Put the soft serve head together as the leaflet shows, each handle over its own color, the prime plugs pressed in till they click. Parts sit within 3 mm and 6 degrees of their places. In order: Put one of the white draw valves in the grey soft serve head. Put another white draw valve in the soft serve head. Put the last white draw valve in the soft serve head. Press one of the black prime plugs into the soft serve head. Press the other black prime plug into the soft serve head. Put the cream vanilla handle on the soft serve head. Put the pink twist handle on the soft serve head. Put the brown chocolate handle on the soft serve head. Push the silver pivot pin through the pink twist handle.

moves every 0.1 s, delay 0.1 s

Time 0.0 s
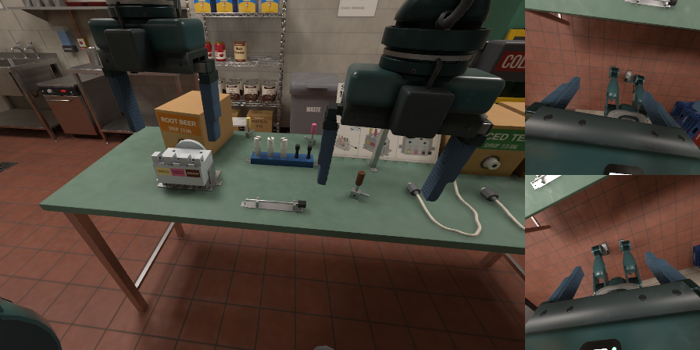C536 R533544302500600499597499475110e599502271 L468534323500600501597500476110e402494291 E514536

hold
B502501501
B506505503
B512509506
B518515510
B525519513
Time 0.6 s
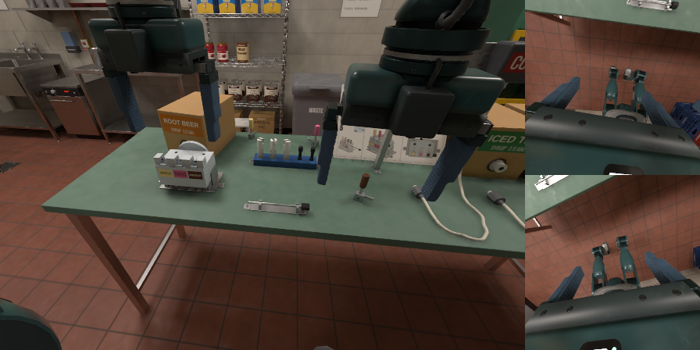C536 R532544302500600500597500476110e599503271 L468534323500600501597500476110e401494291 E514536

B530524516
B535527518
B539531520
B543534522
B545536524
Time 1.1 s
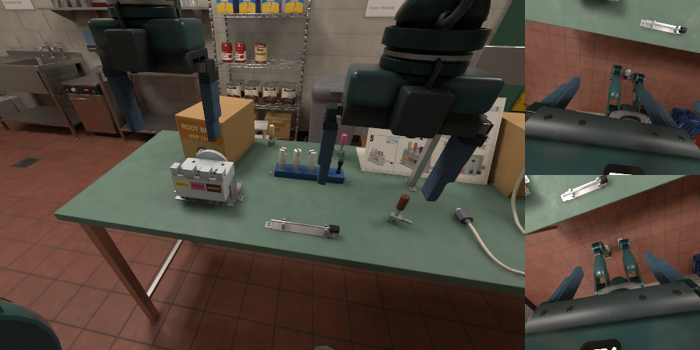C536 R532544302500600500597500476110e599502271 L468534323500600501597500476110e401494291 E514536

B548538526
B549539526
B550541527
B550541527
B550540527
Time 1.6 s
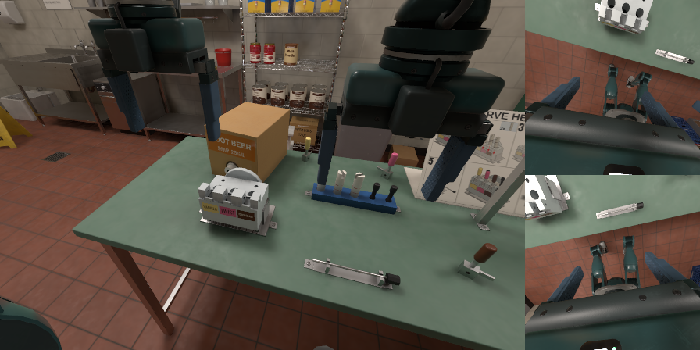C536 R532544302500600499597499476110e599502271 L468534323500600501597500476110e401494291 E514536

B549539526
B546536524
B544535523
B540532521
B535528519
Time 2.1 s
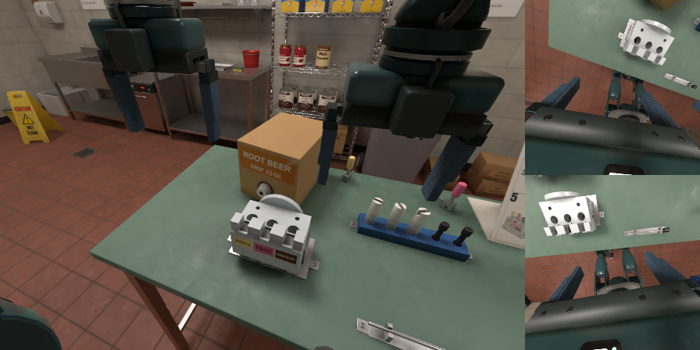C536 R532544302500600499597499476110e599502270 L468534323500600501597500476110e402494290 E514536

B530524516
B526520514
B520516510
B514510507
B507505504
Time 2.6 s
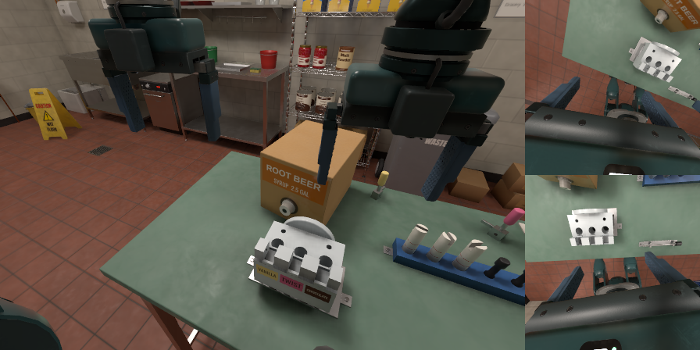C536 R533544302501600499597499476110e599502270 L469534323501600501597500476110e402494290 E514536

hold
hold
hold
hold
hold
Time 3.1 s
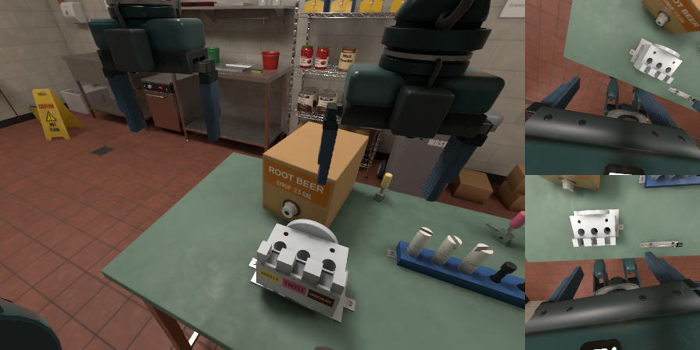C536 R532544302500600499597499476110e599502271 L468534323500600501597500476110e402494291 E514536

E491501
E467504
E435507
E408510
E398511
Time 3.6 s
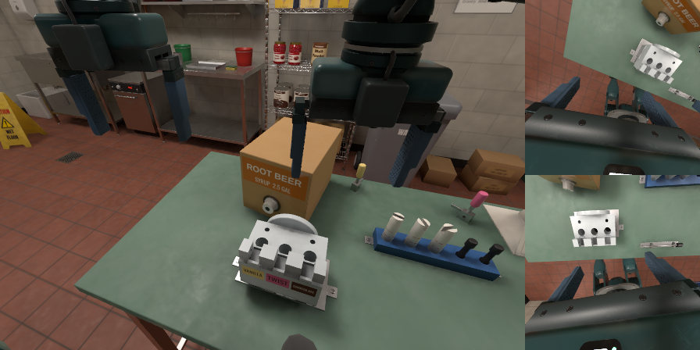C538 R517544308501600500600499496110e589502290 L450534315500600501600500496110e391494269 E502537

E411510
E440507
hold
hold
hold
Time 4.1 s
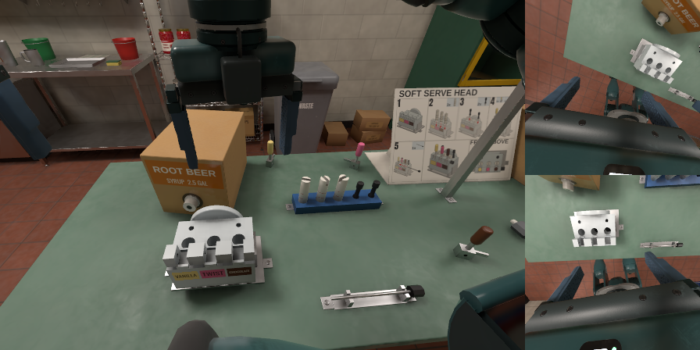C540 R492543310501600500596499527110e565501316 L426533295500600501596500527110e384493234 E484540

hold
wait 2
R503504505500503500460 L493501498500499500500
R507508511500506500460 L483502496500498500500
R512513518500512500460 L469503492500495500500
R515516522500516500460 L458504489500492500500
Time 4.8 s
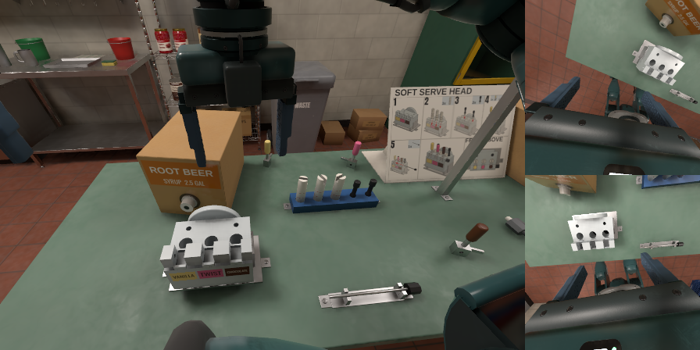C540 R494546314501600500598499519088e568503316 L419534294500600501595500531110e381496230 E484540

R516516523500519500460 L451505486500489500500e483521475
R515515522500519500463 L448505486499487500500
R513513520500519500500 L448505486499486500500e484527482
R512513519500519500500 L448505487499486500500e485529484
R511513518500519500500 L449505487500488501500e489525485
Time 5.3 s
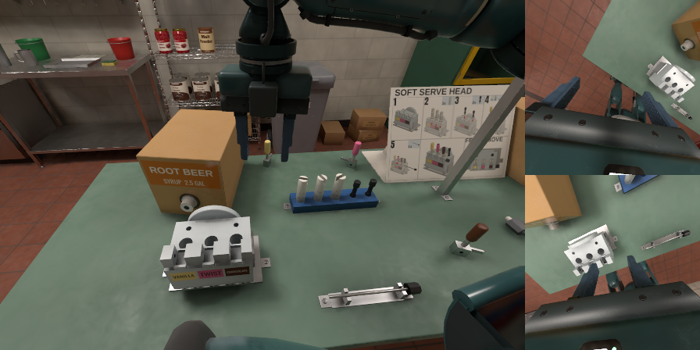C540 R501554325500600499599500485043e575508317 L393536286501600500586499552110e372510219 E484540

R512512517500520500500 L453506488500491501500e492520486
R512511517500519500500 L469509492500495501500
R511512517500519500500 L485511496
R511512517500519500500 L496509499
R511511516501520500500e507502498
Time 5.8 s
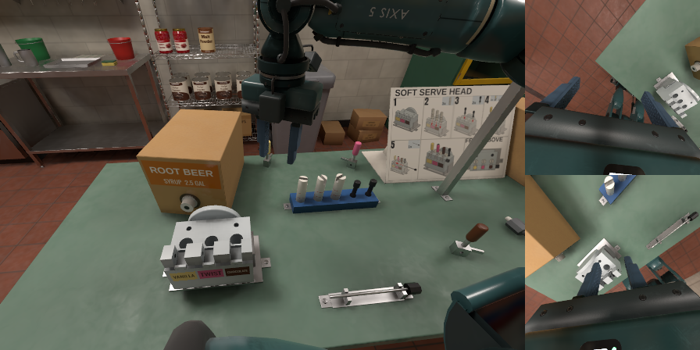C540 R507560334500600499588499452042e580511317 L379541283500600500581500559110e369517215 E484540

R511511516501519500500e506501498
R510511516500519500500
R511511516500519500500
R511511516500519500500
R511511516500519500500
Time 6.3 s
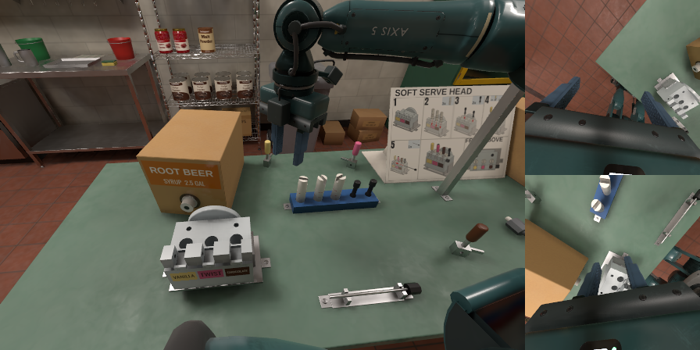C540 R513566342500600499566500425042e583513316 L379541283500600500581500559110e369517215 E484540

R511512516500519500500
R511512517500519500500
R512513517500519500500
R511512517501519500500
R511513517501519500500e502502500
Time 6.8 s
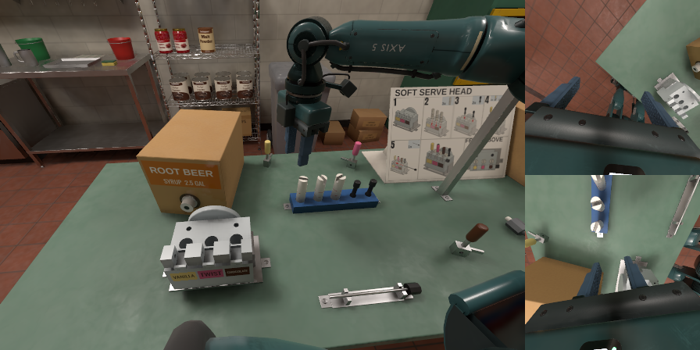C540 R518572351500600500536500407042e585516316 L379541283500600500581500559110e369517215 E484540

R511514517500519500500
R512515517500519500500
R513519519500516500500
R513522520500512500500
R511527516500507500500
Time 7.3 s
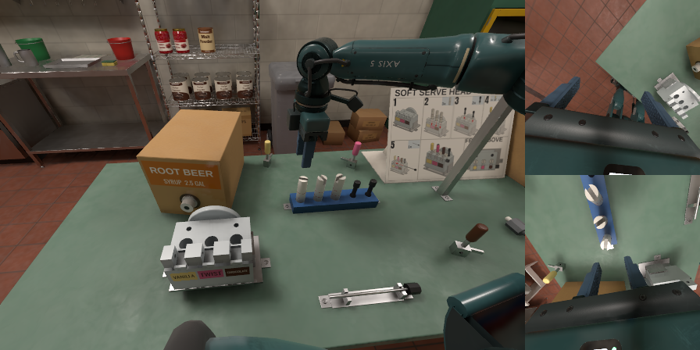C540 R524581360500600499507499400042e586520317 L379541283500600500581500559110e369517215 E484540

R508529511
R504522505
R501511502
hold
hold
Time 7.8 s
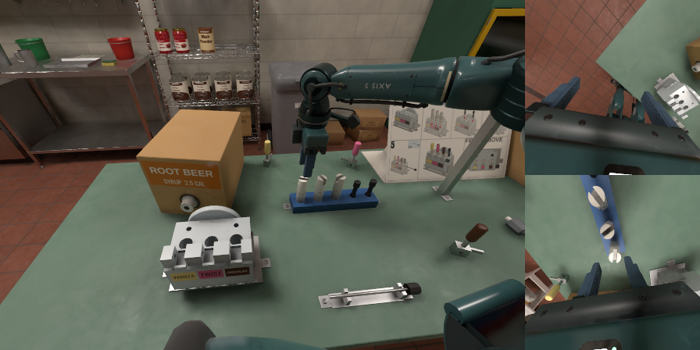C540 R526590363500600500505500400042e586524319 L379541283500600500581500559110e369517215 E484540

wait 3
R499506498
R498513496
R499521496
R500525498e497506503
R500524499500500499500
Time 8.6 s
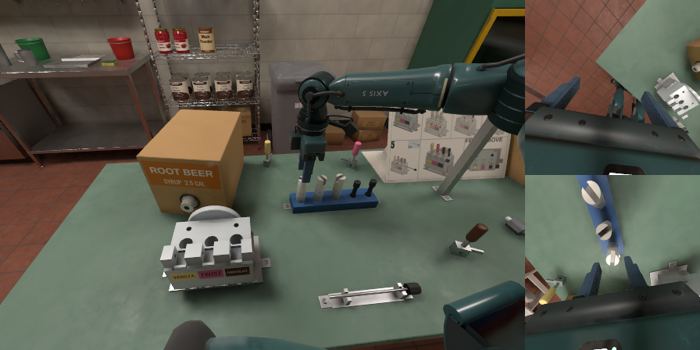C540 R526596362500600500505500400042e586526319 L379541283500600500581500559110e369517215 E484540

R499517499
R500509500
hold
hold
R500500500500500500460
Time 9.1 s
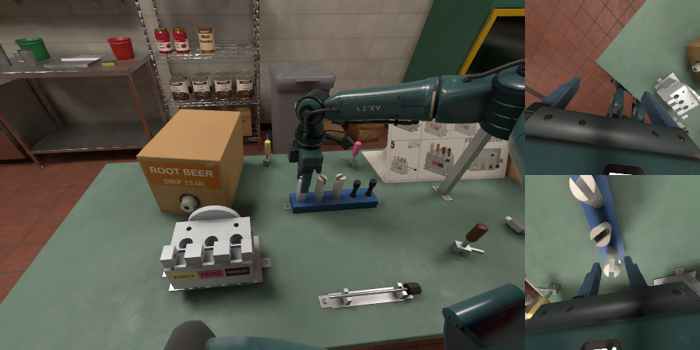C540 R526603362501600499505499400042e585527320 L379541283500600500581500559110e369517215 E484540

R500500500500500500460
R500500500500500500462
hold
hold
hold
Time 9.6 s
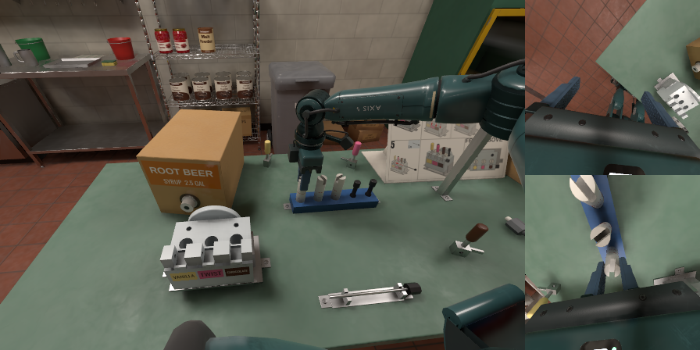C540 R526603362501600499505499400024e585527320 L379541283500600500581500559110e369517215 E484540

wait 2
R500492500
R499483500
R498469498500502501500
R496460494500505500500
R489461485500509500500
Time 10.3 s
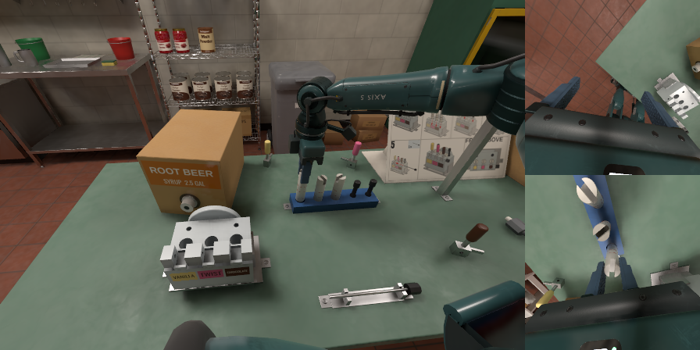C540 R525592361500600500502500400024e586523318 L379541283500600500581500559110e369517215 E484540

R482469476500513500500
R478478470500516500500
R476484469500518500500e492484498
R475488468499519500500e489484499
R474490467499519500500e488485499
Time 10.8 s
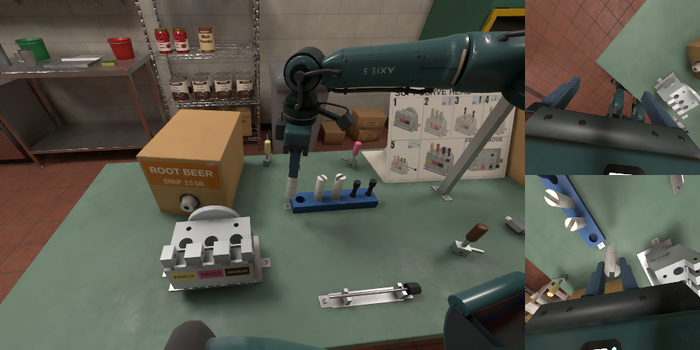C540 R514580346501600500473500404024e583515317 L379541283500600500581500559110e369517215 E484540

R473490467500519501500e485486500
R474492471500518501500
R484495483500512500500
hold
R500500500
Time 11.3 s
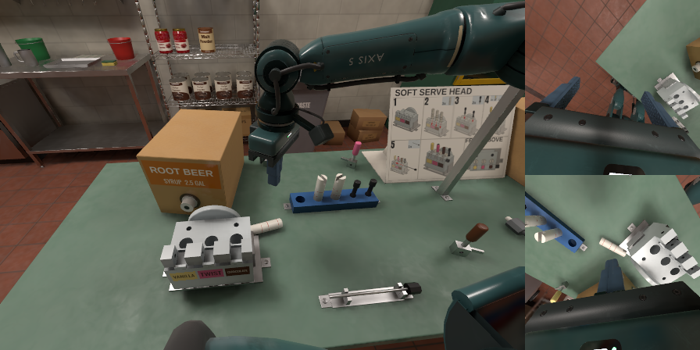C540 R505577335501600500451501413000e577510317 L379541283500600500581500559110e369517215 E484540

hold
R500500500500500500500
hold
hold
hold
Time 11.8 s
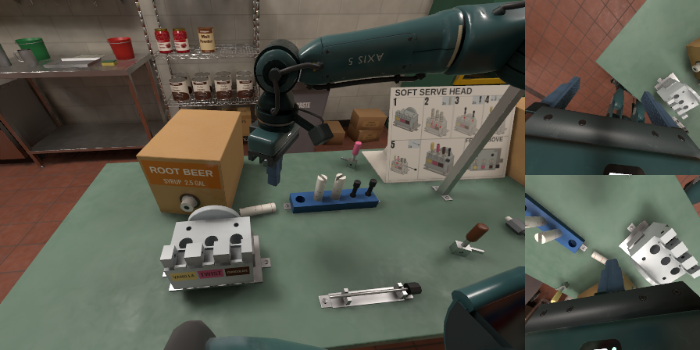C540 R505577335501600500451500413000e577510317 L379541283500600500581500559110e369517215 E484540

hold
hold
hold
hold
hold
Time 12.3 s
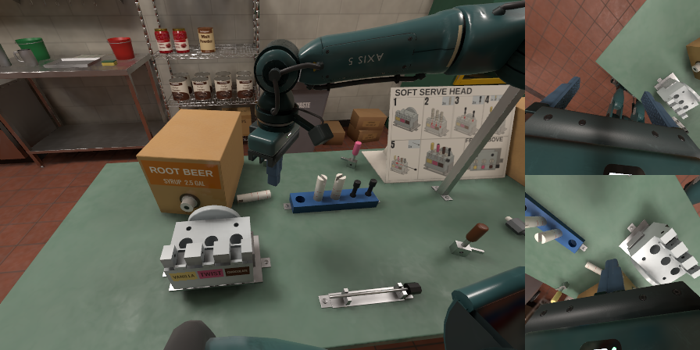C540 R505577335501600500451500413000e577510317 L379541283500600500581500559110e369517215 E484540

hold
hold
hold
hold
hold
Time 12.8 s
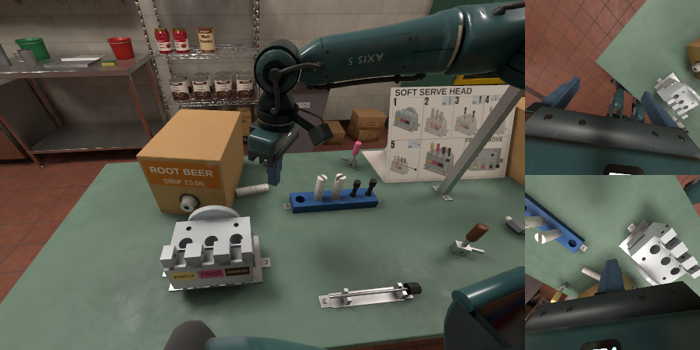C540 R505577335501600500451500413000e577510317 L379541283500600500581500559110e369517215 E484540

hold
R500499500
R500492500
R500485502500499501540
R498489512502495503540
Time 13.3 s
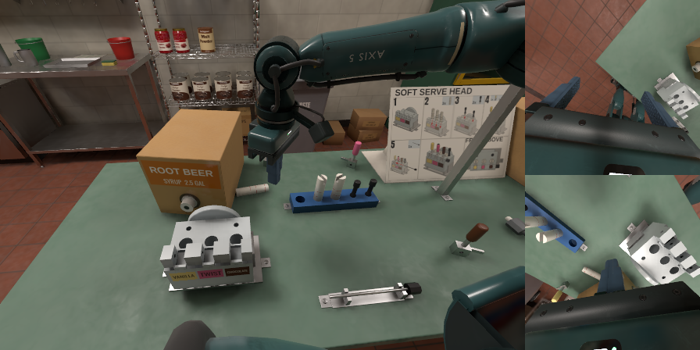C540 R505574335500600500451500413003e577509317 L379541283500600500581500559110e369517215 E484540

R497498524503491505539
R497507528504488508500
R496512528504485510500
R496515526504484511500
R496517526503484511500
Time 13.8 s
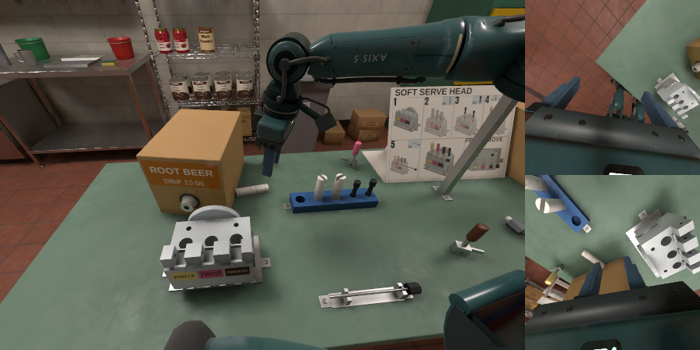C540 R503577348485599504472500404042e581516318 L379541283500600500581500559110e369517215 E484540

R496519527503484511500
R495520527502484511500
R495520528502483511500
R495520527501484512500
R496521527500484512500
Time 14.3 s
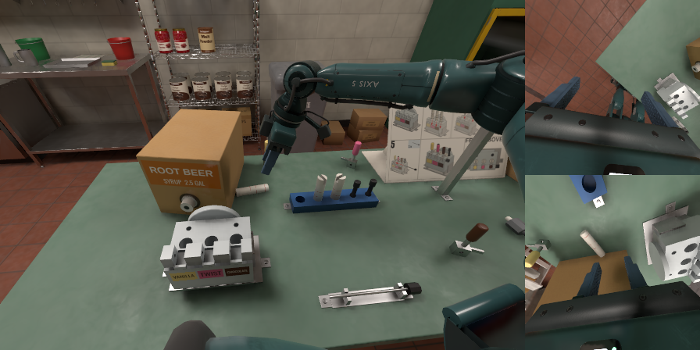C540 R500587362465594500501500400042e583529321 L379541283500600500581500559110e369517215 E484540

R496522527499484511500
R496526527499485510500
R496530527499488508500
R498533522500493505500
R499533515e483515505
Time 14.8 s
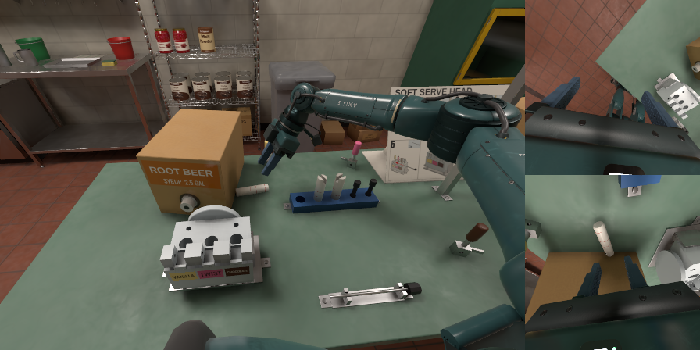C540 R498601375452587488523499403042e574543325 L379541283500600500581500559110e369517215 E484540

R499524507e491509502
R500512502
hold
hold
hold
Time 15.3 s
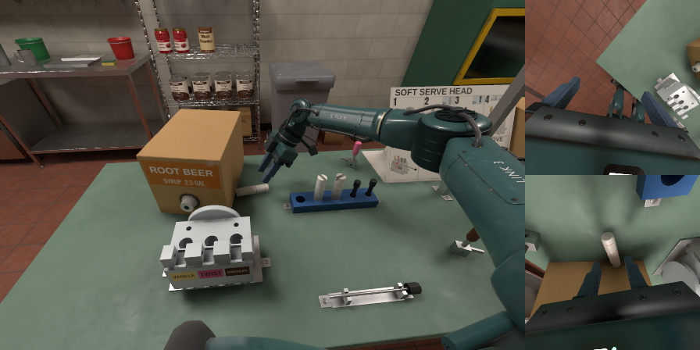C540 R498607377451586488523500403042e571546326 L379541283500600500581500559110e369517215 E484540

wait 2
R500507501
R499515501
R499525500500500499500
R500529500
R500526500
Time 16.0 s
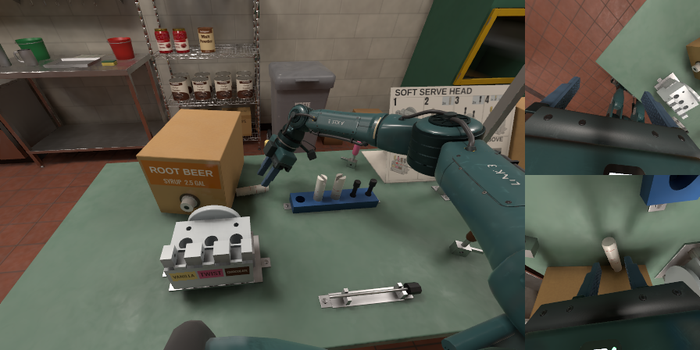C540 R498615377452587488523500403042e569550326 L379541283500600500581500559110e369517215 E484540

R500520500
R500511500
hold
hold
R500500500500500500460
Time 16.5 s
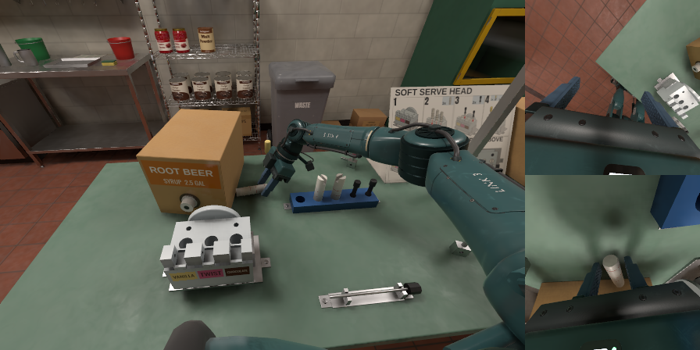C540 R498622377452587488523500403042e568553326 L379541283500600500581500559110e369517215 E484540

R500500500500500500460
R500500500500500500464
hold
hold
hold
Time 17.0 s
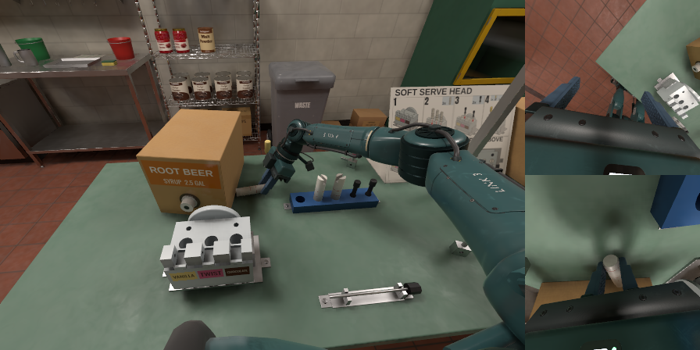C540 R498622377452587488523500403024e568553326 L379541283500600500581500559110e369517215 E484540

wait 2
R501493498500498500500
R502486495500495500500
R504483487500490500500
R506487479500486500500
R507492479500482500500
R506496484499481500500
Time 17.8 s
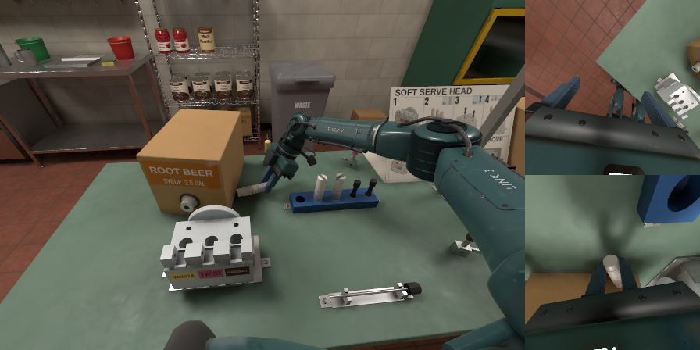C540 R500616371454587481538500408024e572550325 L379541283500600500581500559110e369517215 E484540

R504498487499480500500
R504499487499480500500
R505498487500479500500
R505499486500480500500
R505499487500480500500
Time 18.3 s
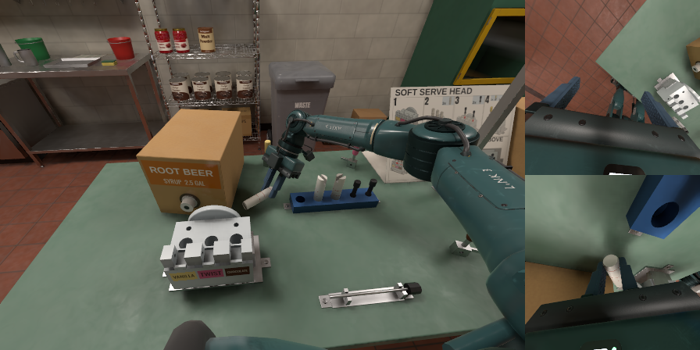C540 R503615364464587466569500428024e569550326 L379541283500600500581500559110e369517215 E484540

R506499487500480500500
R506499487500480500500
R506499486500480500500
R506499486500480499500e494496502
R506499487500480499500e493495502
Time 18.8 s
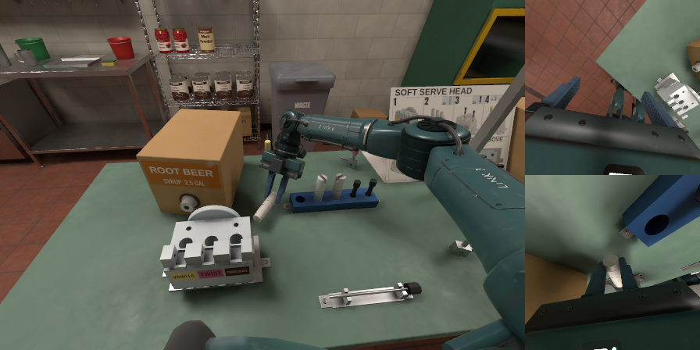C540 R506614357478587456590501457024e566550327 L379541283500600500581500559110e369517215 E484540

R506499486499480500500e495496501
R507500485499480500500
R507500486500480500500
R507499487500480500500
R506499487500480500500
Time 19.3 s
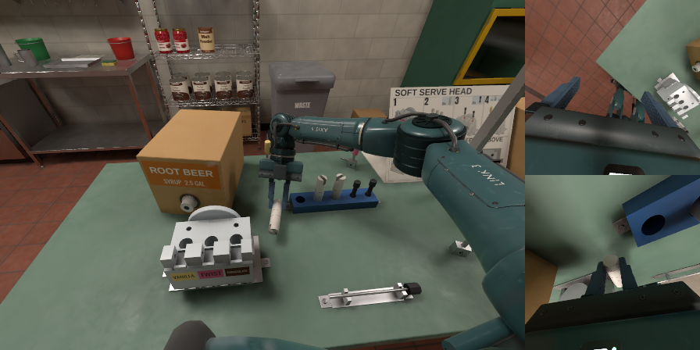C540 R509614350496587451600500492024e565548327 L379541283500600500581500559110e369517215 E484540

R506500487500480499500
R506500487500480499500
R507500488499480500500
R507500489499480500500
R506500488500480500500
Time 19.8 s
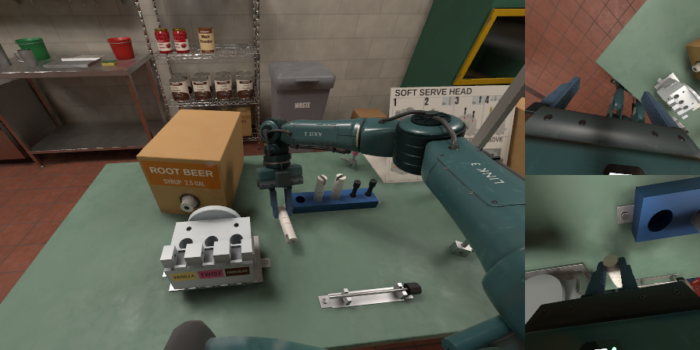C540 R513614343514587452596500528024e565547327 L379541283500600500581500559110e369517215 E484540

R506500488500480500500
R507501487500481500500
R508503482500485499500
R508506477500490499500e511497498
R506511482e509501498
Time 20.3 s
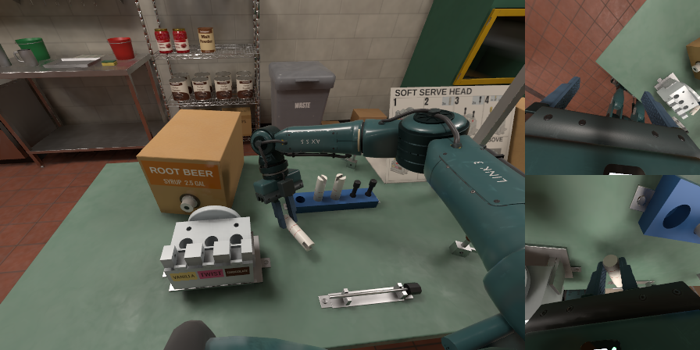C540 R516615335528587459582499557024e567546327 L379541283500600500581500559110e369518215 E484540

R504515491499499500500e503505499
R501511498
hold
hold
hold
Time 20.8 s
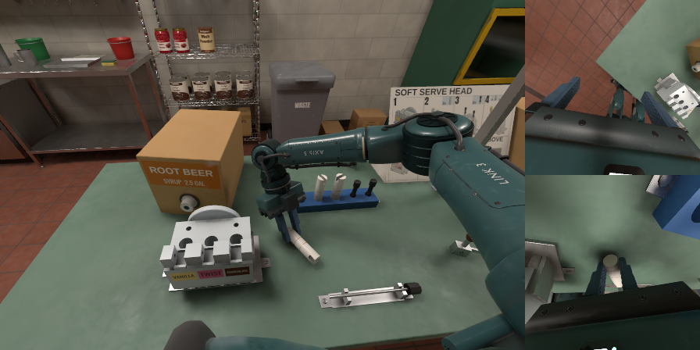C540 R518620332529587459581500558024e568548327 L379541283500600500581500559110e369517215 E484540

R500501500
R500502500
R500503500
R500504500
R500504500
R500504500
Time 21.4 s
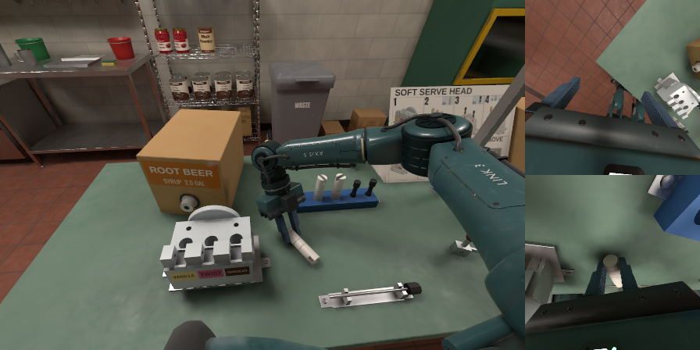C540 R518621332529587459581500558024e567548327 L379541283500600500581500559110e369517215 E484540

R500504500
R500500500
hold
hold
hold
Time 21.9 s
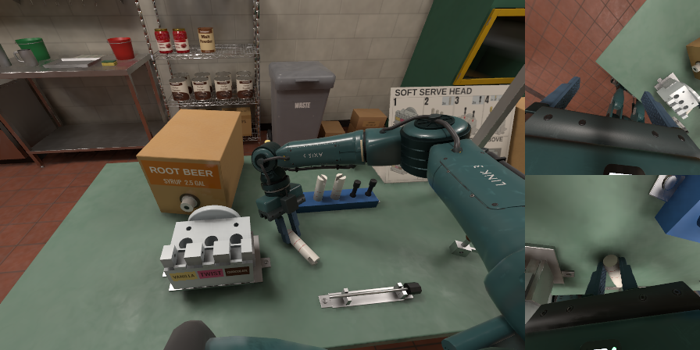C540 R518621332529587459581500558024e567549327 L379541283500600500581500559110e369517215 E484540

hold
hold
R500500500500500500513
hold
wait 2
R500497500
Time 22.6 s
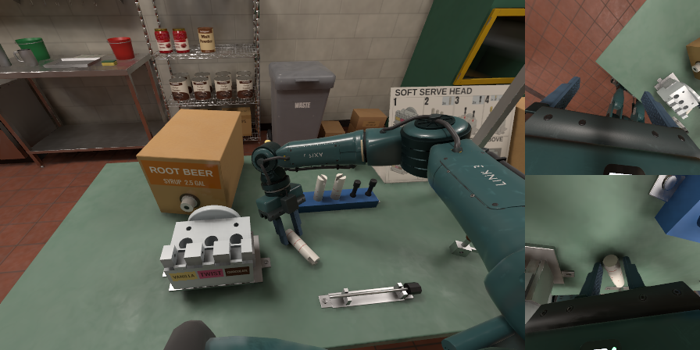C540 R518621332529587459581500558037e567549327 L379541283500600500581500559110e369517215 E484540

R500490500
R501481498502500501505
R504475494506500505500
R507474490510500508500
R508479489513500509500
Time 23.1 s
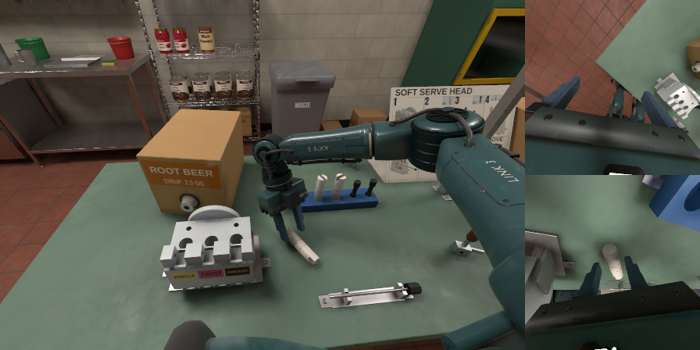C540 R519613330525590465581500558042e576543325 L379541283500600500581500559110e369517215 E484540

R507485490514500510500
R507488489515500511500
R509488487515500511500
R510489486516500511500
R511493485514500510500
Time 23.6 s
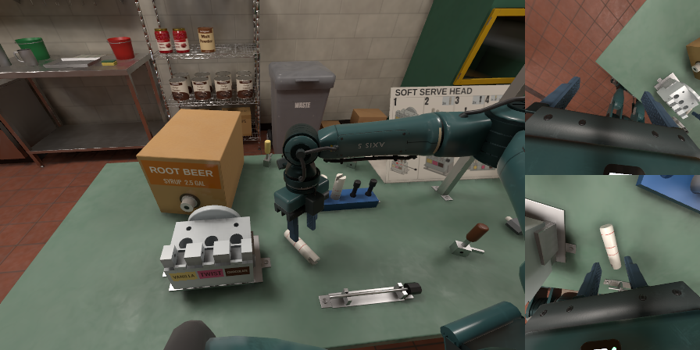C540 R523606324507599490581500558042e594539316 L379541283500600500581500559110e369517215 E484540

R511503484508500506500
R511511485
R507512491500500500500
R502507497
R500504500
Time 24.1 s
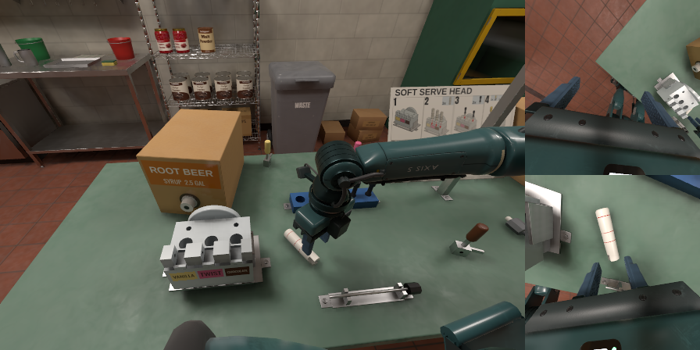C540 R528608318500600501581500558042e602541311 L379541283500600500581500559110e369517215 E484540

R500501500
hold
hold
hold
R500507500
R501516500e499503501
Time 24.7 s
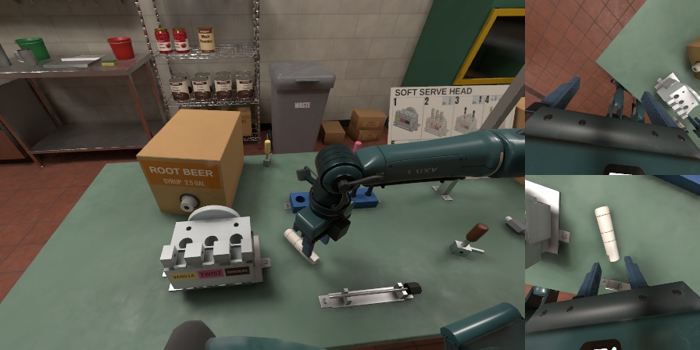C540 R528609318500600501581500558042e602541311 L379541283500600500581500559110e369517215 E484540

R501525500499500500500e497505502
R501529500e497510502
R500527500e495512503
R500519500
R500511500
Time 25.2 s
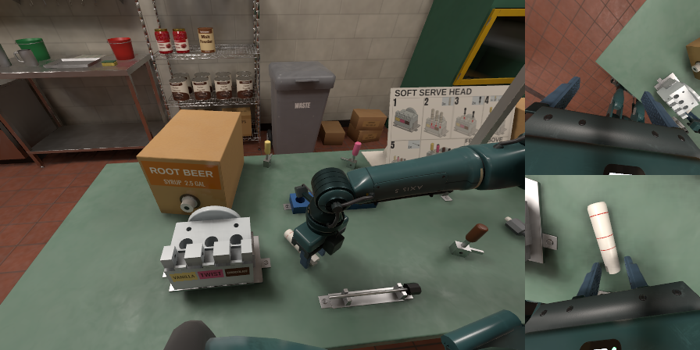C540 R528622318500600500581500558042e600545312 L379541283500600500581500559110e369517215 E484540

hold
R500500500
R500499500500500500460
R500499500500500500460
R500500500500500500461
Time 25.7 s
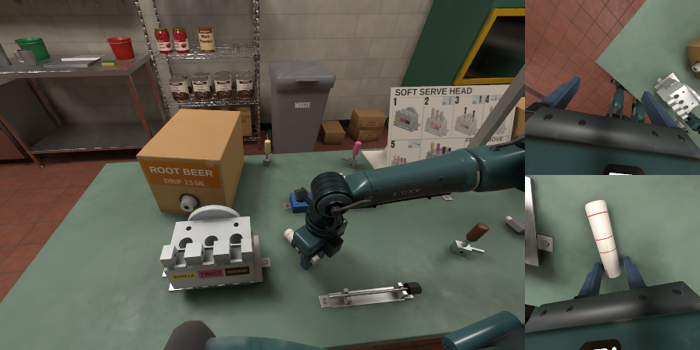C540 R528623318500600500581500558030e600546312 L379541283500600500581500559110e369517215 E484540

hold
hold
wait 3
R500492500
R500482500
R499469502
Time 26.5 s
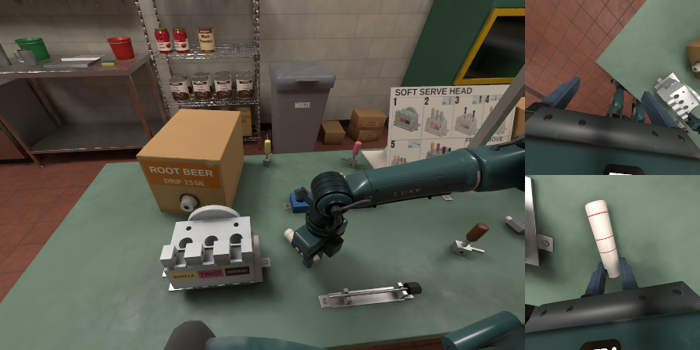C540 R528620318500600500581500558024e601544312 L379541283500600500581500559110e369517215 E484540

R500463502
R500468502497504498500
R500480500494509496500
R500489499492512496500
R501492498492513496500
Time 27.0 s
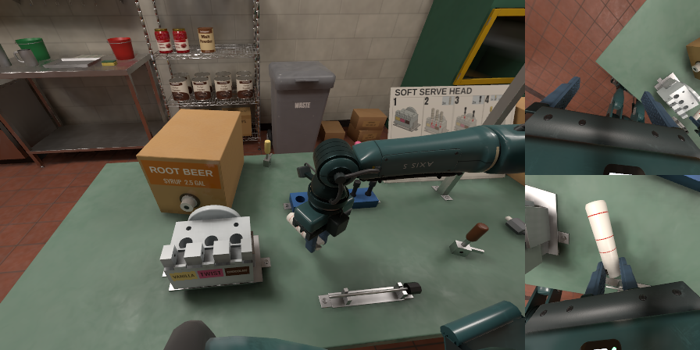C540 R528606318503600494586500552024e600539312 L379541283500600500581500559110e369517215 E484540

R501495498491514496500
R500497499490515495500
R499498500489515496500e493498505
R499498499488516497500
R500498499488516498500
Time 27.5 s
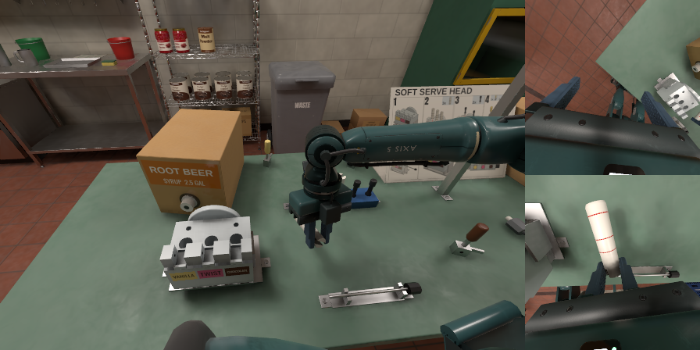C540 R528604318507597475596500528024e597539315 L379541283500600500581500559110e369517215 E484540

R500498498488516498500
R499498499489516499500
R498498499488516499500
R498498499488515500500
R498498499488515501500
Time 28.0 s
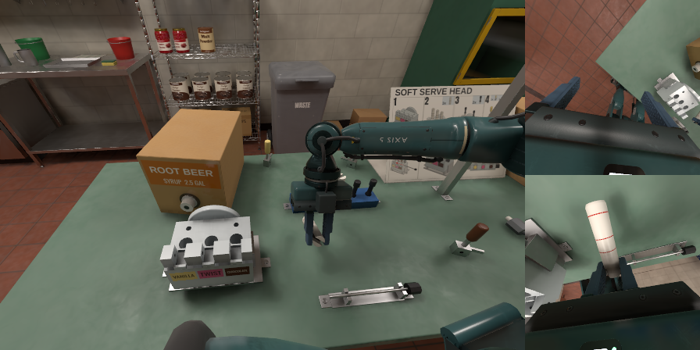C540 R528603317499589454600500499024e597541315 L379541283500600500581500559110e369517215 E484540

R498498499489516502500
R497497500489517502500
R497497500488516503500
R497498500488515503500e508503494
R497498500489516504500
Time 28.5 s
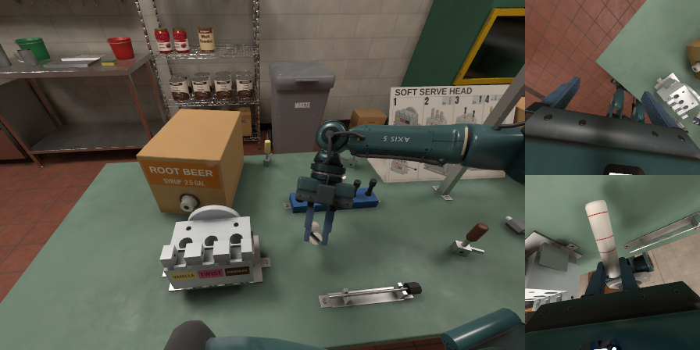C540 R526602317481577439596501470024e600544312 L379541283500600500581500559110e369517215 E484540

R496497500490516505500
R497497501490516506500
R497497501490515506500
R496497502490516507500
R496497502490516507500
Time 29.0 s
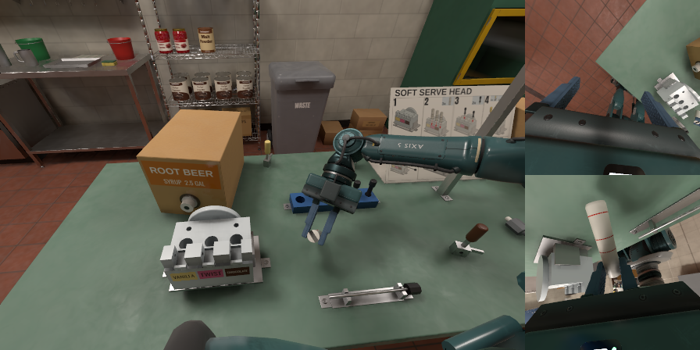C540 R524601317456561434583501445024e606548307 L379541283500600500581500559110e369517215 E484540

R496497502491516507500
R497497502491516508500
R497496503492515509500
R497497504492516510500
R496497504493516510500
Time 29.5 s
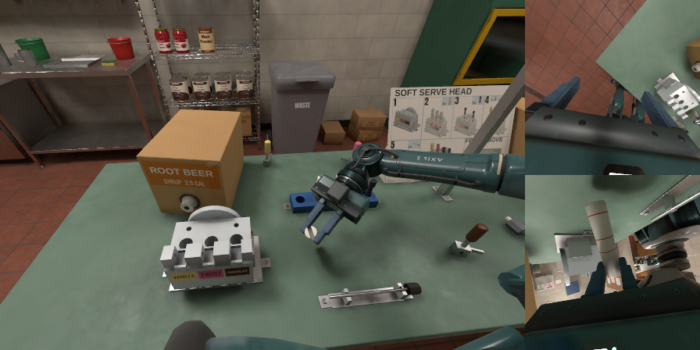C540 R522599319431543442564501423024e612550300 L379541283500600500581500559110e369517215 E484540

R497497504493516510500
R497496504494516510500
R498496504495515510500
R498497504496515511500
R498497505496516512500
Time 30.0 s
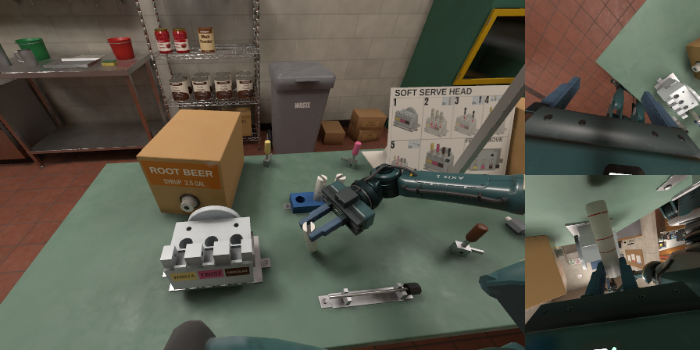C540 R521597321411523461540501408024e617552292 L379541283500600500581500559110e369517215 E484540

R498497505496516512500
R499496506497515511500
R499497508498514510500
R499499510499512508500
R499507507499507505500
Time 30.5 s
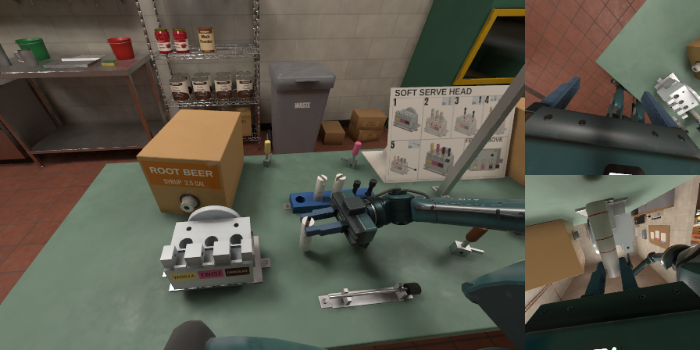C540 R520596324401503486514500401024e620554288 L379541283500600500581500559110e369517215 E484540

R499513504e495506507
R499511501500500501500e496502507
Re498502503
hold
hold
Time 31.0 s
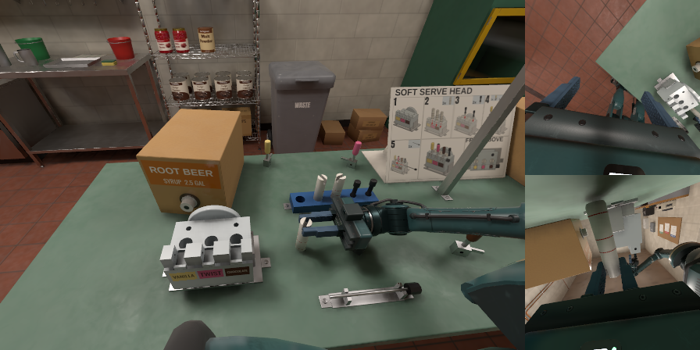C540 R519599326400499490510500400024e619555290 L379541283500600500581500559110e369517215 E484540

hold
R500501500
R500503500
R500504500
R500504500
R500504500
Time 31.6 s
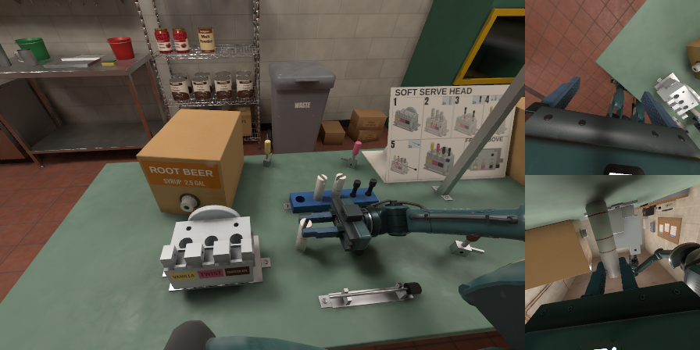C540 R519600326400499490510500400024e618556290 L379541283500600500581500559110e369517215 E484540

R500500500
hold
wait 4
R500500500500500500512
hold
hold
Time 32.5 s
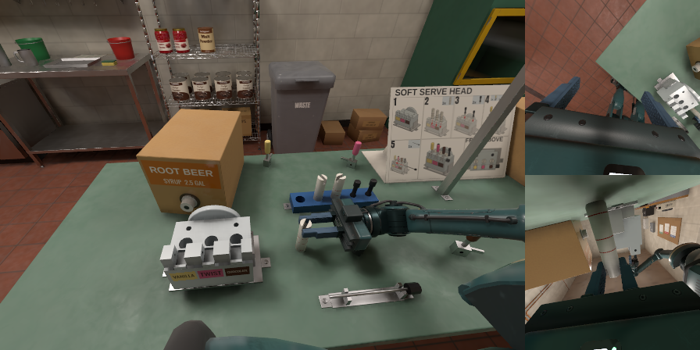C540 R520600326400499490510500400024e618556290 L379541283500600500581500559110e369517215 E484540

hold
hold
hold
R500500500500500499505
R499499500500498495500
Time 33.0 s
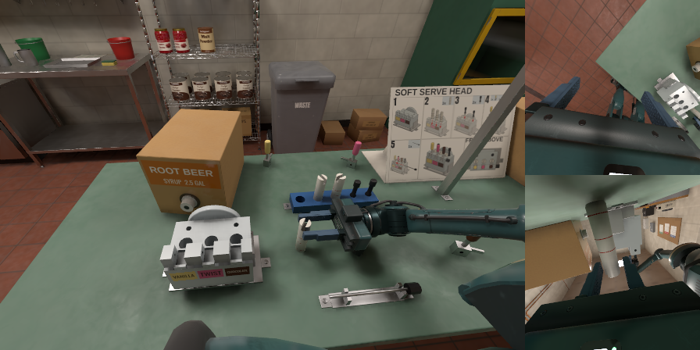C540 R519600326400500490510500400041e618555290 L379541283500600500581500559110e369517215 E484540

R499497499501495491500
R499496498502493487500
R499497498502492485500
R499497498503492484500
R499498498504491484500
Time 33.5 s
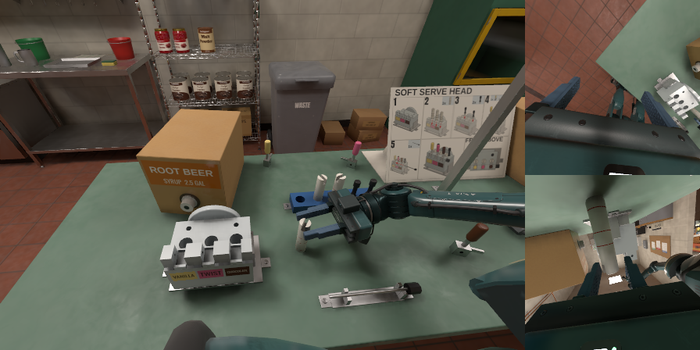C540 R519599325405522479522500402041e619551290 L379541283500600500581500559110e369517215 E484540

R500498498504491484500
R500499499504491483500
R500498499505492483500
R500498499506492484500
R501499499506491485500
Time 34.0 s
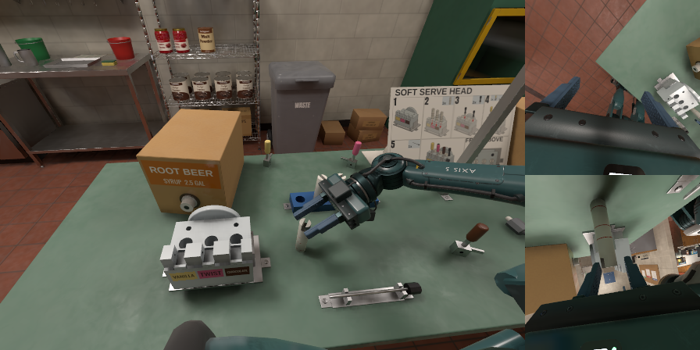C540 R519598324420551469537500407041e617547294 L379541283500600500581500559110e369517215 E484540

R501499499507491485500
R502498499507492485500
R502498500507492485500e490489514
R502498500508491485500
R501498500509491485500
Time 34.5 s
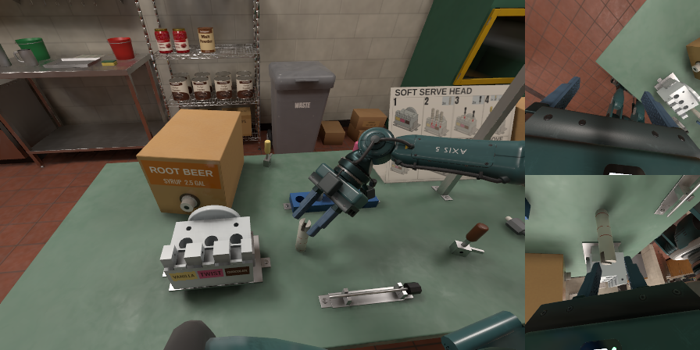C540 R520597324442574466551500414041e613543300 L379541283500600500581500559110e369517215 E484540

R501498500509491485500
R502497501509491486500
R502497501510491486500
R502497502511492487500
R502496502511492487500
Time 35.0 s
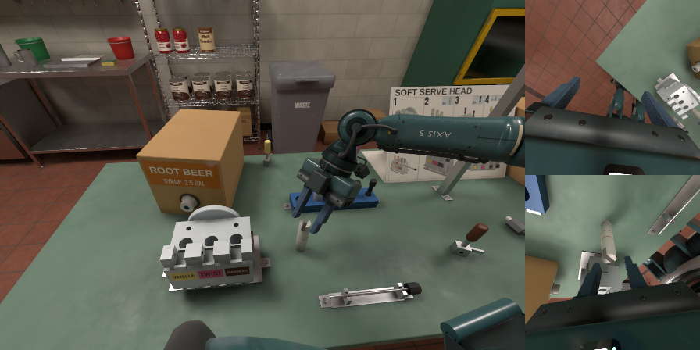C540 R521596324468591474564500423041e606538307 L379541283500600500581500559110e369517215 E484540

R502495502511491487500
R501495502511491488500
R500495502512492488500e486485510
R500494503512492489500
R500493503512492489500
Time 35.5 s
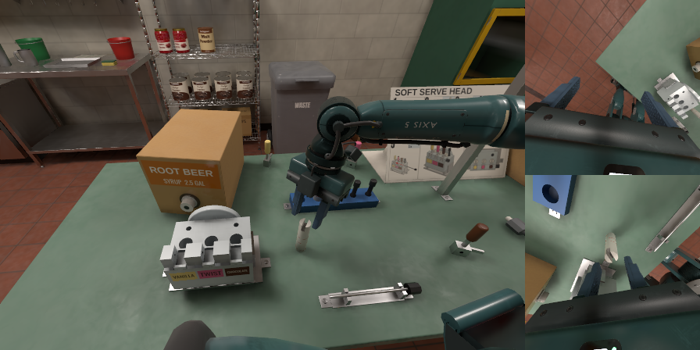C540 R522593326492599491575500434041e599531312 L379541283500600500581500559110e369517215 E484540

R500494502509494492500
R500496501505496496500
R501499500502498498500
R500500500
hold
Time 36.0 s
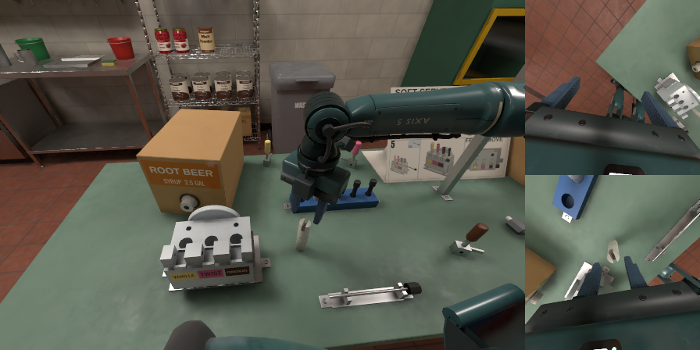C540 R522592326501600500579500439041e596529314 L379541283500600500581500559110e369517215 E484540

hold
hold
R501506499
R502513499
R502520499
R502524500
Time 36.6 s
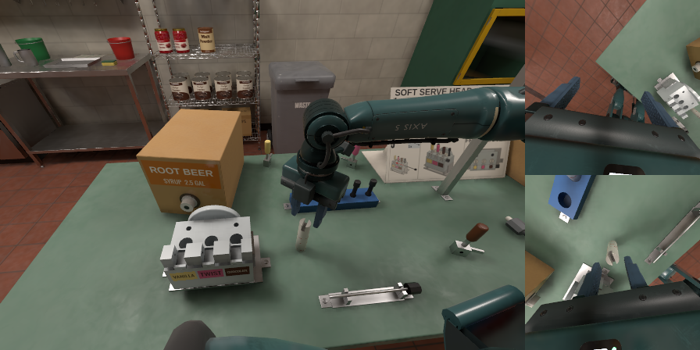C540 R522596326500600500579500439041e596531314 L379541283500600500581500559110e369517215 E484540

R501522500
R501517500
R500509500500500501500
hold
hold
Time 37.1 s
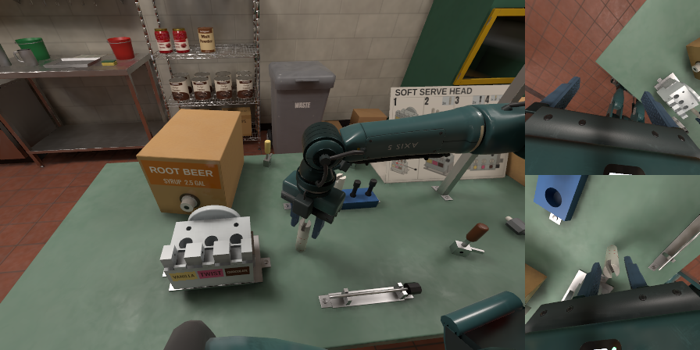C540 R523604326500600500579500439041e596534315 L379541283500600500581500559110e369517215 E484540

R500500500500500500460
R500500500500500500460
R500500500500500500461
hold
hold
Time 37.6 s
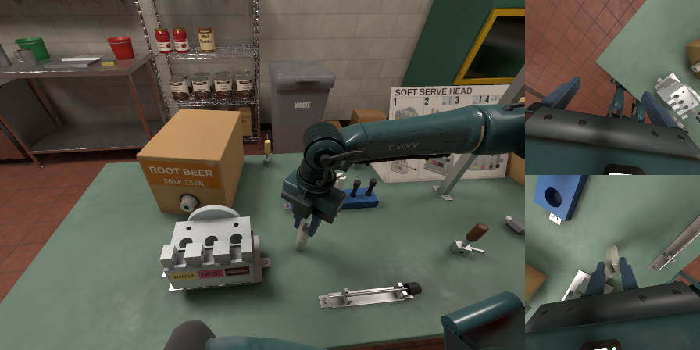C540 R523604326500600500579500439025e596534315 L379541283500600500581500559110e369517215 E484540

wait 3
R500493500
R499484500500499500500
R496469499500497500500e497484499
R492459498500494500500
R483455496500490500500
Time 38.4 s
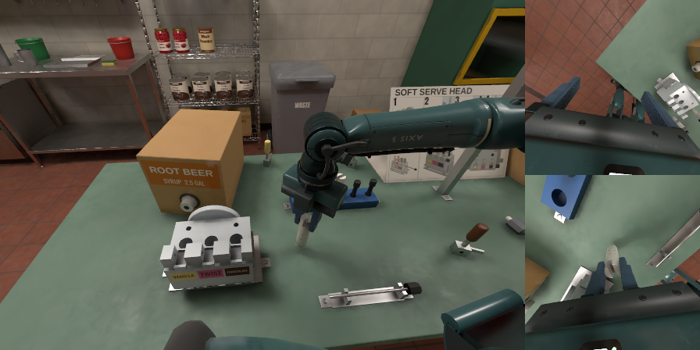C540 R522595326500600500581500441024e595529314 L379541283500600500581500559110e369517215 E484540

R473458494500487500500
R463465492500486500500
R457472491500485500500e459479514
R453481490500486500500
R451485490500487500500
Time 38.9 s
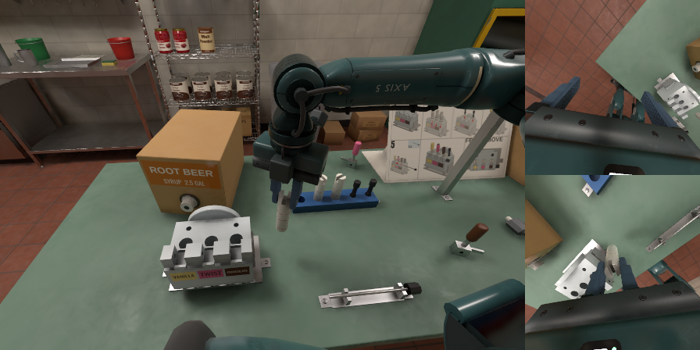C540 R505577322500600500593500462024e578519321 L379541283500600500581500559110e369517215 E484540

R451488489500487500500
R450488489500487501500
R451489489500488501500
R450490489500489501500e451494500
R450493489500489500500e450494496
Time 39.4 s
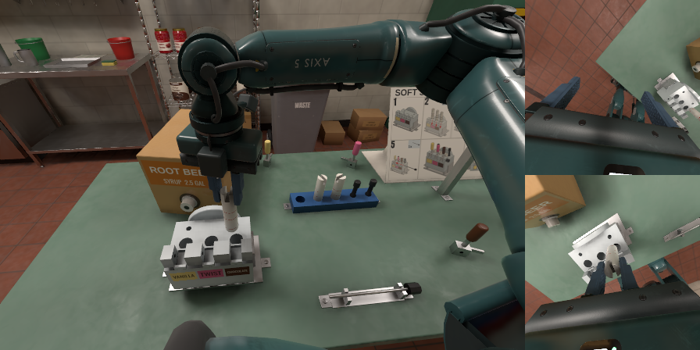C540 R479570316500600500599500484024e552515324 L379541283500600500581500559110e369517215 E484540

R452497490500491500500e452497494
R463507492500494501500
R477515495
R491515499
R498509500
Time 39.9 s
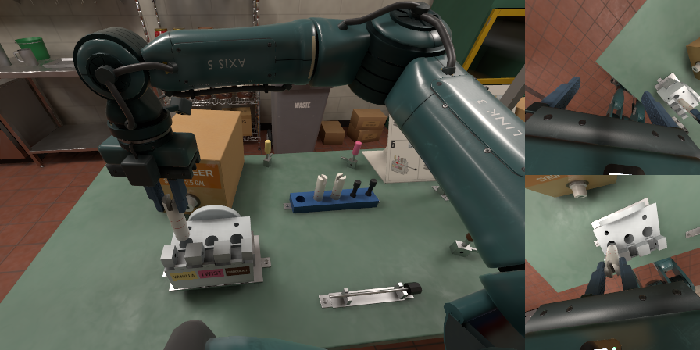C540 R461573312500600499600500495024e535517322 L379541283500600500581500559110e369517215 E484540

hold
hold
R500500500
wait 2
R500501500
R501502501500501499500
R502504501
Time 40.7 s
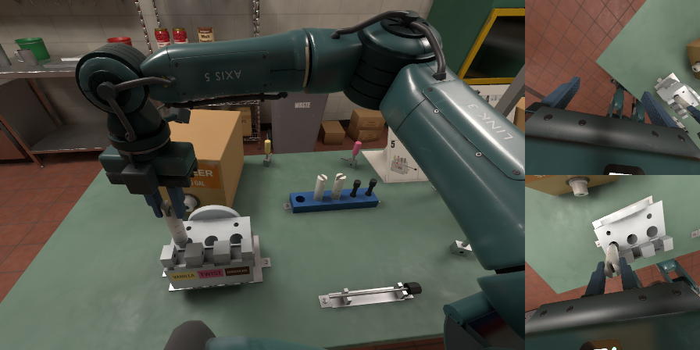C540 R461575312500600499600500495024e535517322 L379541283500600500581500559110e369517215 E484540

R502505502500501499500
R502505501
R501504501
R500505500
R500505500
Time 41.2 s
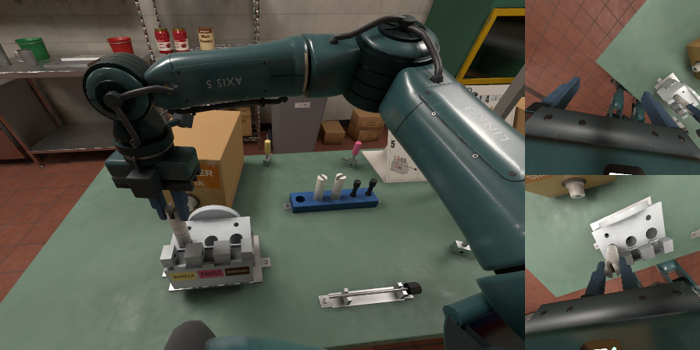C540 R461577313501600499600499494024e535519323 L379541283500600500581500559110e369517215 E484540

R500505500
R500505500
R500504500
hold
hold
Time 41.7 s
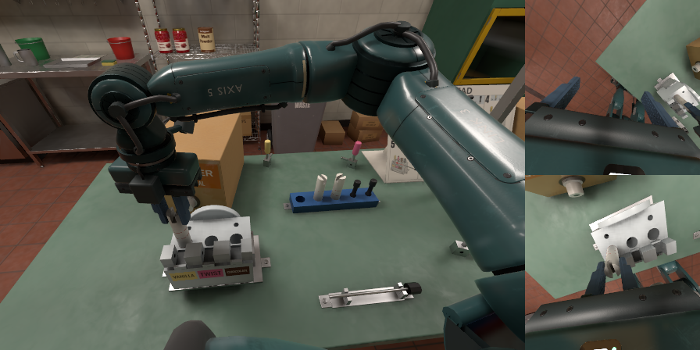C540 R461580313501600499600499494024e535520323 L379541283500600500581500559110e369517215 E484540

hold
R500505500
R500511500
R500518500
R500522500
R500525500
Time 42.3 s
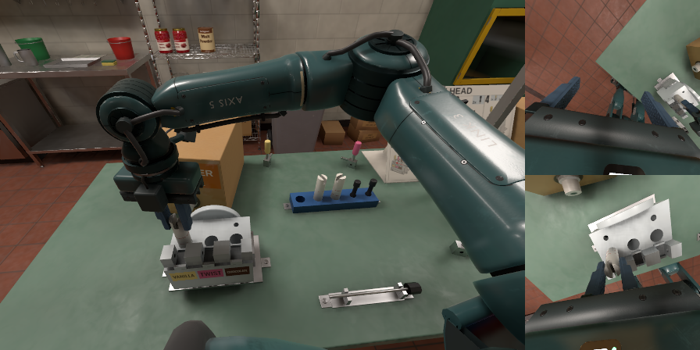C540 R461586313501600499600499494024e535523324 L379541283500600500581500559110e369517215 E484540

R500525500
R501520500501500500500
R501515500501500500510
R500508500500500500508
hold
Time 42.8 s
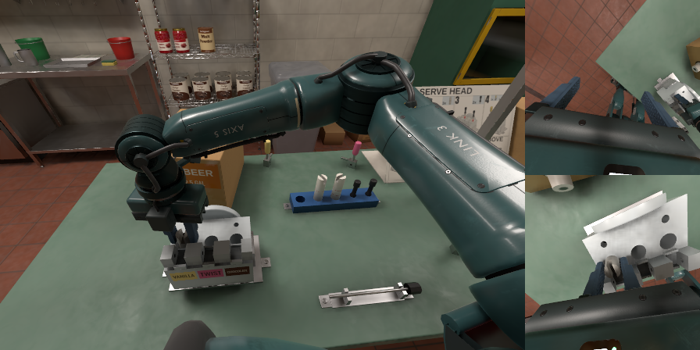C540 R461595313501600500600499494032e534528325 L379541283500600500581500559110e369517215 E484540

hold
hold
hold
R500491500
R502482501500499500509
R511472507500498500500
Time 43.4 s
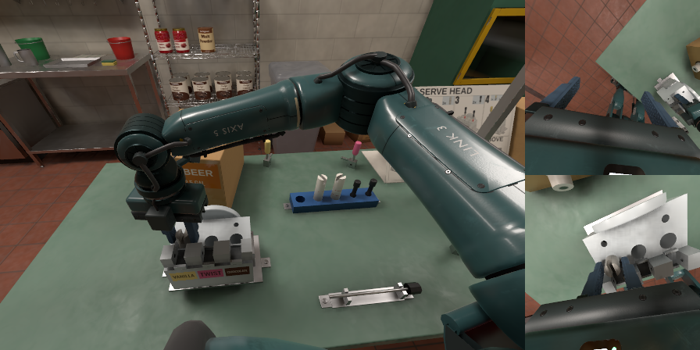C540 R462592313501600499600499494036e535526325 L379541283500600500581500559110e369517215 E484540

R523468515500496500500
R535474523500493500500e538485502
R543485527500490500500e544492502
R547494530500490500500
R548498531500490500500
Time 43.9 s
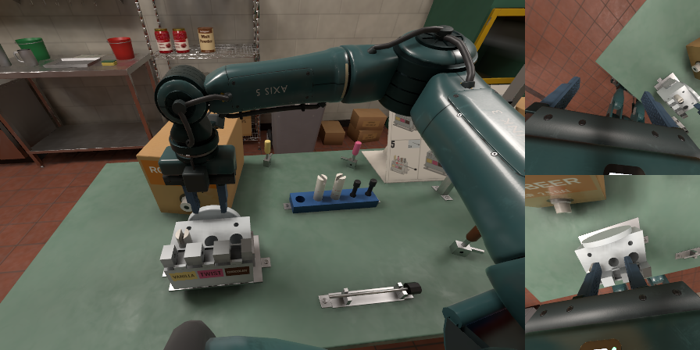C540 R479581324500600500600500507041e554521326 L379541283500600500581500559110e369517215 E484540

R548499531500490499500
R548500530500490499500
R548500531500491499500
R548500531500491500500
R548499531500491500500e535504489
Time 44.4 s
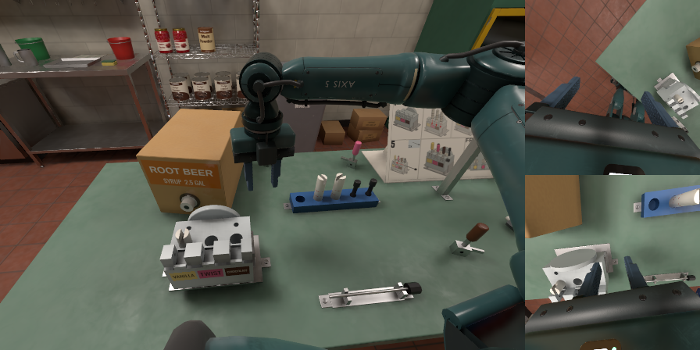C540 R504581340500600499597500524041e577526323 L379541283500600500581500559110e369517215 E484540

R548500530500490500500e534503487
R547500530500491499500
R548501531500492499500
R547504530500492499500
R546509529500493500500
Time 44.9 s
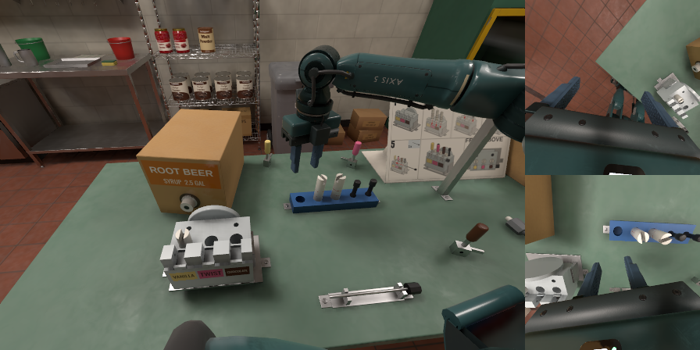C540 R528582356500600499592500539041e592529316 L379541283500600500581500559110e369517215 E484540

R535517522
R522523514501498500500
R510520507501499499500
R503511502
R499504500
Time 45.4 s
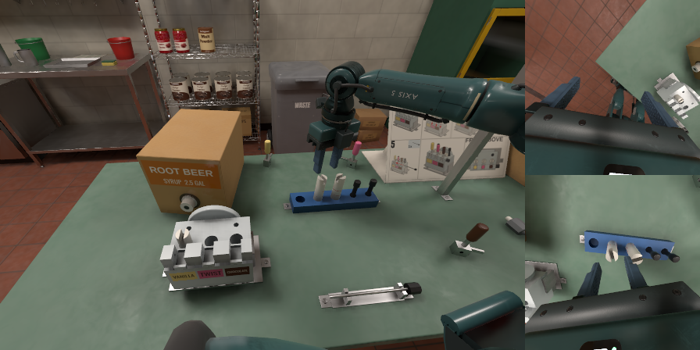C540 R539590363500600499590500543041e596533314 L379541283500600500581500559110e369517215 E484540

hold
hold
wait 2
R500505500
R500512500
R500520500
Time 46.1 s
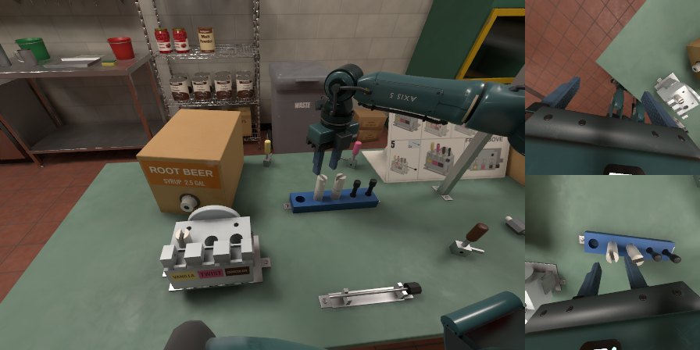C540 R539592363500600500590500543041e596534315 L379541283500600500581500559110e369517215 E484540

R500524500
R500523500e499504501
R500517500
R499508500
R500503500
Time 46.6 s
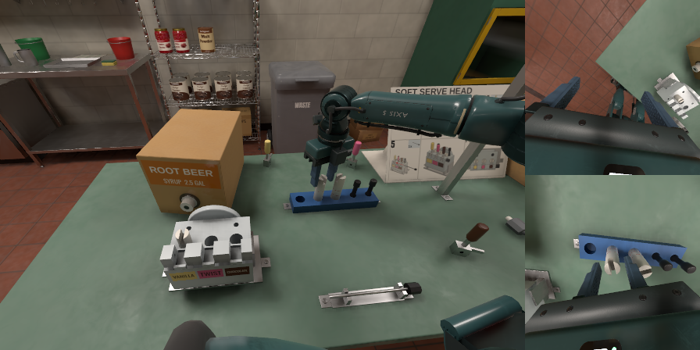C540 R539602363500600499590500543041e596537315 L379541283500600500581500559110e369517215 E484540

hold
R500500500500500501460
R500500500500500501460
R500500500500500500461
hold
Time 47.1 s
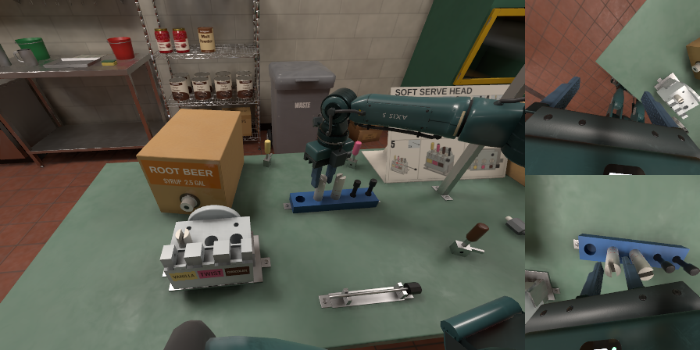C540 R539602363500600499590501543026e596537315 L379541283500600500581500559110e369517215 E484540

hold
hold
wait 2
R500492500
R500482500
R498467499500501500500
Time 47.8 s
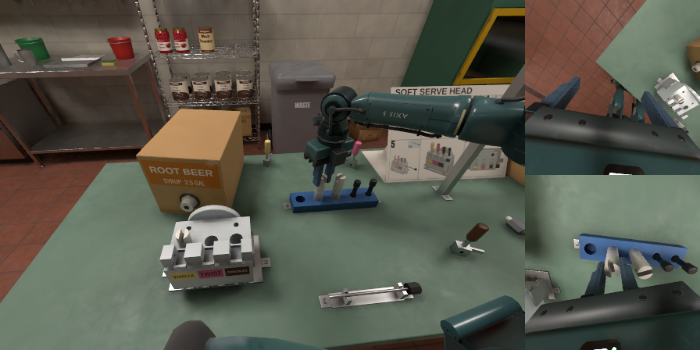C540 R539599363500600499590500543024e596536315 L379541283500600500581500559110e369517215 E484540

R495457496500502500500
R485454489500504500500
R475458482500505500500
R466468475499506500500
R460477470499507500500e483484507
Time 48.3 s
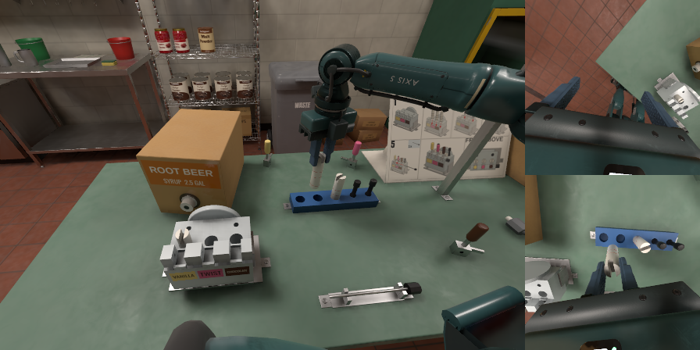C540 R530578356500600500593500536024e593528316 L379541283500600500581500559110e369517215 E484540

R457485468500507500500e480485508
R456489467500507500500e476486509
R455491467500507501500
R456491468500507501500
R455491467500507501500
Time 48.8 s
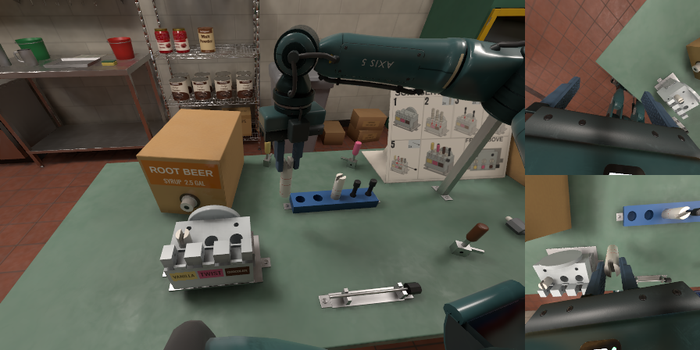C540 R507572339500600500597500524024e580521320 L379541283500600500581500559110e369517215 E484540

R455491467499507500500
R455491467499507500500e461486506
R456492467500506500500e460485503
R456494466500506501500e458487501
R457498467500505501500e458491500
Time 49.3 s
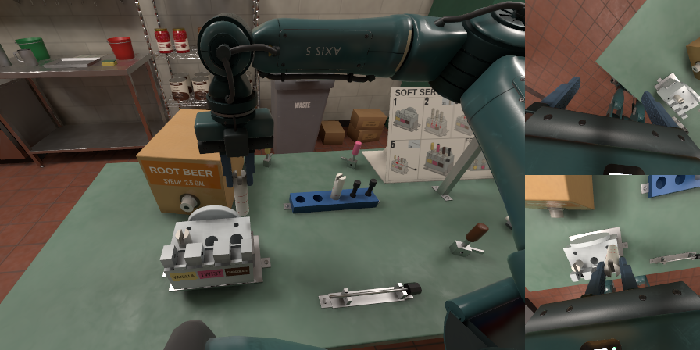C540 R484568322501600500599499512024e559515323 L379541283500600500581500559110e369517215 E484540

R466507475e466498500
R477516484500501500500e476504501
R489517492e488506502
R496510498
hold
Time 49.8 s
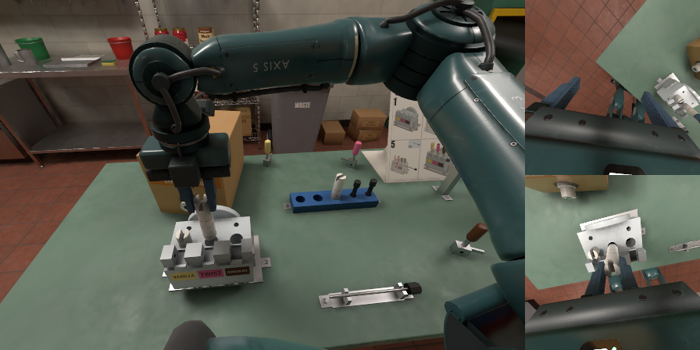C540 R474574314500600500600500510024e548515324 L379541283500600500581500559110e369517215 E484540

hold
hold
R501500500
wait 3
R500501500
R500502500
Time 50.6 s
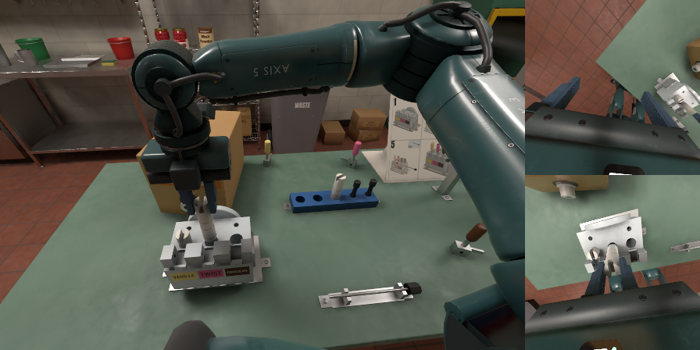C540 R474574314500600500600500510024e548515324 L379541283500600500581500559110e369517215 E484540

R501504499500500501500
R501505499
R500505500
R500505500
R500505500
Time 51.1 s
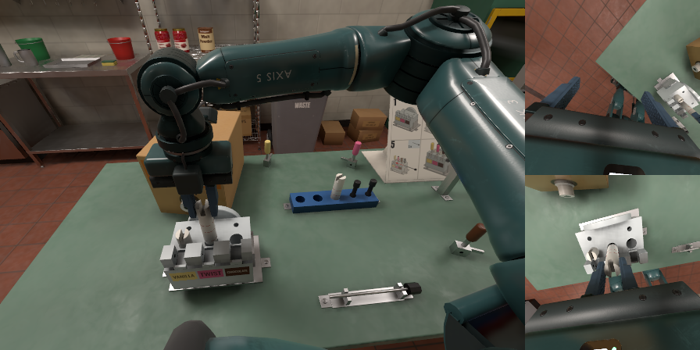C540 R474576314499600500600501510024e549517324 L379541283500600500581500559110e369517215 E484540

R500505500
R500504500
R500504499
R500503499
hold
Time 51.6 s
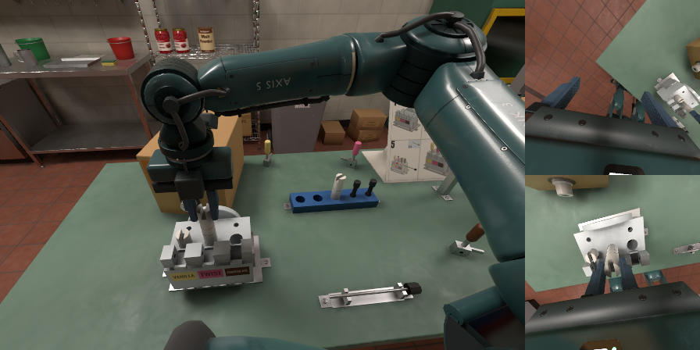C540 R474579314499600500600501510024e549518324 L379541283500600500581500559110e369517215 E484540

hold
R500500500
hold
R500503500
R500507500
R500514500
R500521500
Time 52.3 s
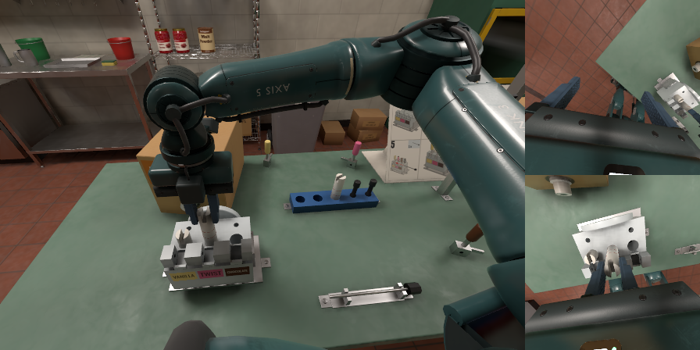C540 R474582314499600500600501510024e548519325 L379541283500600500581500559110e369517215 E484540

R500525500
R500525500
R500522500
R501518500
R501511500500500500510
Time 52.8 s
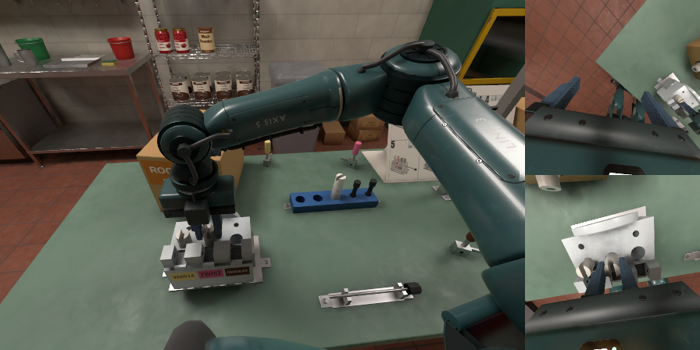C540 R474594314499600500600501510024e547525326 L379541283500600500581500559110e369517215 E484540

R501505500500500500508
hold
R500500500
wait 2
R500492500
R501483501500501500509e502488497
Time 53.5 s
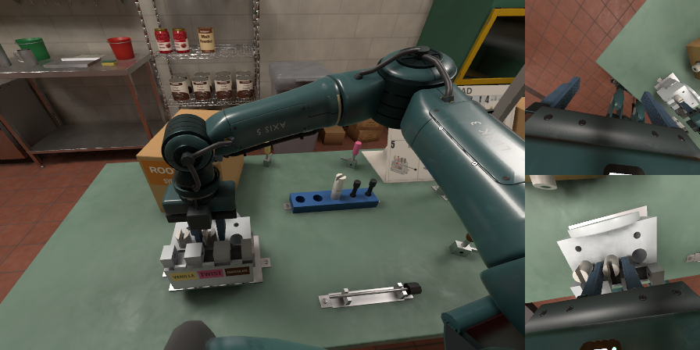C540 R474595314499600500600501510032e547526327 L379541283500600500581500559110e369517215 E484540

R509473506500504500500
R519469512500508500500
R529474518500513500500
R535485522500517500500
R539494525500519499500
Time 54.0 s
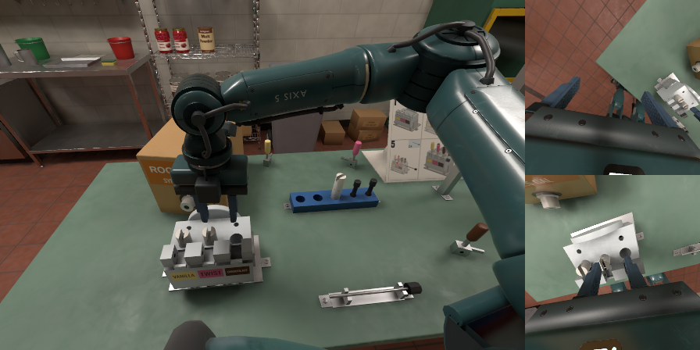C540 R483582319499600500600501495041e560519325 L379540283500600500581500559110e369517215 E484540

R541497527500520499500
R543499528500520500500e540500491
R543500528500519500500
R542500527499519499500
R542500527499519499500
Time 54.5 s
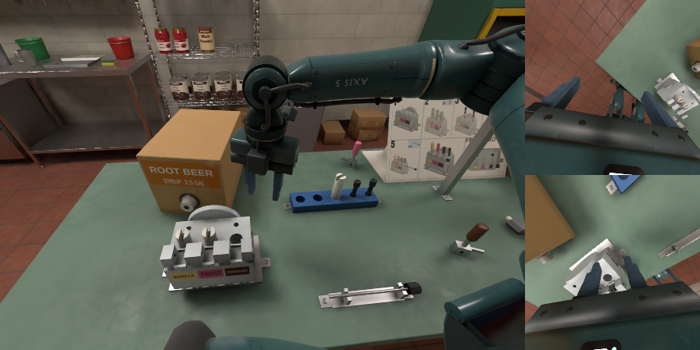C540 R504581333499600500592501461041e580521320 L379541283500600500581500559110e369517215 E484540

R541500527500519500500
R542500527501519500500
R543501527500519499500e525504487
R545501529500519499500e524503486
R545501530500519500500
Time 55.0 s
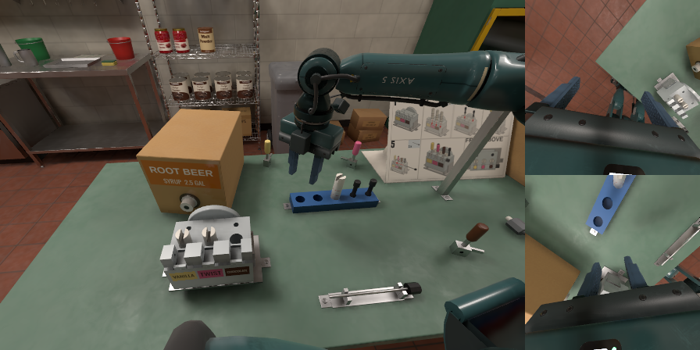C540 R526581347500600499574500432041e594524314 L379541283500600500581500559110e369517215 E484540

R546502529500518500500
R545505528500516499500
R543510527500514499500
R532518521
R519523513500503500500
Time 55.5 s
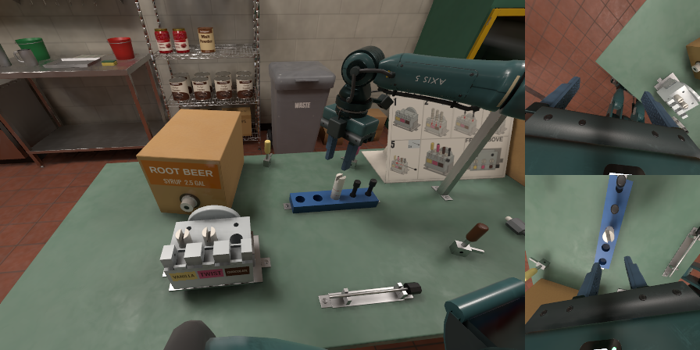C540 R549584362500600499551499414041e602528309 L379541283500600500581500559110e369517215 E484540

R508519505
R502510502
R500504500
hold
hold
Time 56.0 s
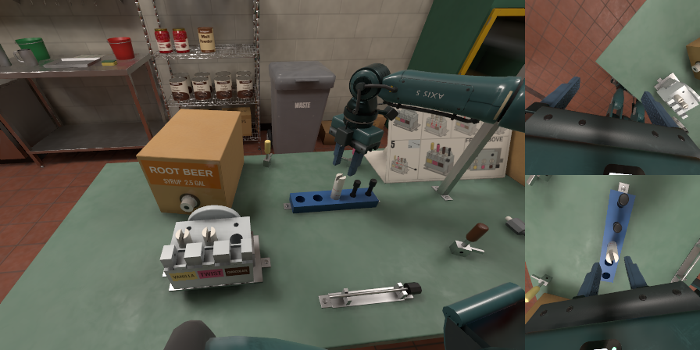C540 R552591364500600499550499414041e602530309 L379541283500600500581500559110e369517215 E484540

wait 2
R499505500
R499512500
R499520500501499499500e499502501
R500524500
R500521500
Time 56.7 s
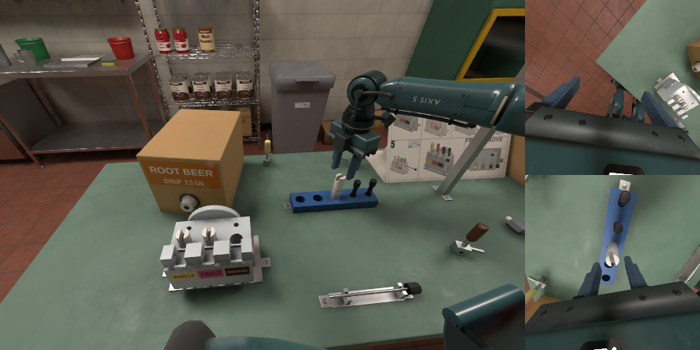C540 R551596364501600500551500414041e602532310 L379541283500600500581500559110e369517215 E484540

R501516500
R500509500
hold
hold
R500499500500500500460
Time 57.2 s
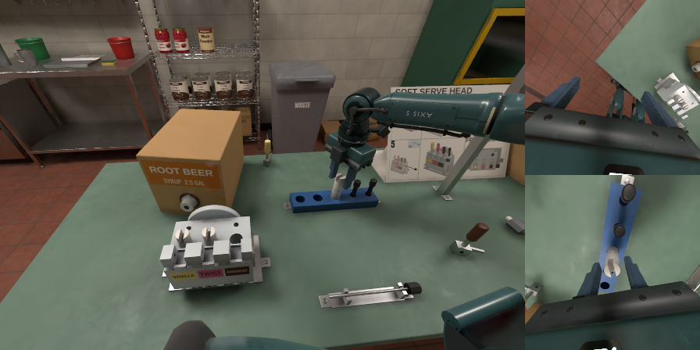C540 R551602364501600500551500414041e602533310 L379541283500600500581500559110e369517215 E484540

R500500500500500500460
R500500500500500500462
hold
hold
hold
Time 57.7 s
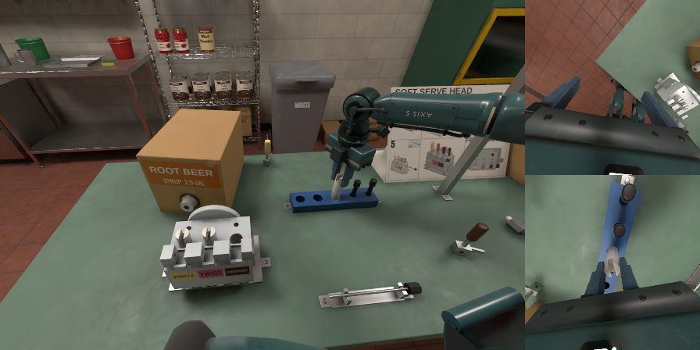C540 R551602364501600500551500414024e602533310 L379541283500600500581500559110e369517215 E484540

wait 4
R500492500
R500482500
R499467499500498500500
R496458497499495500500
R488456491500490500500
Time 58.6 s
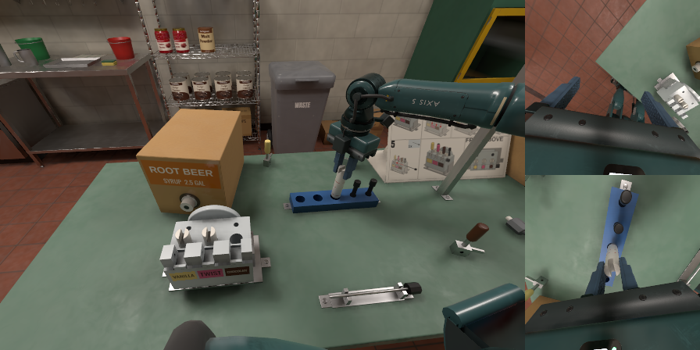C540 R551590364501600500554500416024e602530309 L379541283500600500581500559110e369517215 E484540

R479460485500486500500
R473471480500483500500e493485502
R469480477499481500500
R466486475500480500500
R464489473500481500500
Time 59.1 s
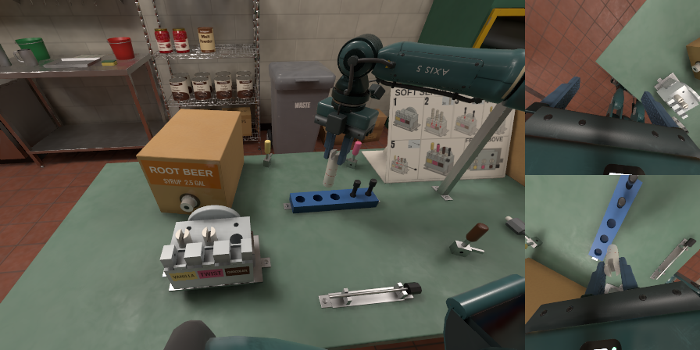C540 R537576353501600500577500436024e599523310 L379541283500600500581500559110e369517215 E484540

R463491473500481500500
R462492472499480500500
R462493472499480501500e480489509
R462492471500481501500
R461492471500481500500
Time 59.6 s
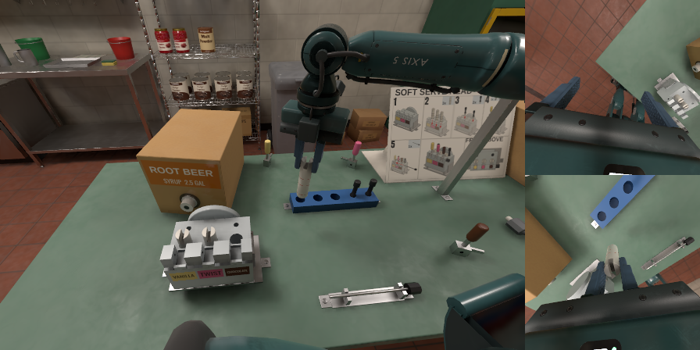C540 R518572339500600500594500466024e589518315 L379541283500600500581500559110e369517215 E484540

R460492470500480500500
R458492469500480500500
R457492468500481501500
R456494466499482501500e461488508
R458499468499483500500
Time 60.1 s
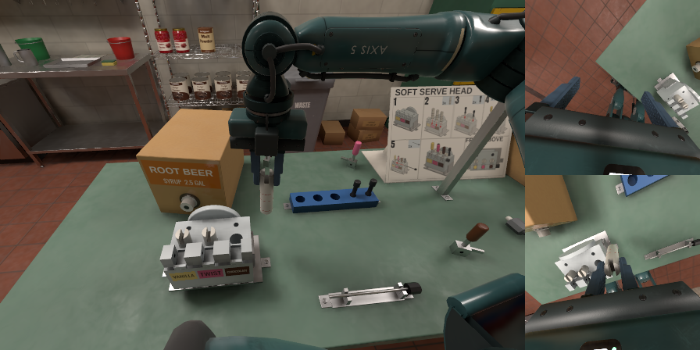C540 R497568323500600500600500500024e572514320 L379541283500600500581500559110e369517215 E484540

R467509475500489500500
R477517483
R489516492
R497509498
hold
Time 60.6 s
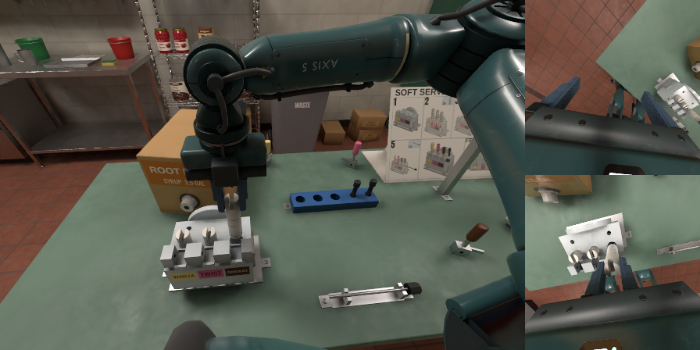C540 R486574315500600500600500510024e561514323 L379541283500600500581500559110e369517215 E484540

hold
R500500500
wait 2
R500501500
R500502500
R500504500
R499505500
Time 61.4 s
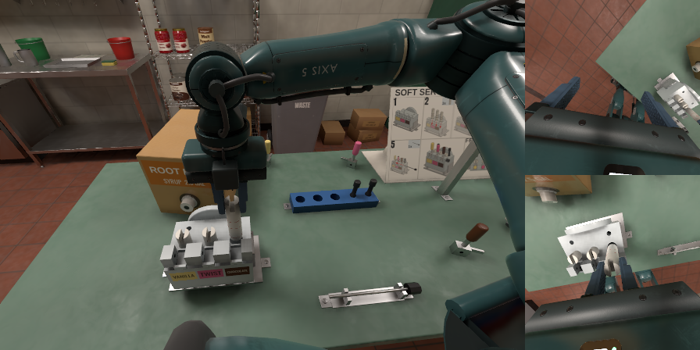C540 R486575315500600500600500510024e561515323 L379541283500600500581500559110e369517215 E484540

R499505500500499500500
R500505500
R501505500
R501504501
R500504500
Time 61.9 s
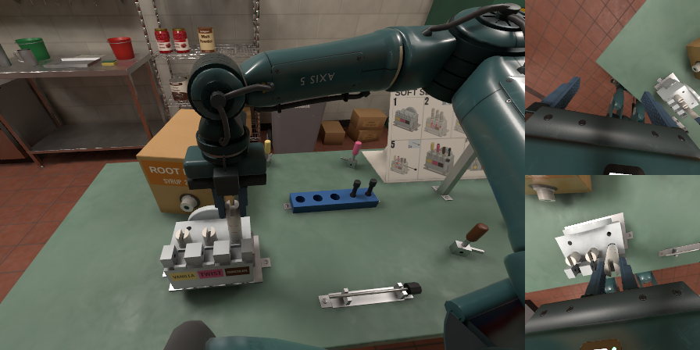C540 R486578315500600500599500511024e561516324 L379541283500600500581500559110e369517215 E484540

R499504500
R499504500
hold
R500500500
hold
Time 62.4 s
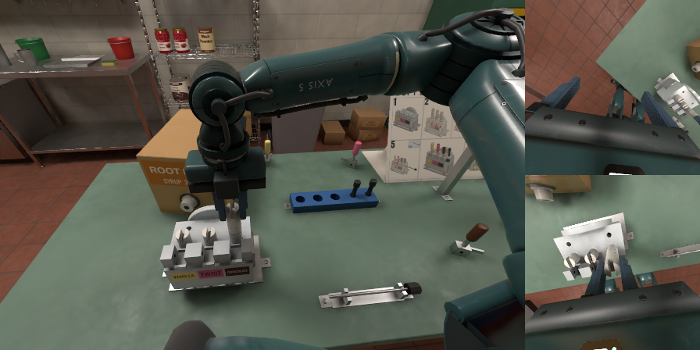C540 R486579315500600500599500511024e560517324 L379541283500600500581500559110e369517215 E484540

hold
R500505500
R500511500
R501518500
R501523500e498507502
R500525500
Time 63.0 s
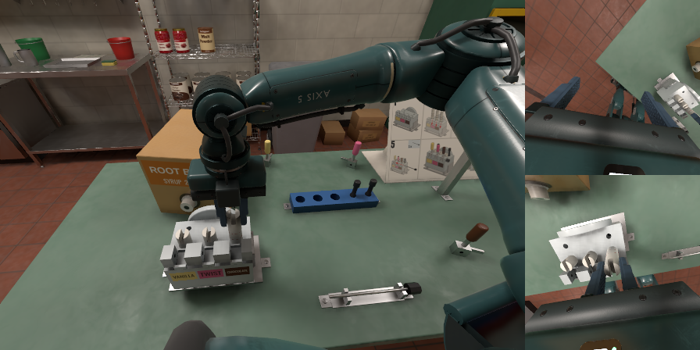C540 R486586315500600500599500511024e560519325 L379541283500600500581500559110e369517215 E484540

R500524500
R500520500
R500515500501500500510
R500508500501500500508
R500503499500500500500
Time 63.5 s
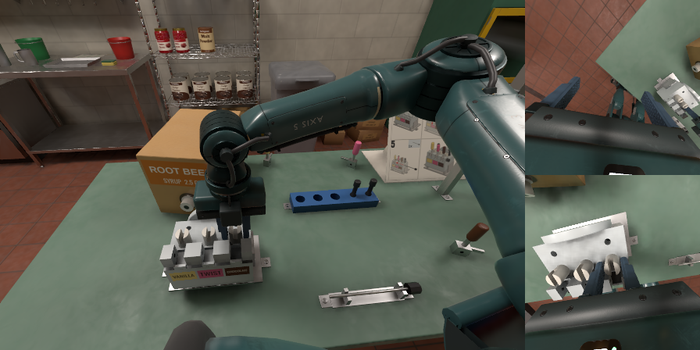C540 R486595315500600501599500511034e559523326 L379540283500600500581500559110e369517215 E484540

hold
hold
hold
R500492501
R501483501
R506470504
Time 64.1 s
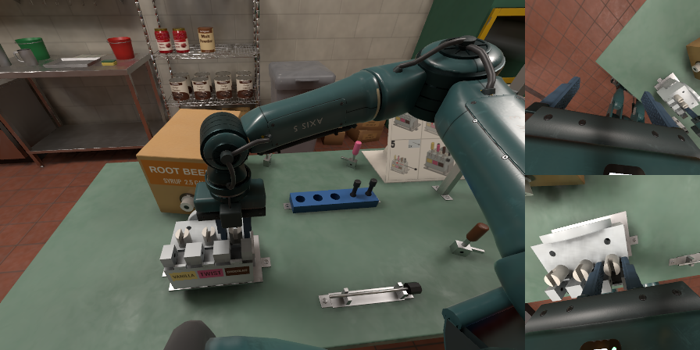C540 R486593315500600501599500511032e559522325 L379540283500600500581500559110e369517215 E484540

R513462508
R525467516
R536478523e539494490
R544491527e544501489
R546499528
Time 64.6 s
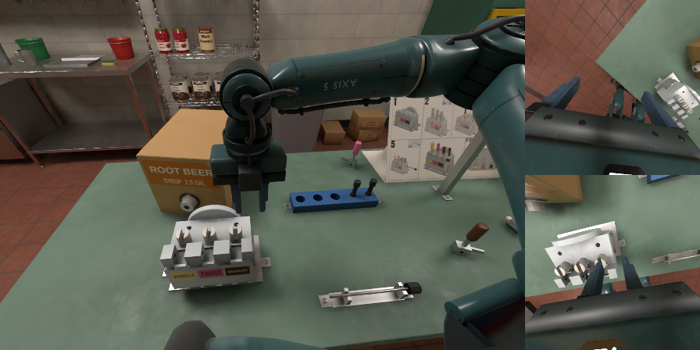C540 R498578322499600501599500510032e576518321 L379541283500600500581500559110e369517215 E484540

R546505529
R545506529
R545507529500501499500
R545506529
R546506529e526508484
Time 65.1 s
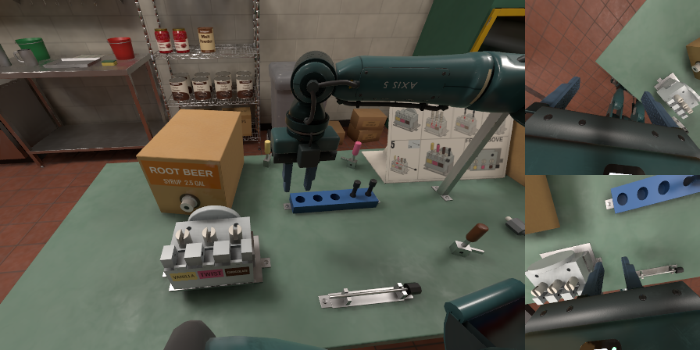C540 R521581337500600500600500510032e595525314 L379541283500600500581500559110e369517215 E484540

R545506529
R545506529
R546507529
R545507528
R545508528500500499500
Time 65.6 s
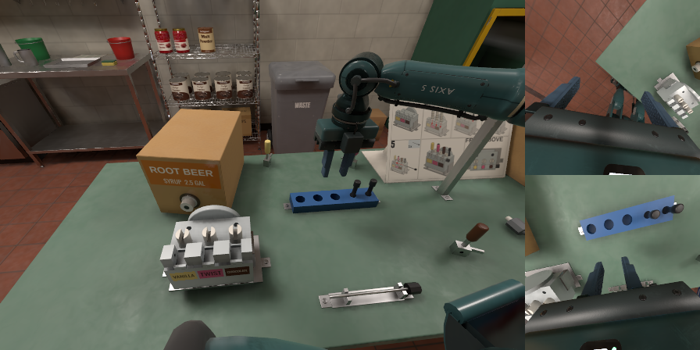C540 R545584353499600500600501510032e606530306 L379541283500600500581500559110e369517215 E484540

R544511528e508505493
R541516526e505504496
R530521519
R518525512
R507519505
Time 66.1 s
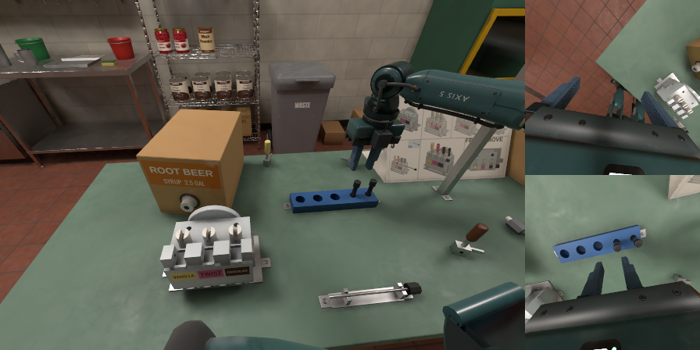C540 R564592365500600500599500510032e608534304 L379541283500600500581500559110e369517215 E484540

R502510501
R500503500500500500500
hold
R499500500
hold
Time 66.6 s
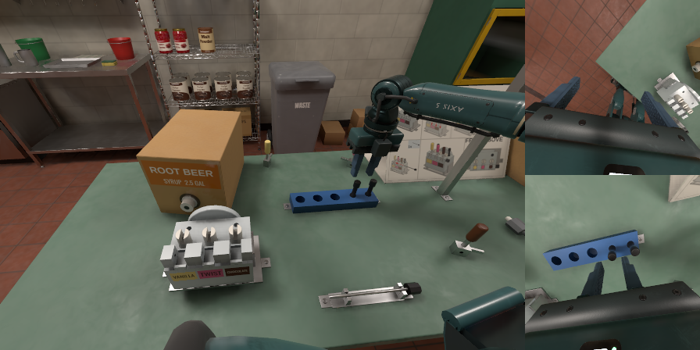C540 R565596366500600499600500510032e608534304 L379541283500600500581500559110e369517215 E484540

hold
R500500500
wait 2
R500505500
R500512500
R500519500
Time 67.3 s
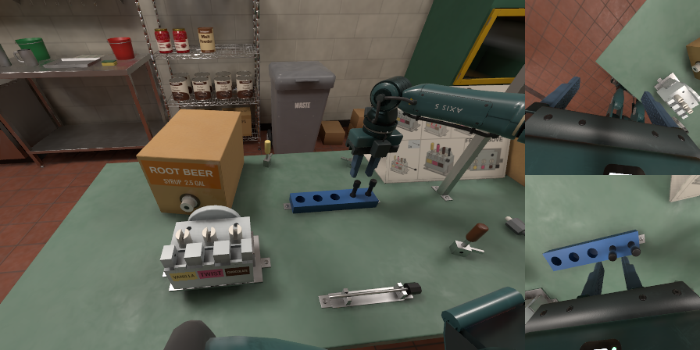C540 R565598366500600499600500510032e608535305 L379541283500600500581500559110e369517215 E484540

R500523501
R500521500
R500515500
R500507500
R500503500
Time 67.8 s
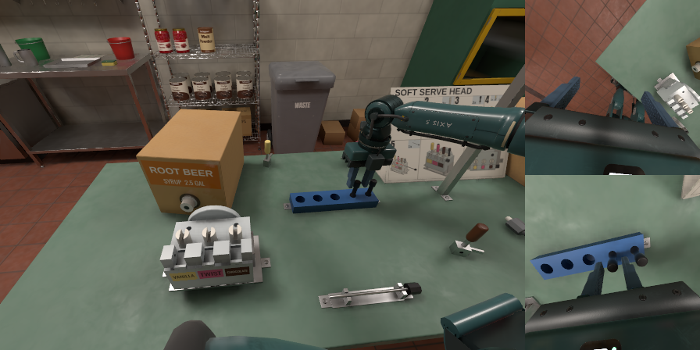C540 R565607366500600499600500510032e608538305 L379541283500600500581500559110e369517215 E484540

hold
R500500500500500500467
hold
hold
hold
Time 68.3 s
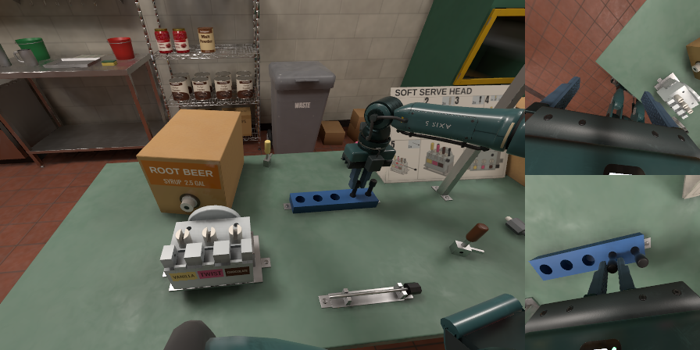C540 R565607366500600499600500510017e608538306 L379541283500600500581500559110e369517215 E484540

hold
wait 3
R500492500
R500482500
R496469499
R490461496
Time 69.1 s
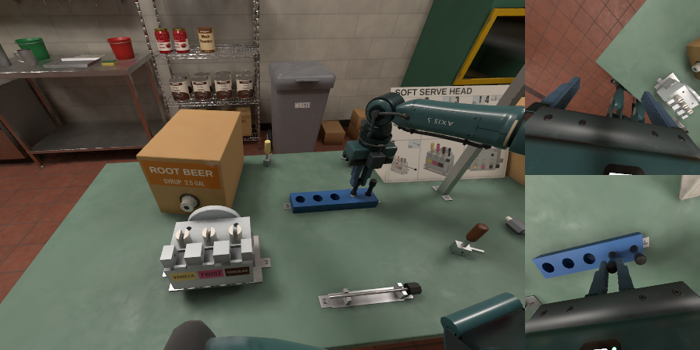C540 R565602366500600500600500510016e608536305 L379541283500600500581500559110e369517215 E484540

R477462490e495486503
R464468485e491484506
R455477482
R452483480
R451487480
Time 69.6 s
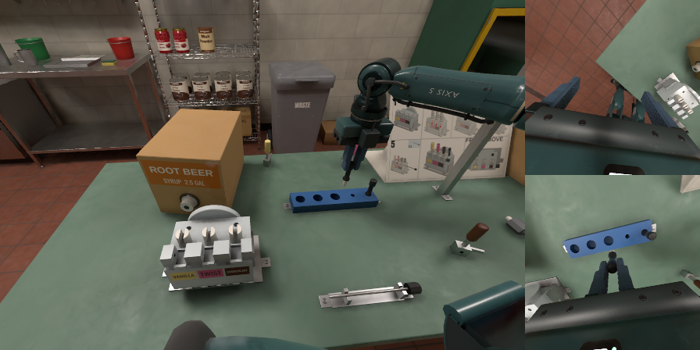C540 R549586359500600500600500510016e603529309 L379541283500600500581500559110e369517215 E484540

R450488480
R450489480
R450489479e472488516
R451489479e469486515
R450489479e467486514
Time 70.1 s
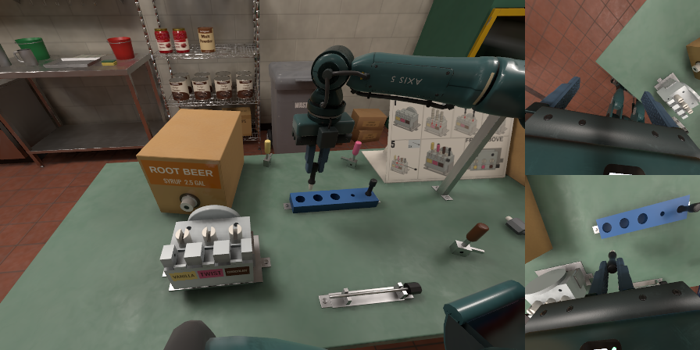C540 R524580348501600500600499510016e589523317 L379541283500600500581500559110e369517215 E484540

R450490479e465487513
R450489480
R450489480
R450489479
R450489479
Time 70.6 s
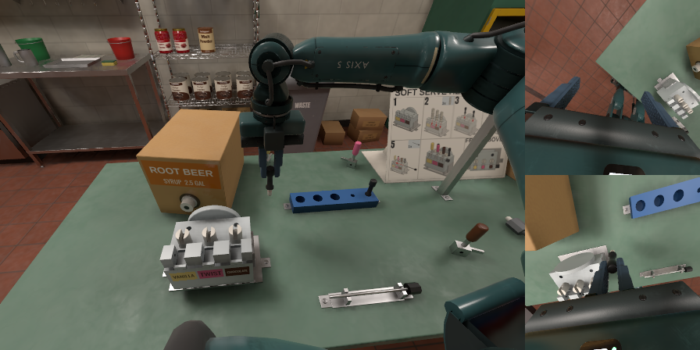C540 R498574337501600500600499510016e569518323 L379541283500600500581500559110e369517215 E484540

R450489479
R451490479e455490500
R450492479e454491497
R451500479e454496496
R454509481e456502495
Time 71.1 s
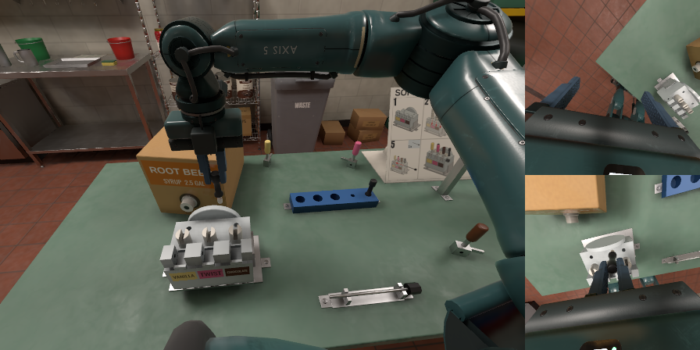C540 R472569327501600500600499510016e544514323 L379541283500600500581500559110e369517215 E484540

R468520487
R483527493
R494522498
R499511500
hold
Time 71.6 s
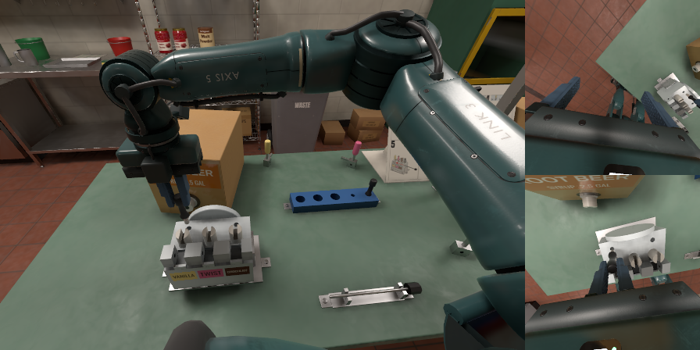C540 R460579321501600500600499510016e535518322 L379541283500600500581500559110e369517215 E484540

R501501500
hold
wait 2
R500501500
R500503500499500500500
R500505500
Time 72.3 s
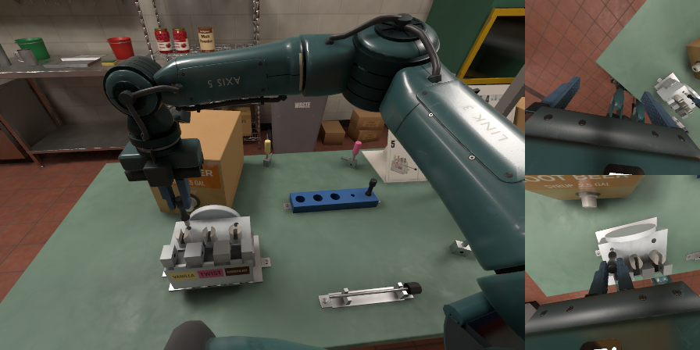C540 R460580321501600499600500510016e535518323 L379541283500600500581500559110e369517215 E484540

R500506500
R500506500
R500506500
R499506500
R499505500
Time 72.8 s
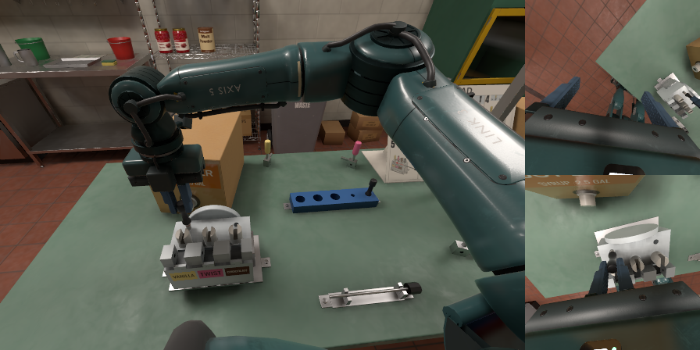C540 R460583322501600499600500510016e535520323 L379541283500600500581500559110e369517215 E484540

R500504500
hold
hold
hold
R500504500
R500508500
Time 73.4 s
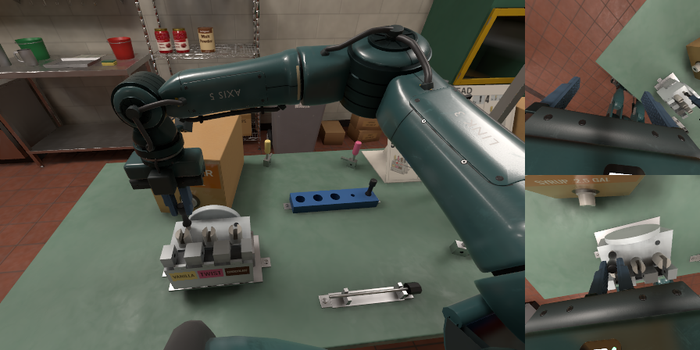C540 R460584322500600499600500510016e535521323 L379541283500600500581500559110e369517215 E484540

R500512500
R500514500
R500513500
R500514500
hold
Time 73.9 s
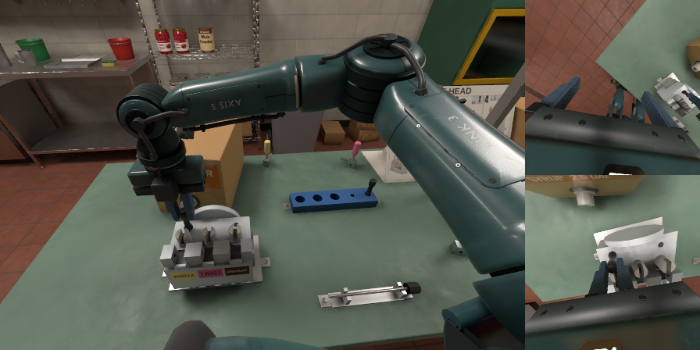C540 R460588322500600499600500510016e534523324 L379540283500600501581500559110e369517215 E484540

hold
R501510500
R501506500
R501502500
R500498500
hold
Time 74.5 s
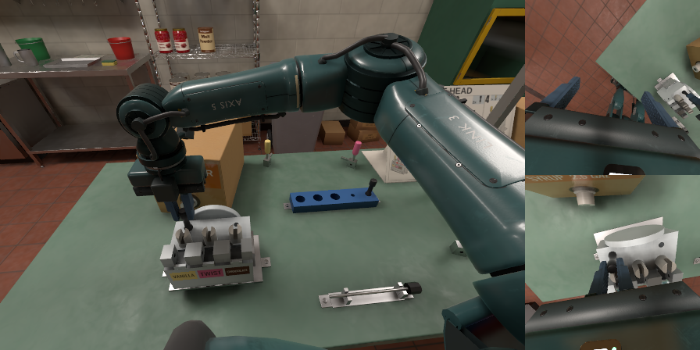C540 R460588321500600499600500510016e535522324 L379541283500600500581500559110e369517215 E484540

hold
hold
hold
R500500500500500500500
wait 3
R500500500500500500510
hold
hold
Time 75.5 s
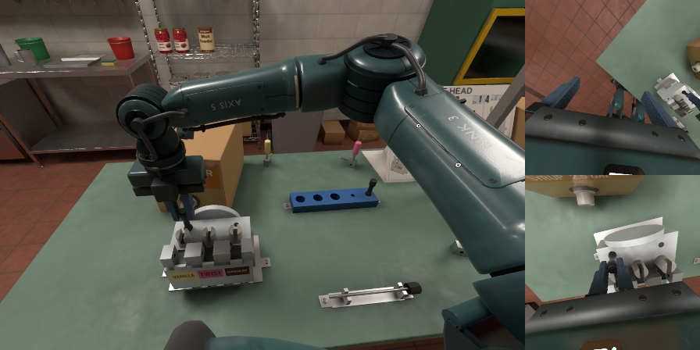C540 R460588321500600499600500510021e535522324 L379541283500600500581500559110e369517215 E484540

hold
hold
R500493500
R501483500500500500508
R510473504
R523469509
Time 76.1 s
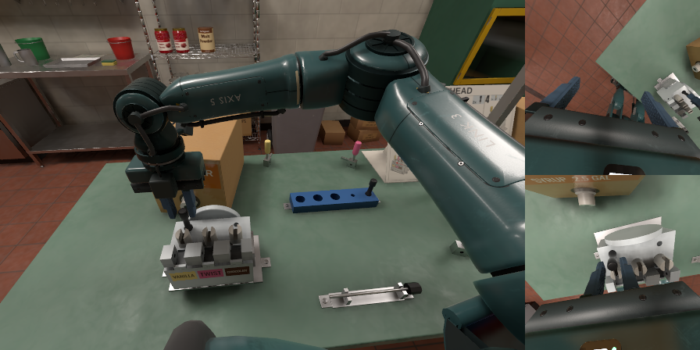C540 R461583322500600499600500510034e537520323 L379541283500600500581500559110e369517215 E484540

R537477514
R546489518
R551499520
R552503521e550503499
R553506520e549504496
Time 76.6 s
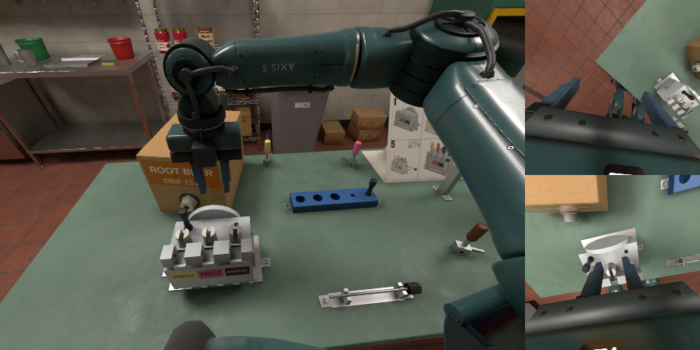C540 R482576330500600499600500510034e559518324 L379541283500600500581500559110e369517215 E484540

R552506520e549505493
R552506520
R552506521
R553506520
R552506519
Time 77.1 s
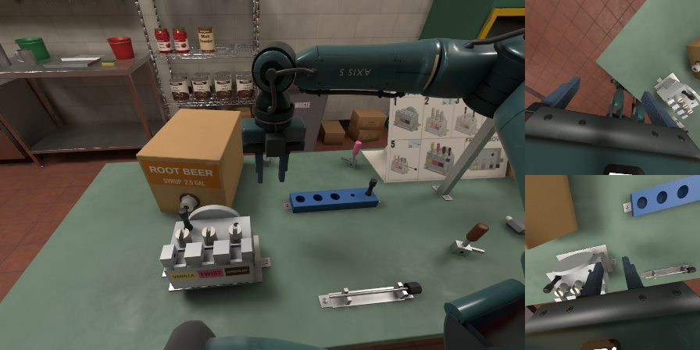C540 R509579340500600499600500510034e583522319 L379540283500600500581500559110e369517215 E484540

R552506520
R551506520e533508482
R552506521e531507481
R552506520e528508481
R552506519e525509482
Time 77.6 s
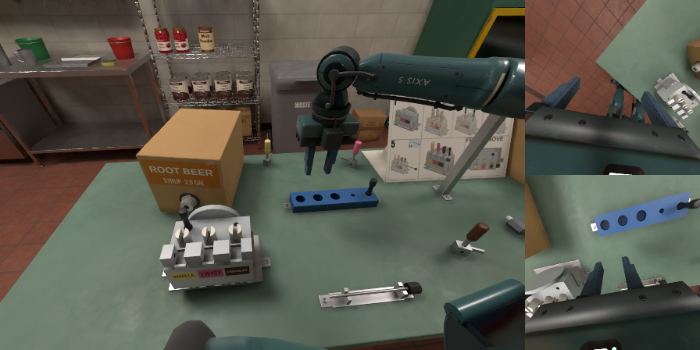C540 R535581351499600499599501510034e601527310 L379540283500600500581500559110e369517215 E484540

R552506520
R551506520
R552507520
R551510519
R550514519
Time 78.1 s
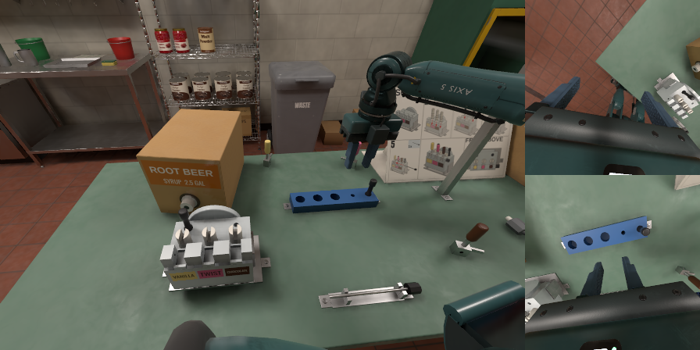C540 R562585361499600499599501510034e610533302 L379541283500600500581500559110e369517215 E484540

R539521515
R525525510501500499500
R512521504
R503512501
R500505500
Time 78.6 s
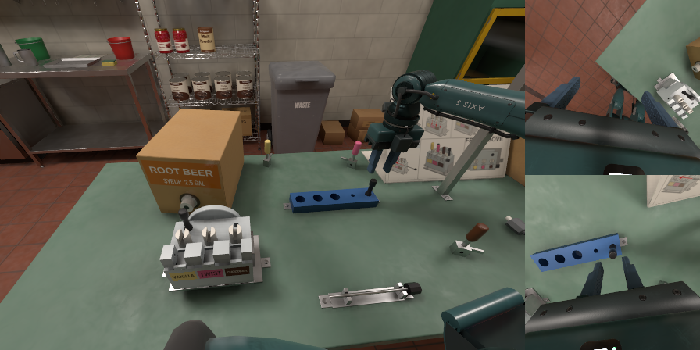C540 R577595367500600499599500510034e612536301 L379541283500600500581500559110e369517215 E484540

hold
hold
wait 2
R499505501
R499511501
R500519500e499501501
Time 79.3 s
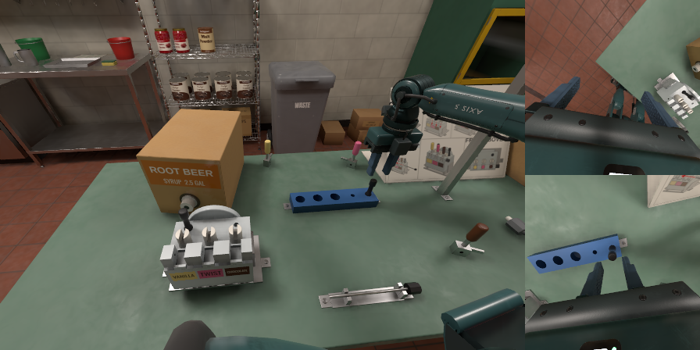C540 R576597367500600499599500510034e612537301 L379541283500600500581500559110e369517215 E484540

R500522500
R500520500
R500515500
R500509500
hold
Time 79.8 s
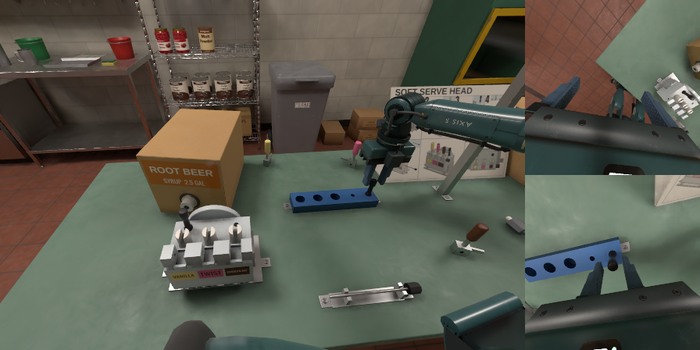C540 R577606367500600499600500510034e611538302 L379541283500600500581500559110e369517215 E484540

hold
R500500500500501500466
hold
R500500500500500500500
hold
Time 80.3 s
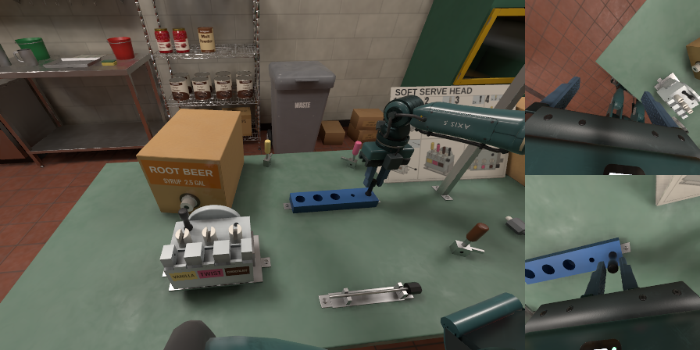C540 R576607367500600499600500509018e611538302 L379541283500600500581500559110e369517215 E484540

hold
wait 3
R500491500
R499481500
R495466498
R488458494
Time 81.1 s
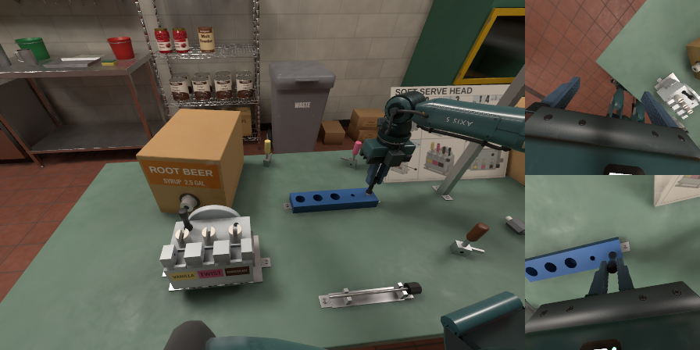C540 R576602367500600500600500510016e612536301 L379541283500600500581500559110e369517215 E484540

R474461488
R461470482
R452479478e492488507
R449485477e489489510
R448489477e485488513
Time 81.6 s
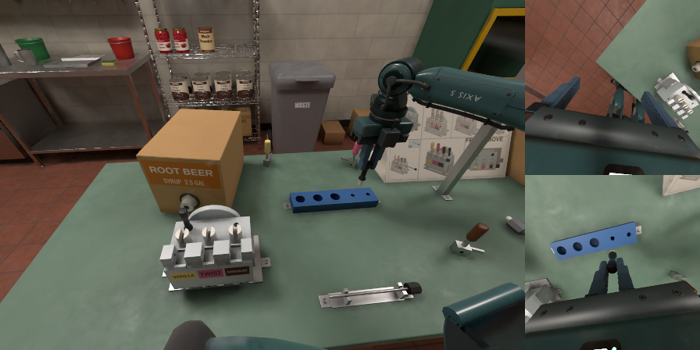C540 R559585359501600500600499510016e609531304 L379541283500600500581500559110e369517215 E484540

R448490477
R448490476
R449490476
R448490476
R448490476e469486518
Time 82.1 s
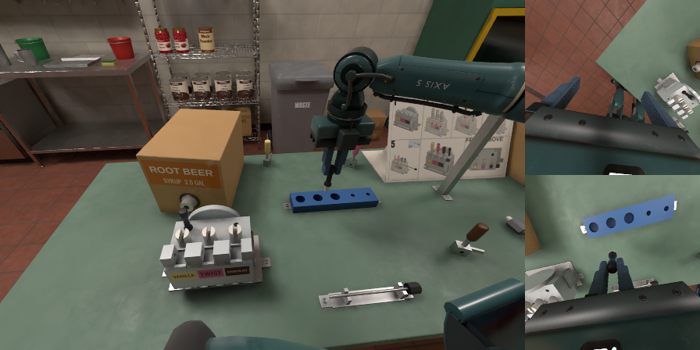C540 R533580346501600500600499510016e597526312 L379540283500600500581500559110e369517215 E484540

R448490476e466485517
R448490476e463485516
R448490476e460487515
R448490477e459487513
R448492476e456488511
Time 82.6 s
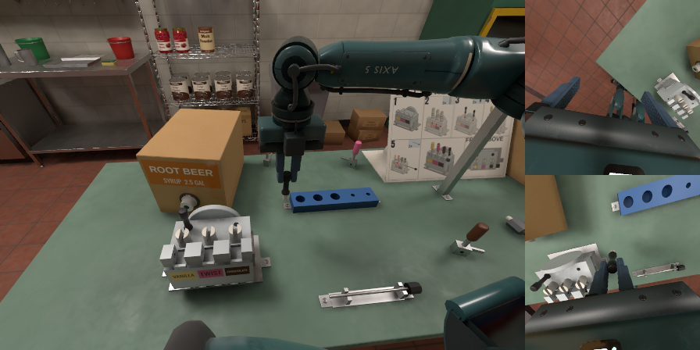C540 R506575334501600500600499510016e577518320 L379540283500600500581500559110e369517215 E484540

R450497476e455491509
R460507481e463498507
R471516487e473504506
R485516494
R495510498
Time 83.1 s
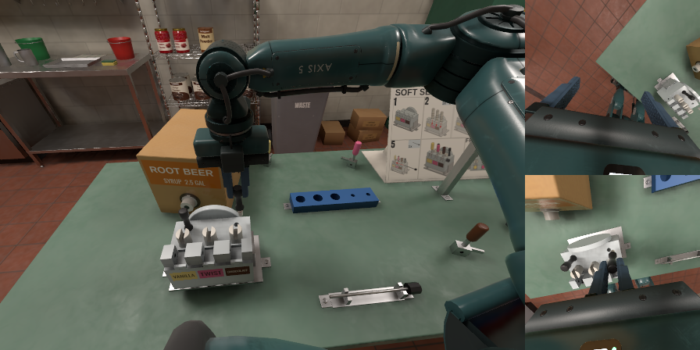C540 R486578324501600499600499510016e560517324 L379541283500600500581500559110e369517215 E484540

R500505500
hold
hold
hold
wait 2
R500502500499500501500
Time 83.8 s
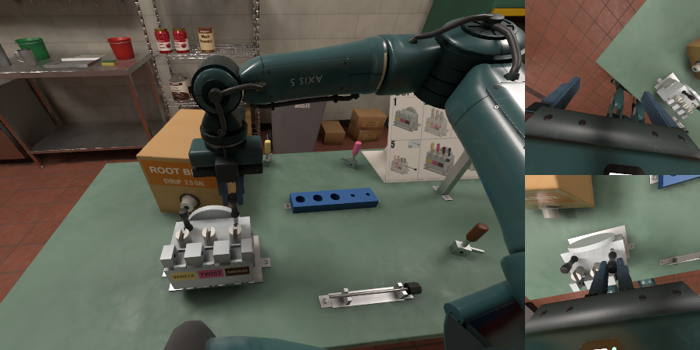C540 R485580324501600500600499510016e560518324 L379541283500600500581500559110e369517215 E484540

R500505500
R501506500
R500506500
R500505500
R500505500
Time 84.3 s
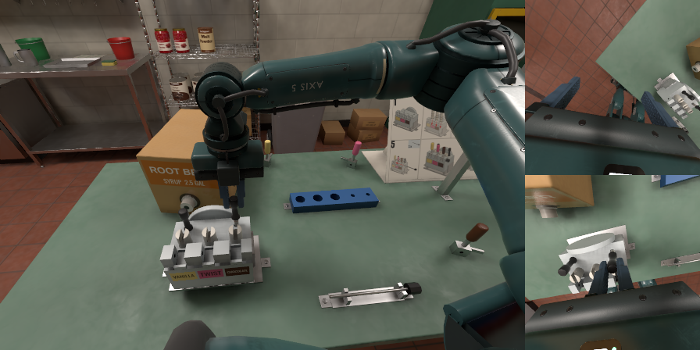C540 R485582324500600499600500510016e560520325 L379541283500600500581500559110e369517215 E484540

R500505500
R500505500
hold
hold
hold
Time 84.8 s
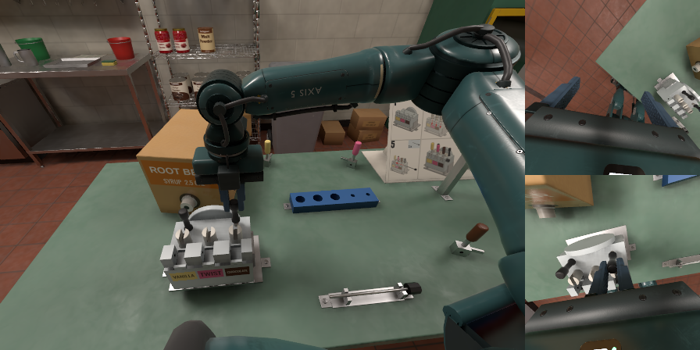C540 R485584324500600499600500510016e560520325 L379541283500600500581500559110e369517215 E484540

R500504500
R500508500
R500512500
R500513500
R500513500
R500513500
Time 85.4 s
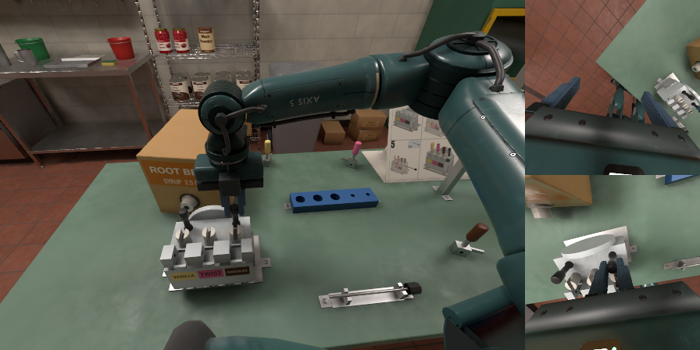C540 R485588324500600499600500509016e560522326 L379541283500600500581500559110e369517215 E484540

R500514500
hold
R501509501
R501505501
R501501501
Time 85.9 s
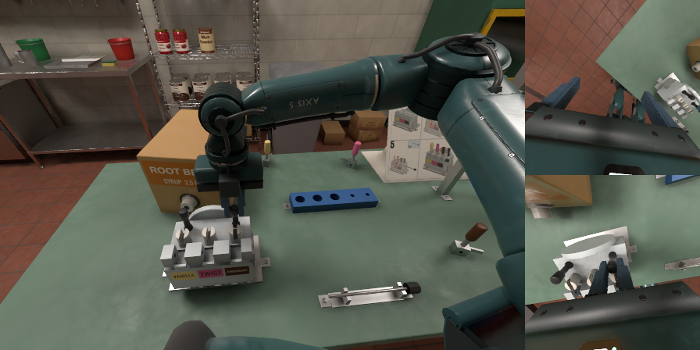C540 R485588324500600499600500509016e560523326 L379541283500600500581500559110e369517215 E484540

R501498501
R500497501
hold
hold
R500500500
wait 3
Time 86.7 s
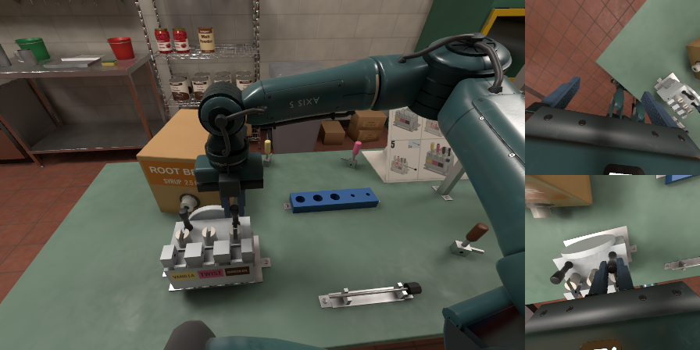C540 R485588324500600499600500510016e560523326 L379541283500600500581500559110e369517215 E484540

R500500500500500500510
hold
hold
hold
R500496500
R501487500
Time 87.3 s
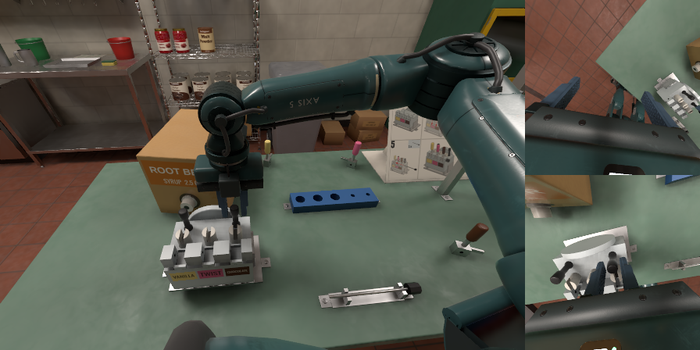C540 R485588324500600499600500510026e560522326 L379541283500600500581500559110e369517215 E484540

R502480508501499500519
R506480525504498501500
R510485542507497501500
R513492553510496501500
R514498557512495501500
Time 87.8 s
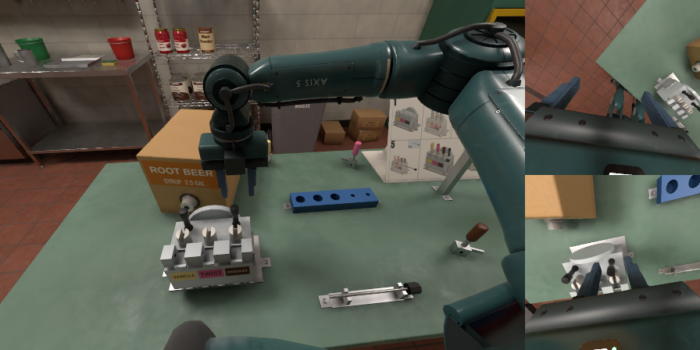C540 R488579336499600506599501513045e564520324 L379541283500600500581500559110e369517215 E484540

R514502558513494502500e511503499
R514503557513494502500
R513503558513494502500
R513503557513494503500
R513503558513494503500
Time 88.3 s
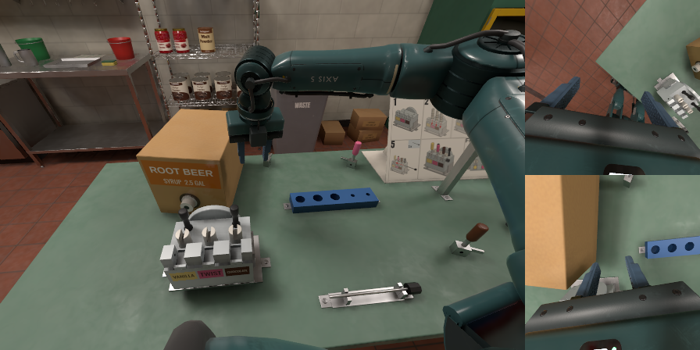C540 R495580366493596526597500523045e569523324 L379541283500600500581500559110e369517215 E484540

R513503558513494503500
R513503557512495503500
R513505558512495503500
R512508556511495504500
R510514548508496503500
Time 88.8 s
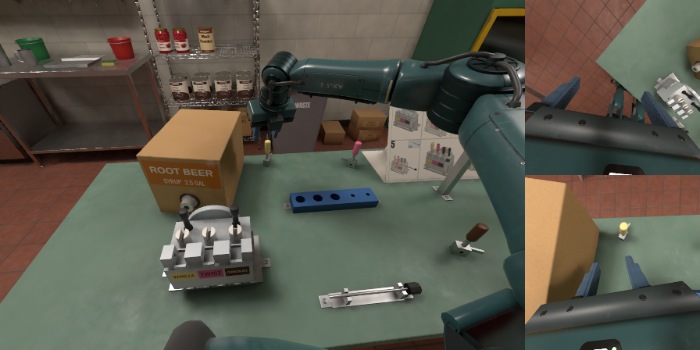C540 R501582396484588545594500533045e569530326 L379541283500600500581500559110e369517215 E484540

R508521535505498502500
R504524521
R500518509
R499508502
hold
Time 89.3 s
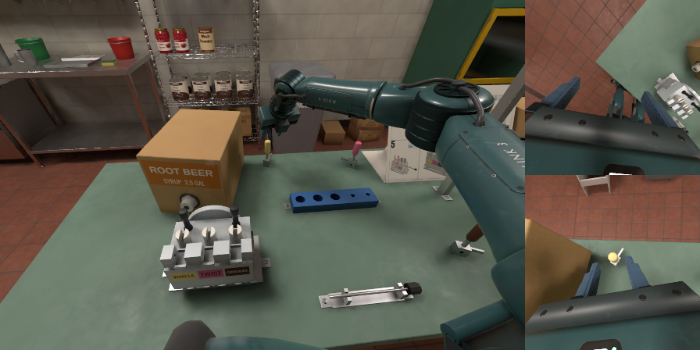C540 R504591409481585549593501536045e566537327 L379541283500600500581500559110e369517215 E484540

R500501500
hold
hold
hold
R498505504
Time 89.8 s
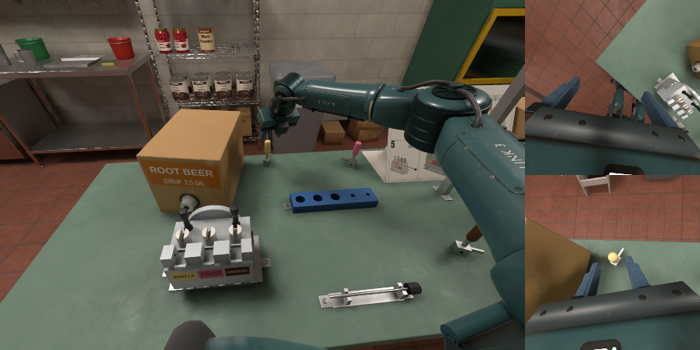C540 R504592409481585549593500535045e566537327 L379541283500600500581500559110e369517215 E484540

R496512509500500499500
R495521511
R496526510
R498525506
R499520502
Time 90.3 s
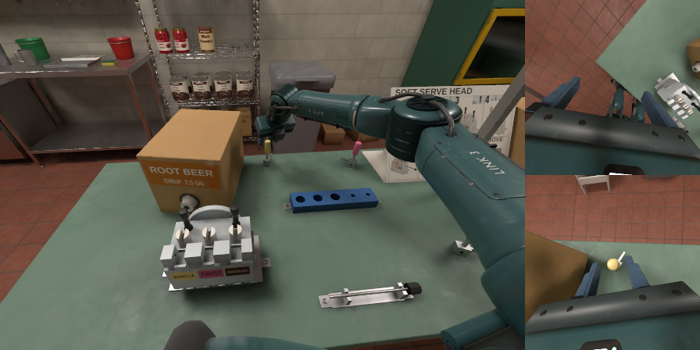C540 R502602413481585549593500535045e559543328 L379541283500600500581500559110e369517215 E484540

R500511500
hold
hold
R500500500500500500460
R500500500500500500460
R500500500500500500460
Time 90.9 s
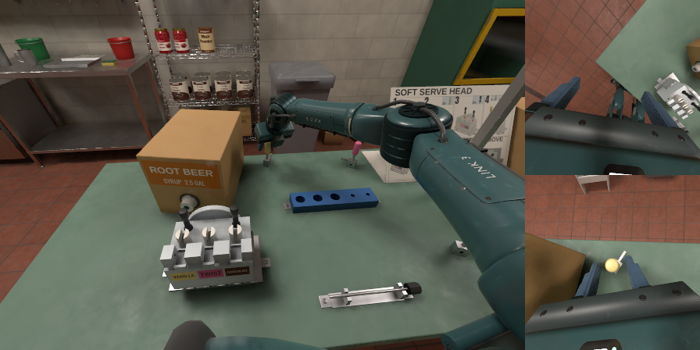C540 R502605413481585549594500535038e559545328 L379541283500600500581500559110e369517215 E484540

R500500500500500500467
hold
hold
hold
hold
R500493499
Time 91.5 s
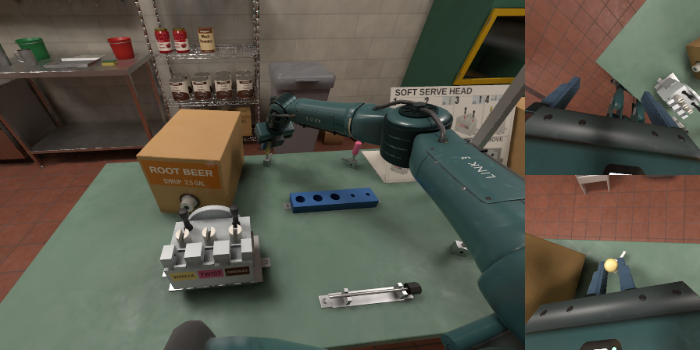C540 R502605413481585549593500535020e558545328 L379541283500600500581500559110e369517215 E484540

R499484495
R497475482500498500500e519480497
R495471467500496501500e529474495
R494472457500495501500e534476492
R493476452500494501500
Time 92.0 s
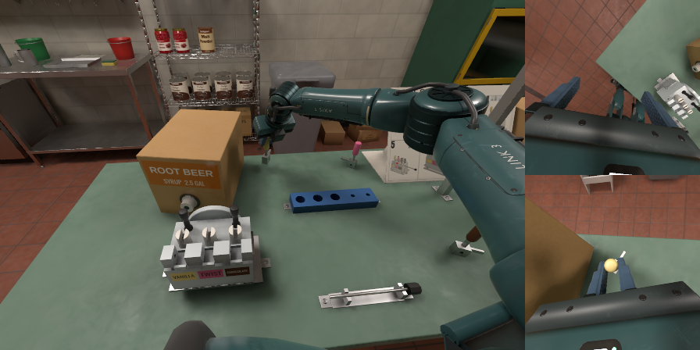C540 R500593402479585549592500539020e569535326 L379540283500600500581500559110e369517215 E484540

R492477450500493501500
R492479449500493502500
R491479449500493502500
R490479448500493502500
R488479449499492501500
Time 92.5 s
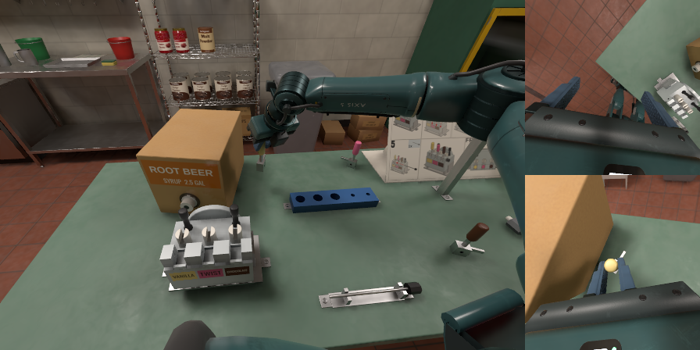C540 R496582375471583547586502550020e582528321 L379540283500600500581500559110e369517215 E484540

R486479450499492501500
R483478451500492502500e503485495
R481478450500492502500
R479478450500492502500
R478479452500492501500
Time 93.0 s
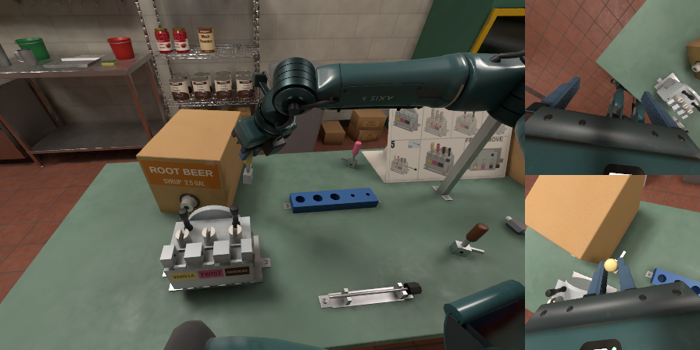C540 R488571350462582542578504562020e584522319 L379541283500600500581500559110e369517215 E484540

R476479454499492501500
R475478455499492502500
R473479455499493502500
R472479454500493502500e474479500
R471482455500493501500e471478499
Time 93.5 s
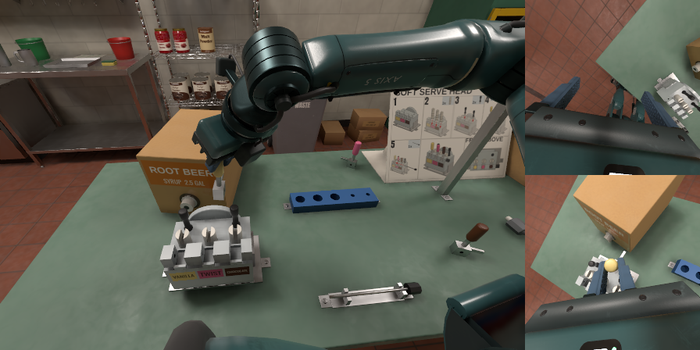C540 R475560326455582536570506571020e574513320 L379541283500600500581500559110e369517215 E484540

R471486454500493501500
R473499457500495501500
R476513462500496501500
R484526475
R492531489
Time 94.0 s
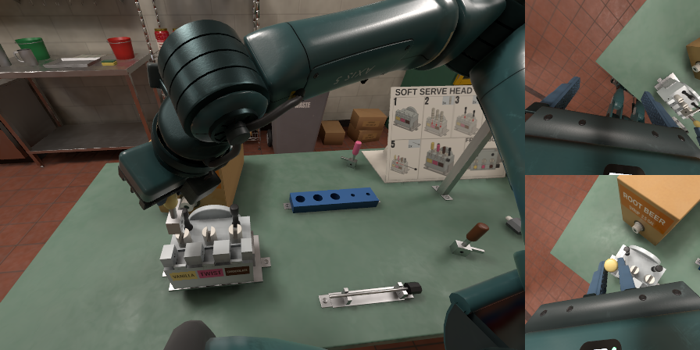C540 R463562306452581533564507577020e557508320 L379540283500600500581500559110e369517215 E484540

R498524497
R500512500
hold
hold
hold
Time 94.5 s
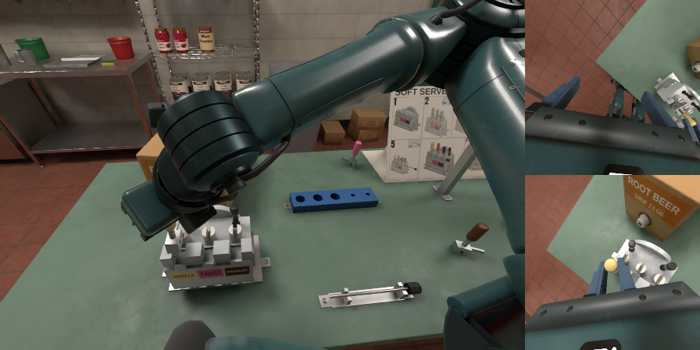C540 R462569305451581532563507577020e555511322 L379540283500600500581500559110e369517215 E484540

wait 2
R501500499
R502501499500502500500
R502503499
R501504499
R500505499
R500505500
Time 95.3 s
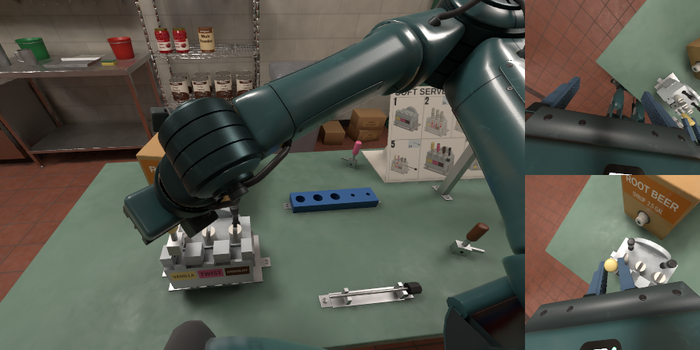C540 R463570305452581533565507576020e554511322 L379540283500600500581500559110e369517215 E484540

R501505500
R503502500
R503501501
R502502501
R501503500500501499500
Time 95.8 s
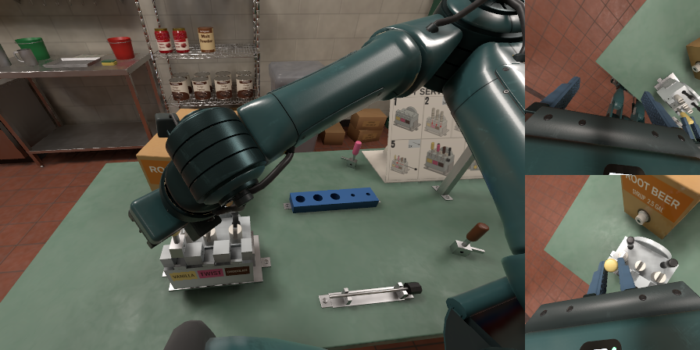C540 R464572305451581533564508576020e555512323 L379540283500600500581500559110e369517215 E484540

R499504499501501497500
R497503499502500495500
R497503499502500494500
R497503499502500494500
R497503499502500495500
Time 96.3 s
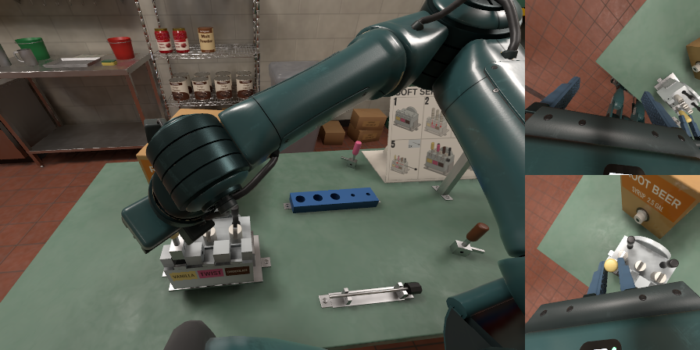C540 R462573305458583536565501576020e549511322 L379540283500600500581500559110e369517215 E484540

R498503498503500497500e487493496
R499503498504500499500
R500504497505500500500
R500504497504500500500
R500504498
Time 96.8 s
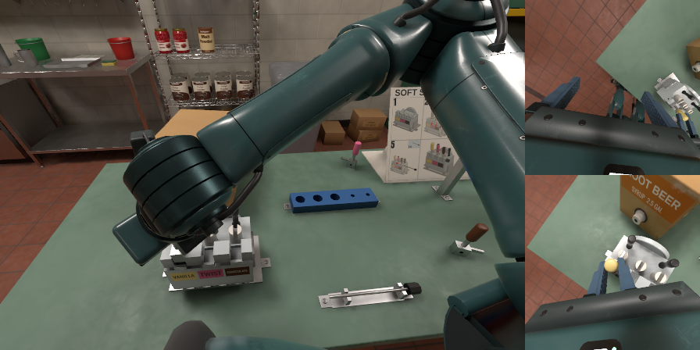C540 R462576304460582541565494576020e544509320 L379541283500600500581500559110e369517215 E484540

R500503499
R500502497
R500501496
R500502497
R500503498
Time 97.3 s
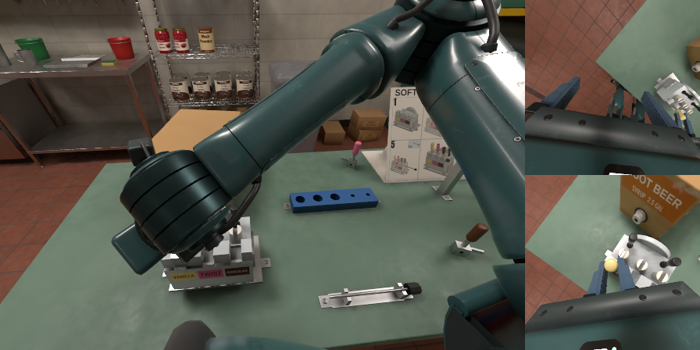C540 R462577303460581542565493575020e543509320 L379541283500600500581500559110e369517215 E484540

R500503500497500500500
R500503502494500500500
R500503503493500500500
R500503503494500500500
R499502503495500500511
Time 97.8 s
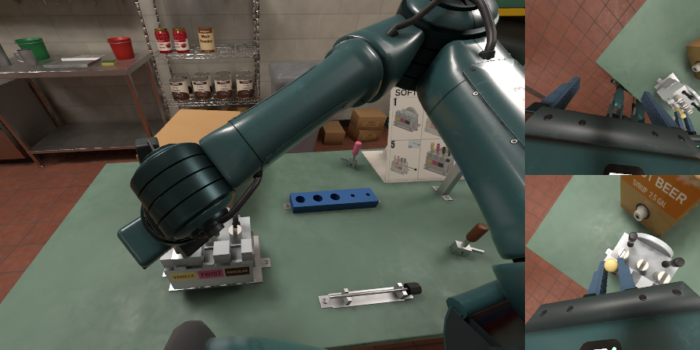C540 R462578304460584536565498576020e546512322 L379541283500600500581500559110e369517215 E484540

hold
hold
hold
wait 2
R501492500
R502482501
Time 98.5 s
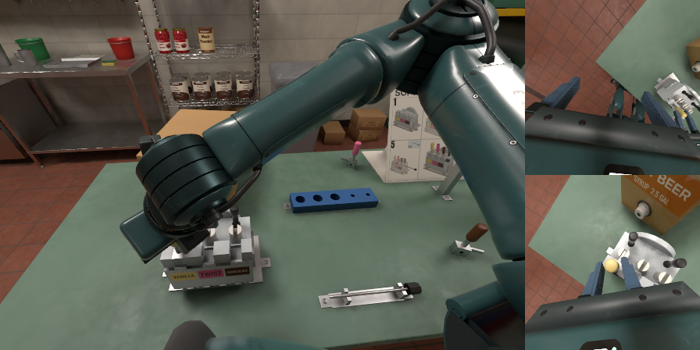C540 R462579305460585534565500576031e547512322 L379541283500600500581500559110e369517215 E484540

R507469506499502499500
R513461512499505499514
R525468523499509499500
R535482532499510499500
R541495538498511499500e545505496
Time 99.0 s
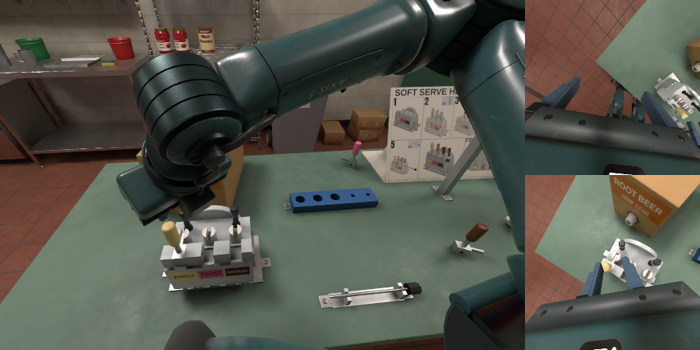C540 R469564312464586536572500570044e560507320 L379541283500600500581500559110e369517215 E484540

R543503539499511499500e545509495
R543507538499510498500e542512495
R543508538499510498500e540514494
R543508539498511499500e537515492
R542509538499512499500e534515491
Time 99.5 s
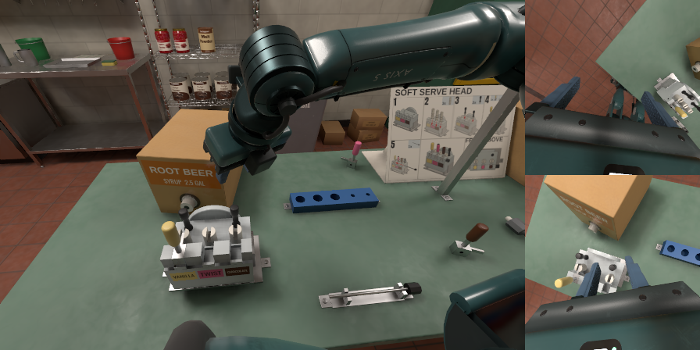C540 R491565331473588540583500555045e583513317 L379541283500600500581500559110e369517215 E484540

R542508538499512499500e530514490
R542508537499512499500e527513489
R542508537498512499500
R543508538498512499500
R543508538498512499500
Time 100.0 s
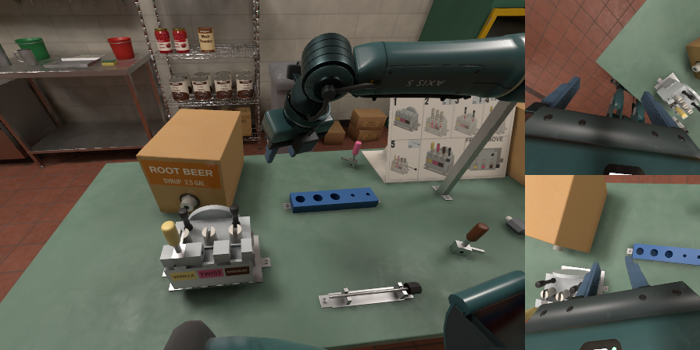C540 R512569351483589542593501537045e597521311 L379541283500600500581500559110e369517215 E484540

R543508537499512499500
R542508537499512499500
R542509537498512499500e508505495
R542508537498511499500
R542507537499511499500
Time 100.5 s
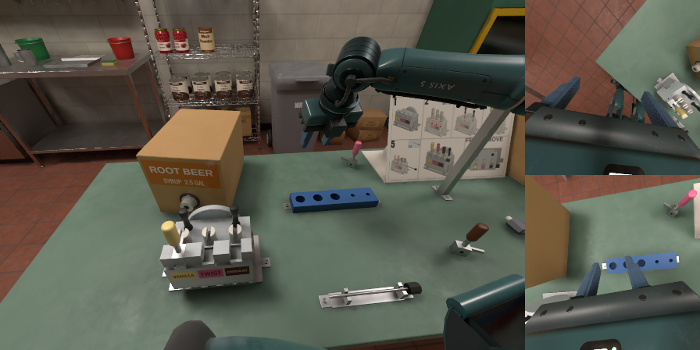C540 R534574370493591541599500516045e602525308 L379541283500600500581500559110e369517215 E484540

R542508536499511500500
R542508536499510500500
R542508537499509500500
R541508537499509499500
R540508536499509499500
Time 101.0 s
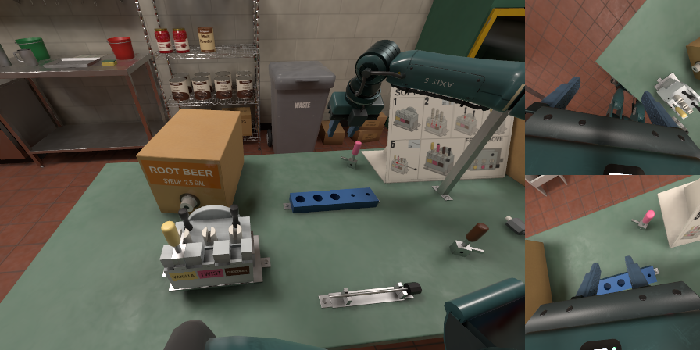C540 R556578390500592539600501498045e602529309 L379541283500600500581500559110e369517215 E484540

R541509537499509500500e487502510
R540512537499508500500
R538516534500507500500
R528523526
R517526516
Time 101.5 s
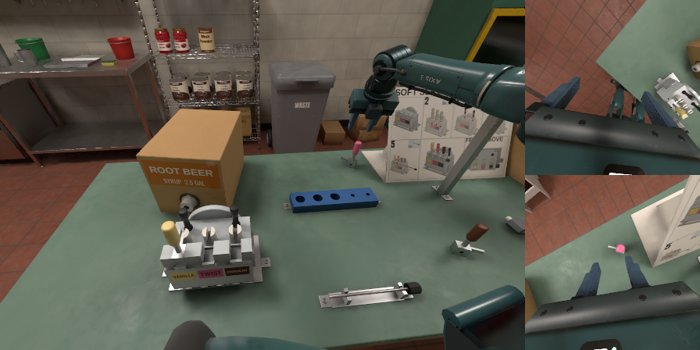C540 R577585408506593537599500484045e594532316 L379541283500600500581500559110e369517215 E484540

R506520507
R501511503
R499503501
hold
hold
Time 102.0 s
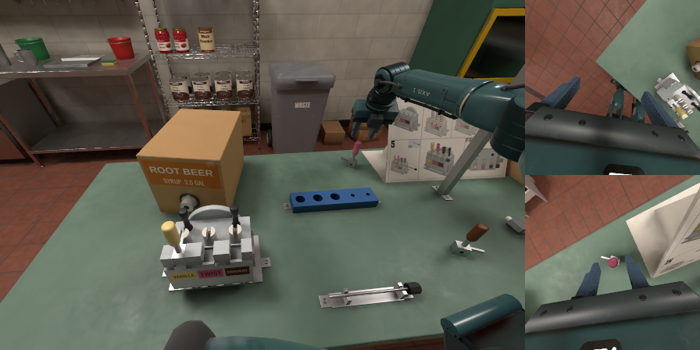C540 R579592411506593537599500484045e592535317 L379541283500600500581500559110e369517215 E484540

hold
hold
R499506501
R499514501499500499500
R499523502
R499526502
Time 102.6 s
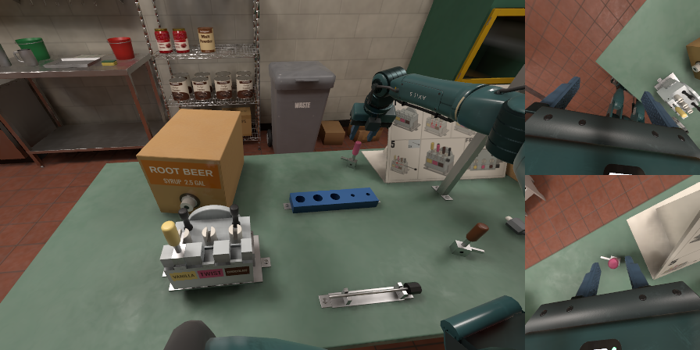C540 R579597411506593536599499484045e591537318 L379541283500600500581500559110e369517215 E484540

R499524501
R499518500
R500510500
hold
hold
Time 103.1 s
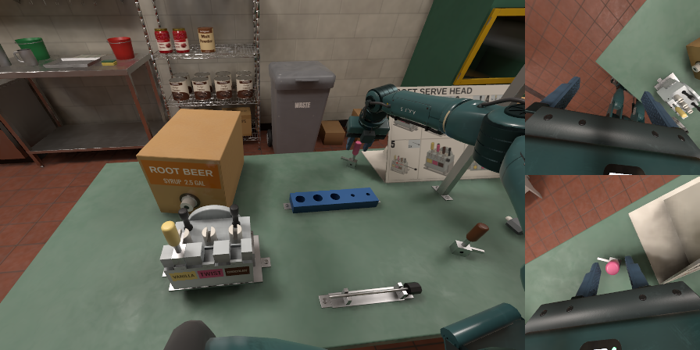C540 R579605412506593536599499484045e590541319 L379541283500600500581500559110e369517215 E484540

R500499500500500500460
R500499500500500500460
R500500500500500500460
R500500500500500500467
hold
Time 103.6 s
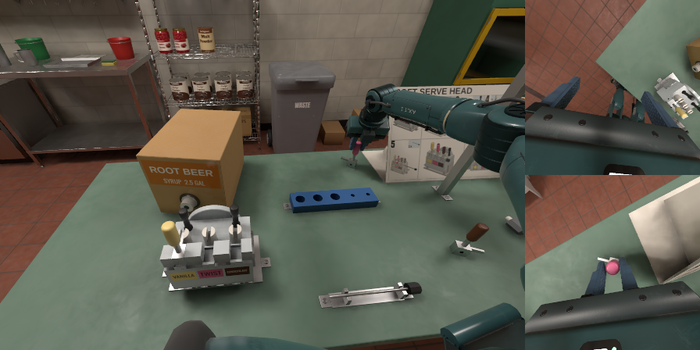C540 R579605412506593536599499484020e590541319 L379541283500600500581500559110e369517215 E484540

hold
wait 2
R499492498
R498484495500501500500
R491477481500503500500
R484477466500505501500
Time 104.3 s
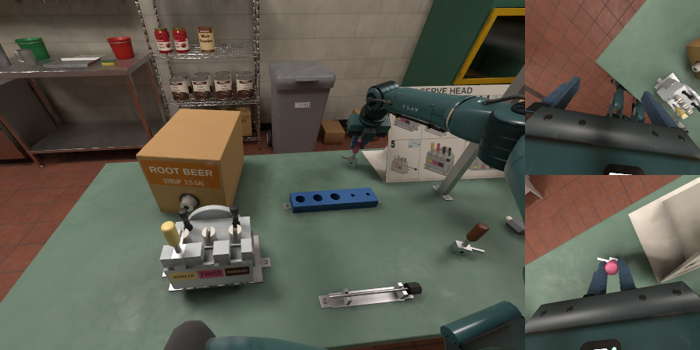C540 R578601410507593536599499483020e593538317 L379541283500600500581500559110e369517215 E484540

R479479455500507501500
R477483452499508501500
R475486451498508501500e519488482
R476487450498508501500
R476487450498509501500
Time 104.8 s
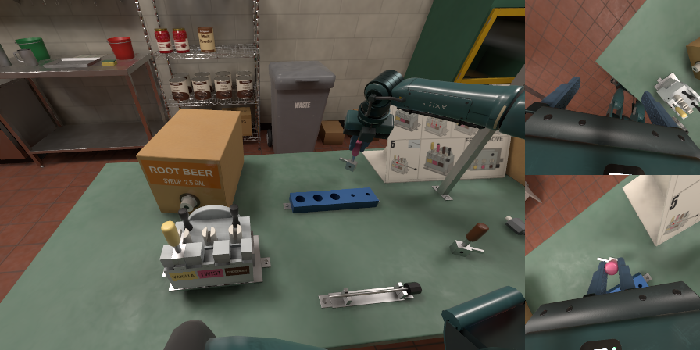C540 R567591387510593535596500471020e606531306 L379541283500600500581500559110e369517215 E484540

R475487450498510501500
R473487452499510501500
R472487452499510501500
R470487454498511501500
R467486455498511501500e490487507
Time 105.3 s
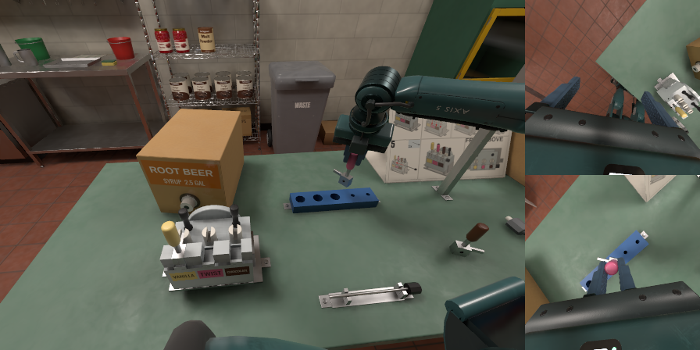C540 R554584362515594531589501455020e608529303 L379541283500600500581500559110e369517215 E484540

R464486457498511501500e485484511
R462486458499512501500e479484515
R460486461499512502500e472483518
R458486463499511502500e468479518
R456486465498511502500
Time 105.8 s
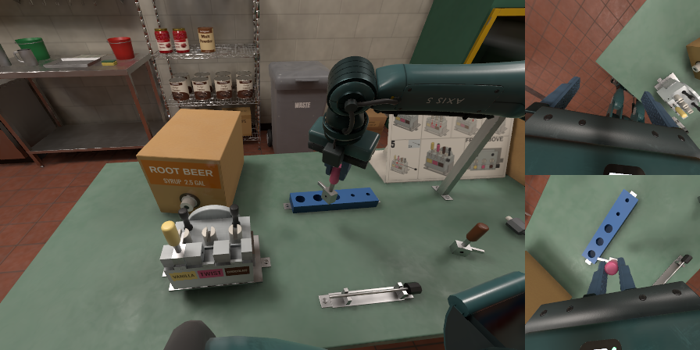C540 R535577340519595527578502438020e597520311 L379541283500600500581500559110e369517215 E484540

R455487467498511501500
R453487469499510501500
R451487471499509502500
R451486473499509502500
R451486474499509502500e447481505
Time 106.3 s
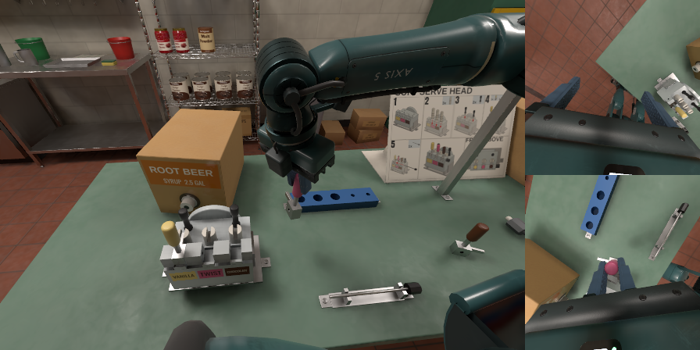C540 R512570324521595521566502424020e572510319 L379541283500600500581500559110e369517215 E484540

R450487475500508501500e446482501
R450488475500508501500e446485498
R451490475499507501500e448489495
R452493476499507502500
R461505481
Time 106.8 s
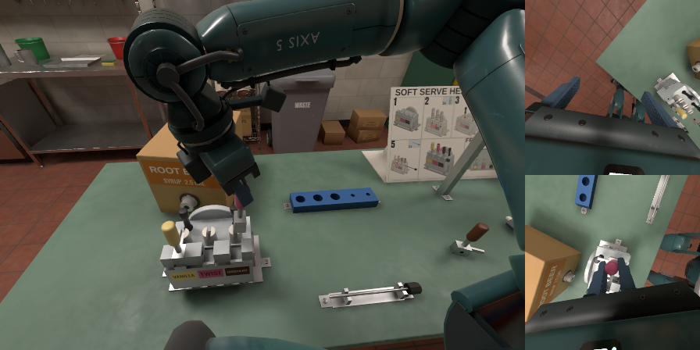C540 R486564311523596517554502416020e544503317 L379541283500600500581500559110e369517215 E484540

R473515486500502501500
R487515494
R496509498
hold
hold
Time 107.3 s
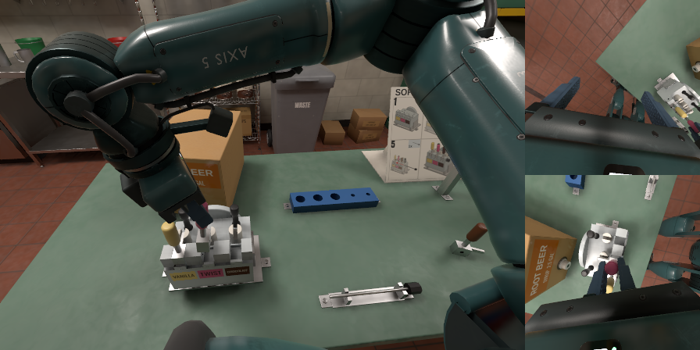C540 R477569306523596517551503414020e536505317 L379540283500600500581500559110e369517215 E484540

R500500501
hold
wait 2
R500501500501500500500
R500503500502499499500
R500505501
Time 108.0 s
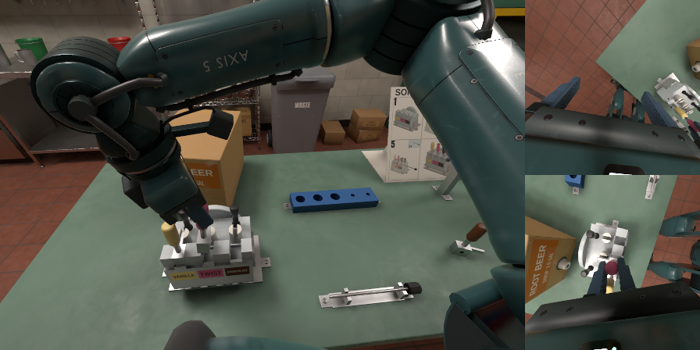C540 R477570306522596517551504414020e536505317 L379540283500600500581500559110e369517215 E484540

R500505501
R501505500
R503503500
R504501500
R502501500
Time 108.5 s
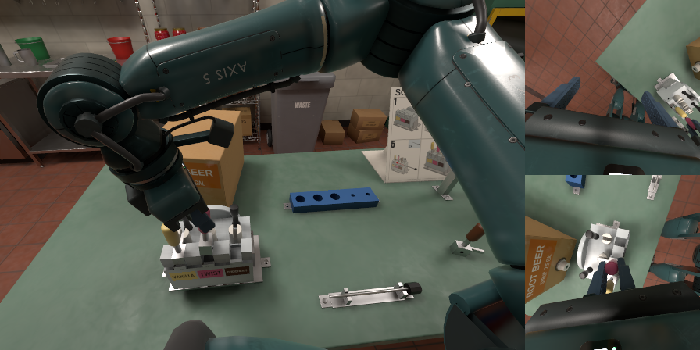C540 R477572307523596519552504415020e536506318 L379541283500600500581500559110e369517215 E484540

R501503500
R500504500501500497500
R498503500502500495500
R497502499503501494500
R497502499503500495500
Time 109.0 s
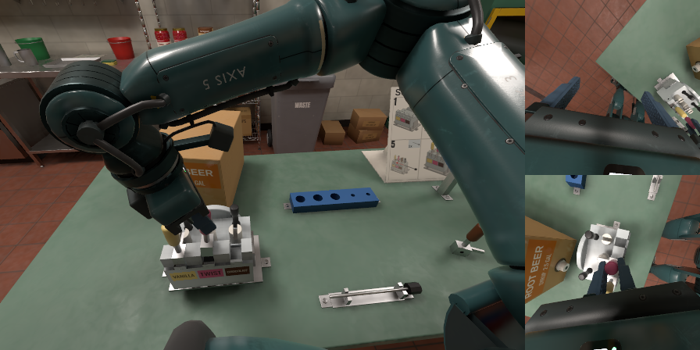C540 R477573307526594520552504415020e532506317 L379541283500600500581500559110e369517215 E484540

R497503499502500495500
R497503499502500496500
R498503498503500497500
R500504498505500500500
R500504497505500501500
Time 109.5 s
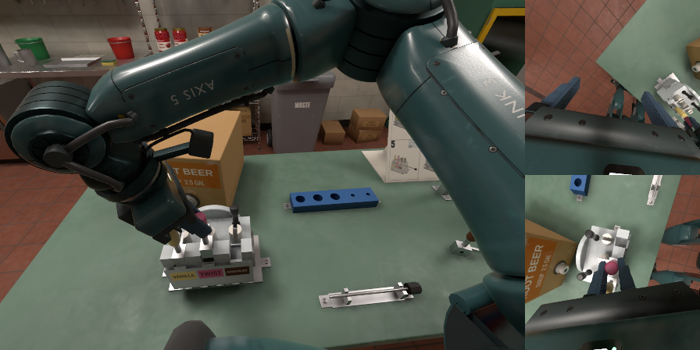C540 R475575306533591525552505415020e527506315 L379541283500600500581500559110e369517215 E484540

R500504498
R500503499501500500500
R500503498
R500502496
R500502496
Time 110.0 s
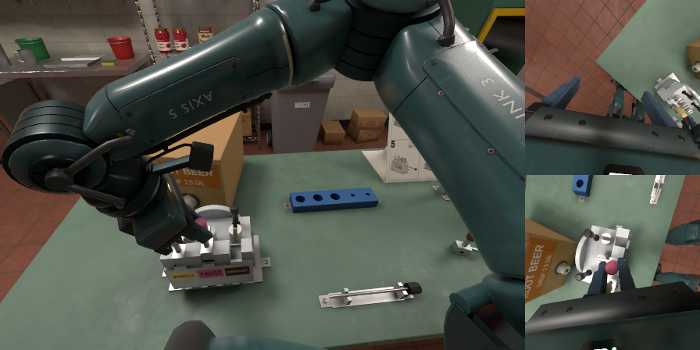C540 R476577305532590528552508415020e526506314 L379540283500600500581500559110e369517215 E484540

R500502498
R500503500498500500500
R500503502496500499500
R500502503495500499500
R500502504494500499500
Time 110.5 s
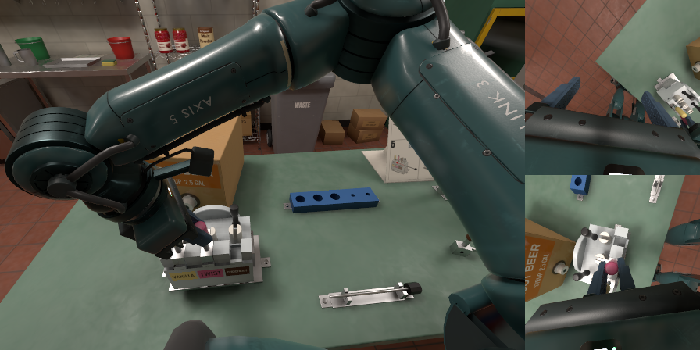C540 R476578305532591526552506415020e526508315 L379540283500600500581500559110e369517215 E484540

R500502504494500500511
R500502504496500500500
hold
hold
hold
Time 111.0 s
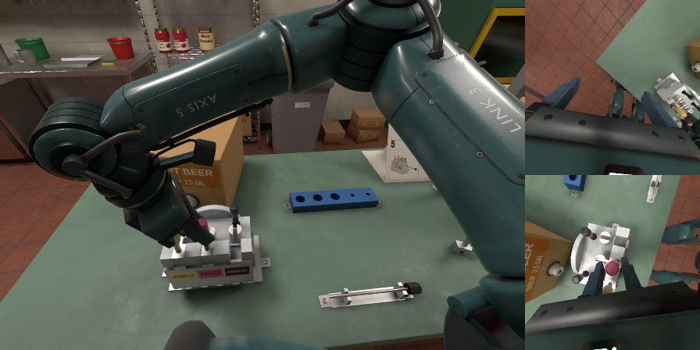C540 R476579306533592520552500415031e527510317 L379541283500600500581500559110e369517215 E484540

hold
R500491500
R503483500500501500514
R519481502499505501500
R537485504499510502500e539488505
R550492505498515503500e553491507
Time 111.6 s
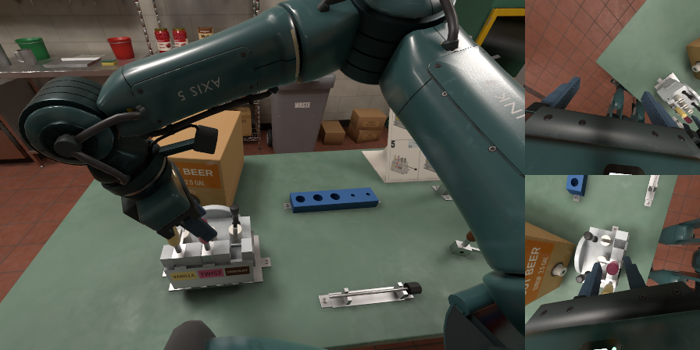C540 R481573307533593518548500412045e537506318 L379541283500600500581500559110e369517215 E484540

R554499505498518504500e558496506
R556503505498519504500
R556504506499519503500
R556505506499520503500
R554505506499520504500
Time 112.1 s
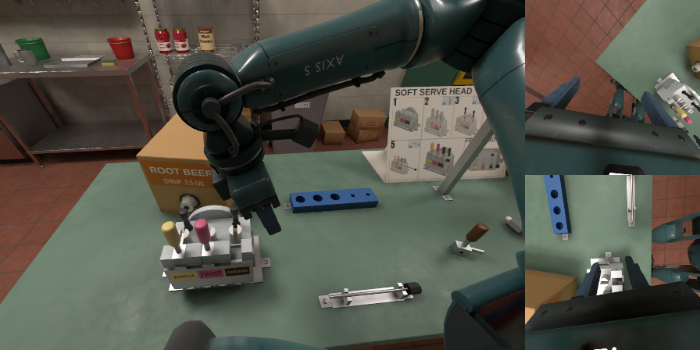C540 R509573310530595506518500402045e569507318 L379541283500600500581500559110e369517215 E484540

R551505505500520504500
R550505505500520504500e560514478
R549504506500520504500
R548504506500520504500
R547504506501520503500
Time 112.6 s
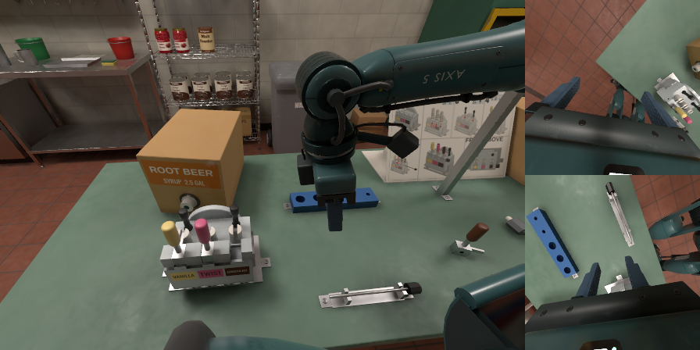C540 R535575312522598496482500402045e600516307 L379541283500600500581500559110e369517215 E484540

R546504506502520503500
R546504506502520504500
R547504506502520503500
R548504506502520503500
R549504506502520503500
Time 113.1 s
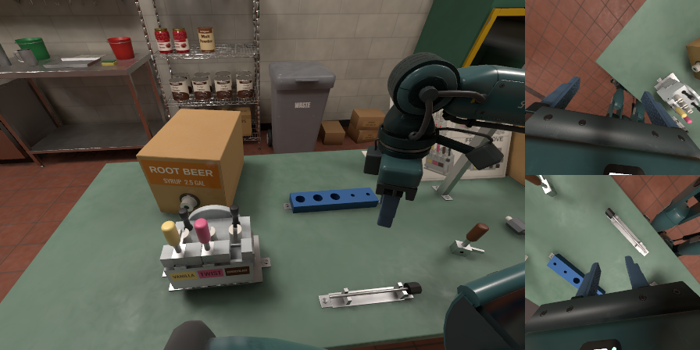C540 R558577315512599492449500414045e621533286 L379540283500600500581500559110e369517215 E484540

R551504507503520503500
R553504508503520502500
R554504508503520502500e510532462
R555505508503519502500e506529466
R557506508503518502500e504519468
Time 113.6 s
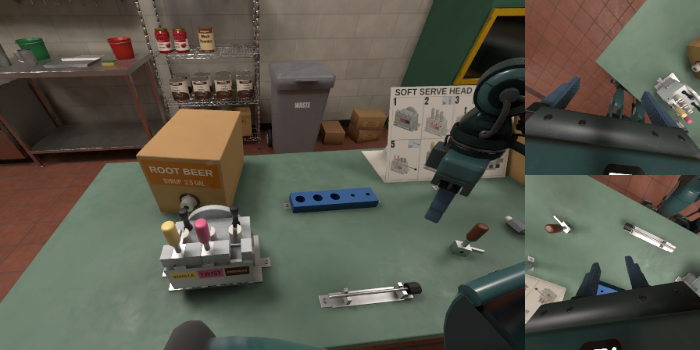C540 R585580319503600494421499438045e628550265 L379541283500600500581500559110e369517215 E484540

R557506508503518501500e504505470
R556508508504517500500e503498473
R554512508504515500500e502493478
R543519507502509500500e502490482
R529525505e501494489
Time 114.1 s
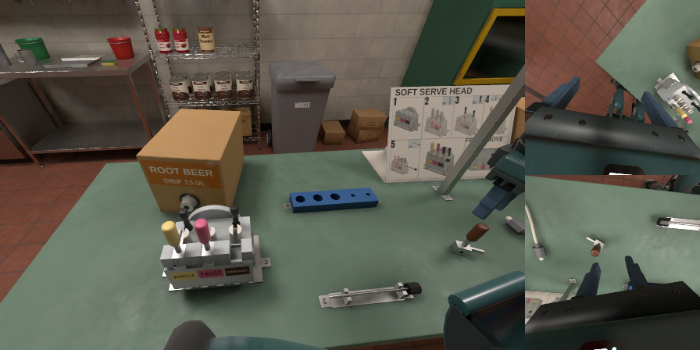C540 R613585323499600499407499464045e630550252 L379541283500600500581500559110e369517215 E484540

R514520504
R505512502
R500504501501500499500
hold
hold
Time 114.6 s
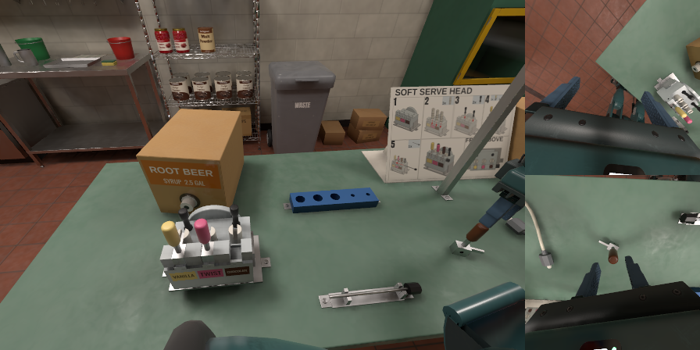C540 R618592324500600500406500465045e630550251 L379541283500600500581500559110e369517215 E484540

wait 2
R499500501
R499500502
R499500502
R499500502
hold
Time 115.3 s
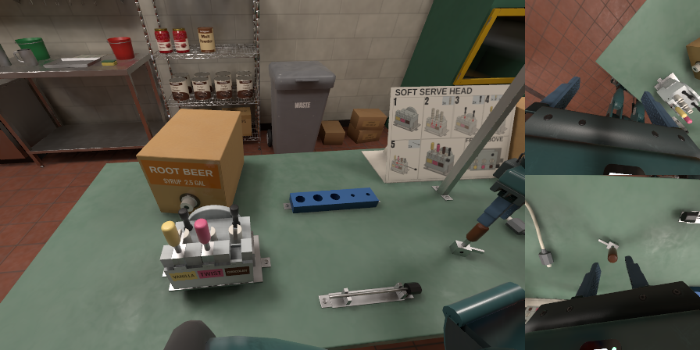C540 R617592325500600500406500465045e630549251 L379541283500600500581500559110e369517215 E484540

hold
hold
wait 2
R500507500
R500514500
R500522499
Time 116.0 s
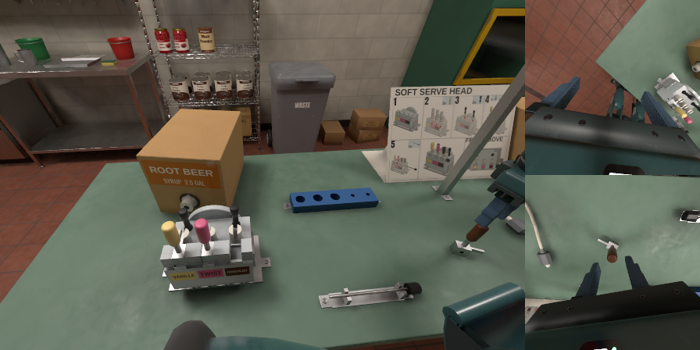C540 R617595325500600500406500465045e630549251 L379541283500600500581500559110e369517215 E484540

R500526499
R501524500
R501518500e500502499
R500510500e500502499
Re500502499
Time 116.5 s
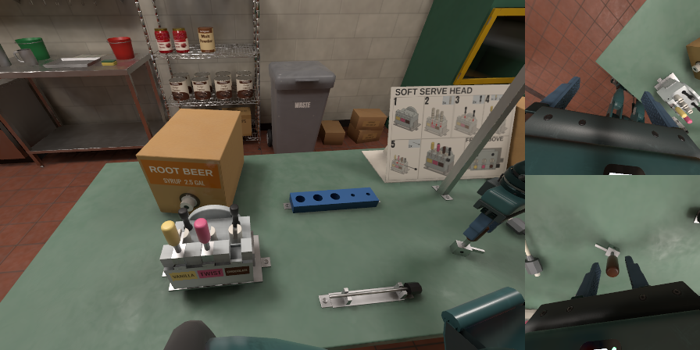C540 R617604325500600500406500465045e630549250 L379540283500600500581500559110e369517215 E484540

hold
R500500499500500500460
R500500500500500500460
R500500500500500500460
R500500500499500500467
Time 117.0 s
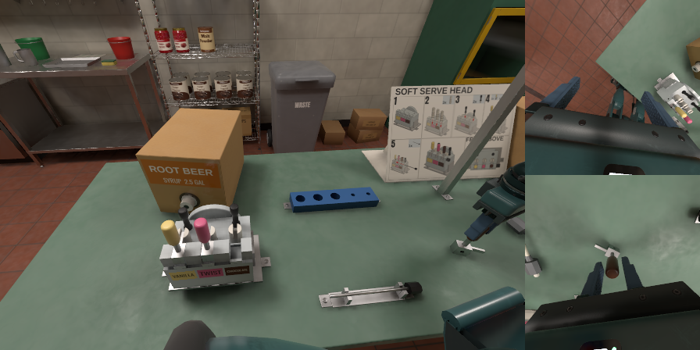C540 R617604325500600500406500465024e630549250 L379540283500600500581500559110e369517215 E484540

hold
hold
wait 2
R498492500500499500500
R494484499500497500500
R481478498501493500500
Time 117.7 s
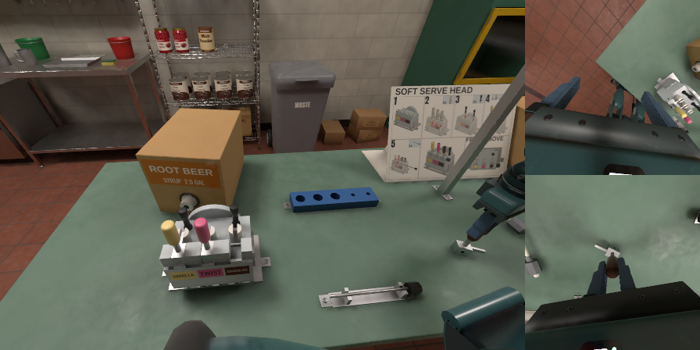C540 R617602324500600499407500464020e630549251 L379540283500600500581500559110e369517215 E484540

R468477496501489500500
R459479496501485499500e500500507
R456482495501482500500e499501512
R454485495501480500500
R454486495500480500500
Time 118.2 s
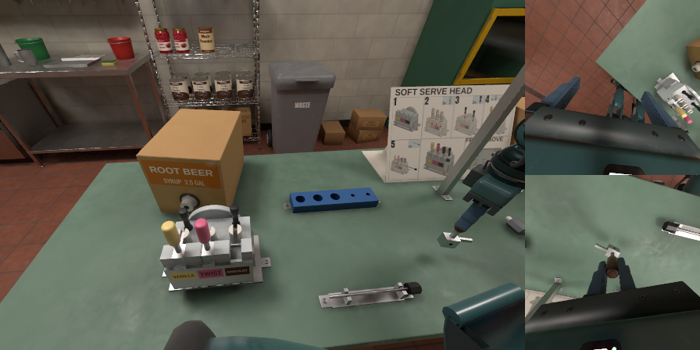C540 R599592322501600502418501442020e630549255 L379541283500600500581500559110e369517215 E484540

R455487495500480500500
R456488495501480501500
R459488495501480501500
R460488495500480501500
R460488495501479501500
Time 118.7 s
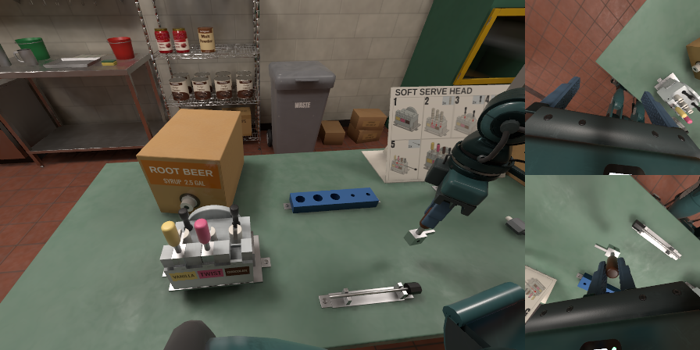C540 R576586319500600503444502417020e628544267 L379541283500600500581500559110e369517215 E484540

R460489496501480501500
R462489496501480501500
R462489495500480501500
R462489495501480501500
R461488495501480501500e483484533
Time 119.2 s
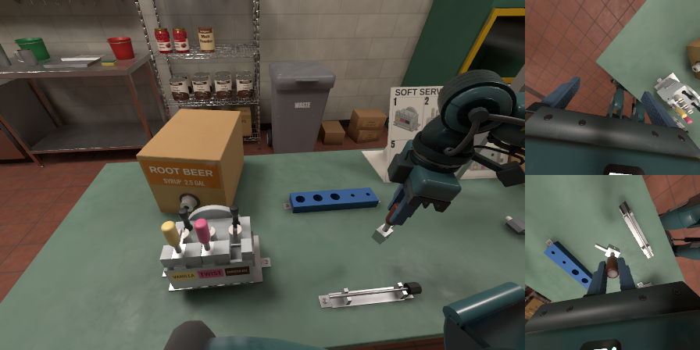C540 R556580317498600503478503403020e623538283 L379541283500600500581500559110e369517215 E484540

R461488495501480501500e480481533
R461488496500480501500e478481533
R461489495500480501500e476483532
R461489495501480501500e474482530
R459488494501479501500
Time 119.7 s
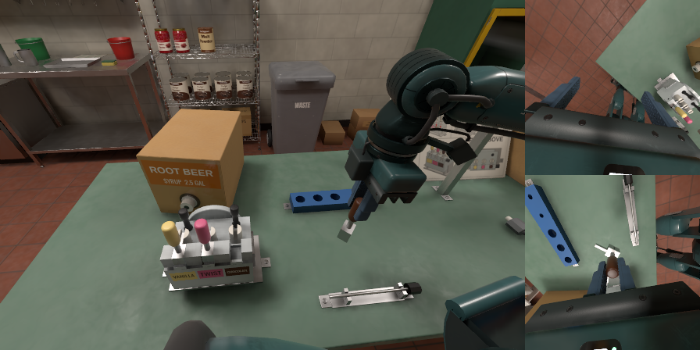C540 R536575314495600503514504401020e611529300 L379541283500600500581500559110e369517215 E484540

R458488494500480501500
R456487494500480502500
R454487494500480502500
R452486493500480501500e455484525
R450487493500480501500e452484522
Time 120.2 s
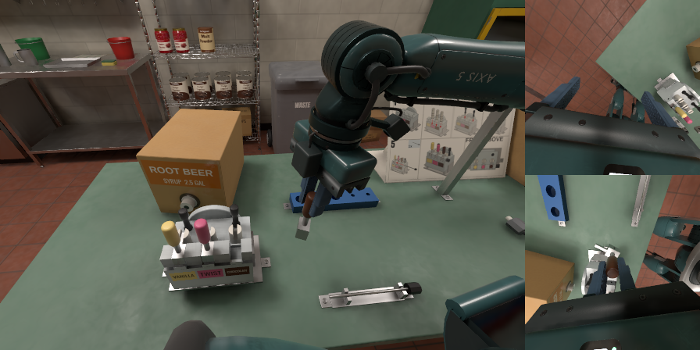C540 R514568311493600501548505413020e590520315 L379541283500600500581500559110e369517215 E484540

R450488493500480502500e452486518
R453492494500481502500e454490514
R462503495501488501500
R471513496
R484514498
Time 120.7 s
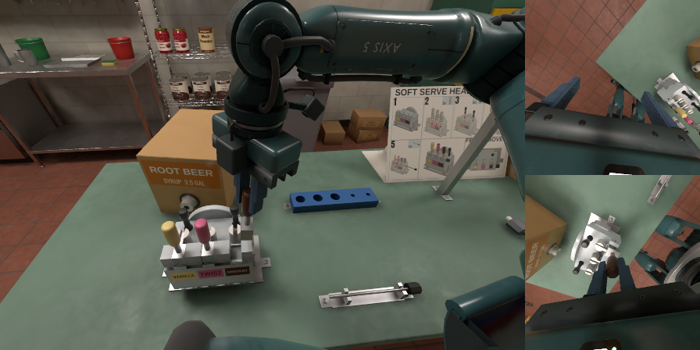C540 R491566308491600499572506430020e568516322 L379541283500600500581500559110e369517215 E484540

R495510499
hold
R501501500
hold
hold
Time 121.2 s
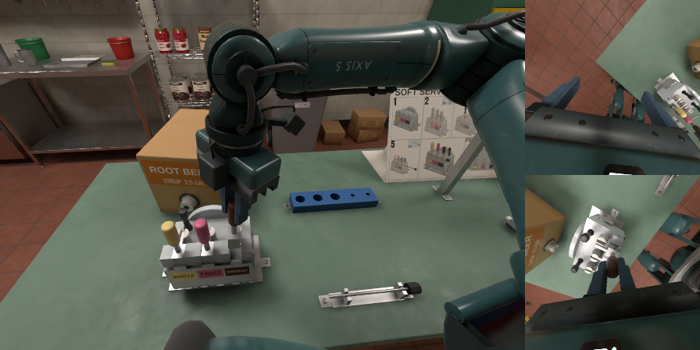C540 R488569307491600499571506430020e567517323 L379541283500600500581500559110e369517215 E484540

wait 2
R500502500499499500500
R500504499499499501500
R500506499499500501500
R500505500
R501504500
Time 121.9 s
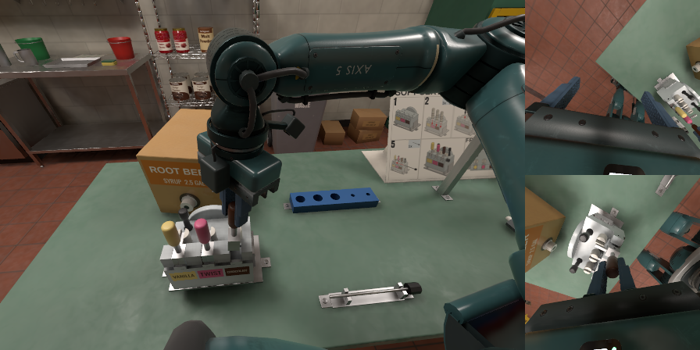C540 R488571307490599498572506430020e567519323 L379541283500600500581500559110e369517215 E484540

R503502501
R504502500
R503502500
R501503500500500499500
R499503500501500497500
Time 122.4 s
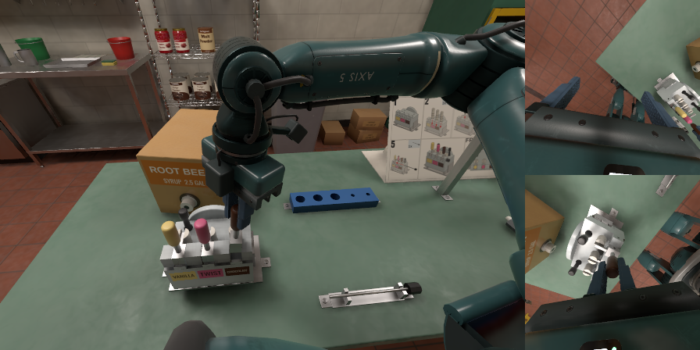C540 R489572307489599498572506430020e569520323 L379541283500600500581500559110e369517215 E484540

R498503499502500495500
R497503499502500494500
R497503499502500494500
R497503499502500494500
R497503499503500496500
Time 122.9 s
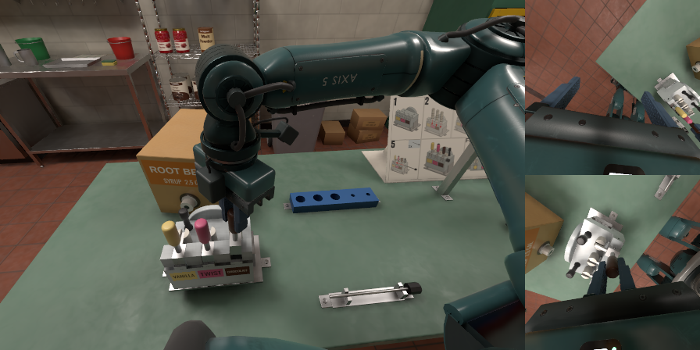C540 R488574307497600501572503431020e562518324 L379541283500600500581500559110e369517215 E484540

R499504498504500498500
R500504497505500500500
R500504497504500501500
R500503498503500501500
R500503499501500500500
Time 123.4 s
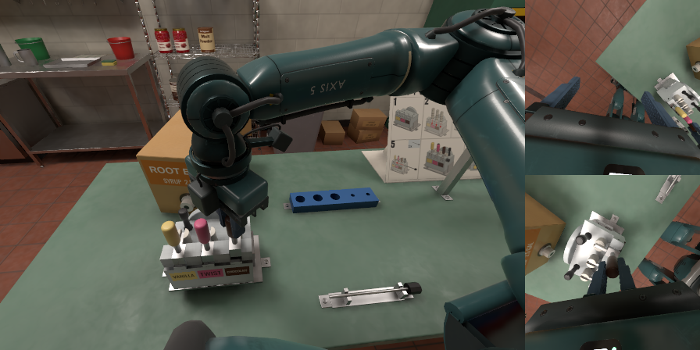C540 R487576306499600508572506431020e559517324 L379541283500600500581500559110e369517215 E484540

R500502498
R500502497
R500502497
R500502498
R500503500498500500500
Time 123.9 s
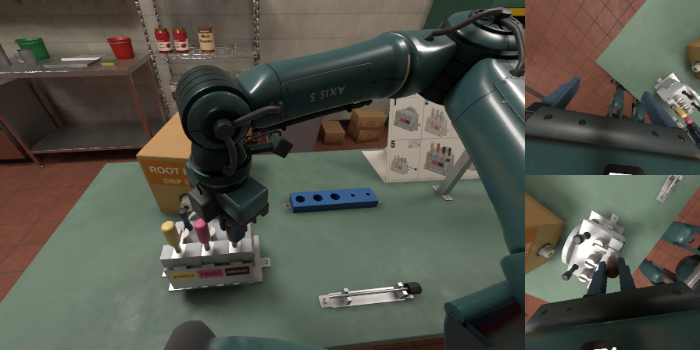C540 R487577305499600509572507431020e559517324 L379541283500600500581500559110e369517215 E484540

R500503502495500500500
R500503503494500500500
R500502503494500499500
R500502504495500499511
R500502503496500500500
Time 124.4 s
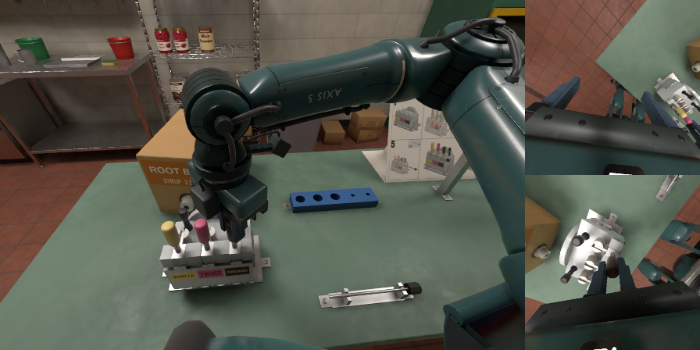C540 R487579306500600501572501431020e560520325 L379541283500600500581500559110e369517215 E484540

R500501502498500500500
hold
hold
hold
hold
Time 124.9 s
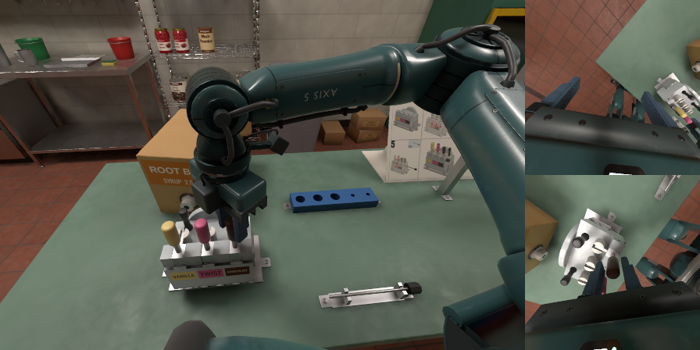C540 R487579307500600499572499431031e560521325 L379541283500600500581500559110e369517215 E484540

R500492499
R502483500499501501514
R512476502497503503500
R524477503494505506500e540497492
R534488505491508510500
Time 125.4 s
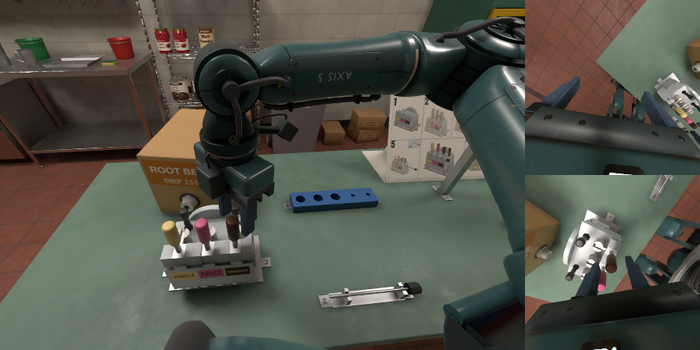C540 R492571308496600495569499428045e569518323 L379541283500600500581500559110e369517215 E484540

R539501506490510512500
R543511507489510513500
R545515507490510513500
R545517506491511513500
R545517505491511514500
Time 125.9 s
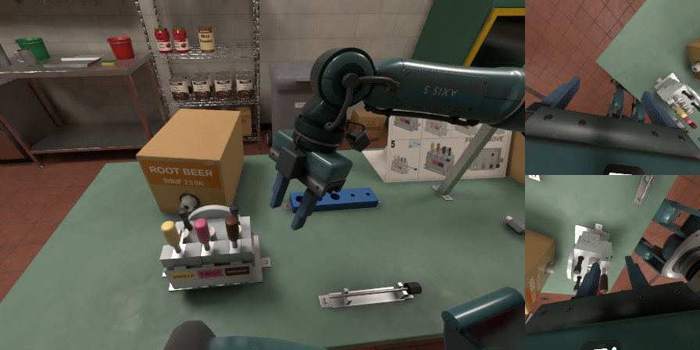C540 R513575311470593480555500416045e603533309 L379541283500600500581500559110e369517215 E484540

R543516503491510514500
R543516502492510514500
R542515499493511515500
R542515497493511515500
R542515495494510515500
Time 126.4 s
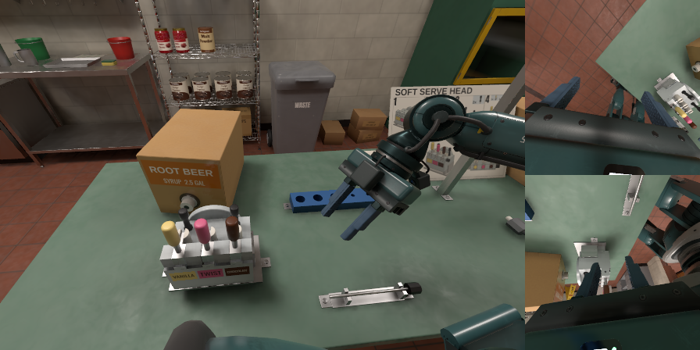C540 R535583311443578476538500407045e626542278 L379540283500600500581500559110e369517215 E484540

R544515494494510515500e516503438 Le500500499
R546515491495510516500
R546516488496510516500
R547517486497510515500
R547518485497509514500
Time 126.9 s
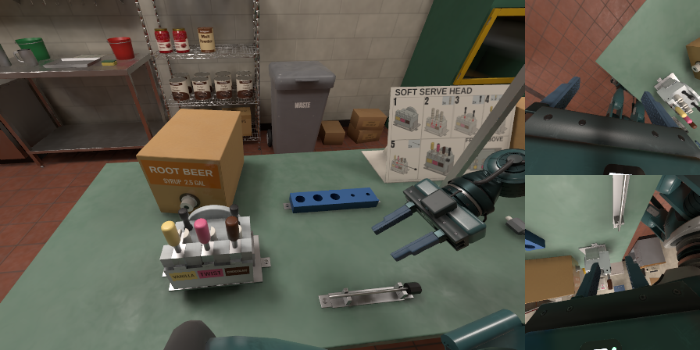C540 R558591306419556484520500402045e630542247 L379541283500600500581500559110e369517215 E484540

R547521485498508513500e497504469 Le500500499
R543525486498507511500e497506480
R532529489499504507500e499506495
R520530493e500505505
R508522497
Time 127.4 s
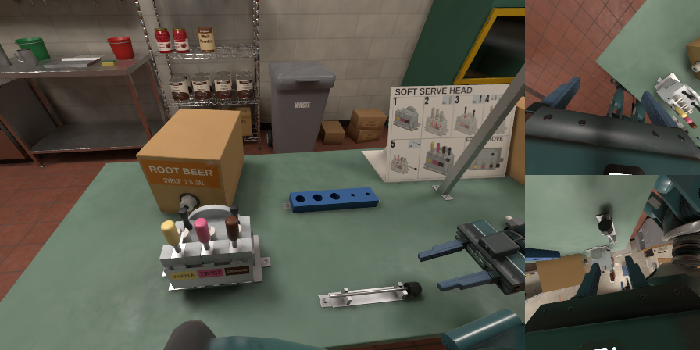C540 R577604300409541491510500400045e629544239 L379540283500600500581500559110e369517215 E484540

R503512500
R500505500
hold
R500500500
hold
hold
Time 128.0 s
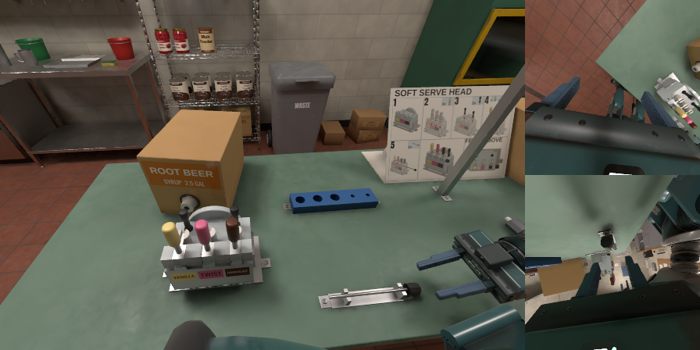C540 R578608300410542491510500400045e630546241 L379541283500600500581500559110e369517214 E484540

hold
R495504500
R490509500
R489517501
R491522500
R495522500
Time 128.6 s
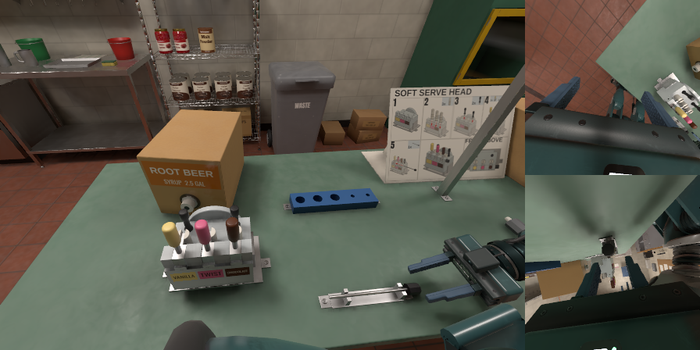C540 R574614300410542491510500401045e630546245 L379541283500600500581500559110e369517214 E484540

R498517500
R500509501
hold
R500501500
R500500499500499500460
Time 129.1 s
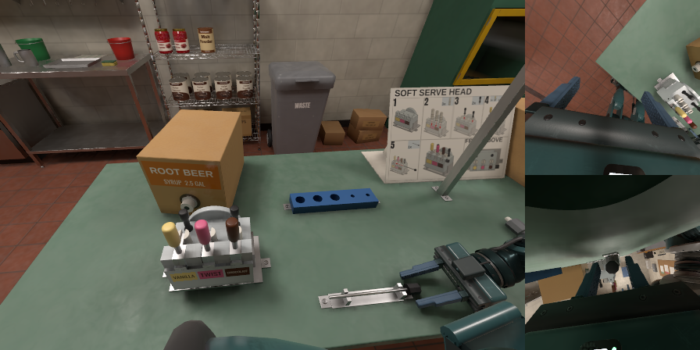C540 R573619300410542491510500400045e630547248 L379541283500600500581500559110e369517214 E484540

R500500499500499500460
R500500500500500499460
hold
R500500500500500500500
hold
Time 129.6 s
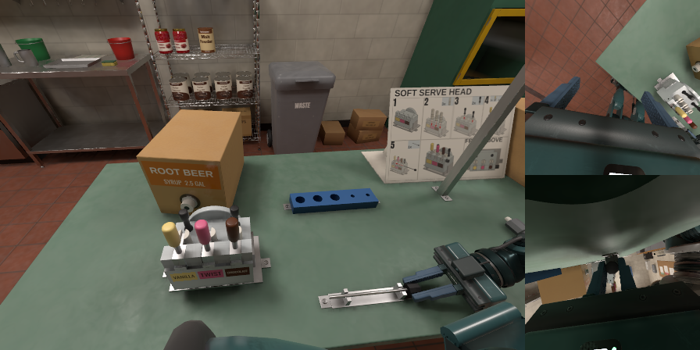C540 R573619300410543490510500401021e630547248 L379541283500600500581500559110e369517214 E484540

hold
hold
R500491500
R497482501
R485473507
R472467513
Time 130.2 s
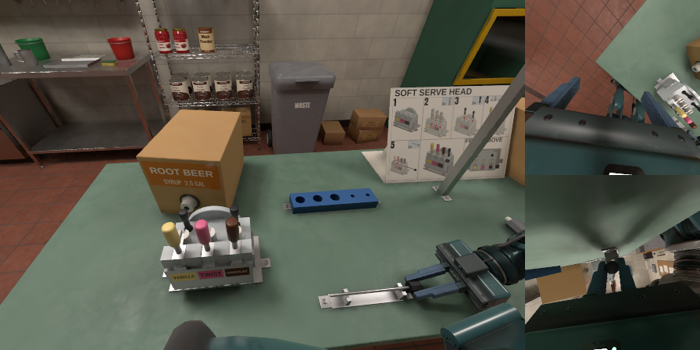C540 R572614301410543490510500401020e630546246 L379541283500600500581500559110e369517214 E484540

R462467518
R457471520
R454475520
R453477518
R456482513
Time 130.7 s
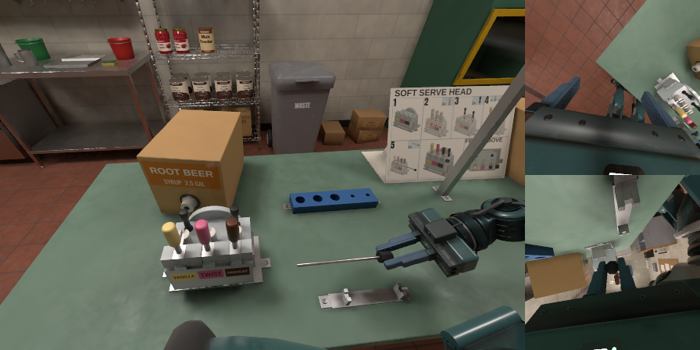C540 R551599310410543490511499401020e630545255 L379541283500600500581500559110e369517214 E484540

R462489507
R475495503
R487498500
R496500500
R499500500
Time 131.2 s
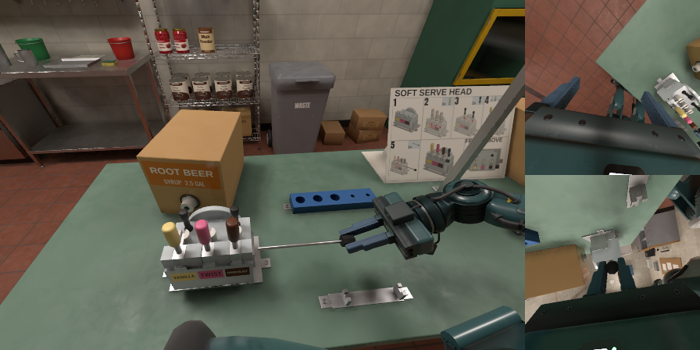C540 R537595312410543490511499401020e630544262 L379541283500600500581500559110e369517214 E484540

hold
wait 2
R500500500
R498500499
R496501499
R495501499
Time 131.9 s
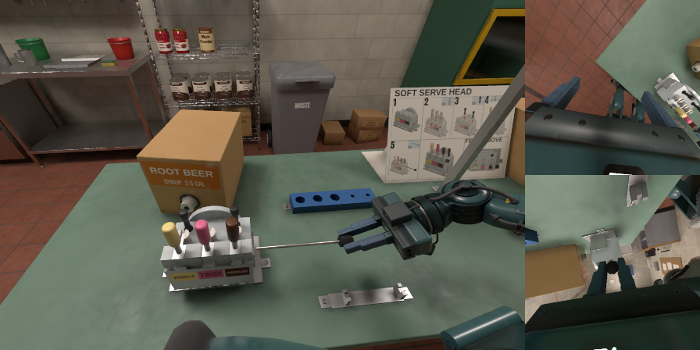C540 R537595312410543490511499401020e629544262 L379541283500600500581500559110e369517214 E484540

R496500499
R496500499
R496500499
R495500500
hold
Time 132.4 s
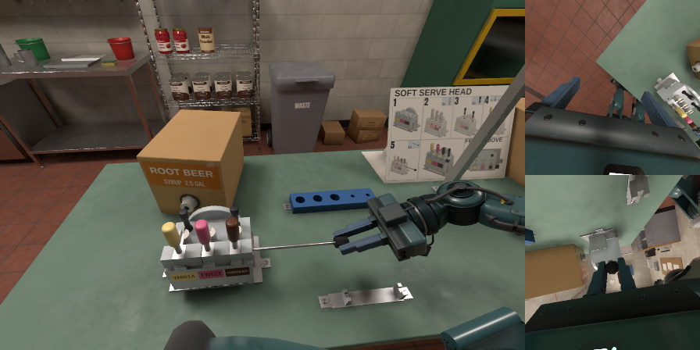C540 R534595311410543490511499401020e629544264 L379541283500600500581500559110e369517214 E484540

R498500500
hold
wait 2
R493499499
R485499499
R477500498
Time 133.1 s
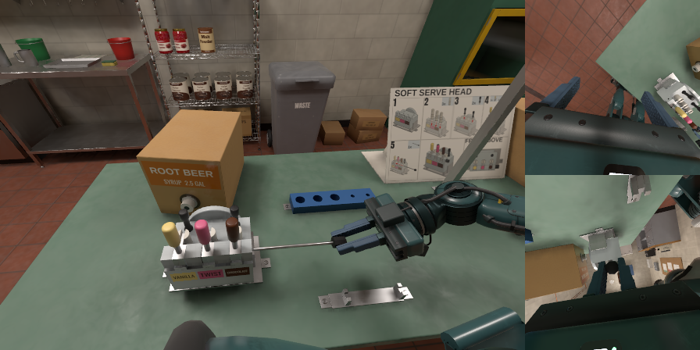C540 R532595311410543490511499401020e629544266 L379541283500600500581500559110e369517214 E484540

R472500497
R470499497
R469499497
R469500497
R469500497
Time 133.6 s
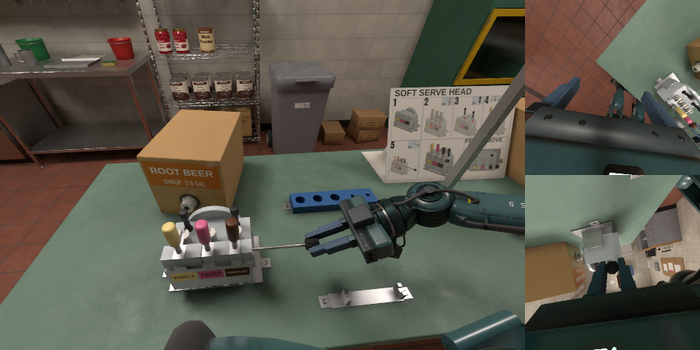C540 R517595310410543490511499401020e625544279 L379541283500600500581500559110e369517214 E484540

R469499497
R470499497
R470499497
R472499498
R477499498
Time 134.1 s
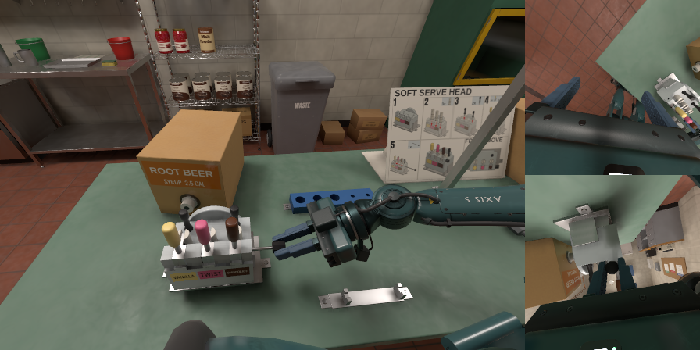C540 R502595308410543490511499401020e617545294 L379541283500600500581500559110e369517214 E484540

R485500499e489496517
R489500499e492496512
R491500499e493497510
Re495498506
R497500500500500501500
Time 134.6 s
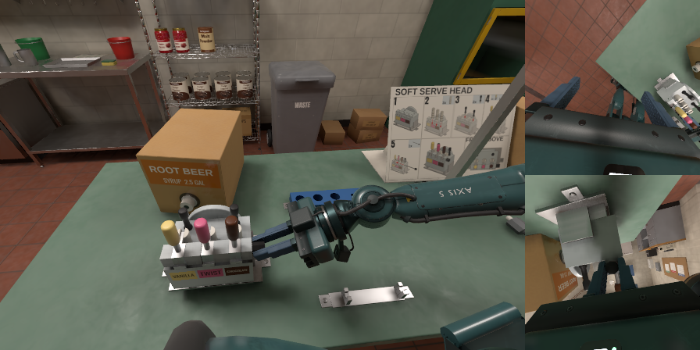C540 R495594307410543490511499401020e613542300 L379540283500600500581500559110e369517215 E484540

hold
hold
hold
R499500500500500500500
hold
hold
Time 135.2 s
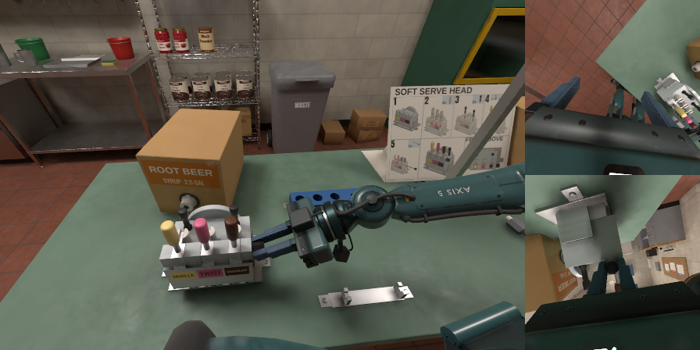C540 R495594307410543490511499401020e613542300 L379540283500600500581500559110e369517215 E484540

R499500500
R500500500
hold
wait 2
R500500500500500500513
hold
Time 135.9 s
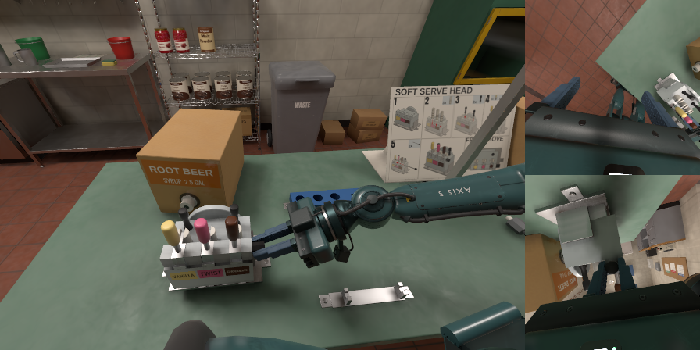C540 R495594307410543490511499401021e613543300 L379540283500600500581500559110e369517215 E484540

hold
hold
R501500500
R504500500
R511498501500500500540
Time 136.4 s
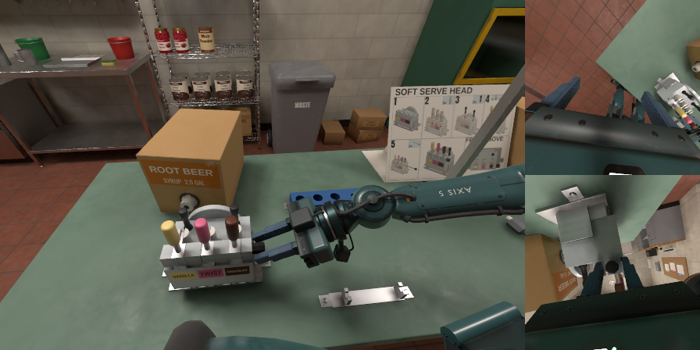C540 R496594307410543490511499401033e614543299 L379540283500600500581500559110e369517215 E484540

R523494502500500500540
R533489503500500500536
R537482504
R537476504
R534474503
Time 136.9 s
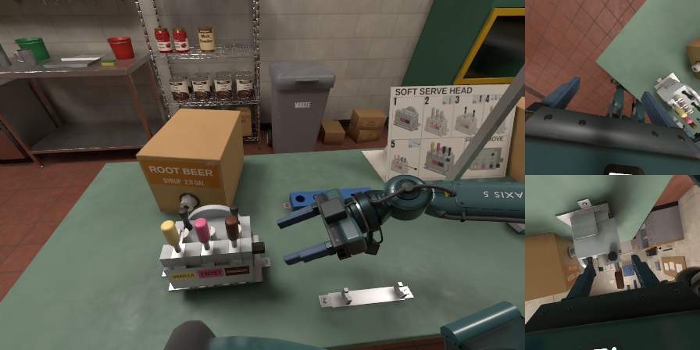C540 R511587309410543490511499401074e624543280 L379540283500600500581500559110e369517215 E484540

R531476503
R523482502
R514489502
R506495501
hold
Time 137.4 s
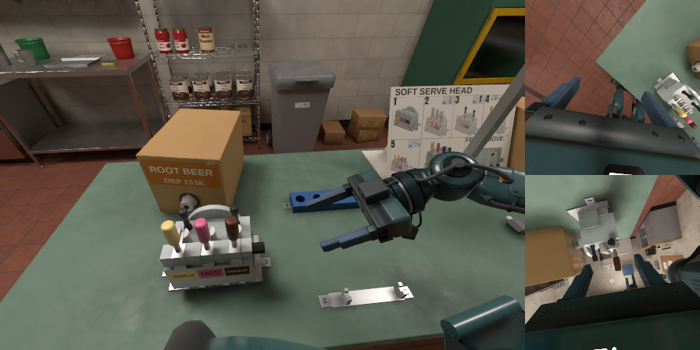C540 R522579310410543490511499401075e628544268 L379540283500600500581500559110e369517215 E484540

R500500500
hold
hold
hold
hold
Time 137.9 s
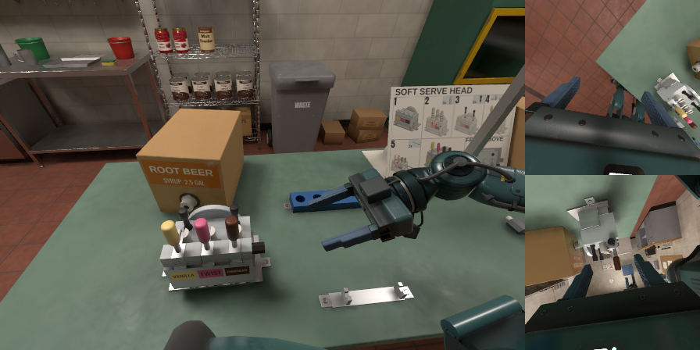C540 R522579310410543490511499401075e628544268 L379540283500600500581500559110e369517215 E484540

hold
hold
hold
hold
hold
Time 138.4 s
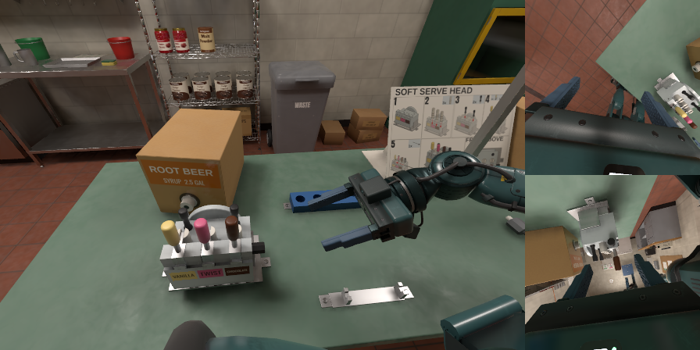C540 R522579310410543490511499401075e628544268 L379540283500600500581500559110e369517215 E484540

done
